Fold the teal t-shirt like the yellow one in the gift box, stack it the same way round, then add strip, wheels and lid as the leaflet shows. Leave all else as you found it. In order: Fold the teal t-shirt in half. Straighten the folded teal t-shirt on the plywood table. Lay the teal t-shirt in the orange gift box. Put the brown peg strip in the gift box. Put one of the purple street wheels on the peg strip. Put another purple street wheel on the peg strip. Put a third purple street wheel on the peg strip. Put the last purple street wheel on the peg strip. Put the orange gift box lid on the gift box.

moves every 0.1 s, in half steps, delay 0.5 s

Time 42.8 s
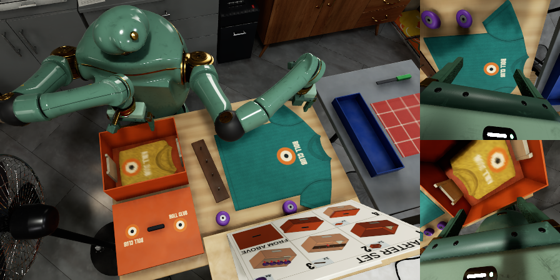C565 R438705360500600499400501505110e366660348 L575709380501600500600499494110e517671342

hold
L499498502
L499496506501496498500
R499498502 L499490511504492497500
L497484519506486497500
L495478525510478494500
L493472533511472492500
L490464535513466489500
L485458540516460488500
L480452541518454485500e505526496
L475446541518448480500e507534495
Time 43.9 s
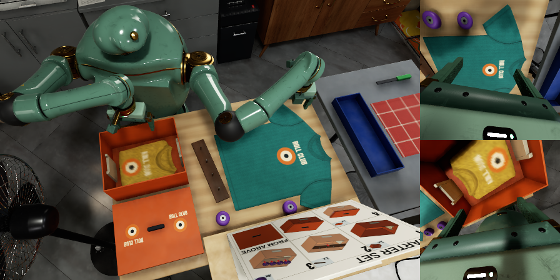C565 R437705360500600499400500505110e366660348 L575707383503600503600497501110e517672342

L469442540516444475500
L461438538516440470500
L450434532517436466500
L443432525516432459500
L436434517513428452500
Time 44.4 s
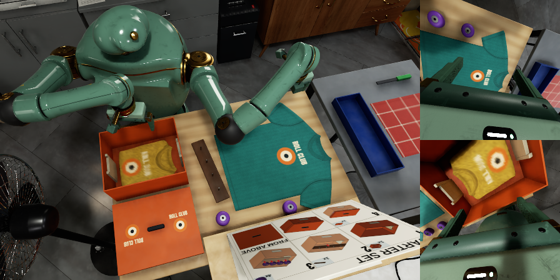C565 R437705360500600499400500505110e366660348 L571696392510598519592483535110e518678341

L428440511509428446500e509548500
L419446501507428438500e508552502
L413454493502430430500e505554503
L410462485499436424500
L411472479497442418500
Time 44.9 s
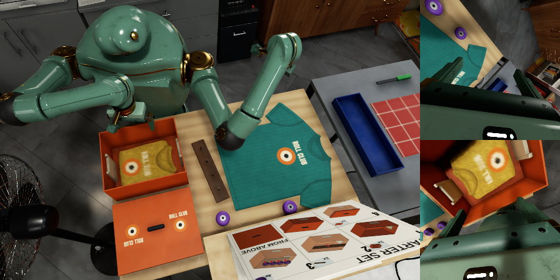C565 R437705360500600499400500505110e366660348 L559680400523588542549452573110e518687340

L412484474496450416500
L413492471492458411500
L424494467489474407500
L452484460494496403500e507542513
L483458445501522398500e519530515
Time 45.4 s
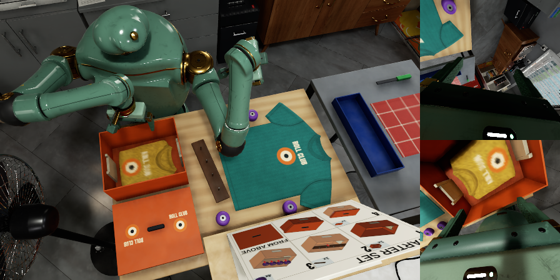C565 R437705360500600499400500505110e366659348 L537667398540566563466447578110e519700340

L498432421513548398500e532516517
L488422397526560403500e539506519
L460428382538552414500e542500519
L426444390549514429500e543482517
L395462417547456444500e545462513
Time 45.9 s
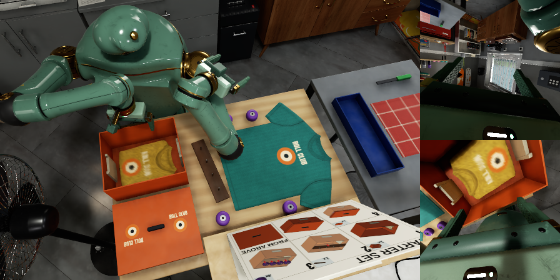C565 R437705360500600499400500505110e366660348 L520664388567525570427502568110e521712344

L380480441533406457500e542448512
L377498446516382463500e541444513
L378518456491366467500e543436517
L391534506445372479500e542432519
L415540563405402491500e533436518
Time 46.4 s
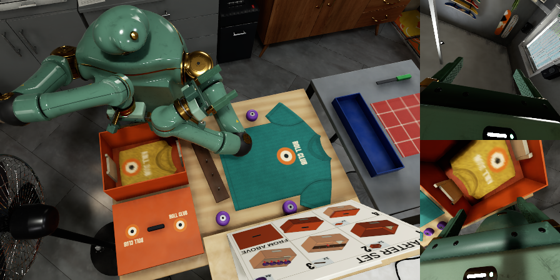C565 R437705360500600499400500505110e366660348 L509647362576449540464518592110e531709348

L434544591385432501500e522446514
L445550579382448508500e519454515
L449556543382452508500e518454517
L451554502389452503500e515458515
L448548467398448494500e514454517
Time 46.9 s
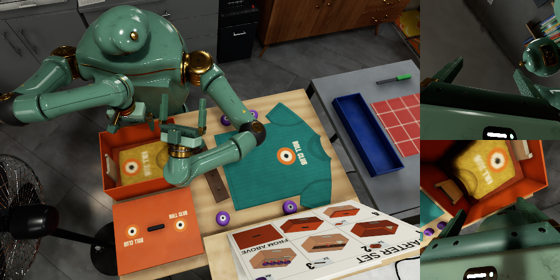C565 R438705359500600499400500505110e366660348 L479651355492450586408537513110e541694352

L451542432413440484500
L458536406429434475500
L474538394447432468500
L492548395459438462500e503454515
L512562408472448455500e497454510
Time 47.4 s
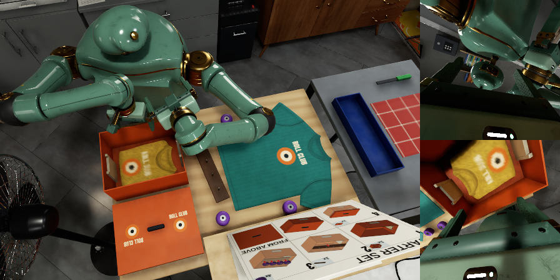C565 R437705360500600499400500505110e366660348 L465665367451540577419510443110e544683355

L525570429485458453500
L535572449493468455500
L540568460496474457500
L540560469497478460500
L538550477500480463500
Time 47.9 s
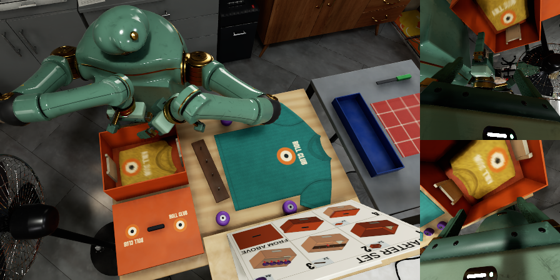C565 R437705360500600499400500505110e366659348 L458678343445582516460490409110e545671359

L536540481500482468500
L534532484499486472500
L527524488498490478500
L521518491498492483500
L516512495498492487500
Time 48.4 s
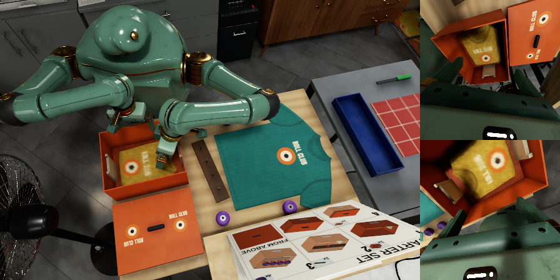C565 R437705360500600499400500505110e366660348 L467696331478597502482498402110e542667358

L508506498
L504500500499498497500
hold
L499498502
hold
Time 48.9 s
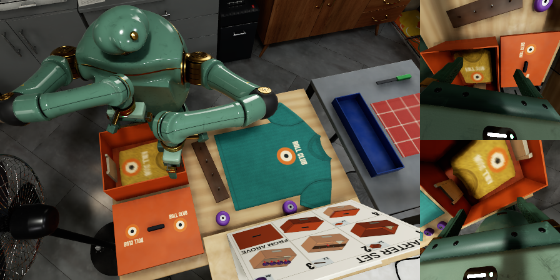C565 R437705360500600499400500505110e366660348 L475704328498600501493500400110e540665358

hold
hold
hold
L499498502
hold
hold
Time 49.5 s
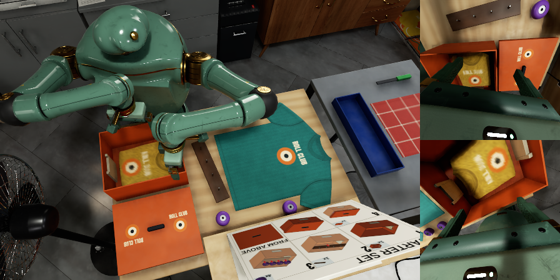C565 R437705360500600499400501505110e366660348 L476704328500600500495500400110e540664358

L501498503 B500501500
B499505502
B497510504
B495516507
B493523509
B492528511
R504500502 B491533513
B489538515
B487543516
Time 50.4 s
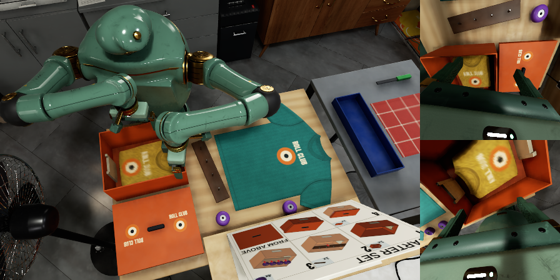C565 R442705361501600499400501504110e371660349 L481704329500600500496500400110e545664360

B486546518
B486549519
B485552520
B484554521
B484555522
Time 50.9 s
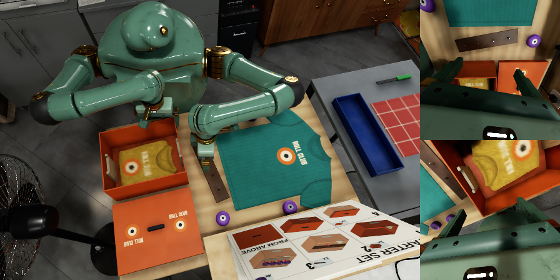C565 R465705366501600499400501499110e394660350 L505704336500600500501500400110e568664370

B484556522
B483556521
B483555521
B484553521
B485551520
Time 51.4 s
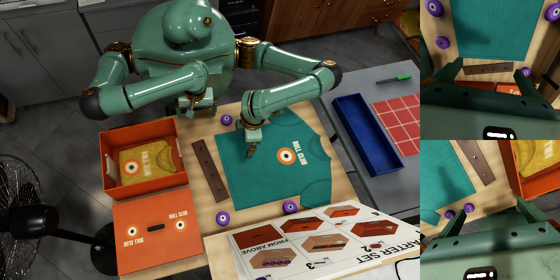C565 R498705375501600499400500492110e429660354 L540704349500600500508500400110e600664387

B486548519
B487544517
B489540516
B490536514
B491531512
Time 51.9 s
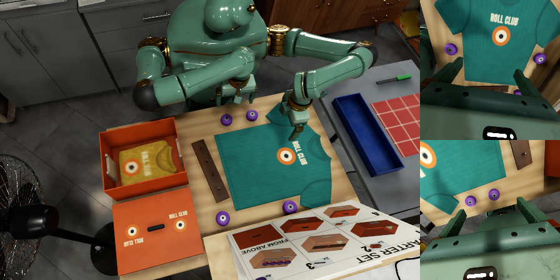C565 R531705388501600499401500484110e464660362 L575704364500600500516500401110e632664407

B492526510
B494521508
B496514506
B498508503
hold
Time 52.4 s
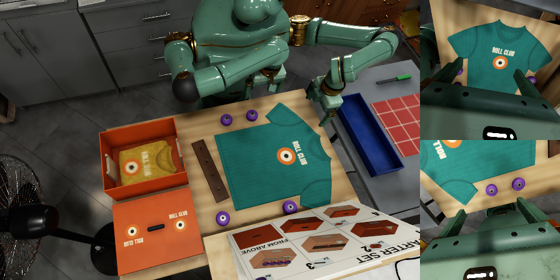C565 R555705398500600499402500479110e489660369 L600704377500600500521500402110e655664423

hold
hold
hold
R492504493500508500500 L502506501
R483510486500516500491 L500514500500500500492
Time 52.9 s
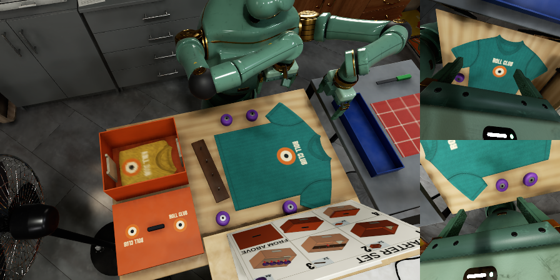C565 R563705402501600499403500477110e497660371 L608704382500600500523500403110e662664429

R474516477500524500500 L500524500
R468518471500530500488 L502530501500500500495
R466520467500534500500 L504534502
R466520467499534502494 L502532501500500500494
R467520468499534502500 L502532501
R467520468500534500494 L502532501500500500495
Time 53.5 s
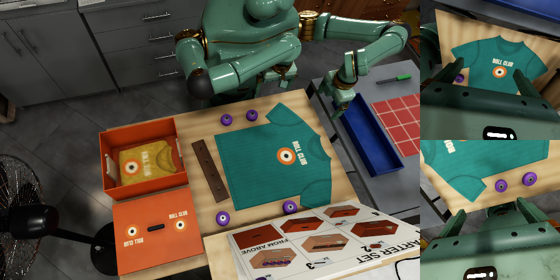C565 R560707400501600500401501485101e493661370 L608706382500600500523500403102e662666428

R466520467500534500500 L502532501
R465520469502534501494 L502532501500500500495
R465520469499532502500 L502532501
R467520468499532502494 L502532501500500500495
R467520468499534502500 L502532501
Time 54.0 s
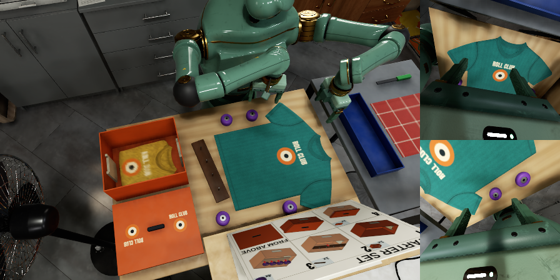C565 R552712391501600499401501515083e482666367 L609715382500600500523500403086e664671428

R466520467500534500494 L503534499500500500494
R466520467500534500500 L502534501
R466520470500532500494 L502532501498500499495
R467520468499532502500 L504530502
R466520467499534502494 L504532500500500500495
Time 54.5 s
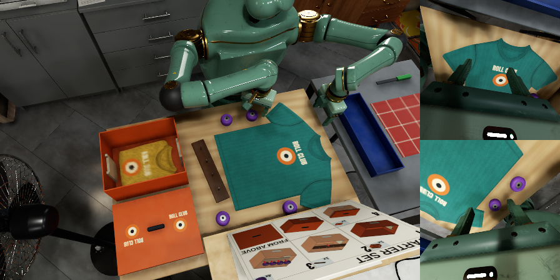C565 R543718382500600500410500544071e472671367 L609723382500600500523500403076e665676428

R466520467499534502500 L502532501
R466524470500534500496 L502534501500500500495
R467532473500532500500 L502532501
R467540473499532502500 L502532501500500500495
R468552475499532502500e469542506 L502532501
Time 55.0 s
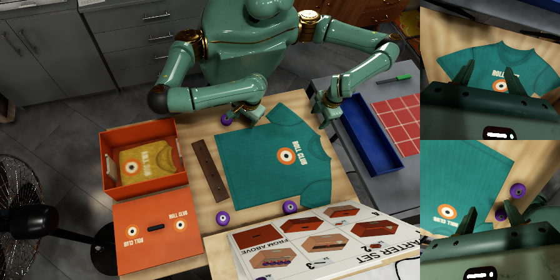C565 R535723373500600500427500569053e462675368 L610732381500600500523500403060e666680428

R469562478498532499500 L502532501
R469570481498530499500 L503532499
R469568481499528502493 L502530501500500500492
R476556485499524502500 L502524501
R482540490500518500500 L502518501
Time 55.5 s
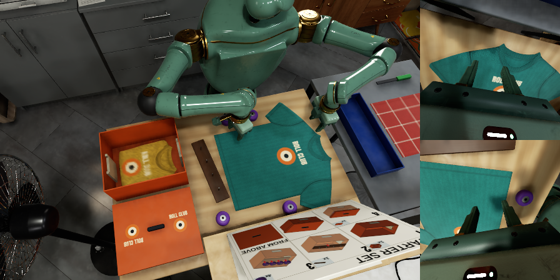C565 R526732365500600500452500587049e453683369 L611741381500600500523500403050e667685428

R491520495
hold
hold
hold
R499500502
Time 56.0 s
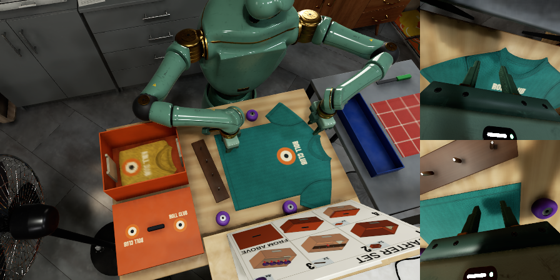C565 R519748360500600500475500597042e447693371 L611749381500600500523500403042e667689428

hold
hold
R501498503
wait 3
R499504502 L499504502
R499508502 L502508501
R497512501 L502514501
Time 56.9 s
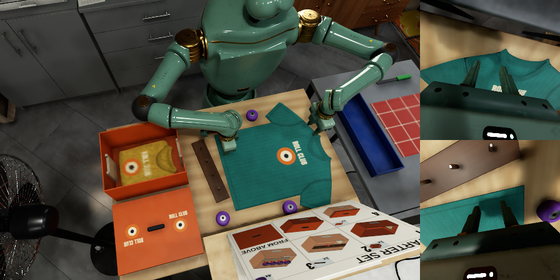C565 R519750359500600500477500597042e447693372 L611750381500600500523500403042e667689428

R498516499 L502516501
R500518500 L501518503
R500518500 L501516503
R499512502 L502512501
R499508502 L502510501
hold
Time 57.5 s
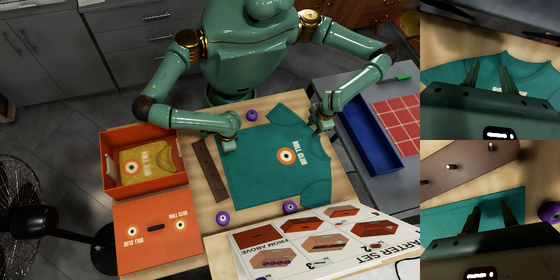C565 R518752359500600501477500597042e447695372 L612752381500600500523500403042e667690428

hold
hold
L498502499
L498506499
hold
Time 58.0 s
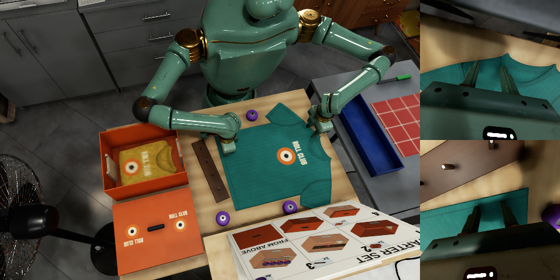C565 R518754359500600500477500597042e447696372 L612756382500600500523500403042e667692428

L497502501
hold
hold
R499504502502500501492 L500502500500500500492
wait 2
R499504502500500500503 L499502502500500500503
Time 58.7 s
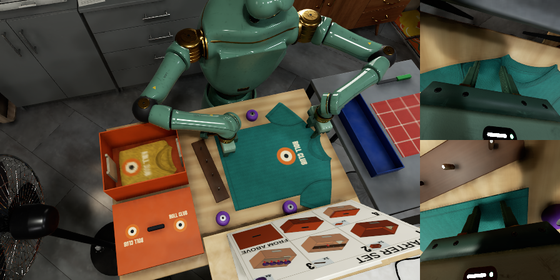C565 R518754359500600500477500597042e447696372 L612756381500600500523500403042e667693428

R499506502500500500497 L499502502500500500497
hold
hold
hold
R500504500502500501492
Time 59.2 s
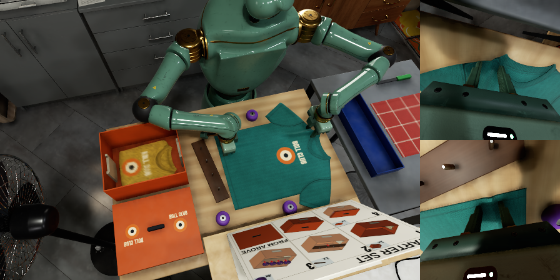C565 R518754359500600500477501597036e447696372 L612756381500600500523500403037e667693428

hold
R499504502502500501503 L500502500500500500504
hold
R499506502500500500494 L500502500500500500492
L500502500500500500490
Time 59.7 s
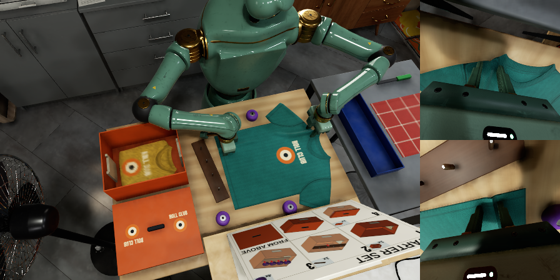C565 R518754359500600499477501597029e447696372 L611756381500600500523500403031e667693428

L499502502502500501503
hold
R499504502502500501495 L502502501500500500495
hold
L500502500
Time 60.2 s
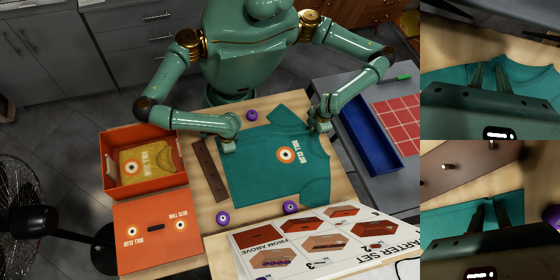C565 R518754359500600499477501597026e447696372 L612756381500600499523499403025e667693428

hold
R499504502500500500496 L499502502501502498495
hold
hold
hold
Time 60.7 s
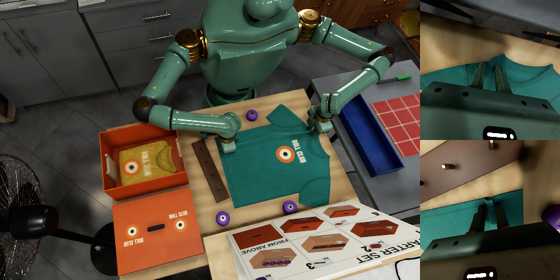C565 R518754359500600500476500597021e447696372 L612756381500600499523500403022e667693428

R500504500502502501494 L500502500502500501495
hold
hold
hold
R499504502500500500497 L499502502500500500497
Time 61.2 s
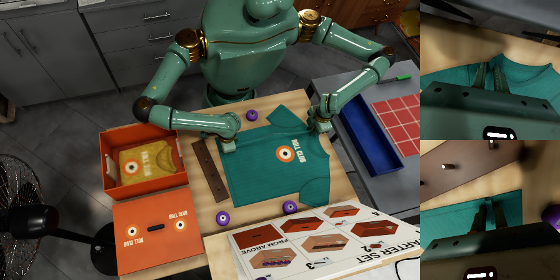C565 R518754359500600499476501597018e447696372 L612756381500600500523500403017e667692428

Le500494500
hold
hold
hold
R497504501500500500497 L500502500500500500497
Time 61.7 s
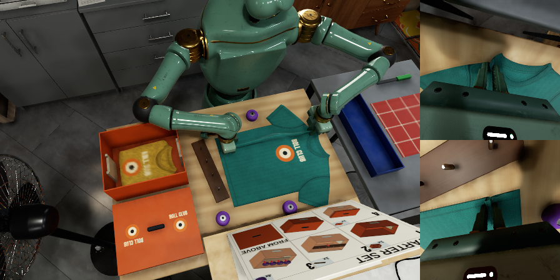C565 R518754359500600500477500597009e447696372 L612756381500600500523500403009e667693428

hold
R500506500502500501504 L499502502500500500503
hold
R500504500500500500495 L500502500500500500495
hold
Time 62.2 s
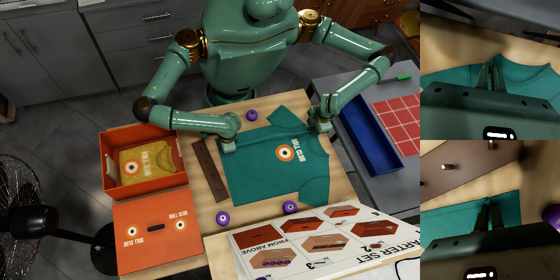C565 R518754359500600500477500597004e447696372 L612756381500600500523500403004e667692428

hold
hold
hold
hold
hold
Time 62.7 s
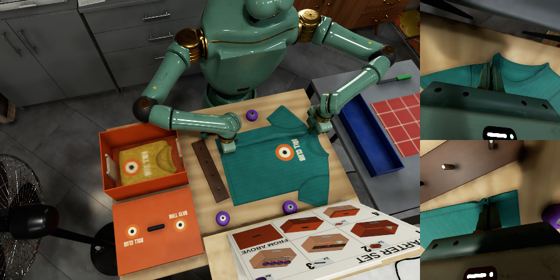C565 R518754359500600500477500597003e447696372 L612756381500600500523500403004e667692428

hold
R498502499 L500500500
R499494497 L501494498
R501486494 L501484494
R503476490 L503474490
R503470490 L503470490
R501468489 L503470490
R502472492 L500476491
R501480494 L501480494
R502486496 L502488496
R501494498 L501494498
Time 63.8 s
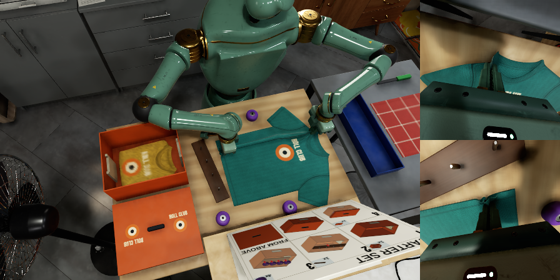C565 R519750357500600500477500597003e448693371 L612752379500600500523500403004e667689428

hold
hold
hold
hold
hold
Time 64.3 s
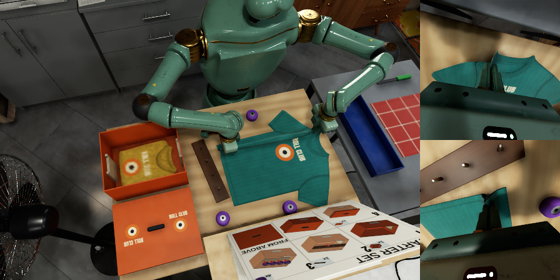C565 R519746356500600500477500597003e448691371 L612748378500600500523500403004e666687427

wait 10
R501490494 L501490494
R503482486 L504482484
R505472475 L506472476
R506468469 L507466472
R507464467 L506464469
R508464468 L507464467
R507462467 L508464468
R507462467 L508462468
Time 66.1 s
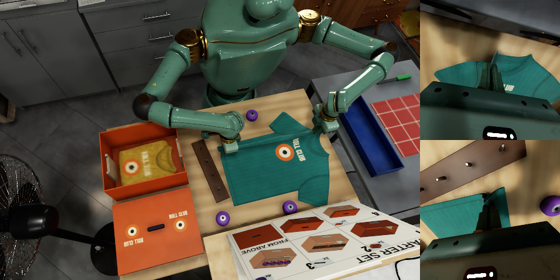C565 R520744354500600500477500597003e449689370 L613745375500600500523500403004e665686426

R507464467 L508462468
R507464467 L507462467
R507464467 L507464467
R507464467 L507464467
R508464468 L507464470
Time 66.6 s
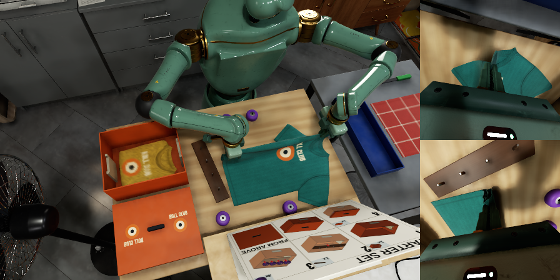C565 R522734345500600500477500597003e454683369 L615736367500600500523500403004e662681422

R507464467 L507462470
R507462467 L508462468
R507462467 L508462468
R507462467 L507464467
R507464467 L508464468
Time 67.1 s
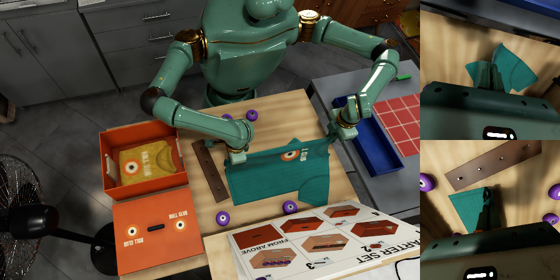C565 R524725336500600500477500597003e459677368 L617727358500600500523500403004e658675418

R507464467 L508464468
R507464470 L507464470
R506470476 L505470475
R502478483 L504478484
R500488491
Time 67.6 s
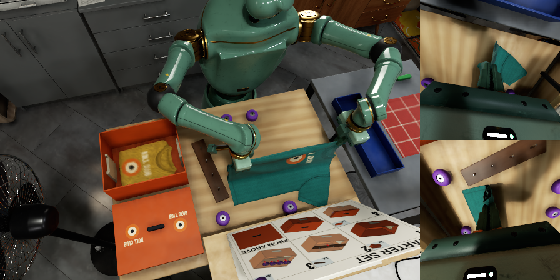C565 R526715328500600500477500597003e467671367 L619717349500600500523500403004e652670414

L501494498
hold
L499498502
hold
hold
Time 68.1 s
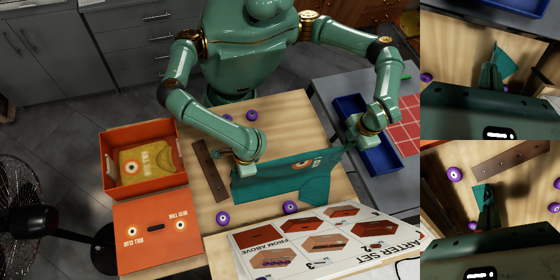C565 R527708321500600500477500597003e473667367 L621710343500600500523500403004e646666411

hold
hold
hold
hold
hold
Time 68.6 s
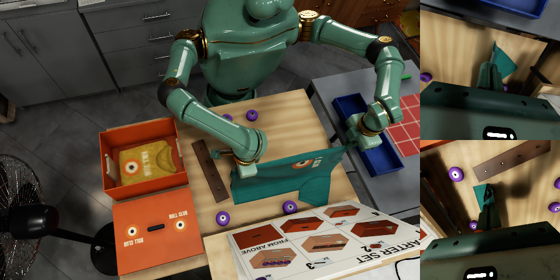C565 R527708321500600500477500597003e473667367 L621710343500600500523500403004e646666411

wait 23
R499508506 L500508504
R497518510 L497518510
R497528514 L497528514
R497532519 L497532519
R495534525 L496534523
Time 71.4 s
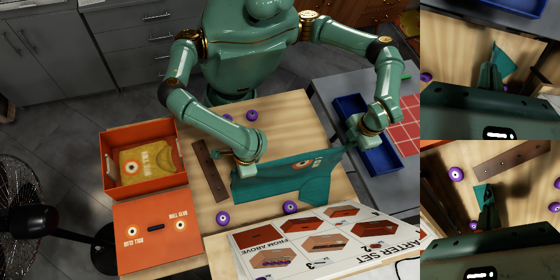C565 R527708321500600500477500597003e473667367 L621710343500600500523500403004e646666411

R494532527 L494532527
R493530528 L493530530
R492530532 L493530530
R493528533 L493530530
R493528533 L492528532
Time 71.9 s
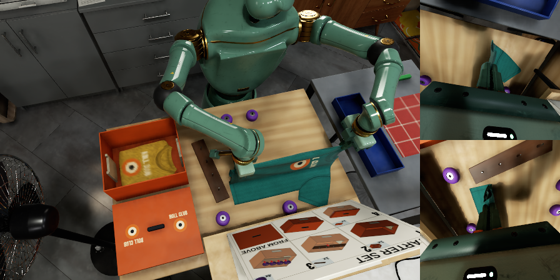C565 R527716325500600500477500597003e468671367 L620717346500600499523499403004e651670413

R493528533 L493528533
R492528532 L493528533
R492528532 L493528530
R493528533 L492528532
R493530533e483526502 L493530533
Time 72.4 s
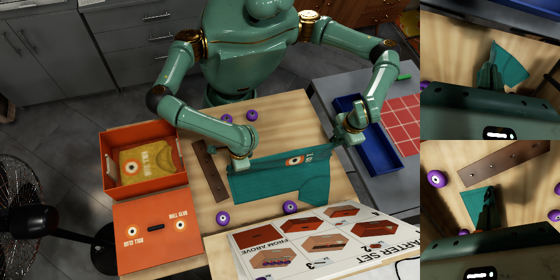C565 R525724332500600500477500597003e462676367 L618725354500600499523499403004e656675416

R493528533 L494528531
R492528532 L494530531
R492528532 L492528532
R493528533 L492528532
R493528533 L492526532e511508513
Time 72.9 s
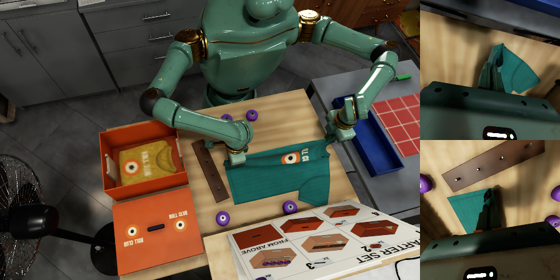C565 R523732340500600500477500597003e456681368 L616733362500600499523499403004e661680420

R493526533496500498500 L493526533496500500500
R493522533490500497500 L493524533490500497500
R493520533486500497500 L492522532486500497500
R492520535484500496500 L491520534484500496500
R492520535484500496500 L493520533483500498500
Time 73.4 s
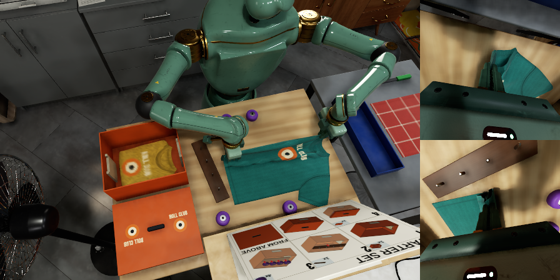C565 R521739348500600500477500597003e451687370 L614741370500600500523500403004e664684424

R492518535483498498500 L493520533483500498500
R492518535483500498500 L492518535484500496500
R491520534481500497500 L492518535482500495500
R491518534481500497500 L492518535481500494500
R493514533481500497500 L493516533481500497500
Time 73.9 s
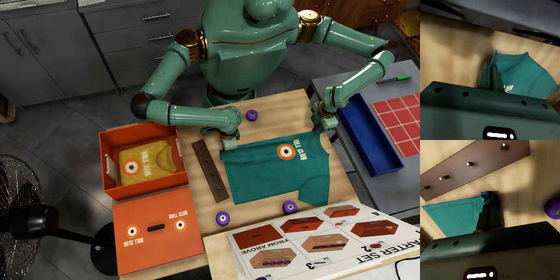C565 R519745356503599487477513597003e445691372 L612747378503599487523487403004e668688430

R496512528486500497500 L494512527486500497500
R496508520490500497500 L496508520489500499500
R497504510
L498500504498500499500
hold
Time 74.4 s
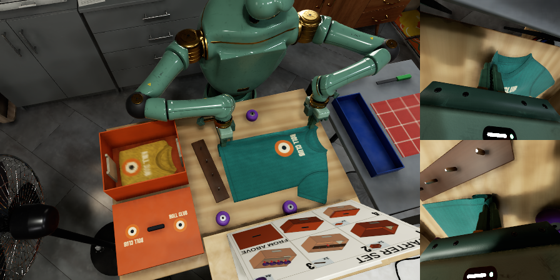C565 R517750365506596471478529593003e441694375 L610752387507596471522471407004e671691435

hold
R499498502498498499500
hold
hold
R500500500
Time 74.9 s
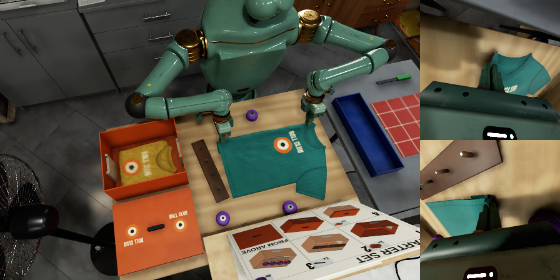C565 R516752367508594468479533592003e441695375 L610753389508594467522466408004e672692436

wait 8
R500496504500500500515 L500496504500500500515
R498492508500502500533 L498494508500500500532
R497490510 L497492510
R497488510 L498488508
R498478508504500502500 L499478506504500502500
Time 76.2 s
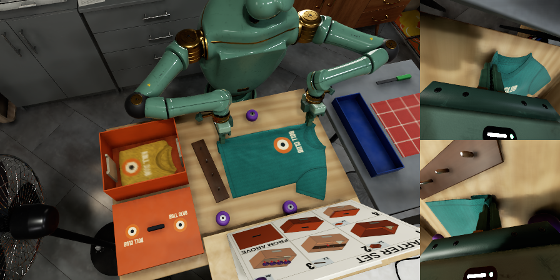C565 R516752367508594467478534591003e440695375 L610753389508594467521466408004e672692436

R500468504508500502506 L499468506508500502507
R499460506514500503500 L500460509514500503500
R499456511519500503500 L498456512519500503500e498466499
R497464519527500506500 L496464520527500506500
R495476525532500508500 L494476524530500507500
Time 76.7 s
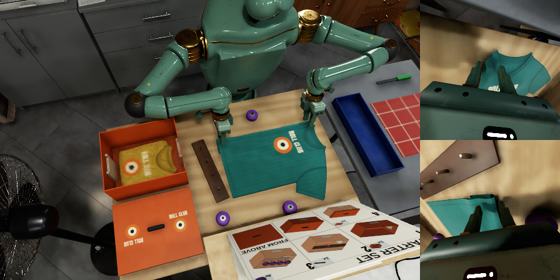C565 R516749369508594467479534592036e440693375 L609751391508594467521466408036e672691437

R495492522532500508500 L493494521532500508500
R498506512527500506500 L498508512528500507500
R499524497517500502500 L502522496519500503500
R503534481 L505532482
R504532477502500501500 L504532477
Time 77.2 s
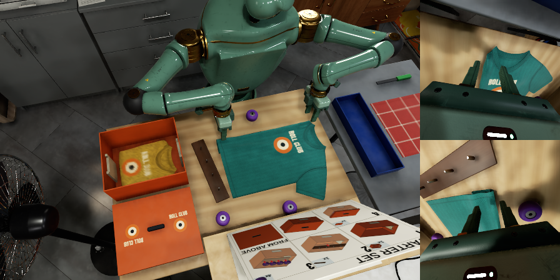C565 R515740372504599484477517596042e441688375 L609742394504599484522483404043e671685437

R504524480 L504526480
R503514490 L504514489
hold
hold
L499498502
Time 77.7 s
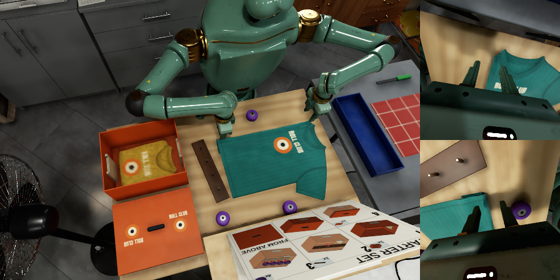C565 R515745372500600500477500597042e443691374 L609746394500600501523501403043e670687433

hold
hold
R500498500
hold
R500498500
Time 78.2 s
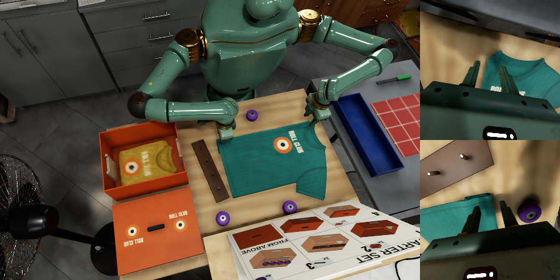C565 R516747370500600500477500597042e443692374 L609749392500600500523500403043e670688433

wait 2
R503492486 L503492486
R508486468 L507486467
R514484446 L511484447
R516486434 L515484435
R515492426 L516488429
R515496426 L517494427
R516500425 L518500426
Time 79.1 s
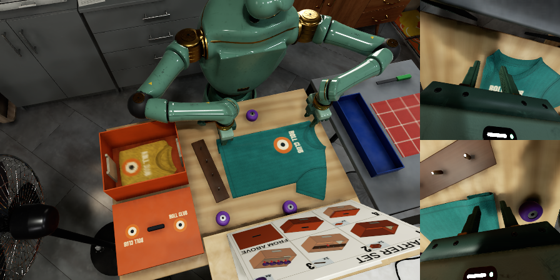C565 R517745367500600500477500597042e445691373 L610748389500600500523500403043e669688431

R516504425 L518502426
R515506426 L517506427
R514510430 L514510433
R511522442 L512522445
R510534457497500501500 L511532460
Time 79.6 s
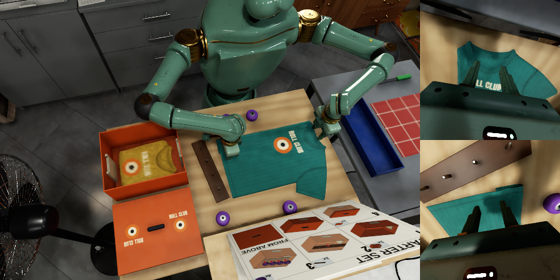C565 R521744348500600501477499597042e452689369 L614746370500600501523501403043e664686424

R506536476 L506536476
R501530489 L503530490
R498524499 L501524498
R499518502 L500516500
R499512502 L499512502
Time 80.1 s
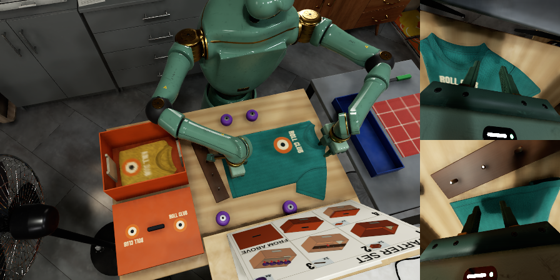C565 R525748332500600501477499597042e462690366 L618750354499600501523501403043e657688415

R500510500 L499510502
hold
hold
R500506504500500500493 L499504502500500500492
R499506506500500500490 L499504506500500500490
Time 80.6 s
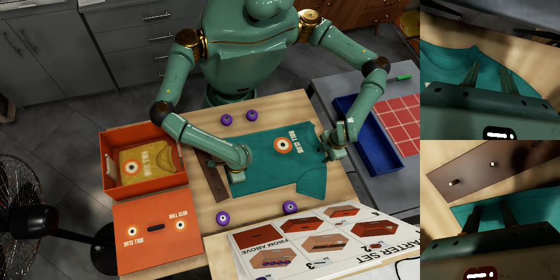C565 R525754330500600500477500597042e463693366 L618756353500600500523500403043e657692415

R499506506 L499504506
R499506506502500501494 L499504506500500500493
R498506508 L499504506
R496506507502500501496 L499504506500500500497
R498506508 L501504507
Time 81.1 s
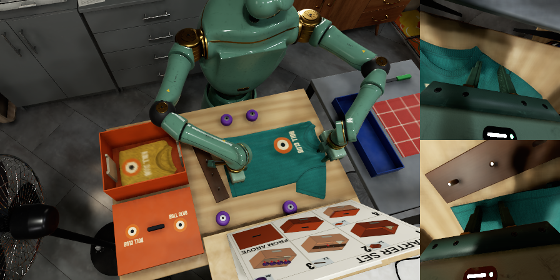C565 R526754331500600499477501597032e462694366 L618756353500600500523500403032e657692415

R498506508502500501495 L501504507500500500495
R498504508 L501504507
R498504508502500501495 L499504506501500498495
R498504508 L498504508
R498504508500500500496 L499504506500500500497
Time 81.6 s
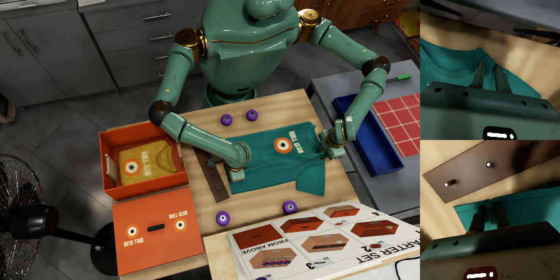C565 R525754332500600499477501597022e462694366 L618756354500600500523500403022e657692415

R498504508 L501504507e504496502
R498504508502500501497 L499504506502500501497
R496504507 L498504508
R497504505 L499504506
R498504508 L500504509
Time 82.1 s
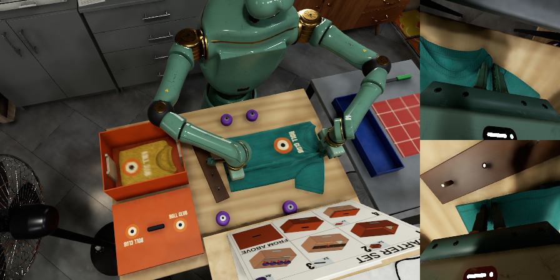C565 R525754333500600499477501597008e461694366 L617756356500600500523500403008e658692416

R498504508
hold
L500504504
hold
R498502504
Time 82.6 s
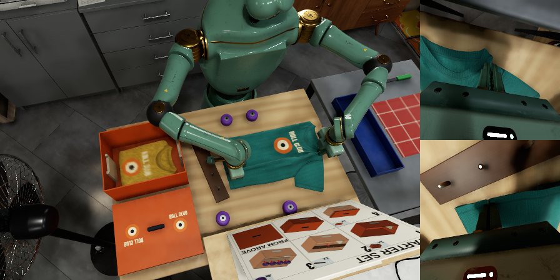C565 R525754334500600500477500597003e460694366 L617756357500600500523500403004e659691416

R498496508 L499496506
R497488514 L497488514
R497476519 L496474520
R494466524 L495464525
R494464527 L493464528
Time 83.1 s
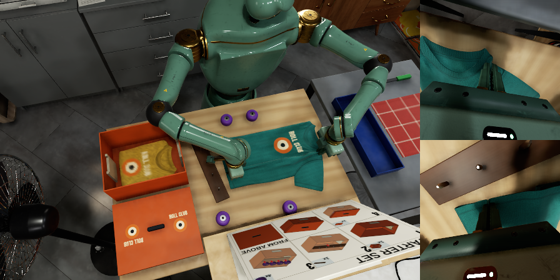C565 R524754335500600500477500597003e460694366 L617756357500600500523500403004e659691417

R493468528 L493466528
R493468528 L493466528
R493468530 L493464530
R494468531501500498500 L492466532
R494470531 L493466530
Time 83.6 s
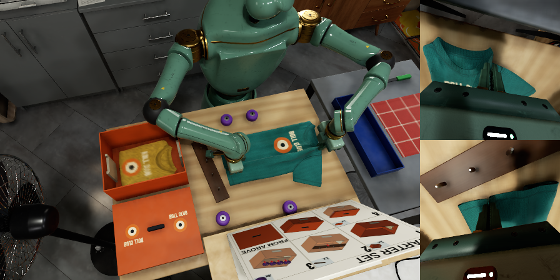C565 R523748340500600500477500597003e456690367 L616750362500600500523500403004e661688420

R493470528 L493466530500500500500
R493468528 L494466531
R494468531 L494466531
R494470531 L493466528
R493468528 L493466528
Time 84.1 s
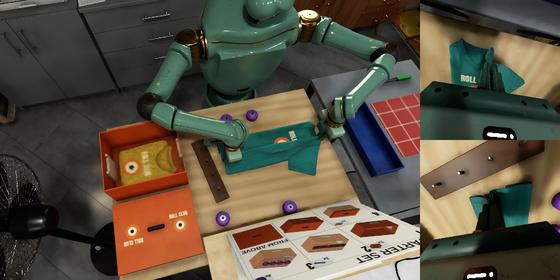C565 R521740347500600500477500597003e452687369 L614741370500600500523500403004e664684424

R493468528 L493466530
R493468530 L493466530
R494470531 L493466530
R493468530 L493466530
R493468528 L493466530
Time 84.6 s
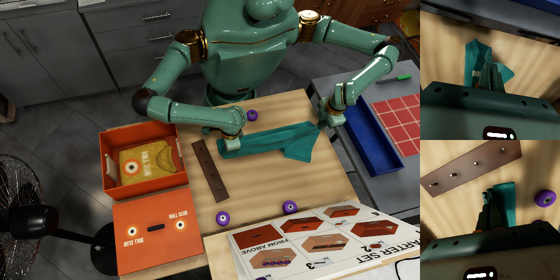C565 R520732355500600500477500597003e449683371 L613733377500600500523500403004e666680428

R494470531 L493466530
R494468531 L493466530
R493468530 L493466530
R493470528 L493468528
R495476522 L495474525
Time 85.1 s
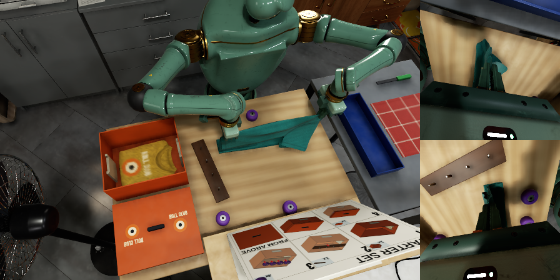C565 R518724362500600500477500597003e446679373 L611724385500600500523500403004e667676431

R498482517 L498482517
L498490508
hold
R499500502
hold
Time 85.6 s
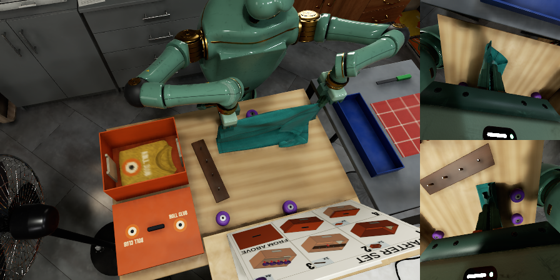C565 R516717369500600500477500597003e445675375 L609716392500600500523500403004e668672434

hold
hold
hold
hold
hold
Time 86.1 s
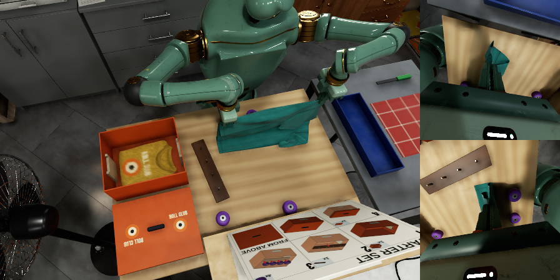C565 R516716370500600500477500597003e445674375 L609714393500600500523500403004e668672434

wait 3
R500504496 L503504495
R502510488 L503510486
R503518481 L505516478
R505522478 L506518473
R505524478 L506522473e496504491
R505524478e507520492 L505526475
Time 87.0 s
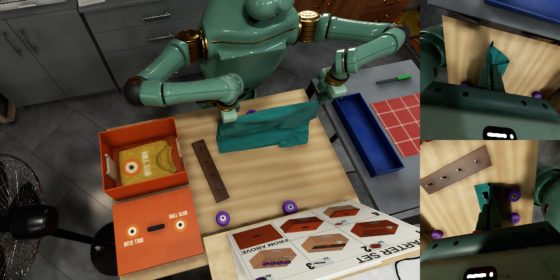C565 R516716370500600500477500597003e445675375 L609715393500600500523500403004e668672434

R504526477 L505528478
R504526477 L507530479
R504526480 L505530478
R504526480 L504528480
R505526478 L504528480
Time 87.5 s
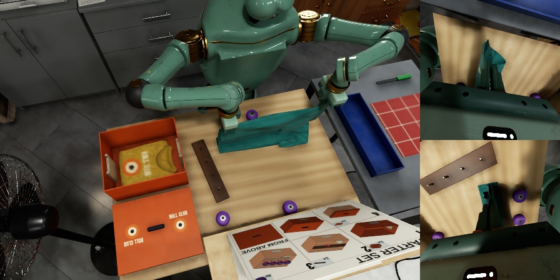C565 R517721365500600500477500597003e446678373 L610720387500600500523500403004e667674431

R505526478 L505530478
R504526480 L505530478
R503526479 L505530478
R504524477 L504528480
R506522476500500500500 L505528478
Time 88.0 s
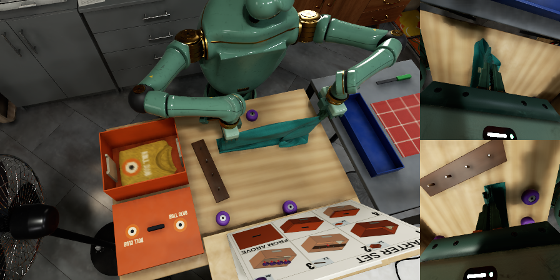C565 R519728359500600500477500597003e448682372 L612728381500600500523500403004e666678429

R506520476504500502500 L506526476502500501500
R505520475506500501500 L507522474504500500500
R506518473506500501500 L507520472506500501500
R506516473508500502500 L507518472508500502500
R506516473508500502500 L507518472508500502500
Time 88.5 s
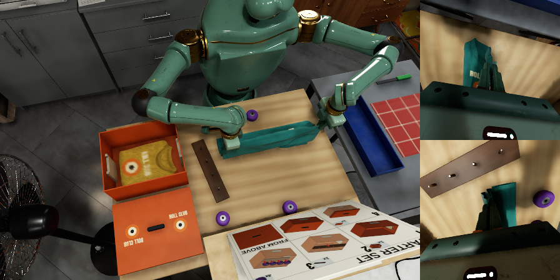C565 R520735353500600500477500597003e450685370 L613736375500600500523500403004e665681426

R505518475510500503500 L506520473508500502500
R504518477512500502500 L505522475512500502500
R504520480517500502500 L505522478517498502500
R504522480518500505500 L504524480519500503500
R503522481518500505500 L506526481520500504500
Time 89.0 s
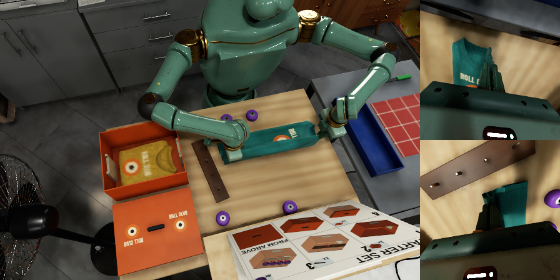C565 R522740346498600507477493597003e456687368 L615742367498600506523506403004e661684420

R503522481518500505500 L506526481519500506500
R504522484517500502500 L503524481518500505500
R502518488514500503500 L502520485514500503500
R502512492510500503500 L500514491509500500500
R500504496 L501506498504500500500
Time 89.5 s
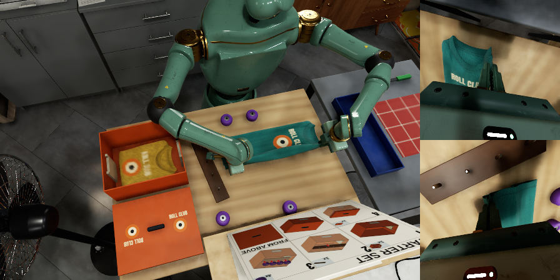C565 R523746339495598521477479595003e465689365 L616748361495598520522521405004e654686412

hold
L500498500
hold
hold
hold
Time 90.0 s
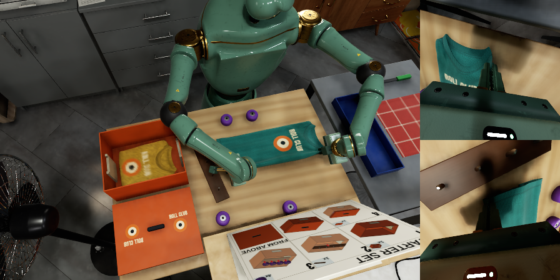C565 R524751336492594533478466591003e473690364 L617753357492594533522534408004e647689406

hold
L501498503
hold
L502498501
hold
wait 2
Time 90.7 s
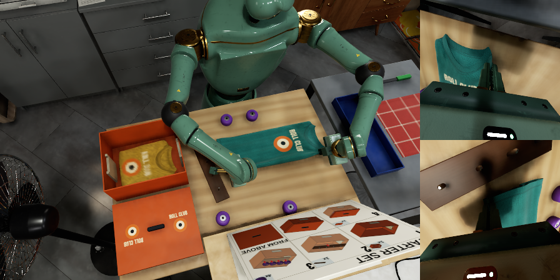C565 R524751336492594533478466591003e473690364 L617753357492594533522534409004e647689406

R501496498500500500514 L501496498500500500514
R501494494500500500532 L501494494500500500532
R502492492 L502490492
R502488492500500500506 L502488492500500500506
R503478495496500498500 L500478496496502500500
R501466498490498497508 L499468497489504499508
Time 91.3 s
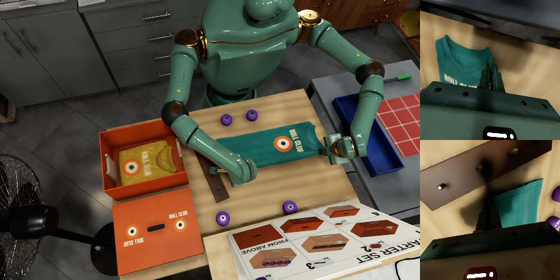C565 R524751336492594533478466591006e473690364 L618753357492594533522534409004e647689406

R503458504487492495500 L496458498485508498500
R506456510485486494500 L495456497485512498500
R508466518488480493500 L490466497487520499500
R508480527492472493500 L486478497490528501500
R511490534497468494500 L482488499492532502500
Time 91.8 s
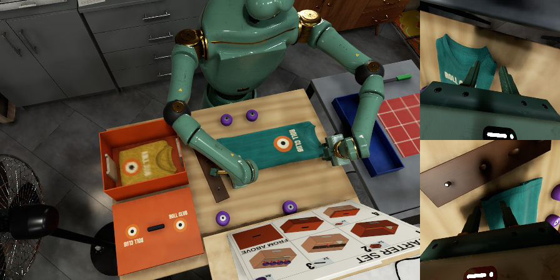C565 R525747334493595531478468592049e473688364 L618750355492595531521532408050e647686406

R514494537497466494500 L480494498494534503500
R515496538497466494500 L480498498494534503500
R514496537496468495500 L480498498494532503500
R514498537496468495500 L480498498494532503500
R513498539497468494500 L480498498492532502500
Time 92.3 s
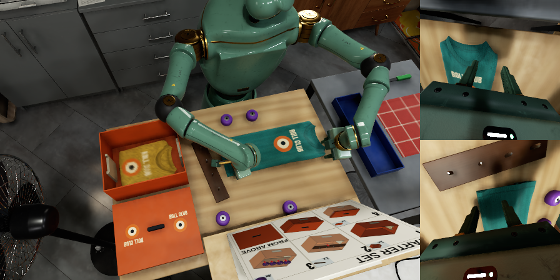C565 R526739338493598520460479589049e468683365 L616741354497598521504521402050e649681408

R513498539497468494500 L480498498493532501500
R513496539496468495500 L479496497493534501500
R515496538496466495500 L479496497494534503500
R515496538497466494500 L480498498494532503500
R515498538497468494500 L480498498494532503500
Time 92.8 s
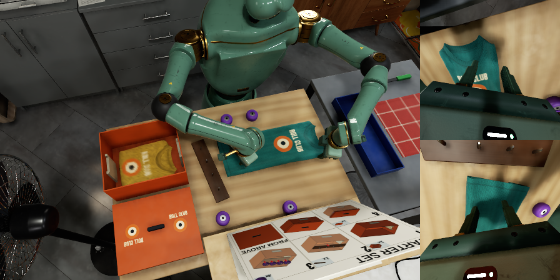C565 R530739348493599514434485574049e466682365 L611741353499599516474515405050e648680407

R514498537497468494500 L479496497492534502500
R514498537496468495500 L479496497492534502500
R515496538496466495500 L479498497494532503500
R517498539495466493500e505506498 L478498499494532503500
R518498537497468494500 L476498498494532503500
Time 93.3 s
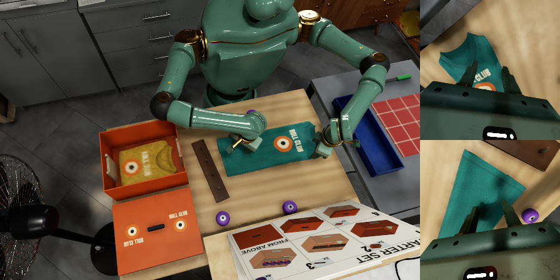C565 R534738357494600508415491551049e465681366 L606741352502600510447509416050e646680407

R525500537497468496500 L468500496495532502500
R537502532497468496500 L457502495495532502500
R550506530499468497500 L448506492497532501500
R558508527499470497500 L440508490499530502500
R564510524500470500500 L432510490500530500500
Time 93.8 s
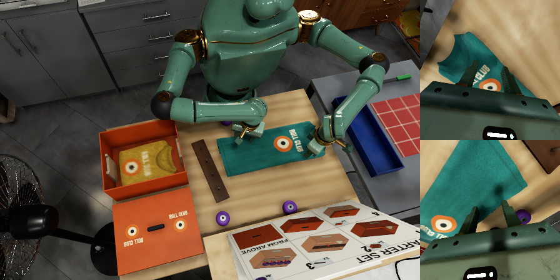C565 R538738367498600502403498524049e466681365 L600741352501600503424502435050e645679406

R565514522500470500500 L431512489500530500500
R562520520501472498500 L435520489500528500500
R554526518499478497500 L444528490497522501500
R539528512498488499500 L458528493497512501500
R525522509500496500500 L474520497
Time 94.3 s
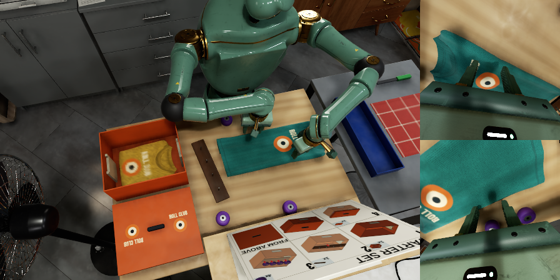C565 R549739375500600500400500496049e480681364 L587742349500600500409500459050e636680400

R513510505 L487510499
L496502500500500500500
hold
hold
R500506500 L497504501
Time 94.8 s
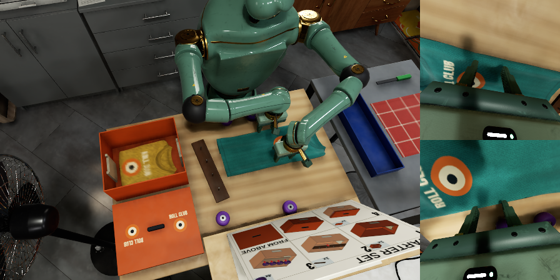C565 R563746379499600500403499477049e493684364 L573748347500600500403500477050e626683395

R499512497 L496510500
R499518497 L491516500
R499522497 L490520501
R500526500 L493524501
R500524500 L497524501
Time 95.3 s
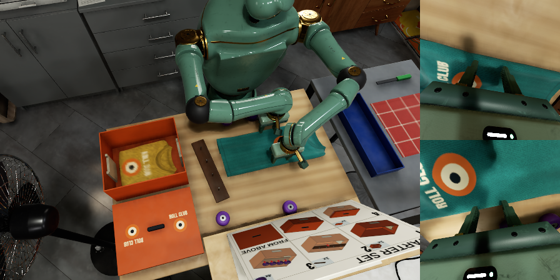C565 R564746380500600500403500477049e494685364 L572749346500600500403500477050e625684395

R499518502 L500520500
R499512502 L500514500
R499508502
hold
hold
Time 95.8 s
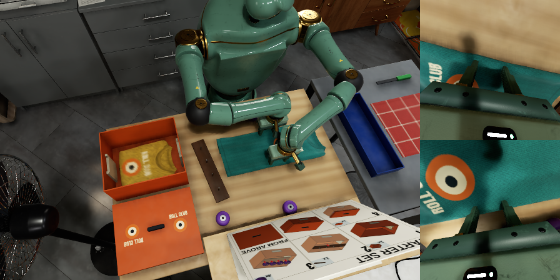C565 R564752379500600500403500477049e494688364 L570754346500600500403500477050e623687394

R500504500500500500493 L502506501500500500492
hold
L500506500500500500503
hold
R497504501500500500496 L500506500500500500492
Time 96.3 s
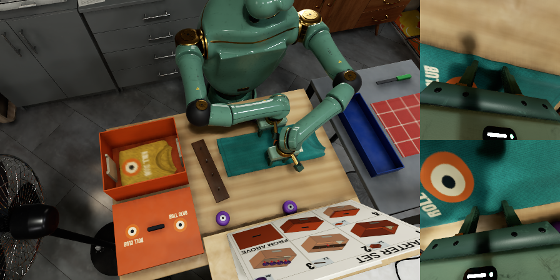C565 R564754379500600500403500477049e494689364 L570756346500600500403500477050e623688394

hold
L502506501500500500503
hold
R500504500502500501494 L500506500500500500492
hold
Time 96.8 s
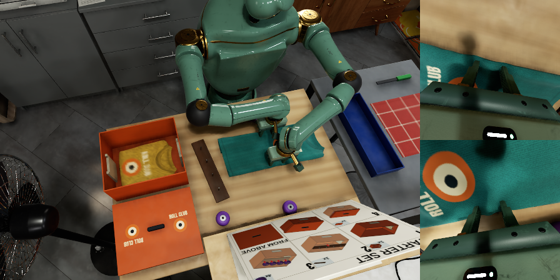C565 R564754379500600500403500477039e494689364 L570756346500600500403500477037e623688394

hold
L502508501501500498503
R497504501499500502495 L502508501501500498497
hold
hold
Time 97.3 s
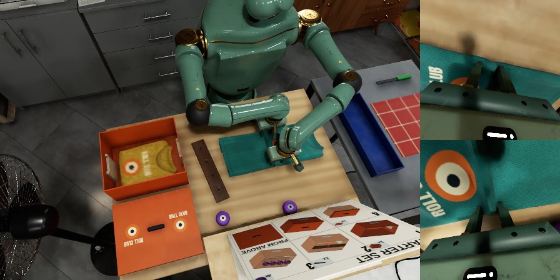C565 R564754379500600500403500477033e494689364 L570756346500600500403500477032e624688394

R500504500
R500504500500500500495 L500506500500502500493
hold
L502508501500500500500
hold
R498506499502500501495 L502506501500500500496
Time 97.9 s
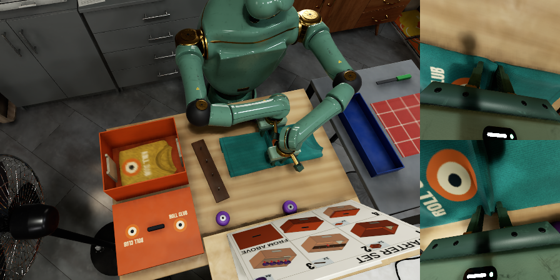C565 R564754379500600500403500477028e494689364 L570756346500600500403500477029e623688394

hold
R499504502500500500500
hold
R500506500500500500494 L500508500500500500493
hold
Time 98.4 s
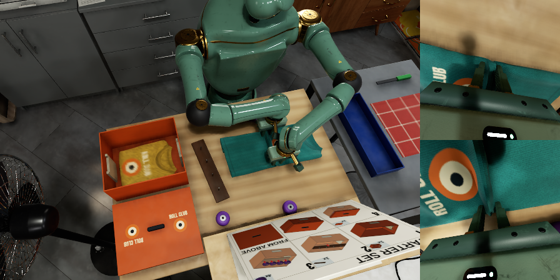C565 R564754379500600500403500477019e494689364 L570756346500600500403500477020e624688394

hold
hold
R497504501500500500495 L500506500501500498495
hold
R500506500 L502508501500500500500
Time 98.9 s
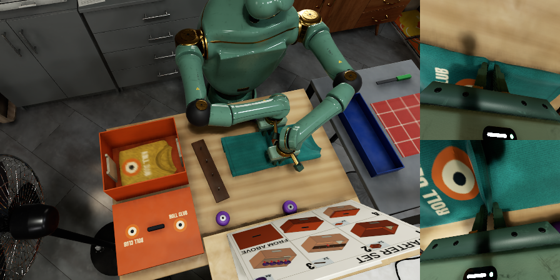C565 R564754379500600500403500477013e494689364 L570756346500600500403500477014e624688394

hold
R500506500502500501497 L502508501500500500497
R500506500502500501504
R499506502500500500490
hold
hold
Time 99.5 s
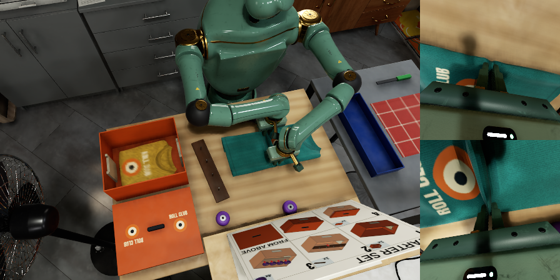C565 R564754379500600500403500477009e494689364 L570756346500600500403500477009e624688394

hold
hold
hold
hold
hold
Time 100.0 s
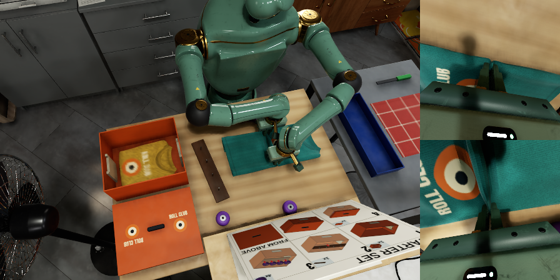C565 R564754379501600500403500477006e494689364 L570756346500600500403500477007e624688394

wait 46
R498500499e500508500 L502502501
R498492499 L502494501
R500482500 L502482501
R501468503 L500470500
R501460503 L499462502
R500460500 L499460502
R500466500 L499464502
R500474500 L500474500
R500484500 L500484500
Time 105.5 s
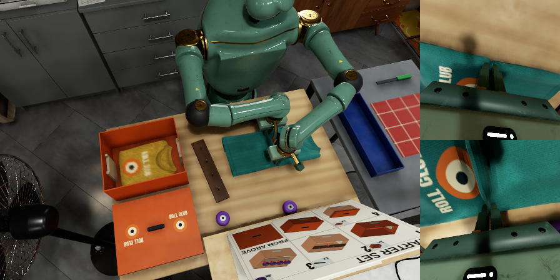C565 R564750379500600500403500477006e493688364 L570753346500600500403500477007e624686394

R500492500
hold
hold
hold
hold
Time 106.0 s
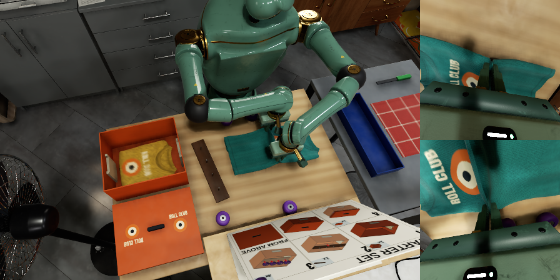C565 R564743379500600500403500477006e493682364 L570745346500600500403500477007e624681395

R499488502 L499486502
R499474502 L499472502
R499456502 L499456502
R500448500 L501448503
R500444500 L502442501
R502442501 L500442500
R502442501 L497442501
R500444500 L499442502
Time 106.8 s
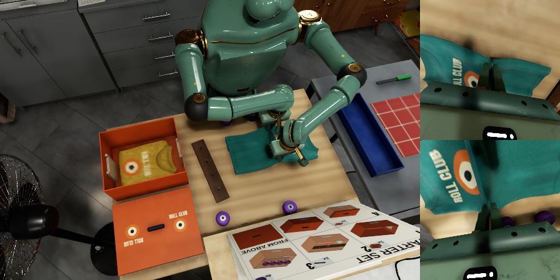C565 R564739379500600500403500477006e493679365 L570741346500600500403500477007e624678395

R500444500 L499442502
R500444500 L499442502
R500444500 L499444502
R499442502e501474510 L500442500
R499442502e501472510 L501442503
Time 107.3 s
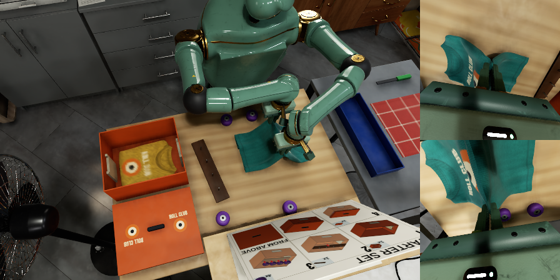C565 R564724379500600500403500476006e492670367 L570727346500600500403500477007e622669397

R500444500 L501442503
R502444501 L501444503
R501442503 L501442503
R499442506 L502442508500498500500
R501444507500496500500 L505444512500494500500
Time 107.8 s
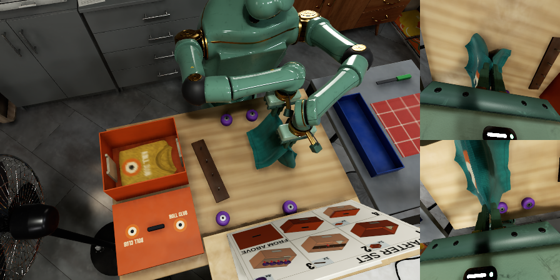C565 R564710379500600500403500476006e492662369 L570711346500600500403500477007e620661399

R501446510500494500500 L508446514500492500500
R502446513500492500500 L509446516500492500500
R501444514500492500500 L508446518500492500500
R501444514500492500500 L510444519500492500500
R500446516500492500500 L510446519500492500500
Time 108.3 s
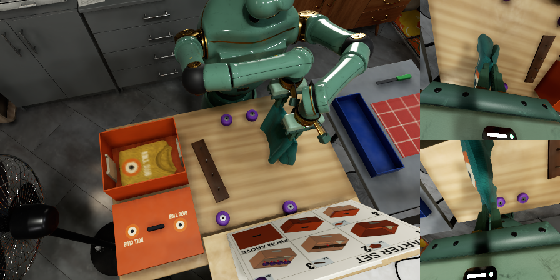C565 R564695379500600500403500476006e493652374 L570697347500600500403500476007e617653403

R502446517500490500500 L510446519500492500500
R503444515500490500500 L510446519500492500500
R501444514500492500500 L510446519500492500500
R501444514500492500500 L510446519500490500500
R501446514500492500500 L509448516500492500500
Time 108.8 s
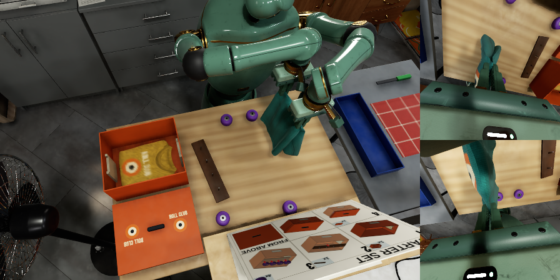C565 R564681383500600500405500469006e494644380 L573683351500600500405500469006e616645408

R500458512500492500500 L508458514500494500500
R500470509 L505470512500496500500
R500484504 L502486505
hold
hold
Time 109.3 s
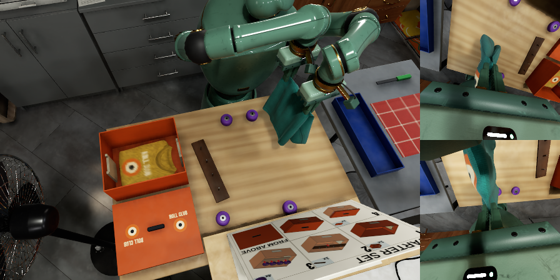C565 R565667386500600500408500462006e497635388 L576669356500600500408500462006e614638413

R499500502
R499500502500498500500
hold
hold
hold
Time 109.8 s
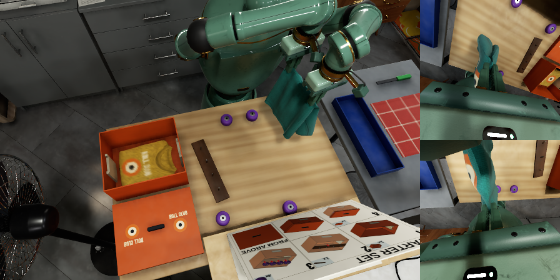C565 R565661388500600500408500460006e497633391 L577664357500600499408500460006e613636415

L501498503500498500500
hold
hold
hold
hold
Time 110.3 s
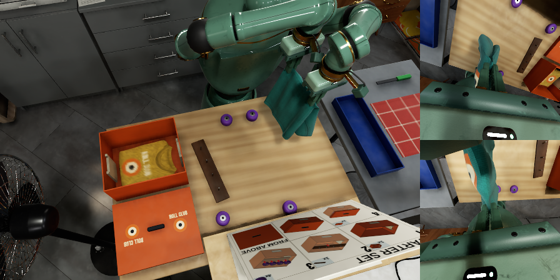C565 R565662388500600501409500459006e497633391 L577664357500600500408500460006e613636414

hold
hold
hold
hold
B500497499
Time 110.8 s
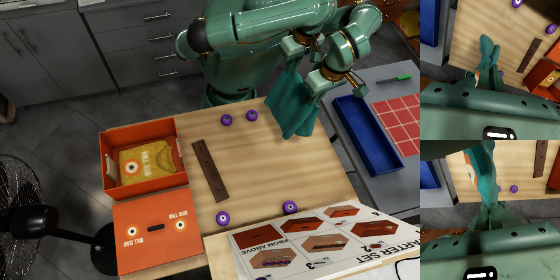C565 R565662388500600501409500459006e497633391 L577664357500600500409500459006e613636415

B501489497
B502479495
B503469493
B503460490
B503453488
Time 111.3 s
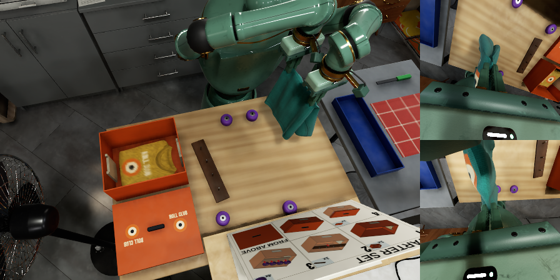C565 R565662388500600501409500459006e497633391 L577664357500600500409500459006e612636414

B504446487
B505440486
B505434484
B505431483
B505428483
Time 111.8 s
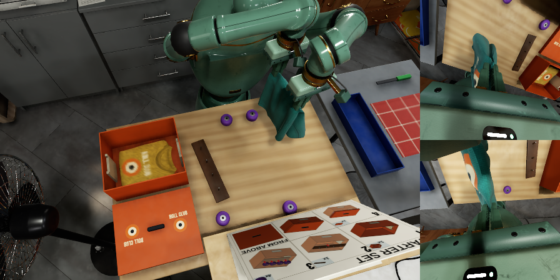C565 R548662382500600501408500462006e478633387 L559664352500600500408500461006e594636407

B505429483
B505430483
B505433483
B505436484
L499498502 B505441486
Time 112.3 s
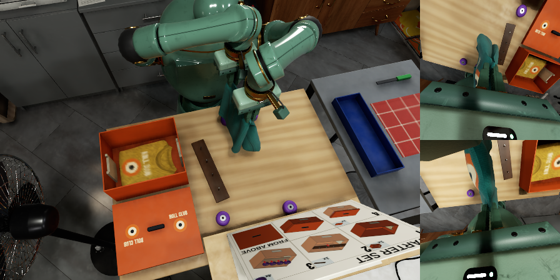C565 R511662372500600501406500467006e439633381 L520664341500600500406500467006e557636394

B504448488
B503456489
B503465491
B503473493
B502482496
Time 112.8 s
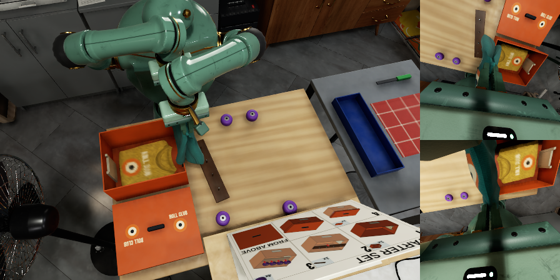C565 R470662364500600501404500472006e401633376 L477664332500600500404500472006e519636383

hold
hold
hold
hold
hold
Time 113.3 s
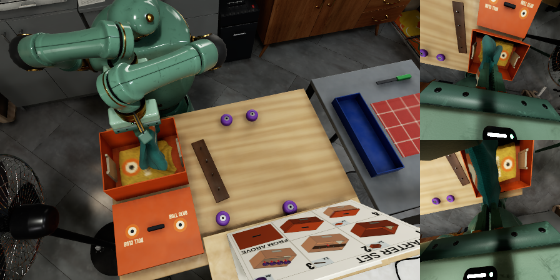C565 R447662360500600501403500475006e381633375 L454664328500600500403500475006e499636378

hold
hold
hold
hold
hold
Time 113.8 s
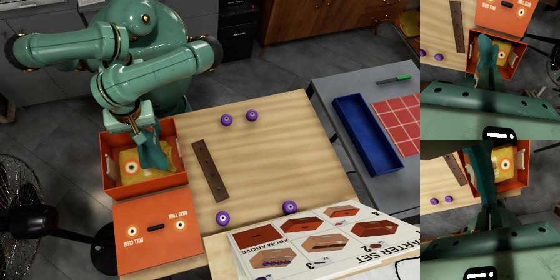C565 R447662360500600501403500475006e381633375 L453664328500600500403500475006e499636378

hold
hold
hold
hold
hold
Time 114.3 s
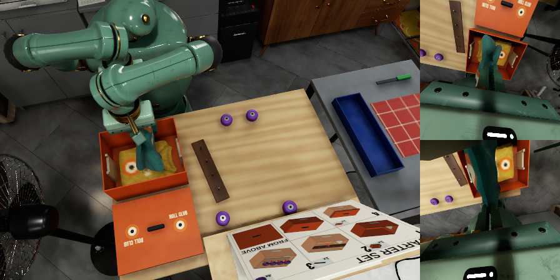C565 R447662360500600501403500475006e381633375 L453664328500600500403500475006e499636378

hold
hold
hold
hold
hold
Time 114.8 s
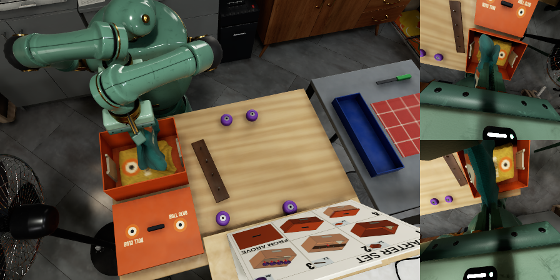C565 R447662360500600501403500475006e381633375 L453664328500600500403500475006e499636378

hold
hold
hold
hold
hold
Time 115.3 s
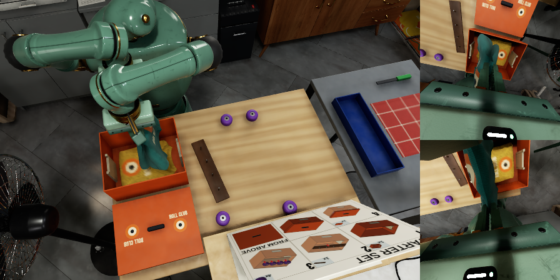C565 R447662360500600501403500475006e381633375 L453664328500600500403500475006e499636378

hold
hold
hold
R499500502 L499500502
R496506503 L495506504
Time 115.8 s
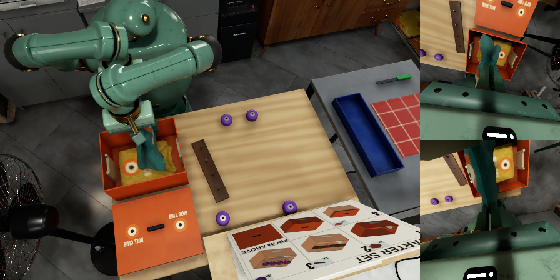C565 R447662360500600501403500475006e381633375 L453664328500600500403500475006e499636378

R494512506 L493512505
R490520510 L489518508
R487524511 L488524509
R485528510 L487528511
R489528508 L491530509
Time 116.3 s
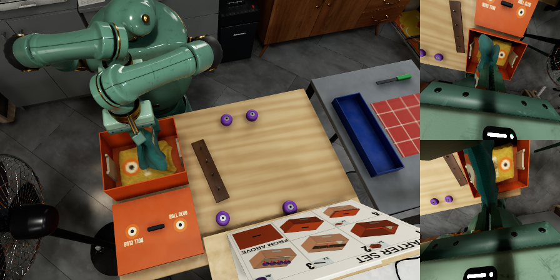C565 R447662360500600501403500475006e380633375 L453664328500600500403500475006e499636378

R494530506 L494530506
R497532505 L498530504
R498532504 L499530502
R499532502 L500530500
R502530501 L501532498
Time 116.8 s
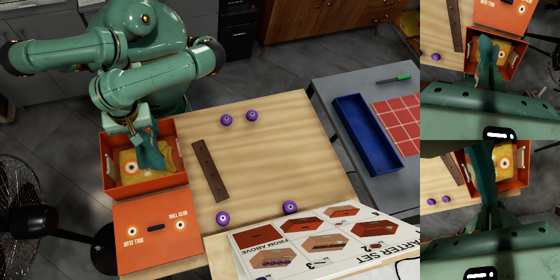C565 R444668362500600500403500475006e375637371 L450670330500600500403500476006e502639376

R504530497 L504530497
R507526492 L507524492
R509524487 L511520488
R514520483 L514520483
R517518482 L517520482
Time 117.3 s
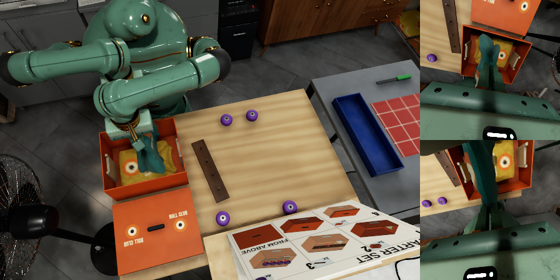C565 R443677363500600500403500475006e373642367 L450679330500600500403500475006e506643373

R519518486 L519518486
R521520491497500501500 L521518491
R523520499 L523518499
R523520504 L525520505
R524520506 L524520506
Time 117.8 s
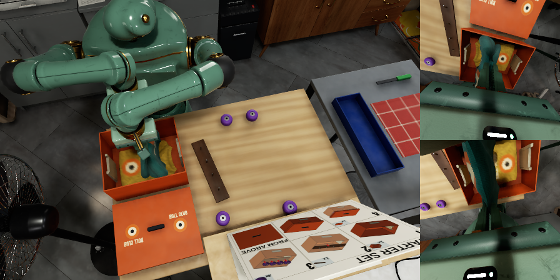C565 R446683359500600501403500475006e376645364 L452685327500600500403500476006e509647371

R524520506 L524520506
R526520507 L524520506
R526520507 L525520509
R526520507 L526520507
R523520508 L524518506
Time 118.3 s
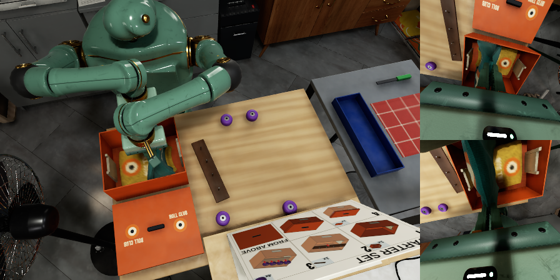C565 R452689358500600500403499476006e381648362 L458691326500600500403500475006e515650370

R518516505 L518514505
R513510505 L513510505
R505504503
hold
L499500502
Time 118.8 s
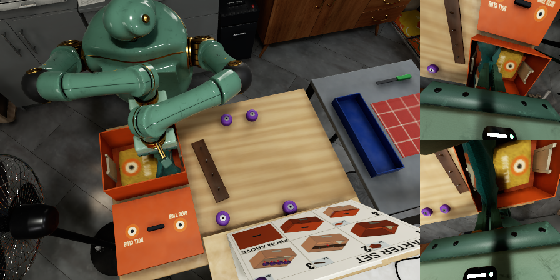C565 R458694359500600500403500476006e387651361 L465696327500600500403500476006e523653371

hold
hold
hold
hold
L497498501
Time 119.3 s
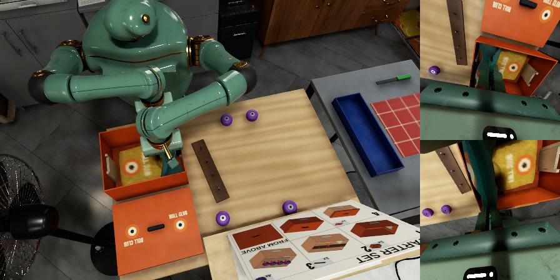C565 R460696360500600500403500476006e389652361 L467698328500600500403500476006e525654372

R499498502
hold
hold
hold
R499500502
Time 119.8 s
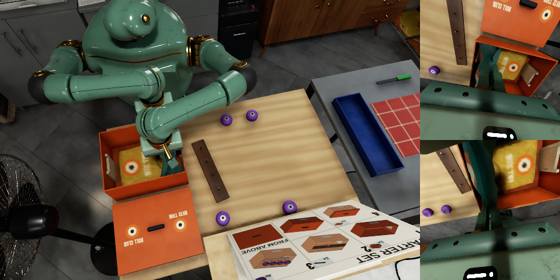C565 R460696360500600500403500476006e389652361 L467698328500600500403500476006e525654372

hold
hold
hold
hold
hold
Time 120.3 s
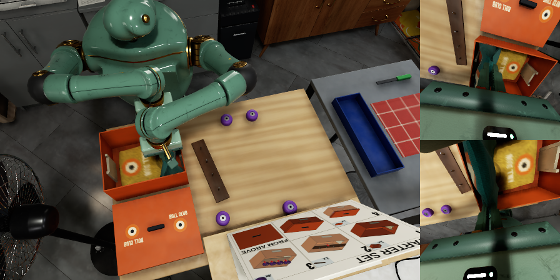C565 R460696360500600500403500476006e388652361 L467698328500600500403500476006e525654371

hold
R504506502 L504504502
R507512504 L507512504
R503520504 L504520502
R497522501 L497522501
R485522498 L485520498
R474518497 L475518495
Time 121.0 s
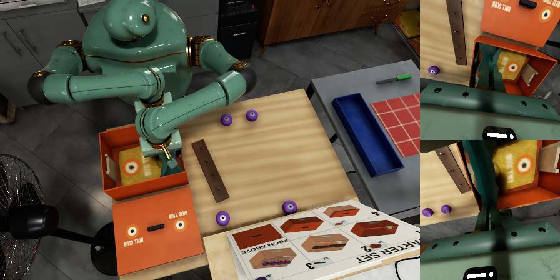C565 R460697360500600500403500476006e389652361 L467699328500600500403500476006e525654371

R470518497 L471518495
R471518495 L470518497
R471520495 L471520495
R471520498e475520488 L471520495
R471522498 L472520496
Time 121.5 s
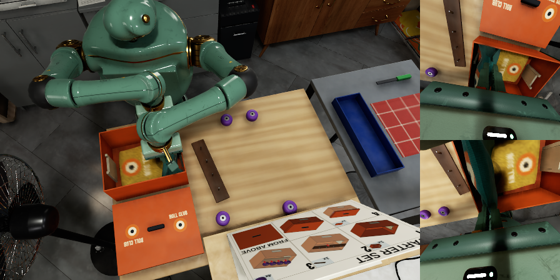C565 R458702360500600500403500476006e386655359 L465704327500600500403500476006e524657370

R472520496 L472520496
R472522496 L472520496
R472520496 L471520498
R471522498 L472522496
R471522498502500501500 L472522496
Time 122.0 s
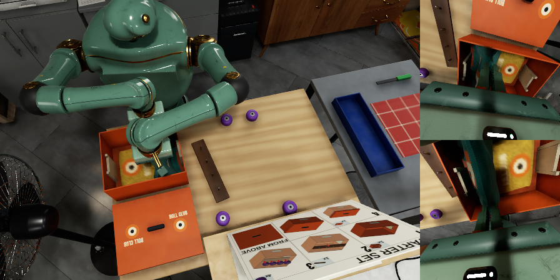C565 R451708358500600500403500476006e379659356 L457710326500600500403500476006e518660366

R471522498 L472522496
R474520497 L472520496
R474520497 L472520496
R471522498 L473522499
R471522498 L474522497
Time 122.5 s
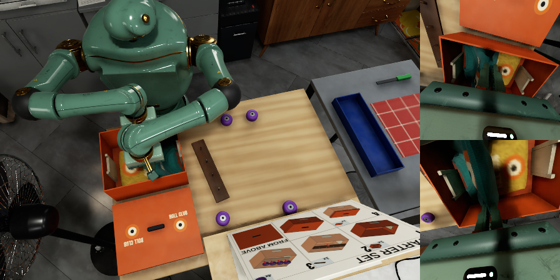C565 R444714357500600500403500476006e371663354 L450715325500600500403500476006e513663363

R473522499 L474522497
R473522499 L474522497
R473522499 L473522499
R473522499 L473522499
R475522500 L473522499
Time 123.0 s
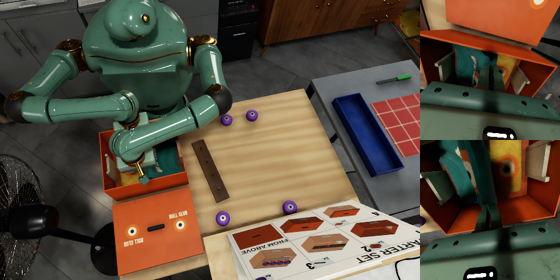C565 R436720356500600500403500476006e364667354 L443721323500600500403500476006e506667360

R475522500 L474522497
R473522499 L473522499
R473522499 L473524499
R473522499 L473522499
R472522501 L474522497
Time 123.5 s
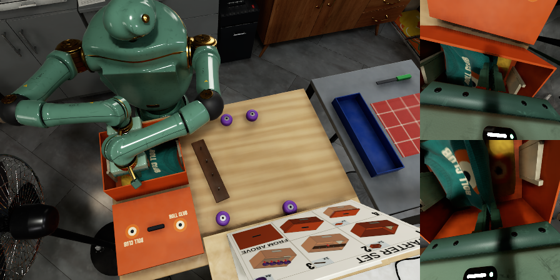C565 R430726355500600500403500476006e357670354 L436728323500600500403500475006e500671359

R470520500 L473520499
R470518500 L471520498
R471518498 L471518498
R470520500 L470518500
R470518500 L470516500
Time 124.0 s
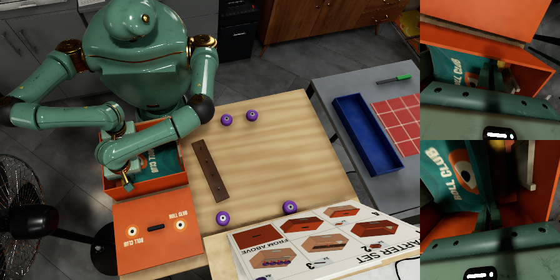C565 R423732354500600500403500476006e350674355 L429734322500600500403500476006e493675358

R477514501 L476512498
R484508500 L482508499
L493504501
R497500501
hold
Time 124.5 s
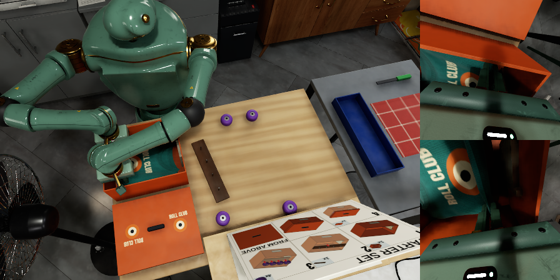C565 R415737353500600500403500476006e343677358 L422739321500600500403500476006e485678358

hold
R502498501500500500515 L502500501500500500510
R504498502500500500521 L504498502500500500521
R506498501 L505498503
R508498502 L505496503
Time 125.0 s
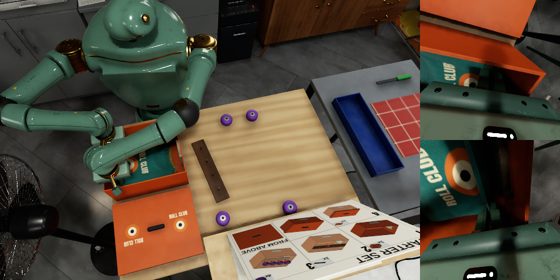C565 R413739353500600500403500476006e341677358 L420740321500600500403500476006e483679358

R505498503
R501496503 L502496501
R501486503 L502486501
R502474501 L504474502
R502464501 L503464504
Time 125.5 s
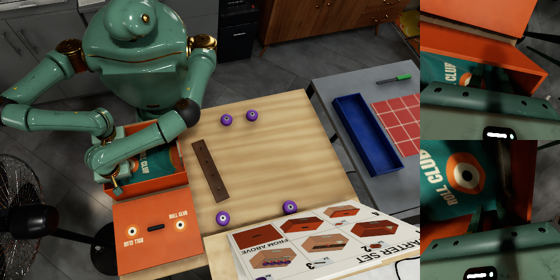C565 R414738353500600500403500476027e342677358 L420740321500600500403500476027e484679358

R502460501 L501460503
R502448501 L502448501
R504438502 L502436501
R506430501 L505430503
R508430502 L509430505
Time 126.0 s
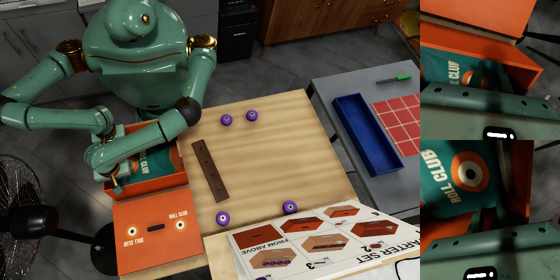C565 R414734354500600500403500476027e342675358 L421736321500600500403500476027e484676358

R512430502 L511430504
R514434503 L511432504
R512446502 L511446504
R508464502 L510462503
R504482502 L504480502
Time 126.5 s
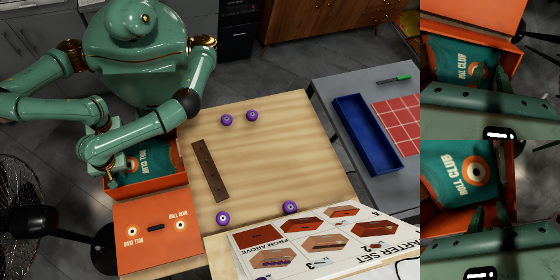C565 R415718354500600500403500476027e343666361 L422720322500600500403500476027e484667360

hold
L499500502
hold
hold
hold
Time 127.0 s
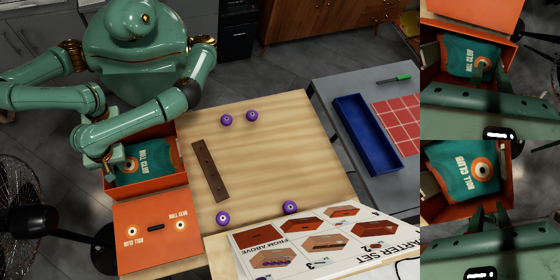C565 R418706354500600500403500476027e346659362 L424708322500600500403500476027e485660363

R494496503500500500504 L520498504500498500503
R487494507500500500511 L544498511500498500511
R480490512 L566496516500498500500
R474490513500502500506 L582494520500496500507
R469490515 L590494520
R469490515500502500507 L591494521503496499507
R470488513500502500500 L591496521503496499500
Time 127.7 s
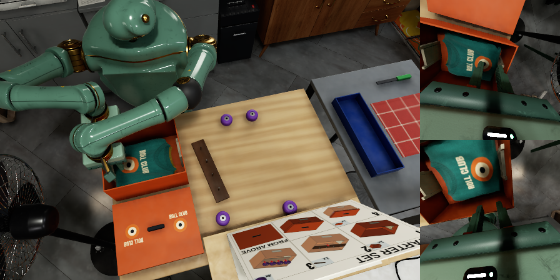C565 R417706355500600500403500476038e345659363 L427708322500600500403500475038e490660363

R470488513500502500507 L591496521501496498506e585504520
R470490513 L591498521501496498500
R470490513500502500508 L591500521501496498506
R469490510 L591502521500494500500
R467490509502502501508 L591504521500494500506
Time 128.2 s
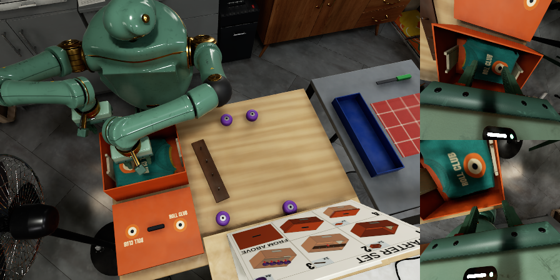C565 R410704358500600500403500477051e337658367 L448707327499600500404499472052e514658365

R468492508501502503500 L592506519503494499500
R468492508499504502508 L592506519503492499500
R467490507500504500500 L590508520501492498500
R467490507500502500508 L585514520501494498508
R467492507 L571530516501496498500
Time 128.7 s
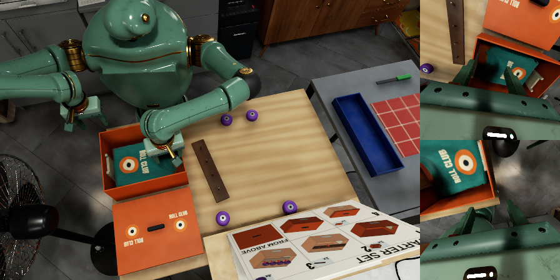C565 R402701360501600500402501478074e330658372 L472707332499600499405499468070e535660374

R468492505500502500508 L558548511
R468490505 L536570509
R468490505502504501508 L518582505
R468492505 L508588502
R469492506500502500504 L504586500
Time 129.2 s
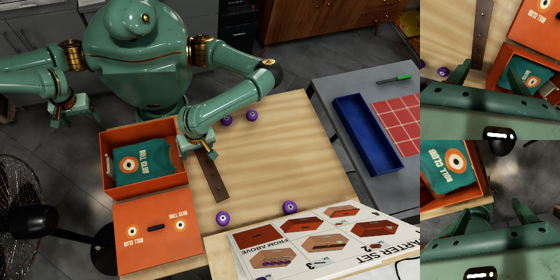C565 R393699362500600500402500481090e323659378 L495710337499600500407499462078e551664385

R474494506 L499570502
R482494504499502502500 L499548502
R492496502 L499524502
hold
R499500502
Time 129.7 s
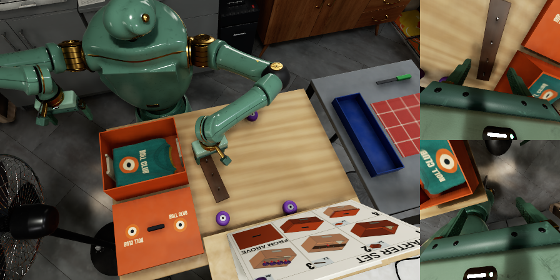C565 R384697363500600500401500483110e317661385 L502730338500600500408500462078e556675387

hold
hold
hold
L500516500
L501532498
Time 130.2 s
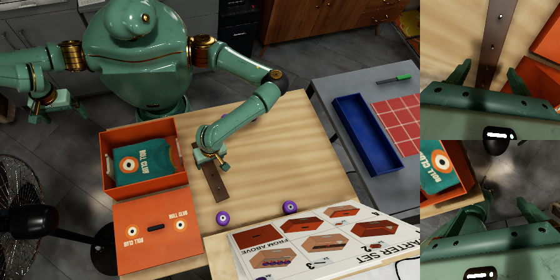C565 R381696363500600500401500484110e316661386 L502739339500600500408500462078e557678386

L501540498500498500500
L500538500500498500494
L500538500
L500538500
L500536500
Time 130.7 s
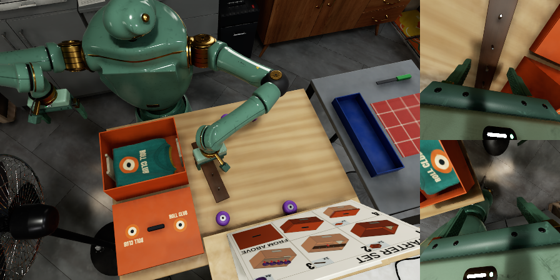C565 R381696363500600500401500484110e315661387 L502742338500600500408500462078e557680386

L500532500e499506497
L500524500e497504496
L500516500
L500508500
hold
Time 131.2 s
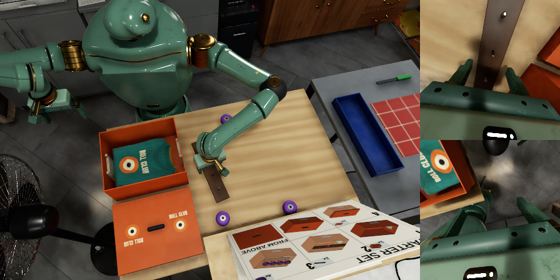C565 R381696363500600500401500484110e316661386 L502752338500600500408500461072e556685385

hold
hold
L498500504500500500494
L497500505500500500488
L498500504
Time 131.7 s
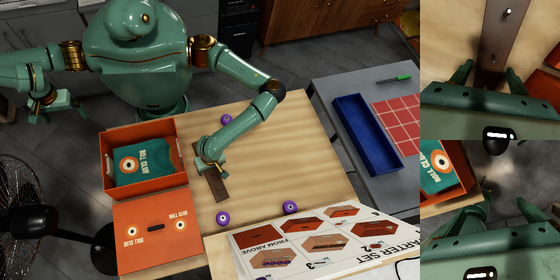C565 R381696363500600500401500484110e316661386 L502757338500600500408500461072e556686384

hold
L500500500500500500494
hold
L499500502500500500497
hold
L500500500500500500490
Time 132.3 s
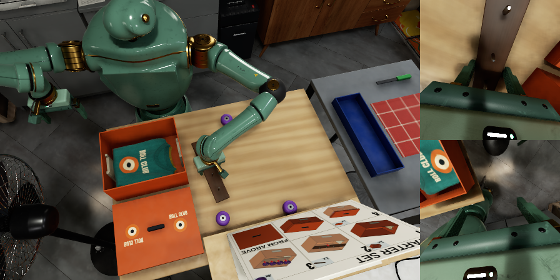C565 R381696363500600500401500484110e316661386 L501757338500600500408500461060e556686384

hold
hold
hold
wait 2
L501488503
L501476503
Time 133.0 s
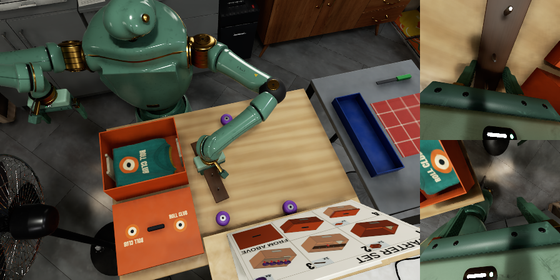C565 R381696363500600500401500484110e316661386 L501757338500600500408500461055e556686384

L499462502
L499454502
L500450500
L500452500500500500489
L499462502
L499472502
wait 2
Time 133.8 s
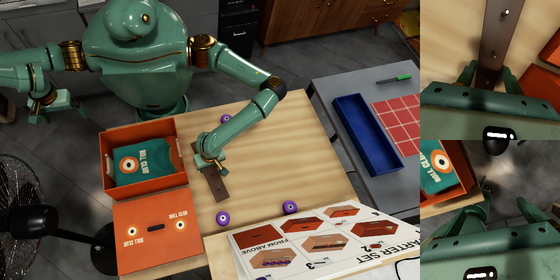C565 R381696363500600500401500484110e316661386 L501749338500600500408500461056e556682385

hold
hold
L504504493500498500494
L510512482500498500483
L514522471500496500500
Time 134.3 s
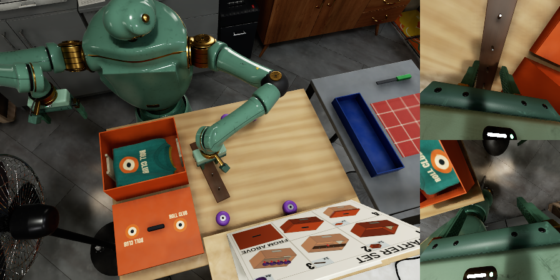C565 R381696363500600500401500484110e316661386 L501742338500600500408500461045e556679386

L516530468500496500500
L511540476500496500500
L506544489
L502538496
L500526500
L499512502
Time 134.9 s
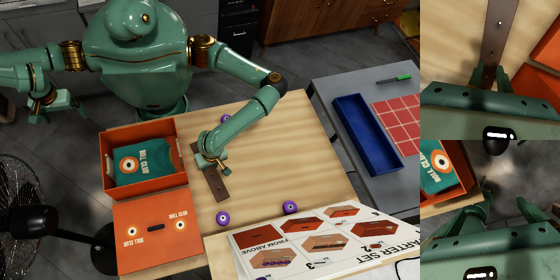C565 R381696363500600500401500484110e316661386 L503745334500600500409500459028e555681384

L499504502
hold
L502498501498500499490
hold
L499498502500500500500
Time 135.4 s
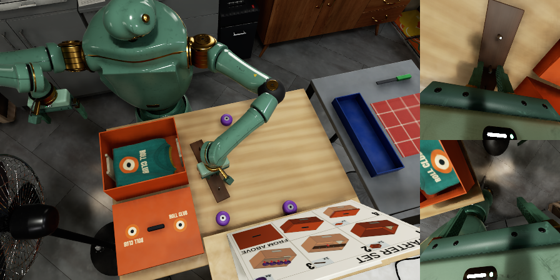C565 R381696363500600500401500484110e316661386 L504754331500600501409500458028e555686383

hold
L500500500
L500500500500500500493
hold
L499498502500500500496
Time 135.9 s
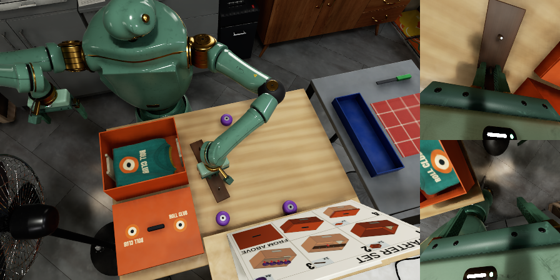C565 R381696363500600500401500484110e316661386 L505754332500600500409500458018e555686383

hold
hold
hold
hold
hold
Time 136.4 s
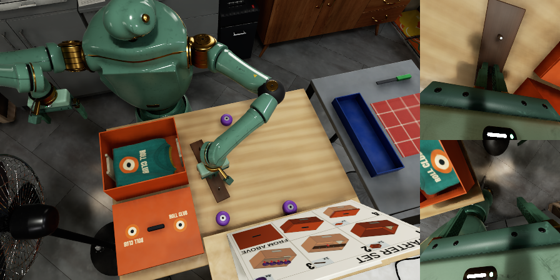C565 R381696363500600500401500484110e316661386 L504755331500600500409500458006e555686383

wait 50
L502490501
L502478501
L499468502
L499460502
L500456500
L500458500
L499468502
L499478502
L499486502
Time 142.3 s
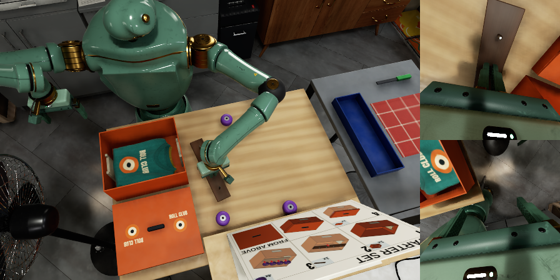C565 R381696363500600500401500484110e316661386 L504750332500600500409500458006e555683383

hold
hold
hold
L501482503
L501462503
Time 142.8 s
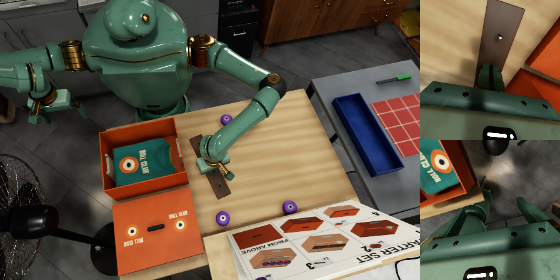C565 R381696363500600500401500484110e316661386 L504742331500600500409500458006e555680384

L499442502
L496430503
L496422503e495454509
L497422505e492456507
L493428505500496500500e491466504
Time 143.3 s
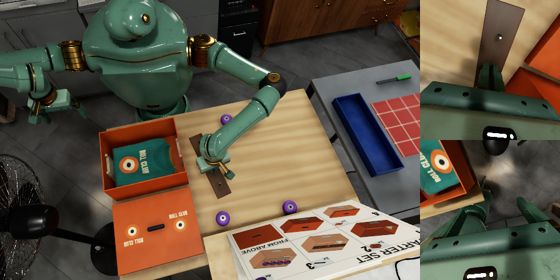C565 R381696363500600500401500484110e316661386 L505738332500600500409500458006e555678384

L487434507500492500500e487468499
L479448509500484500500
L472458510500476500500
L465470510502472501500
L462478511502470501500
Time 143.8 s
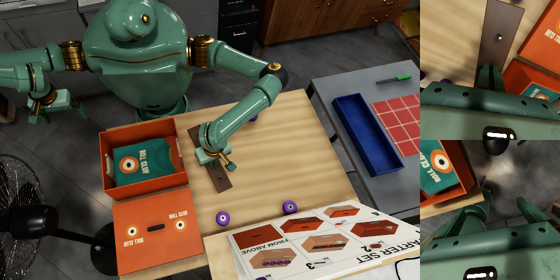C565 R381696363500600500401500484110e316661386 L504719332500600500410500457006e553669386

L460488510500470500500
L460496510500470500500
L458498509500470500500
L460498510500470500500
L460498510500470500500
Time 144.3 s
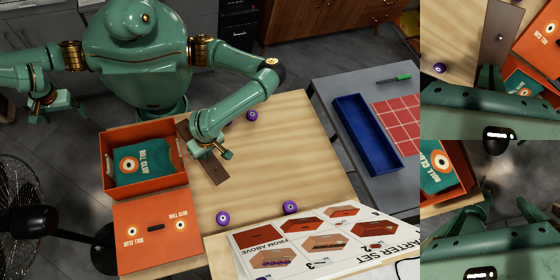C565 R381696363500600500401500484110e316661386 L496709334500600500421500439006e549664384

L460498510501472503500
L458498509501472503500
L458498509500470500500
L458498509500470500500
L458498509500470500500
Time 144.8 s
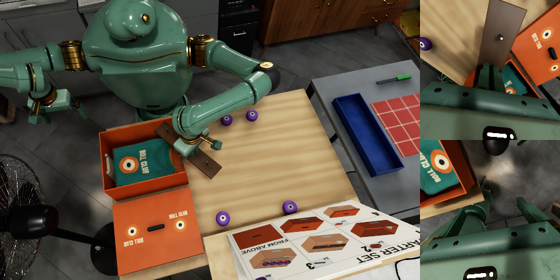C565 R381696363500600500401500484110e316661386 L485709337501600500440500420006e544663379

L460500510500472500500
L460498510499472502500
L460498510499470502500
L458498509502470501500
L458498509502470501500
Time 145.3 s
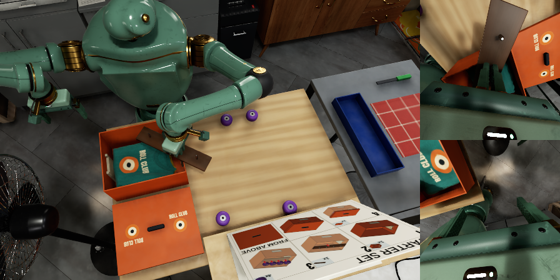C565 R381696363500600500401500484110e316661386 L475709339500600500464500407006e538664374

L460498510500472500500
L460498510499472502500
L460498510499470502500
L460500510500470500500
L458504509500472500500
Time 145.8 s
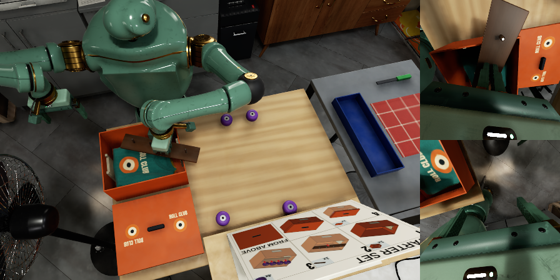C565 R381696363500600500401500484110e316661386 L464709341500600500490500400006e530664369

L461514508500478500500
L466526508501484503500
L474530506501492503500
L481528505
L491516504
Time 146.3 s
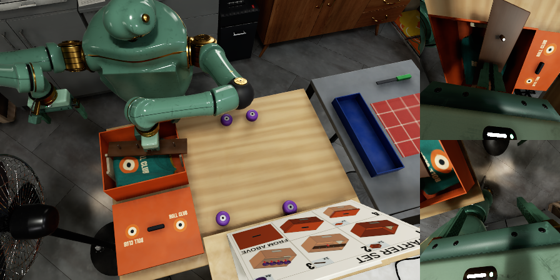C565 R381696363500600500401500484110e316661386 L453709343501600500517500401006e522665365

L496504503500500500500
hold
hold
L501498503499498502500
L501500503
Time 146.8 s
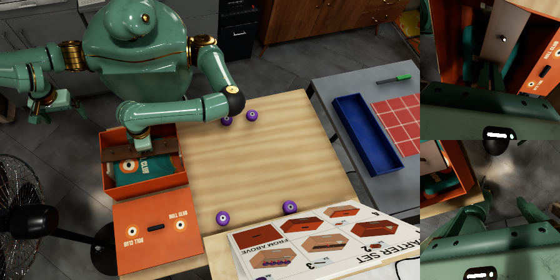C565 R381696363500600500401500484110e316661386 L447716344500600500524500403006e517670362

L501502503498496499500
L501502503498494499500
L501502503499492502500
L501502503499492502500
L501502503499494502500
L501502503499494502500
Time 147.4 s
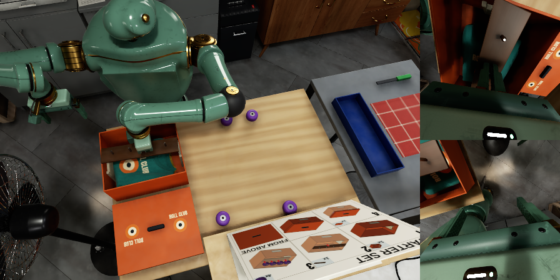C565 R381696363500600500401500484110e316661386 L447716344500600500526500403006e518670362

L501502503500494500500
L501500503500496500500
hold
L500498500
hold
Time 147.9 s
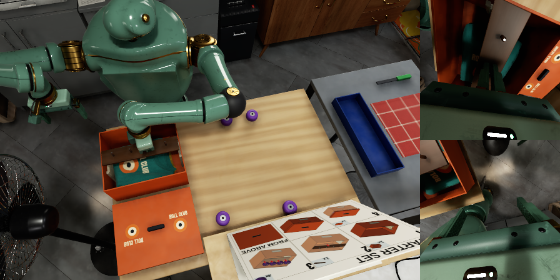C565 R381696363500600500401500484110e316661386 L447717345499600499532499405006e519671362

hold
L499502502
L501506503
L501510503
L500512500
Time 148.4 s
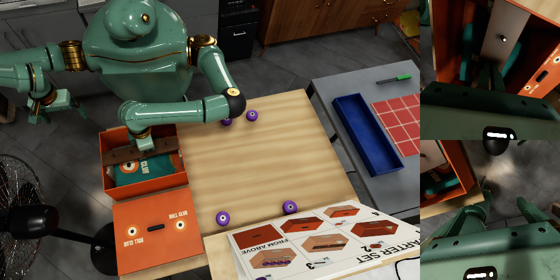C565 R381696363500600500401500484110e316661386 L447718345499600499534499406006e519671362

L500514500
L499514502
L501514503
L501514503
L500514500
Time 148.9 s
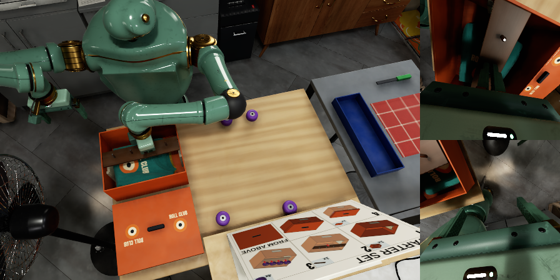C565 R381696363500600500401500484110e316661386 L447720345499600499534499406006e519673361

L500514500
L499514502
L501514503
L501514503
L500514500
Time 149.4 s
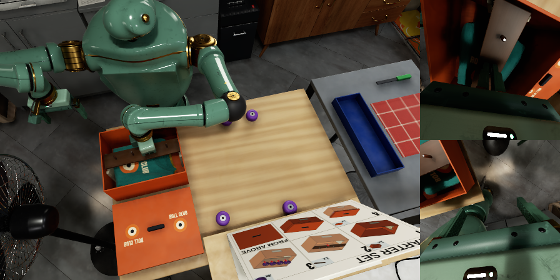C565 R381696363500600500401500484110e316661386 L447724345499600499534499406006e519675361

L500514500
L500512500
L499510502
L499506502
L501504503
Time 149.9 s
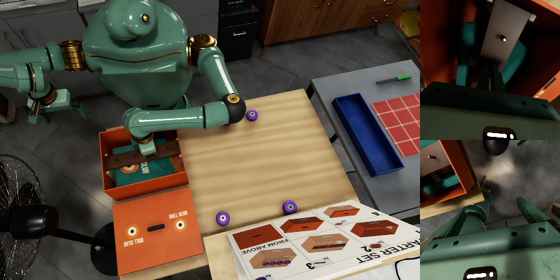C565 R381696363500600500401500484110e316661386 L447728345499600499534499406006e519678361

hold
L501504503
hold
L499504502500500500508
hold
L501502503498500499518
hold
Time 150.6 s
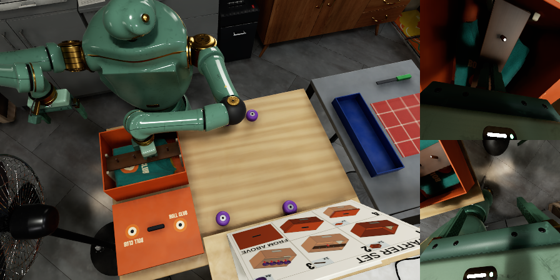C565 R381696363500600500401500484110e316661386 L447730345499600499534500406006e519679360

L501498503500500500504
L501492503
L499478502500500500506
L499454502
L499434502500500500505
L501426503
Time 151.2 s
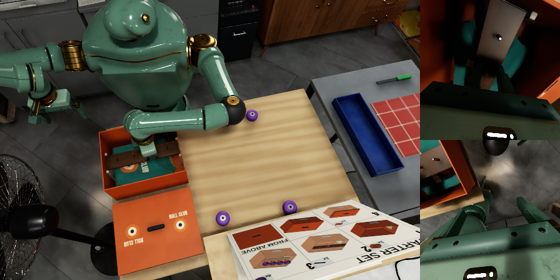C565 R381696363500600500401500484110e316661386 L447730345499600499534499406033e519679360

L502428501
L500454500
hold
hold
hold
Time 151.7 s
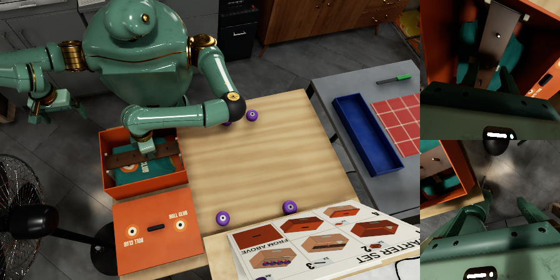C565 R381696363500600500401500484110e316661386 L447720345499600499534500406045e519672362

hold
L512498495499508497500
L526500487498516495504
L539500478498524492500
L549500472497528489500
L553498470497532489500
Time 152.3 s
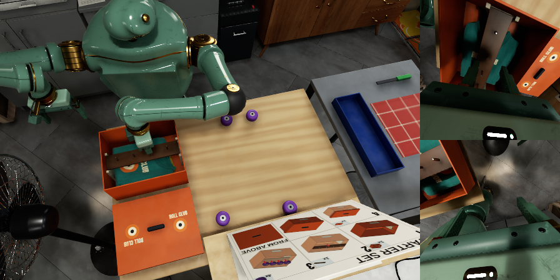C565 R381696363500600500401500484110e316661386 L447712345499600499534500406045e518668363

L553498470497532489506
L551500469497532489500
L551500469497532489500
L552498467497534489500
L554498468497532489505
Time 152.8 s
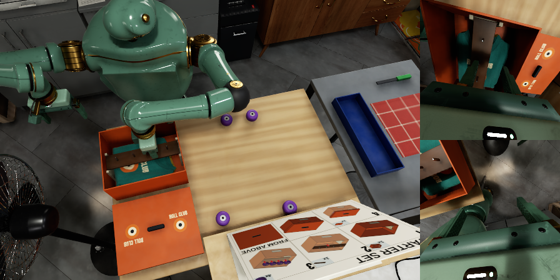C565 R381696363500600500401500484110e316661386 L456712340505600497516497401049e523665365

L553500470498532487500
L551500469498532487500
L550498468495532488500
L552498467495532488505
L551500469497532489500
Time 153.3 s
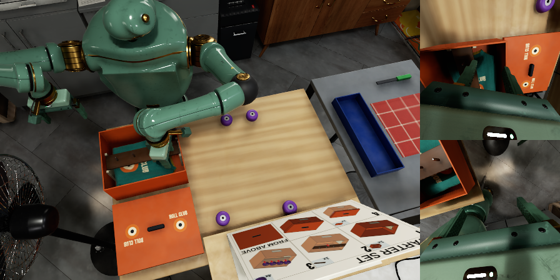C565 R381696363500600500401500484110e316661386 L470712331512599493485494401060e529661369

L551500469497532489500
L552500467497532489500
L552498467497532489505
L548502467497532489500
L546506466495532488500
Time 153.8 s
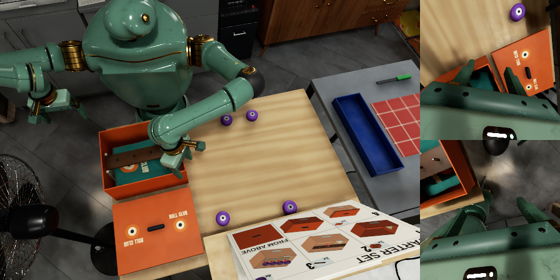C565 R381696363500600500401500484110e316661386 L484713323519597486457495410065e533659373

L542516461494532490500
L538524457490532492504
L535532453489532494500
L532536454489532494500
L531536453488532493500
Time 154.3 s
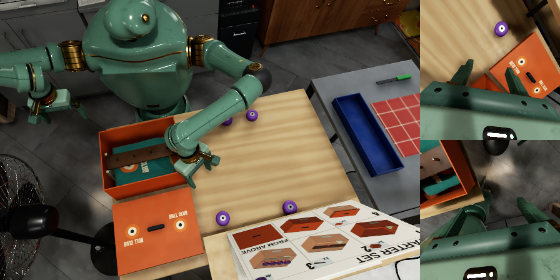C565 R381696363500600500401500484110e316661386 L497713314523595477432499427070e539660376

L529538452488532493500
L528542454489534494500
L526546457489532496504
L520554463490524497500
L514560471494516499500
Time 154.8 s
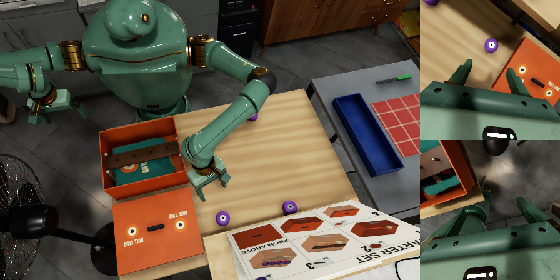C565 R381696363500600500401500484110e316661386 L506721302520591464414499450074e544667377

L507554479498510499500
L504542489e497518494
L500522496e497506496
hold
hold
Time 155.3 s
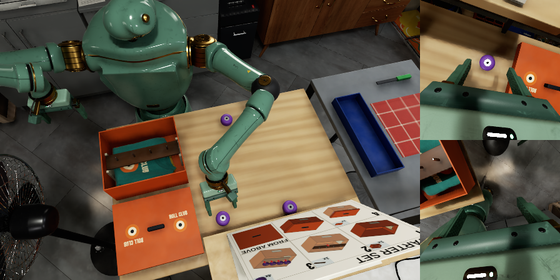C565 R381696363500600500401500484110e315661387 L513733291513587452404500474078e547677376

hold
L500516500
L500536500500500500496
L500546500
L502544501
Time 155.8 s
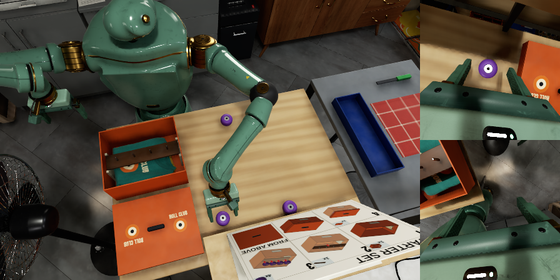C565 R381696363500600500401500484110e316661386 L514741288512587452403500477078e546680375

L502542501
L500540500
L500524500
hold
hold
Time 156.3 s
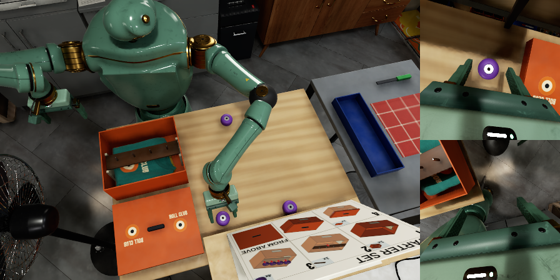C565 R381696363500600500401500484110e316661386 L514748288512587452403500477074e546684374

L499498502500500500484
hold
hold
hold
L500498500499500502484
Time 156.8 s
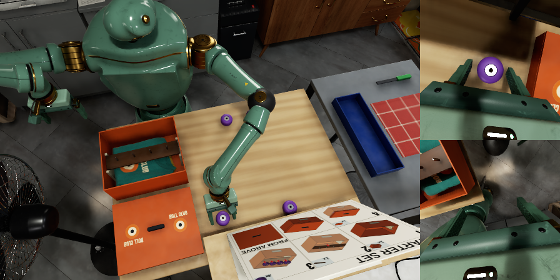C565 R381696363500600500401500484110e316661386 L514755288512587452403500477074e546687374

hold
L501500503500500500500
hold
hold
hold
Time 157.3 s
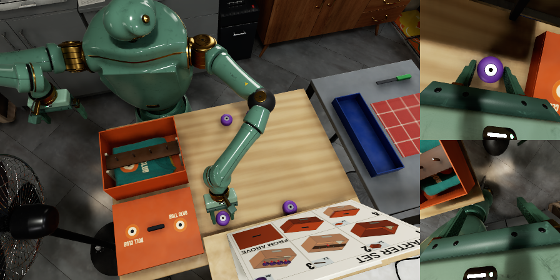C565 R381696363500600500401500484110e316661386 L514755288511587452403500477051e546687374

L499480502500502500500
L496458503500506500500
L495432502500508500500
L494416503500508500500
L494410503500508500500
L493412508500510500500e504454514
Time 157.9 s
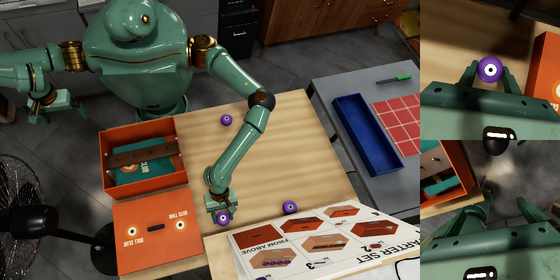C565 R381696363500600500401500484110e316661386 L514755288511587452403500477051e546687374

L489420517500516500500
L484426525500522500500
L478436536500528500500
L473440545500532500500
L468448549500534500500
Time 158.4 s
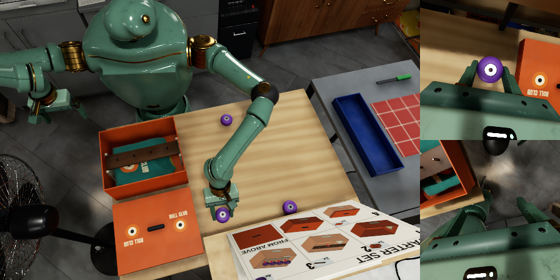C565 R381696363500600500401500484110e316661386 L512736289508587451401500484051e548677377

L466454550500534500500
L464466549500534500500
L459480550502536501500
L454490550502536501500
L452496549500534500500
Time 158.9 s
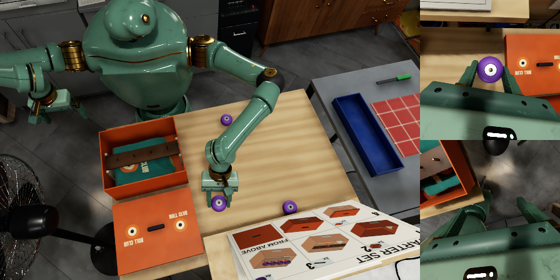C565 R381696363500600500401500484110e316661386 L507718297497586450400500507051e553670384

L452500549500534500500
L452500549502534501500
L454498550502534501500
L454498550500534500500e503498506
L453498552499536502500e503496506
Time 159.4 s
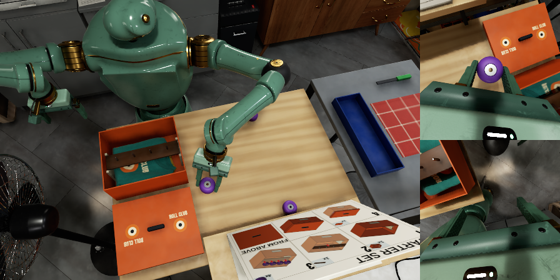C565 R381696363500600500401500484110e316661386 L497712310482587454407500537051e556670389

L453500552500536500500
L453500552500534500500
L454500550502534501500
L454498550502534501500
L454498550500534500500
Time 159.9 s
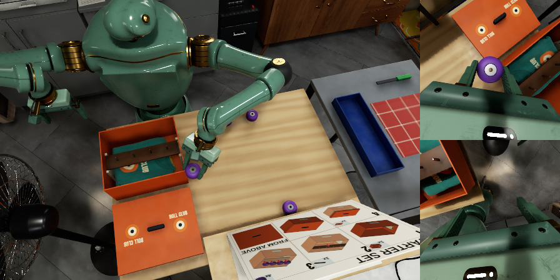C565 R381696363500600500401500484110e316661386 L484712322468587461423500564051e558670391

L455500553500534500500
L456502551500534500500
L459514546500532500500
L463526541500530500500
L475530532501522503500
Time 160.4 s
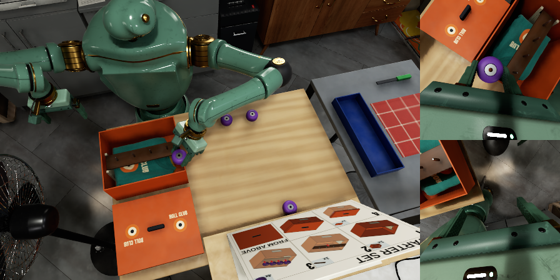C565 R381696363500600500401500484110e316661386 L472712335458587473446500584051e556670389

L487528520501512503500
L494516511
hold
hold
L500498500
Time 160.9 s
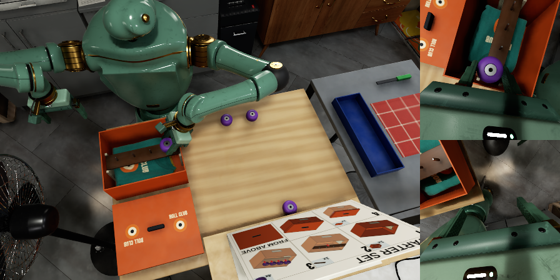C565 R381696363500600500401500484110e316661386 L462716347452587486472500596051e554672385

hold
hold
L501502503
L501506503
L501508503
L503508504
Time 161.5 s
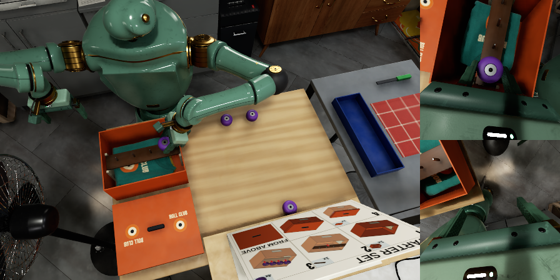C565 R381696363500600500401500484110e316661386 L460719349451586488475500597051e554673385

L503508504
L501508503
L499508502
L499508502
L499508502
L500506500
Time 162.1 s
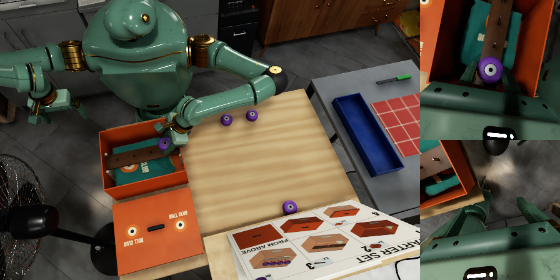C565 R381696363500600500401500484110e316661386 L461721349451586488475500597051e555674385

L500504500
hold
hold
hold
L501504503
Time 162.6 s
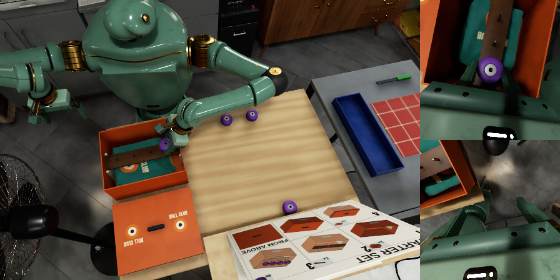C565 R381696363500600500401500484110e316661386 L461724350451586488475500597051e555675385

L501508503
L499512502
L500512500
L499512502e500496500
L501510503e500498500
L501510503
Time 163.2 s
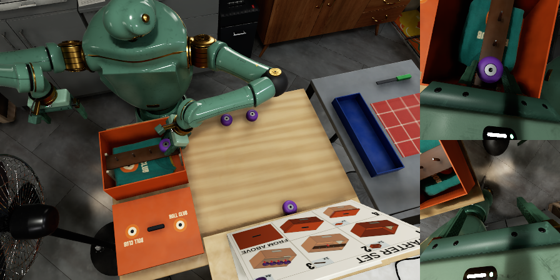C565 R381696363500600500401500484110e316661386 L461725350451586488475500597051e555676385

L502510501
L500512500
hold
hold
L500506500
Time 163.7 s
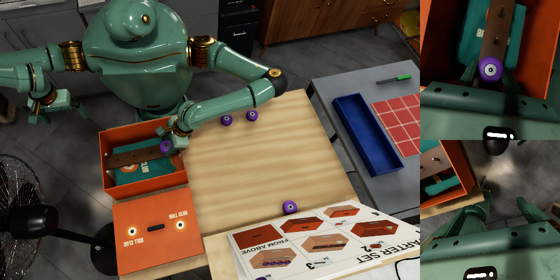C565 R381697363500600500401500484110e316662386 L461728350451586488475500597051e555676385

L500502500
L500496500
L500492500
hold
hold
hold
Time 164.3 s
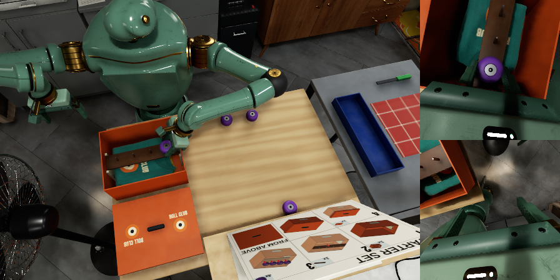C565 R381697363500600500401500484110e316662386 L461728350451586488475500597051e555676384

hold
L499502502
L501504503
L501506503
L502506501
L499508502
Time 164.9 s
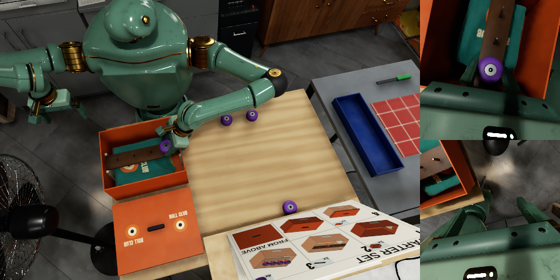C565 R381696363500600500401500484110e316662386 L461727349451586488475500597051e555676385

L499512502
L499514502
L499518502
hold
hold
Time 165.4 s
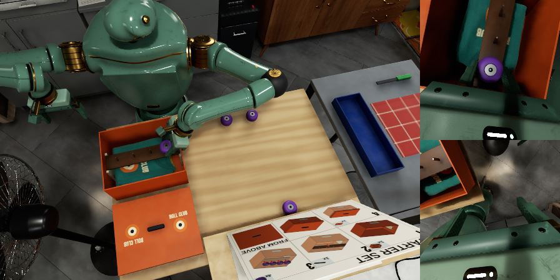C565 R381696363500600500401500484110e316662386 L461728350451586488475500597051e555676385

L500510500
L500504500
L499498502
L499492502
hold
L500494500
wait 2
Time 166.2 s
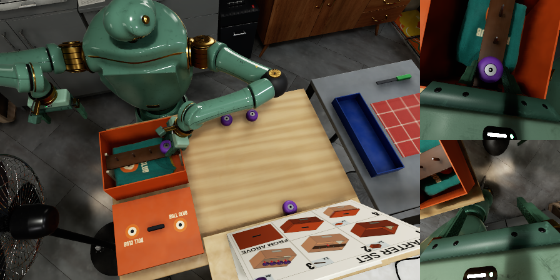C565 R381697363500600500401500484110e316662386 L461728350451586488475500597051e555676384

L499502502
L499506502500502500514
L499506502500502500507
hold
hold
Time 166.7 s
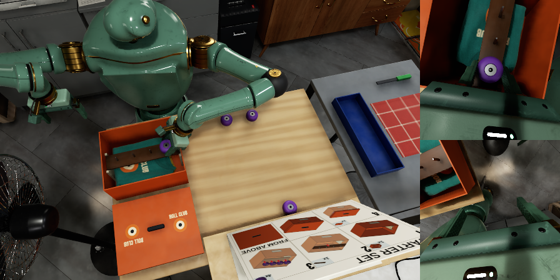C565 R381696363500600500401500484110e316662386 L461727350451586488475500597051e555676385

L502494501500500500517
L502480501
L500464500
L499450502
L499442502
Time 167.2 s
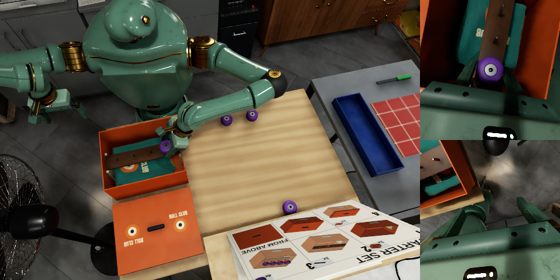C565 R381696363500600500401500484110e316662386 L460728350451586488476500597058e555677384

L500440500e494466506
L500446500
L499466502
hold
hold
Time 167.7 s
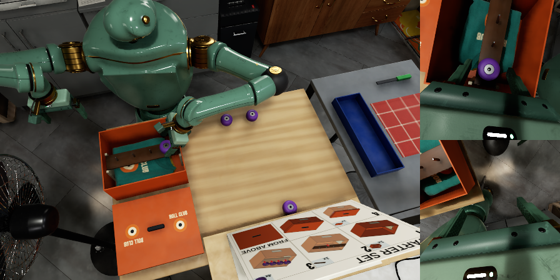C565 R381696363500600500401500484110e316662386 L461718350451586488476500597075e555673385

hold
L521500495500492500500
L543500487500484500500
L568502480499476502500
L582502475499470502500
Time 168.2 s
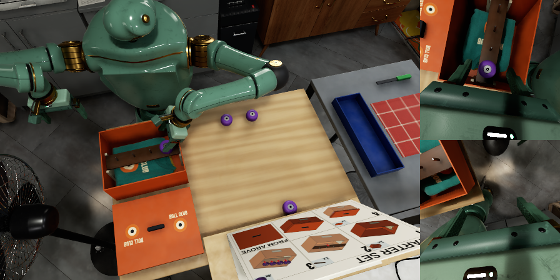C565 R381696363500600500401500484110e316661386 L461711350451586488476500597075e554669386

L591502472497466501500
L591502472498466499500
L591502472500468500500
L592502471499468502500
L592504471499466502500
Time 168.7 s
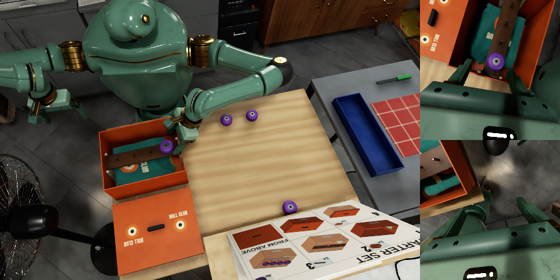C565 R381696363500600500401500484110e316661386 L473712346453586480461500592075e561672395

L592504471500466500500e517516544
L588506469500466500500e512510536
L586510468498466499500
L584516464498468499500
L583518461498468499500
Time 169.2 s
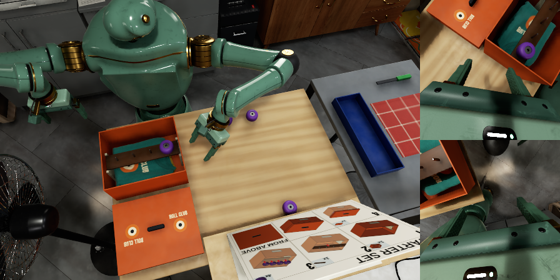C565 R381696363500600500401500484110e316661386 L497712338459585466436500577075e569678409

L583520461497466501500
L583520461497466501500
L583522461498466499500
L581522460498466499500
L581522460496466498500
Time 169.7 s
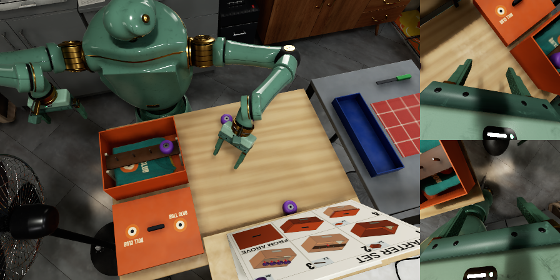C565 R381696363500600500401500484110e316661386 L519716329471584455416500555075e572682416

L581520460496468500500
L581520460497468501500
L583520461498466499500e496492482
L580520462498466499500
L580520462496466498500
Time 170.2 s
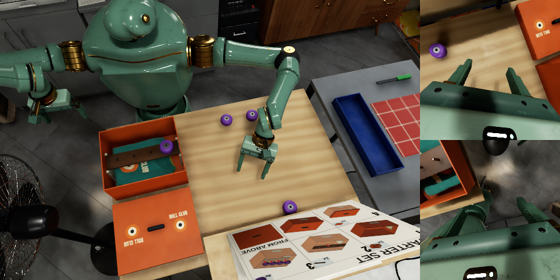C565 R381696363500600500401500484110e316661386 L541721319485584447404500527075e572684417

L576528462496468500500
L565536461497470501500
L553546461498476499500
L542554461499482497500
L527550467498488499500
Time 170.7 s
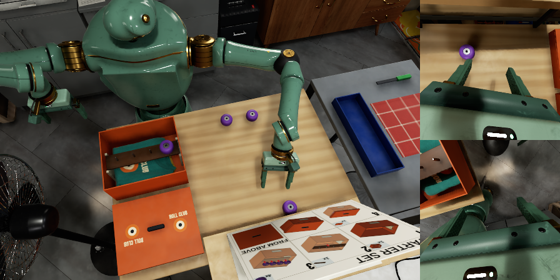C565 R381696363500600500401500484110e316661386 L563727309501583444400500498075e571684413

L514538475
L505520487498498499500
hold
hold
hold
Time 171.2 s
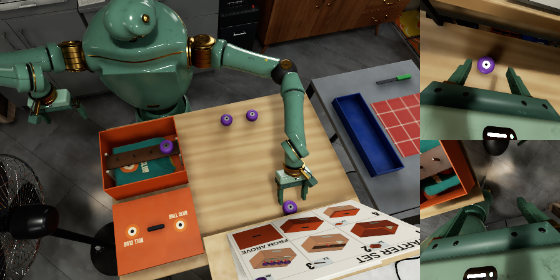C565 R381696363500600500401500484110e316661386 L576740300512582444402500478075e568687403

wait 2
L500514500
L500530500
L502540501
L503540499
L501540498
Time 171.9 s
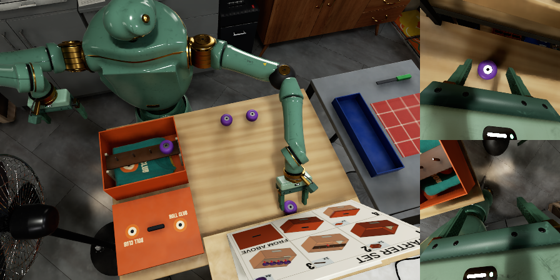C565 R381696363500600500401500484110e316661386 L577742298513582444403500477075e567687401

L500536500
L502522501
hold
hold
L499498502500500500483
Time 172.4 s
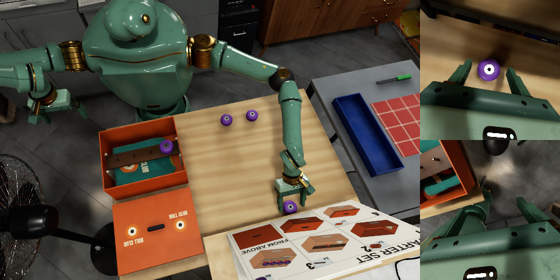C565 R381696363500600500401500484110e316661386 L577751297513582444403500477075e566691399

hold
hold
hold
L499498502500500500484
hold
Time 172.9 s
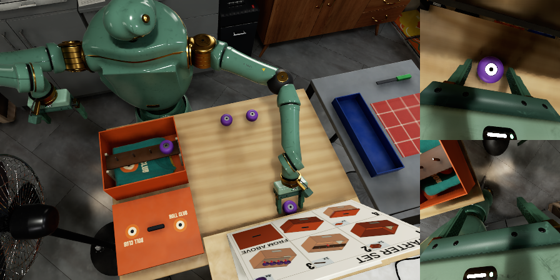C565 R381696363500600500401500484110e316661386 L577755297513582444403500477075e566692399

L500498500
hold
hold
hold
L494478506
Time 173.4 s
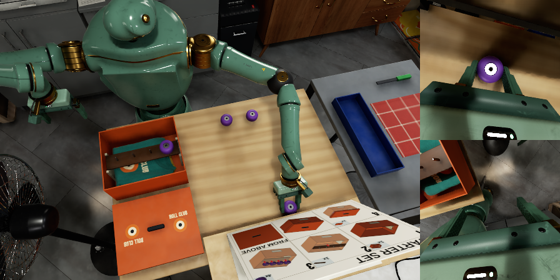C565 R381696363500600500401500484110e316661386 L577755297513582444403500477051e566692399

L490456510500502500500
L479436518500506500500
L464428524500512500500
L451430528500520500500
L440434531502526501500e512478536
L432438533502530501500e510480531
L429438534500532500500
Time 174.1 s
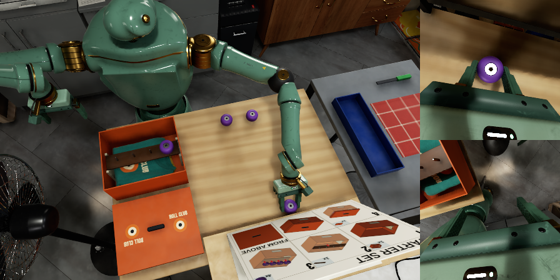C565 R381696363500600500401500484110e316661386 L576749299512582444402500478051e567690402

L429442534500532500500
L428440536502530501500
L427442537502530501500
L426446535499530502500
L423458533499530502500
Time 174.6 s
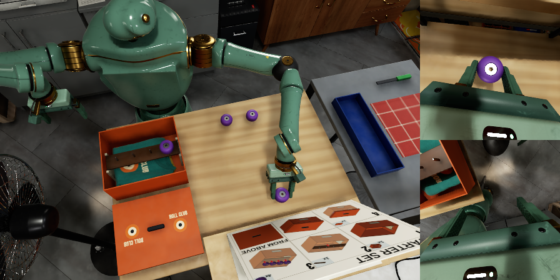C565 R381696363500600500401500484110e316661386 L561732306501582443400500498051e571685411

L415468533502532501500
L409480532502532501500
L406488530500530500500
L404494529500528500500e497486485
L406494530500528500500e492484482
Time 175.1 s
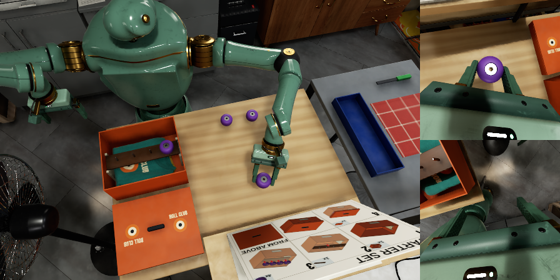C565 R381696363500600500401500484110e316661386 L543718315486582444403501525051e572683415

L405494532502530501500e492486477
L405494532501530503500e489488474
L406494530499530502500
L406492530499530502500
L406494530500530500500
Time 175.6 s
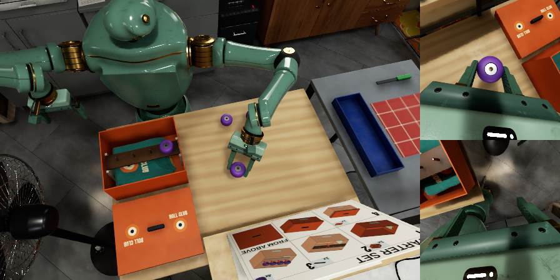C565 R381696363500600500401500484110e316661386 L519714322472582450413501549051e570680412

L406494530500530500500
L406494533500528500500
L406492533499528502500e472478455
L407494531499530502500
L409494532502530501500
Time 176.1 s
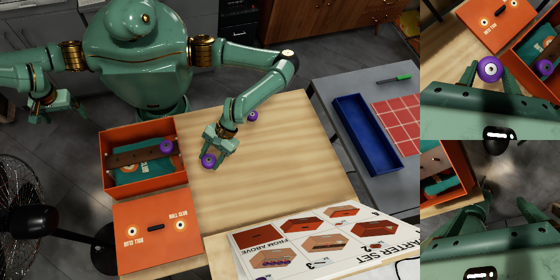C565 R381696363500600500401500484110e316661386 L495713330460582459429500570051e567677404

L410496530502528501500
L410502530499528502500
L416516529499528502500
L425528525500526500500
L443532516500520500500e461502463
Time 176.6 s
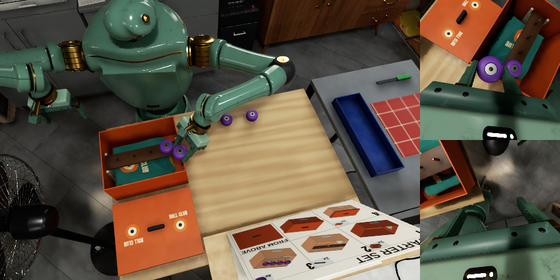C565 R381696363500600500401500484110e316661386 L471712338451582471449501586051e558672391

L462528511499512502500
L483516506499506502500
hold
L500498500
hold
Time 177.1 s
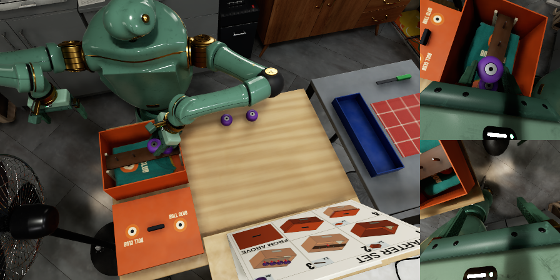C565 R381696363500600500401500484110e316661386 L449716345446582484472500596051e547671378

hold
L502502501
L501504503
L501506503
L499506502
L499508502
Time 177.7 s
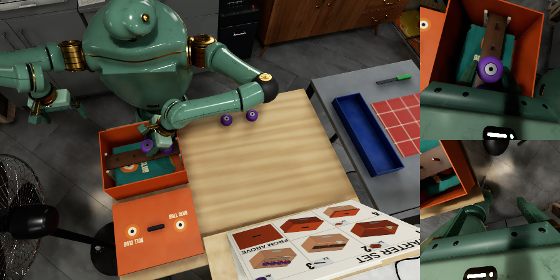C565 R381696363500600500401500484110e316661386 L445719346444582486476500597051e545672376

L499510502
L502512501
L502512501
L500508500
L499502502
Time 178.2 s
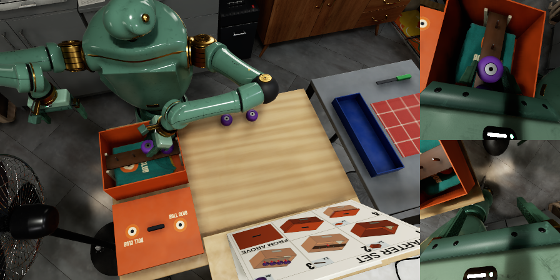C565 R381696363500600500401500484110e316661386 L445721346444582486476500597051e546673376

hold
hold
L502506501
L500512500
L500516500
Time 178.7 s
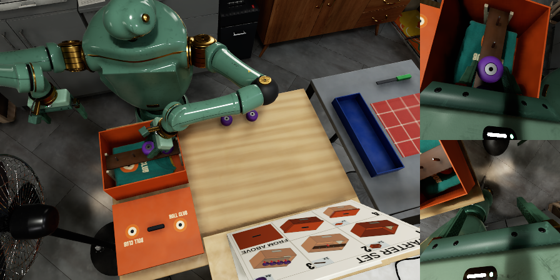C565 R381696363500600500401500484110e316661386 L445723346444582486476500597051e546674376

L499516502
L501516503
L501514503
hold
hold
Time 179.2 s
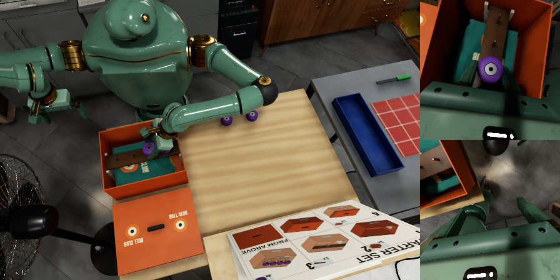C565 R381696363500600500401500484110e316661386 L446725346444582486475500597051e546675376

hold
hold
L500500500500500500514
L500500500500500500507
hold
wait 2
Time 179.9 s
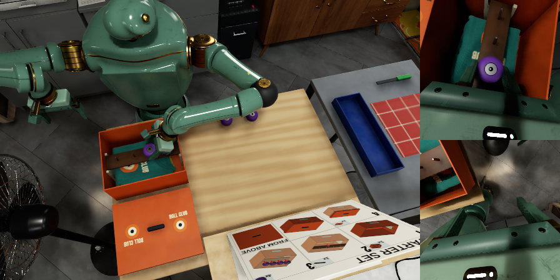C565 R381696363500600500401500484110e316661386 L446728346444582486475500597051e546677375

hold
L499494502500500500517
L499480502
L499464502
L500450500
L502440501
L501438503
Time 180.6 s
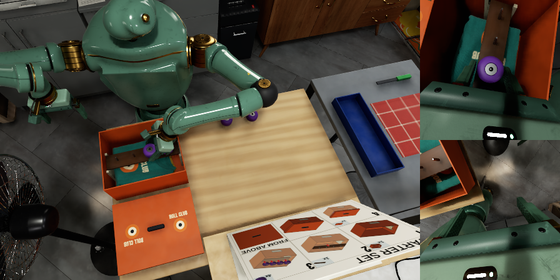C565 R381696363500600500401500484110e316661386 L446728346444582486475500597067e546677375

L499446502
L499466502
hold
hold
hold
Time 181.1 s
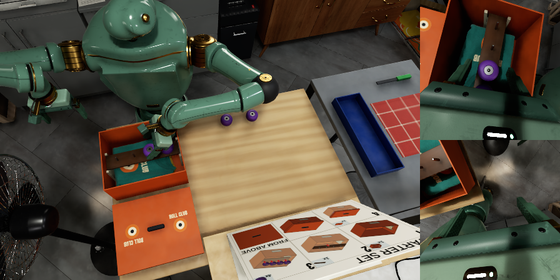C565 R381696363500600500401500484110e316661386 L446716346444582486475500597075e546671377

hold
L520498509
L542498519
L567498528e553506552
L582500534
L591500539
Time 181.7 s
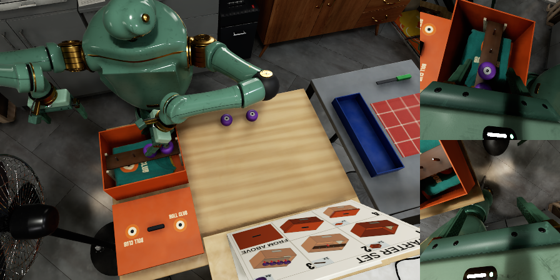C565 R381696363500600500401500484110e316661386 L446711346444582486475500597075e545670377

L592502540
L591502539
L588502539
L589506542501502498500
L588514544
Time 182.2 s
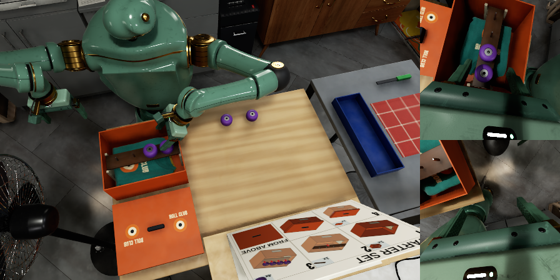C565 R381696363500600500401500484110e315661387 L463711353444582485475501597075e559673392

L584520546
L582524550501502498500
L582526550
L582528550503504499500e500546600
L582528550e495546596
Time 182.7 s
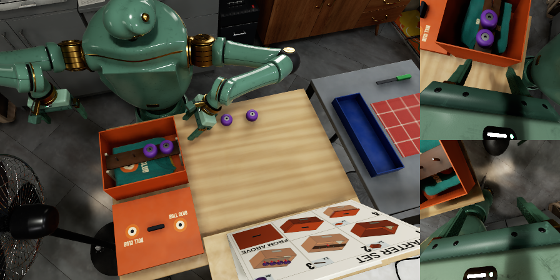C565 R381696363500600500401500484110e315661387 L486713363444581485476501597075e572682417

L582528550e488544592
L582526550501502498500e483534589
L581528552e476526580
L581530552502504496500e475520575
L580532549
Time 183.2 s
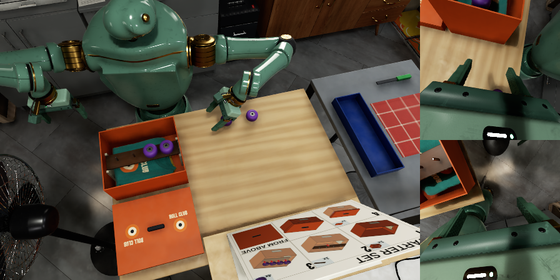C565 R381697363500600500401500484110e315662386 L507719376443581487478500597075e574694444

L578538545
L574544543501502498500
L571554541
L565558536e482494533
L552552526e487500523
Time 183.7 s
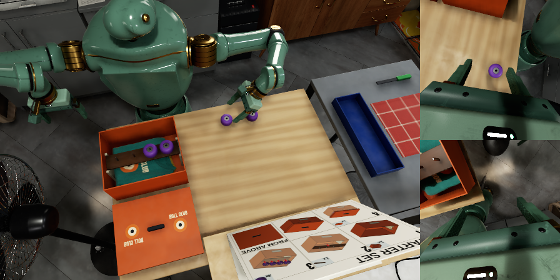C565 R381696363500600500401500484110e315661386 L528727389443582488480500598075e567701466

L536538518
L519520511
hold
hold
hold
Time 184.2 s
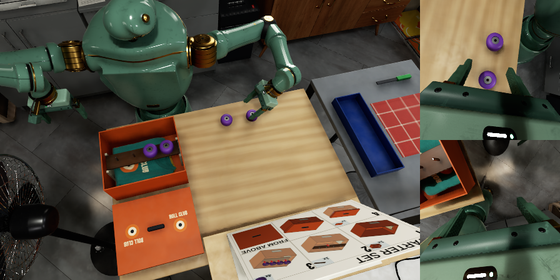C565 R381696363500600500401500484110e315661386 L545740398443581488480501598075e561700476

hold
L500516500
L502532501
L504540502
L504538502
L502538501e499512497
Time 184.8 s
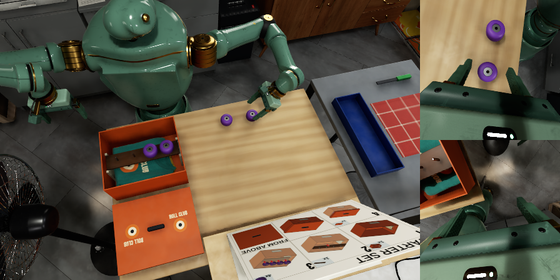C565 R381696363500600500401500484110e316661386 L547742400444582489481500598075e561699477

L502536501e498516499
L502524501e499510497
hold
hold
L499498502500500500483
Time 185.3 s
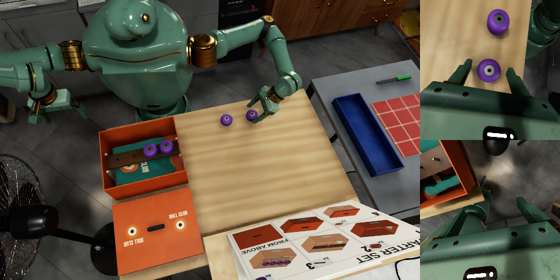C565 R381696363500600500401500484110e316661386 L548752400444582489481500598075e561700477

hold
hold
hold
L500500500500500500484
hold
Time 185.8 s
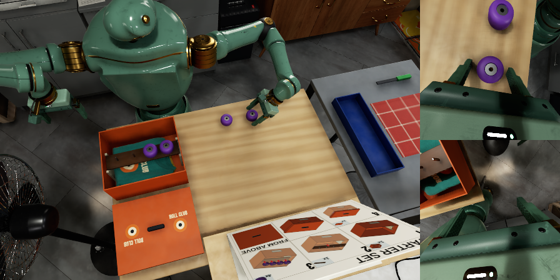C565 R381696363500600500401500484110e316661386 L548755400444582489481500598072e561702476

hold
hold
hold
hold
hold
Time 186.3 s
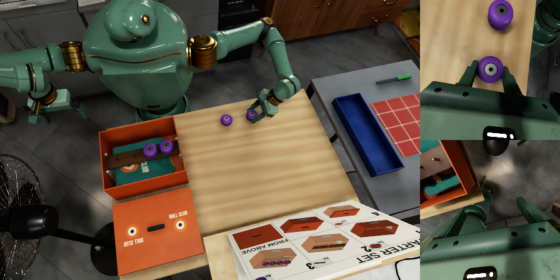C565 R381696363500600500401500484110e316661386 L548755400444582489481500598050e561702476

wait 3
L499480497
L496456495
L487432491
L477420487e506494494
L464424478e510502485
L450434470499498502500e514506475
L436446463e519508461
L426454457500498500500e523508453
L421458457499498502500e525504446
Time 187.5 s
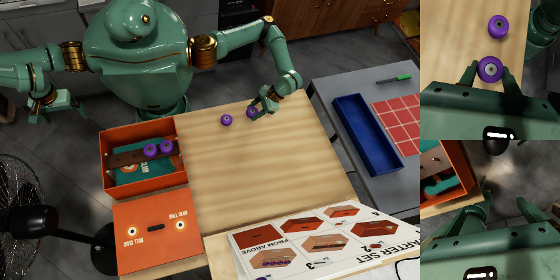C565 R381696363500600500401500484110e316661386 L546743398444582489480500598050e562699476

L421460457
L422458455499498502500
L422458455499496502500
L422458455
L422458455
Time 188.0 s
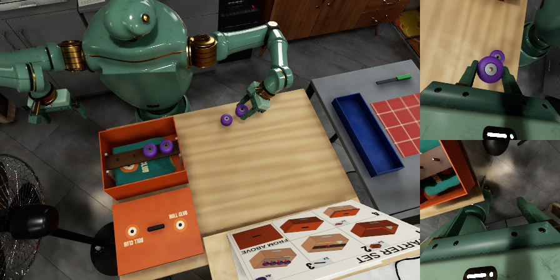C565 R381697363500600500401500484110e316661386 L529729388445582488479500598050e567701465

L420458454499498502500
L419462456
L417468456
L417474456498498504500
L414482457e481456405
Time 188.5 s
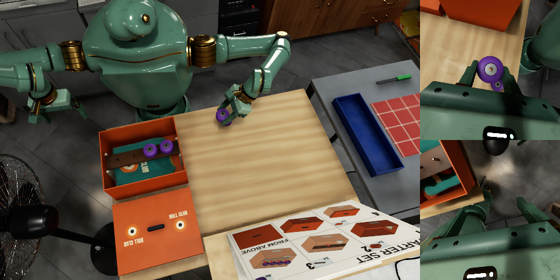C565 R381696363500600500401500484110e316661386 L509718376445582487477500597050e574694444

Re498498504 L411490458e473454405
L410496460
L410498460
L410496460
L409498461
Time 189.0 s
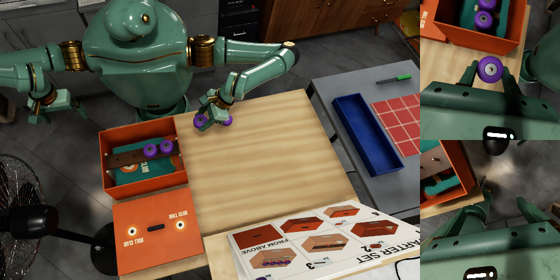C565 R381696363500600500401500484110e316661386 L488711365445582487476499597050e572682418

L409498459e434468416
Re500506496 L409500459
L409504461
L413512463
L415522467
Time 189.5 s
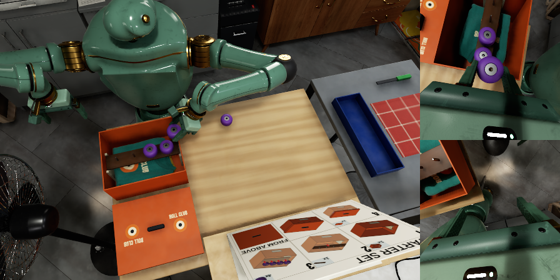C565 R381696363500600500401500484110e316661387 L464711355445582487476499597050e560673393

L419530473
L435530480
L455524487
L479514493
hold
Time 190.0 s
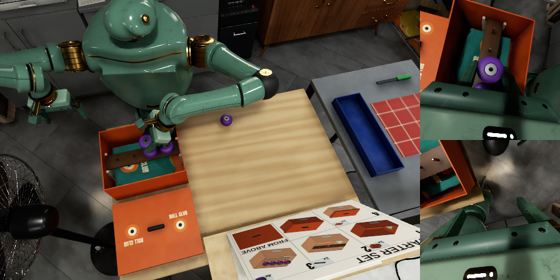C565 R381696363500600500401500484110e316662386 L441714345444582487476499597050e541668374

L500500500
hold
hold
L500502500
L500504500
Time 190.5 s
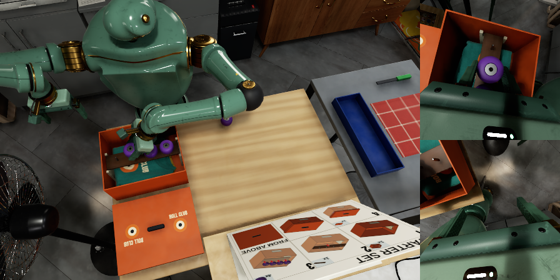C565 R381696363500600500401500484110e316662386 L431719342444582486476500597050e532670368

L499506502
L499508502
L501510503
L501512503
L500512500
L500512500
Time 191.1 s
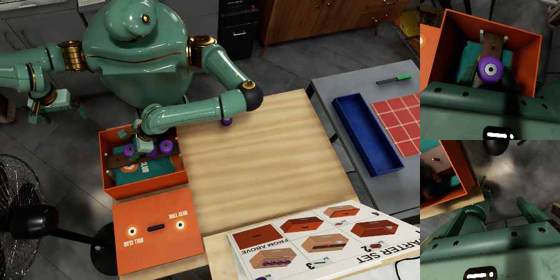C565 R381696363500600500401500484110e316662386 L431720342444582486476500597050e532671368

hold
hold
hold
hold
hold
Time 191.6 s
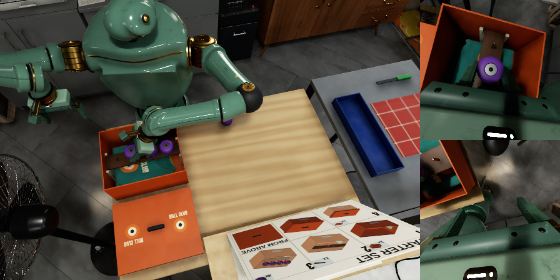C565 R381696363500600500401500484110e316662386 L430723342444582486476500597050e532672367

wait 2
L501504503
L501512503
L499516502
L499516502
L502516501
L502514501
L502508501
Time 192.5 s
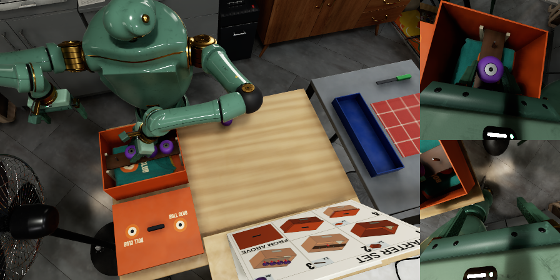C565 R381696363500600500401500484110e316662386 L431725342444582486476500597050e532673367

hold
hold
hold
L499498502500500500514
L499498502500500500508
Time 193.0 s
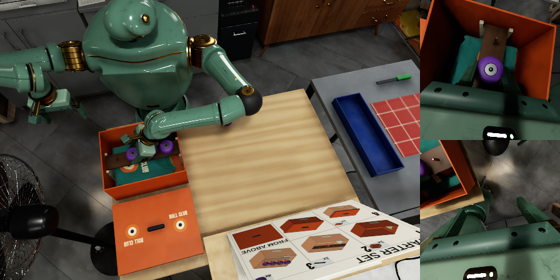C565 R381696363500600500401500484110e316662386 L431729342444582486476500597050e532675366

hold
hold
L500494500500500500517
L500480500
L499464502e499474506
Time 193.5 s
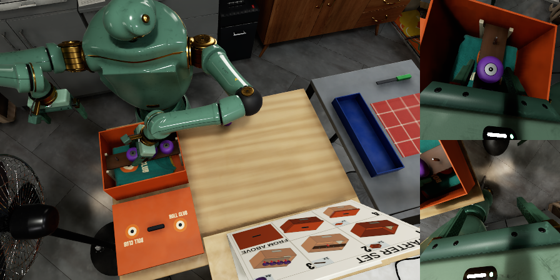C565 R381696363500600500401500484110e316662386 L431728342444582486476500597058e532675366

L501450503
L499440502
L500438500
L500444500
L501466503
hold
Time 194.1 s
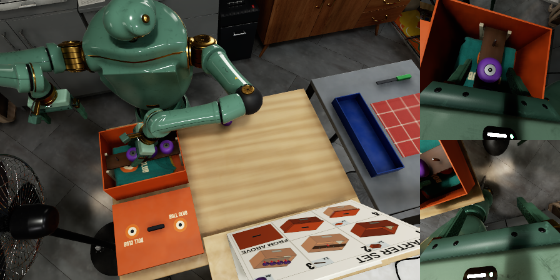C565 R381696363500600500401500484110e316662386 L430724342444582486476500597075e532671368

hold
hold
hold
L521498507500502500500
L545498513500504500500
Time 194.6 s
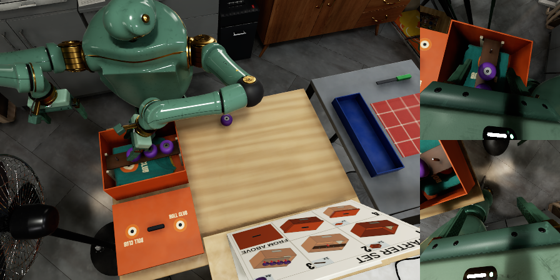C565 R381696363500600500401500484110e316662386 L431711342444582486476500597075e532666369

L573498522500506500500
L588500528500508500500
L595500530500508500500
L596500528501508498500
L598500529501508498500
L597500531501510498500e567518578
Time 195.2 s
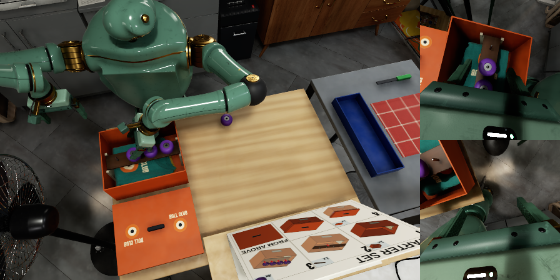C565 R381696363500600500401500484110e316662386 L437711344444582487477500597075e540668373

L597502531501510498500
L595504534501510498500
L591510539501510498500
L588516544501514498500
L581524552501518498500
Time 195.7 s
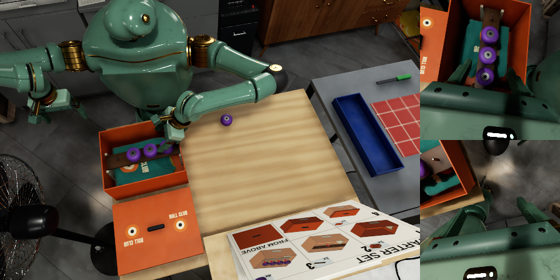C565 R381696363500600500401500484110e315661386 L461711351443582491484500599075e559674392

L577532559501520498500
L575536562501522498500
L575536562501522498500
L573538563501522498500
L570542564501520498500e503534582
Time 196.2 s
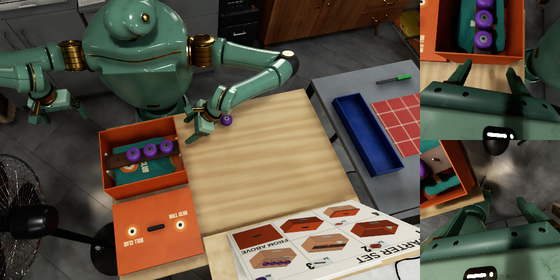C565 R381696363500600500401500484110e315661386 L485714361442582496495501600075e571682414

L564548563503516499500e498534579
L560556561504512497500e495530579
L550562558502508496500e490524577
L543566555e486520575
L532556545
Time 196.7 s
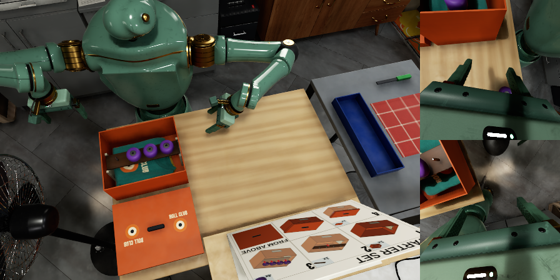C565 R381696363500600500401500484110e315662386 L504723377442581506513501599075e574691436

L521540532
L511522517
hold
hold
hold
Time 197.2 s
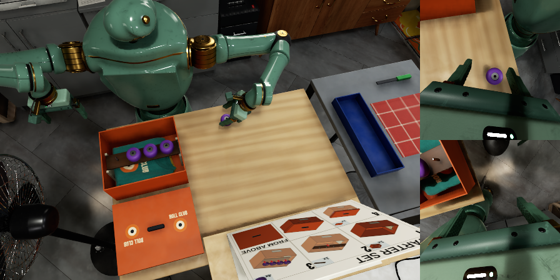C565 R381696363500600500401500484110e316662386 L517738392443582511520501598075e571697456

L500516500
L500532500
L500540500
L500538500
L501538503
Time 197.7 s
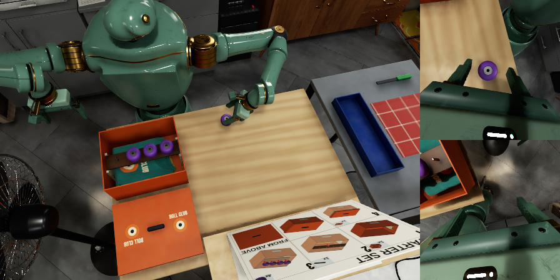C565 R381696363500600500401500484110e316662386 L519742395444582512520500598075e570697459

L501536503e501504498
L499524502e500508500
L500508500
hold
L500498500500500500483
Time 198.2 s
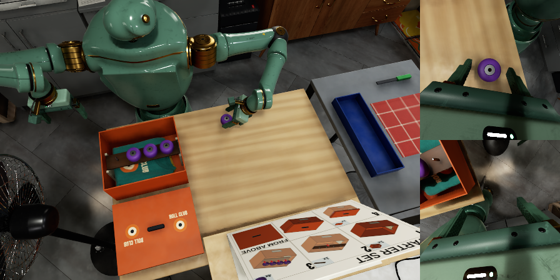C565 R381696363500600500401500484110e316662386 L520752395444582512520500598075e570696458

hold
hold
hold
L499498502500500500484
hold
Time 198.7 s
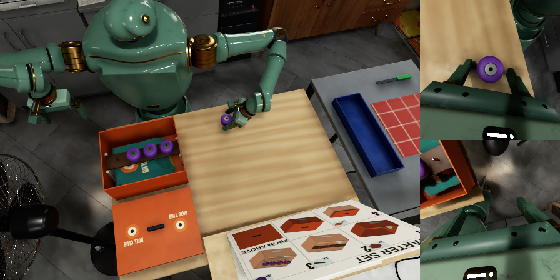C565 R381696363500600500401500484110e316662386 L520755395444582512520500598075e570697458

hold
hold
hold
hold
L501478498
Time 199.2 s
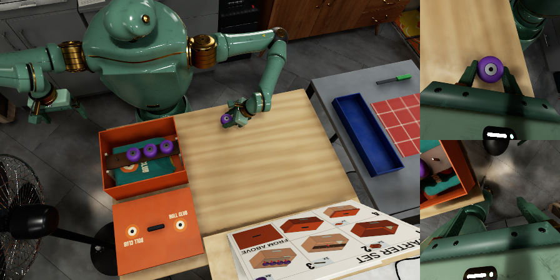C565 R381696363500600500401500484110e316662386 L519755395444582512520500598051e570697457

L498456495
L494434490
L488422484
L477418476499496502500
L467424468499490502500
L456432460499488502500
L450438454499486502500
L446440449499486502500
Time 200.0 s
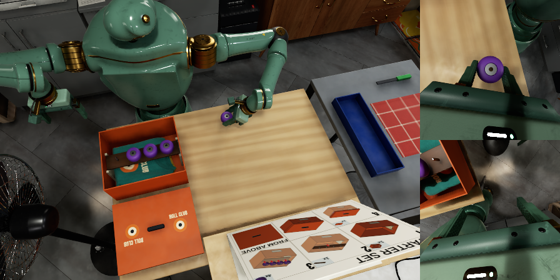C565 R381696363500600500401500484110e316662386 L519745393444582512520500598051e571697456

L444440449499486502500
L444440449499486502500
L441442449499484502500
L438452450499484502500e492462423
L434462450499484502500e488458423
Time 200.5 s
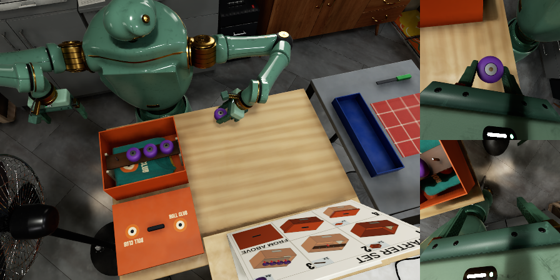C565 R381696363500600500401500484110e316662386 L509727384443582506511500599051e574693442

L428474453499484502500e482460424
L422486455499484502500e477464421
L419494453499484502500e470468417
L418496455499484502500e463470418
L416496454499484502500e457468421
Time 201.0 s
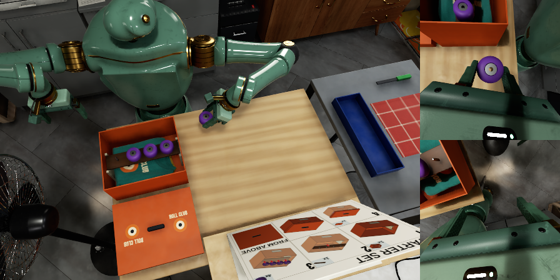C565 R381696363500600500401500484110e316661386 L494713370443582499498500600051e573684421

L415496455499484502500e451466423
L415498460499486502500
L413498463497490501500
L412500465497494501500
L412500470
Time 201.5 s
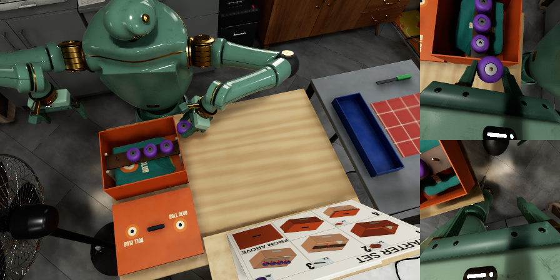C565 R381697363500600500401500484110e316662386 L473711358444582492485499599051e564675399

L411502471
L410502473
L410508473e421490449
L412514474e419492456
L415522476e424502460
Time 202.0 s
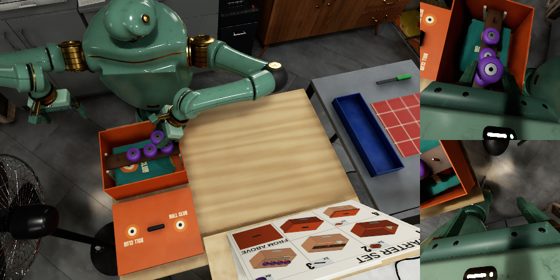C565 R381696363500600500401500484110e316662386 L451711348445582487476500597051e547668380

L420528479e428510465
L438530484e441510474
L457524488
L479512493
hold
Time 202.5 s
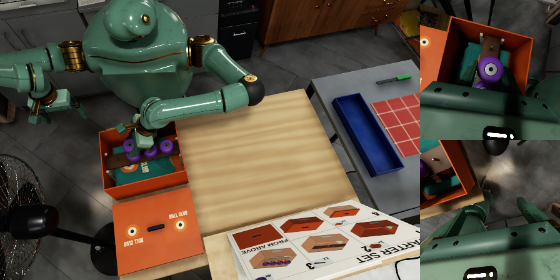C565 R381696363500600500401500484110e316661386 L428713341445582487476500597051e527666367

hold
hold
L501502503
L501506503
L502508501
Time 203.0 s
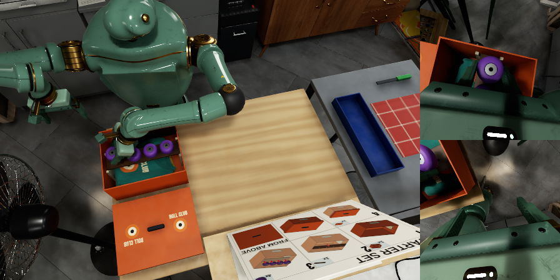C565 R381696363500600500401500484110e316661386 L416719338445582486476500597051e517668362

L500508500
L500510500
L499512502
L501512503
L501510503
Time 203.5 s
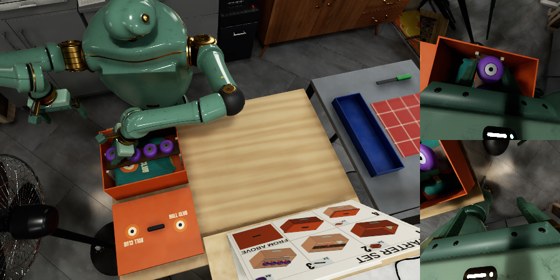C565 R381696363500600500401500484110e316661386 L416720338445582486476500597051e517668362

L500506500
L500502500
hold
hold
L501506503
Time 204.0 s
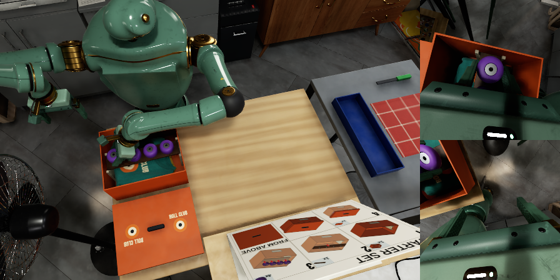C565 R381696363500600500401500484110e316661386 L416723338445582486476500597051e517670362

L501512503
L500516500
L500516500
L502516501
L502514501
L502508501
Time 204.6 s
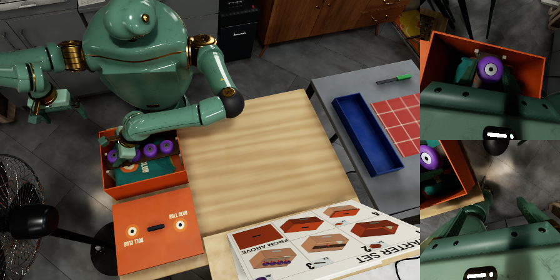C565 R381696363500600500401500484110e316661386 L416725338445582486476500597051e517671361

hold
hold
hold
hold
L500500500500500500514
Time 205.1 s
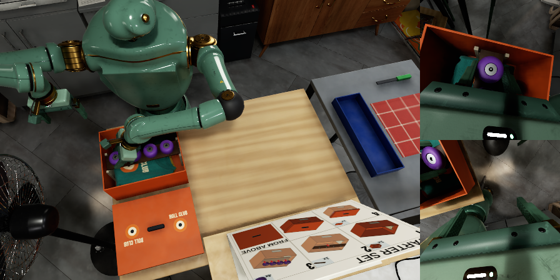C565 R381696363500600500401500484110e316661386 L416729338444582486476500597051e517673361

L500500500500500500507
L499498502
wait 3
L500494500500500500517
L500480500
L501464503
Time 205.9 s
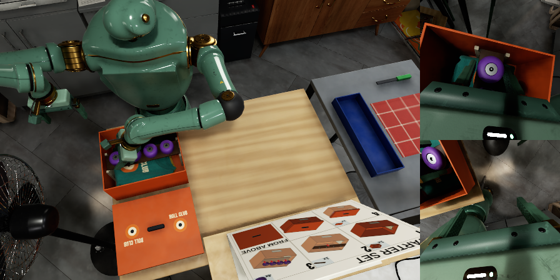C565 R381696363500600500401500484110e316661386 L416729338445582486476500597058e517673361

L501450503
L499440502
L500438500
L500446500
L501466503
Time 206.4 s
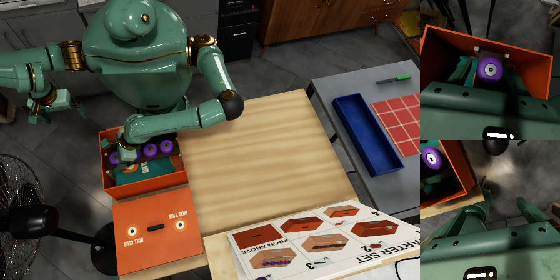C565 R381696363500600500401500484110e316661386 L416726338445582486476500597075e517671361

hold
L500498500
hold
L501500498
L510500485
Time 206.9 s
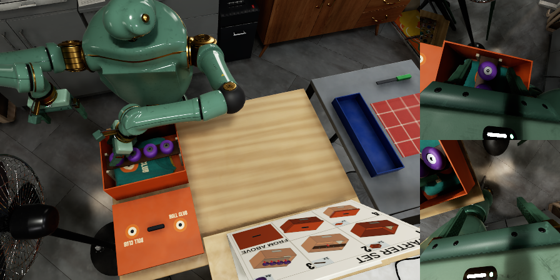C565 R381696363500600500401500484110e316661386 L416712338445582486476500597075e517665363

L523500467500500500492
L537500445
L547500432499500502494
L551500428
L551500423500500500495
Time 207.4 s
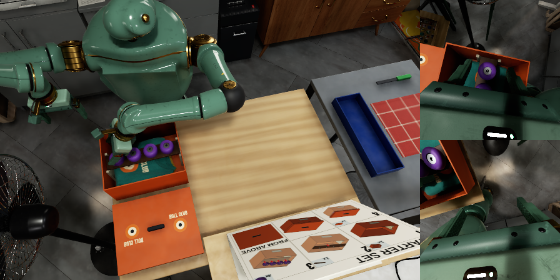C565 R381696363500600500401500484110e316661386 L416712338445582486476500597075e518665363

L550500425
L549500427498500499495
L549500427
L550502425498498499494
L549506427
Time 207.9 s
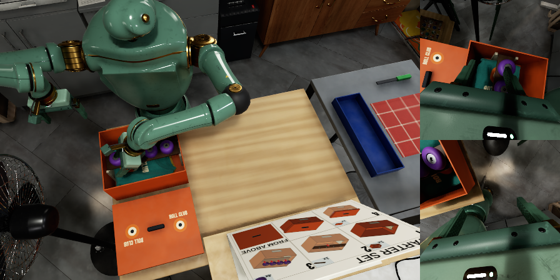C565 R381696363500600500401500484110e316661386 L427712322444582486476500597056e522670363

L545514431500500500496
L543528435
L538540439
L533554445
L526564453499498497495
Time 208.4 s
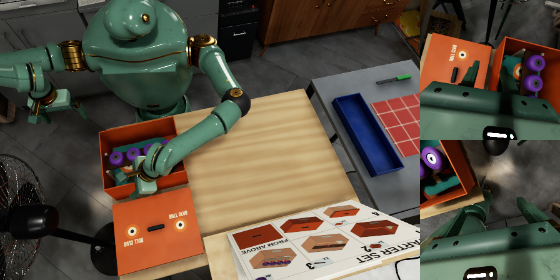C565 R381696363500600500401500484110e316661386 L440712302444582486476500597045e521674362

L519574462
L513576473
L509566484
L504546493
L501522498
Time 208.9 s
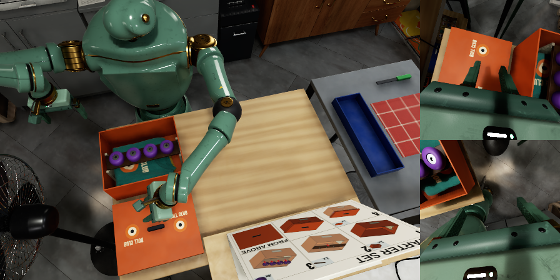C565 R381696363500600500401500484110e316661386 L450722286444582487476499597036e513682358

hold
L499500502
hold
L499502502
L499510502
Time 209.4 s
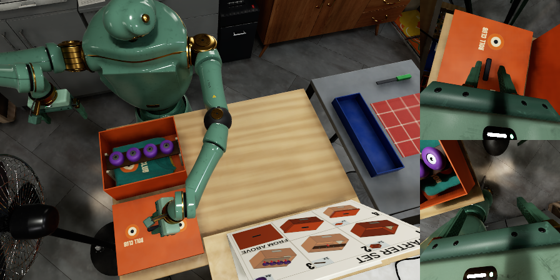C565 R381696363500600500401500484110e316661386 L453738281444582486476500597036e508690357

L499520502
L500526500
L498528499500502500496
L497528501
L497526501
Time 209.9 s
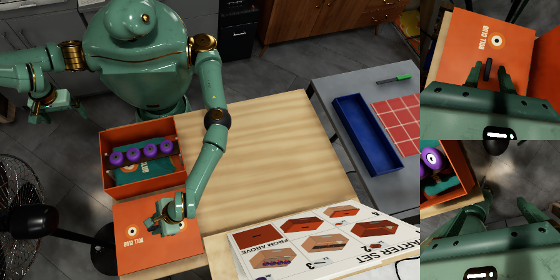C565 R381696363500600500401500484110e316661386 L452740281445582486476500597036e508691357

L500514500
hold
hold
L501500503500500500486
hold
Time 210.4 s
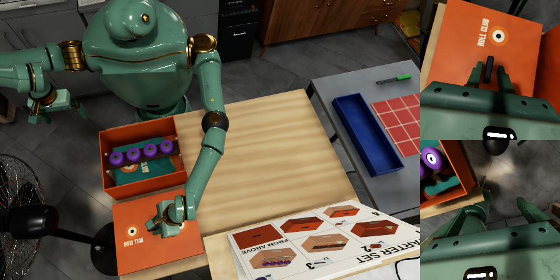C565 R381696363500600500401500484110e316661386 L452747281444582487477500597032e506695357

hold
hold
L500498500500500500482
hold
hold
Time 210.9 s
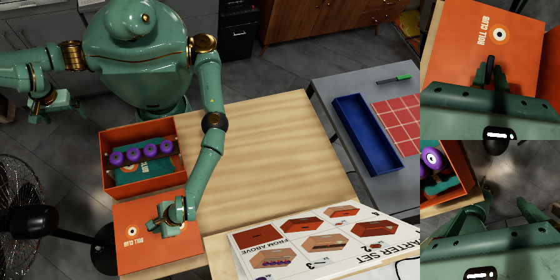C565 R381696363500600500401500484110e316661386 L452748281444582487477500597018e507695357

hold
L495480502
L490460501
L486438501
L484424500
L484416500
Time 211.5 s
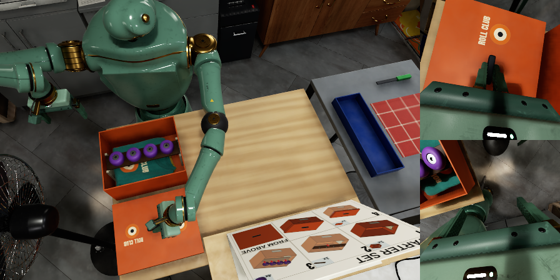C565 R381696363500600500401500484110e316661386 L452748281444582487477500597013e506695357

L486416501
L489418503
L491416504
L494416506
L497420505
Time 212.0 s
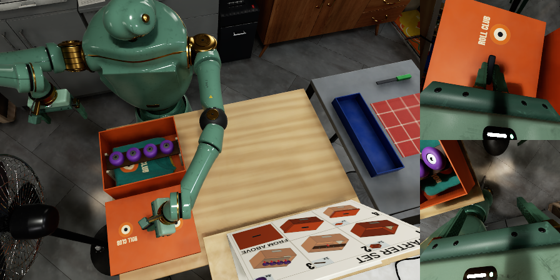C565 R381696363500600500401500484110e316661386 L448733281444582487477500597013e504687356

L498434504
L501454503
L501476503
hold
hold
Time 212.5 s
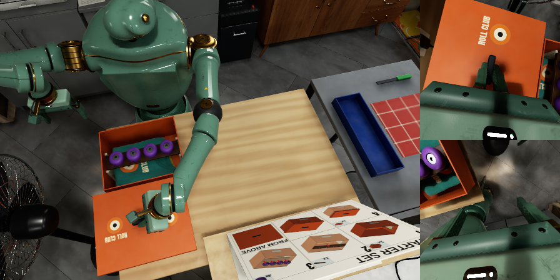C565 R381696363500600500401500484110e316661386 L447711281444582487477500597013e499676357

hold
hold
L498498520
L494498540
L494496565
L491496582e598484522
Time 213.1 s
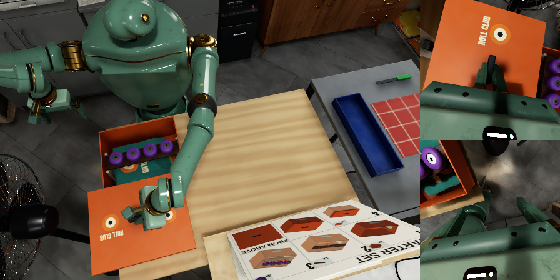C565 R381696363500600500401500484110e316661386 L447705282444582487477500597013e496673358

L489496590501500503500e588480528
L489498590e571484528
L489496590e559490526
L487496589
L487496589
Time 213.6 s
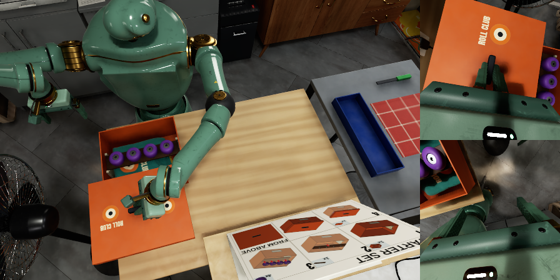C565 R381696363500600500401500484110e315662386 L445706293445582486476501597013e515671361

L487498589
L490502588
L488504587
L489512586500500500500
L489518583
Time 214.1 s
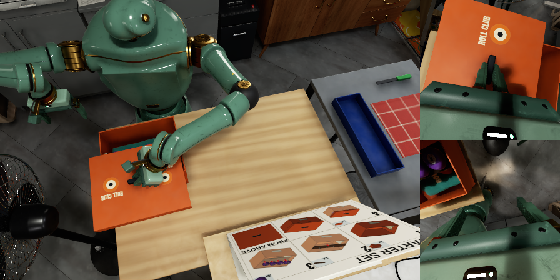C565 R381696363500600500401500484110e315661386 L442706316444582486476500597013e530668368

L491518566
L493512546
L496506523
L500500509
hold
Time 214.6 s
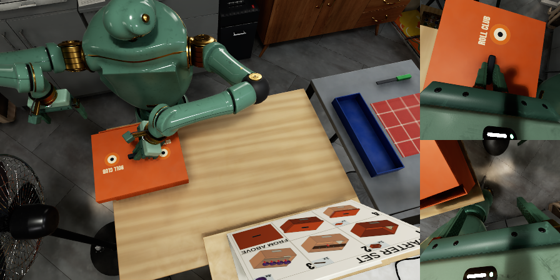C565 R381696363500600500401500484110e315661386 L439708338445582485475500597013e537666372

hold
L499502502
L499508502
L501512503
L502512501
L502510501
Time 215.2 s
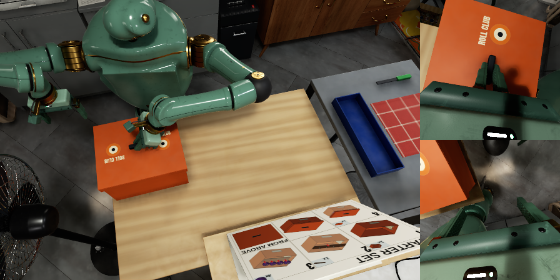C565 R381696363500600500401500484110e316661386 L438710344445582486476500597013e538666373

L501510503
L501506503
hold
L500498500
hold
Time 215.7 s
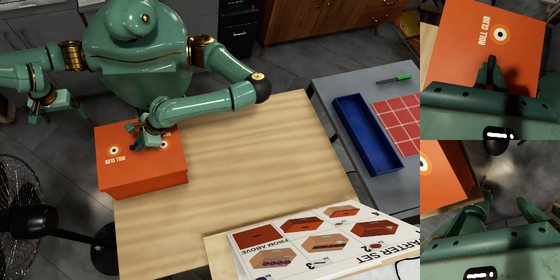C565 R381696363500600500401500484110e316661386 L438713344444582486476500597013e539668373

hold
L499504502
L499510502e498500499
L502514501
L502512501
L501512503
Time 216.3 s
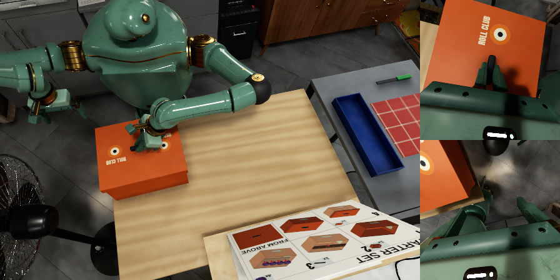C565 R381696363500600500401500484110e316661386 L438714344445582486476500597013e539668373

L499510502
L499506502
hold
hold
L502506501
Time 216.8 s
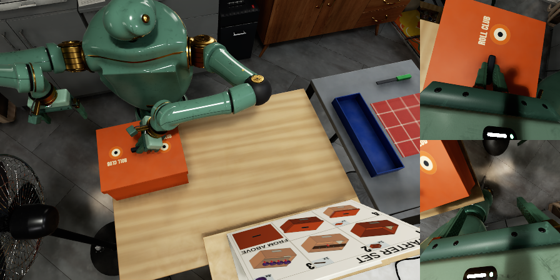C565 R381696363500600500401500484110e316662386 L438718344444582486476500597013e539669372

L502510501
L502510501
hold
hold
L500504500
L500500500500500500514
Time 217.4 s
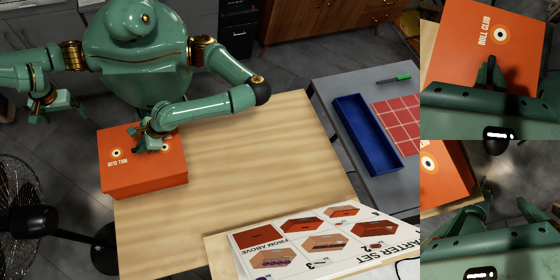C565 R381696363500600500401500484110e316662386 L438718344444582486476500597013e539670372

L500498500500500500513
hold
L499500502
L499500502500500500516
L499498502
L501492503500500500514
L507474504
L519454506500500500519
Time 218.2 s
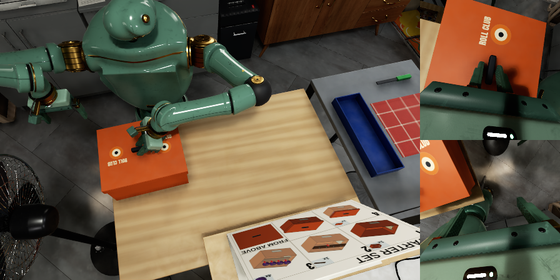C565 R381696363500600500401500484110e316662386 L438718344444582486476500597026e539670372

L537436511
L552428517500500500510
L566432525
L579442530500500500511e560488565
L587450532
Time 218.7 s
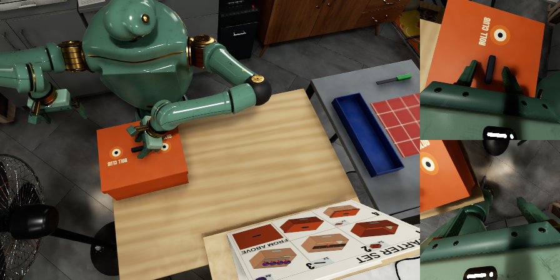C565 R381696363500600500401500484110e316662386 L439715344444582486476500597069e540668374

L590454536500500500511
L592454537
L588456535501502498505
L571466528
L548476520
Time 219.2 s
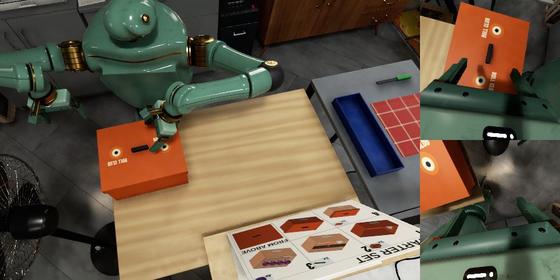C565 R381697363500600500401500484110e316662386 L456698350444582486475500597095e554665389

L526488510
hold
hold
hold
hold
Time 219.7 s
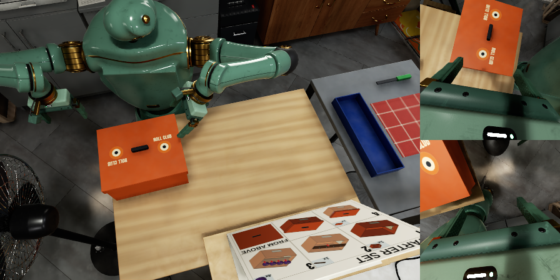C565 R381696363500600500401500484110e316662386 L476688358444582486476500597110e565668404

hold
hold
hold
hold
hold
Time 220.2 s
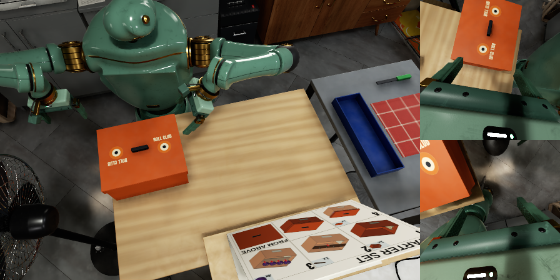C565 R381696363500600500401500484110e316662386 L479687358444582486476500597110e565668405

hold
hold
hold
hold
hold
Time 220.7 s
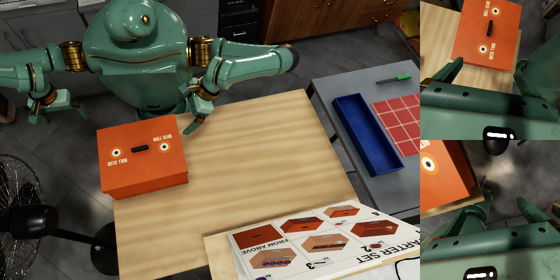C565 R381696363500600500401500484110e316662386 L479687358444582486476500597110e565668405

hold
hold
hold
hold
hold
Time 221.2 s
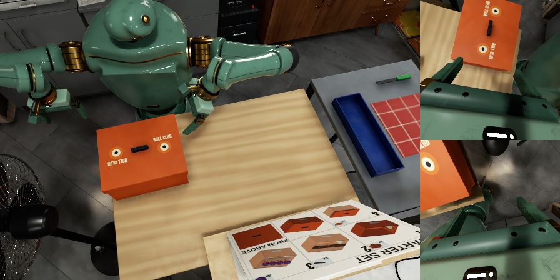C565 R381696363500600500401500484110e316662386 L479687358444582486476500597110e565668405

done
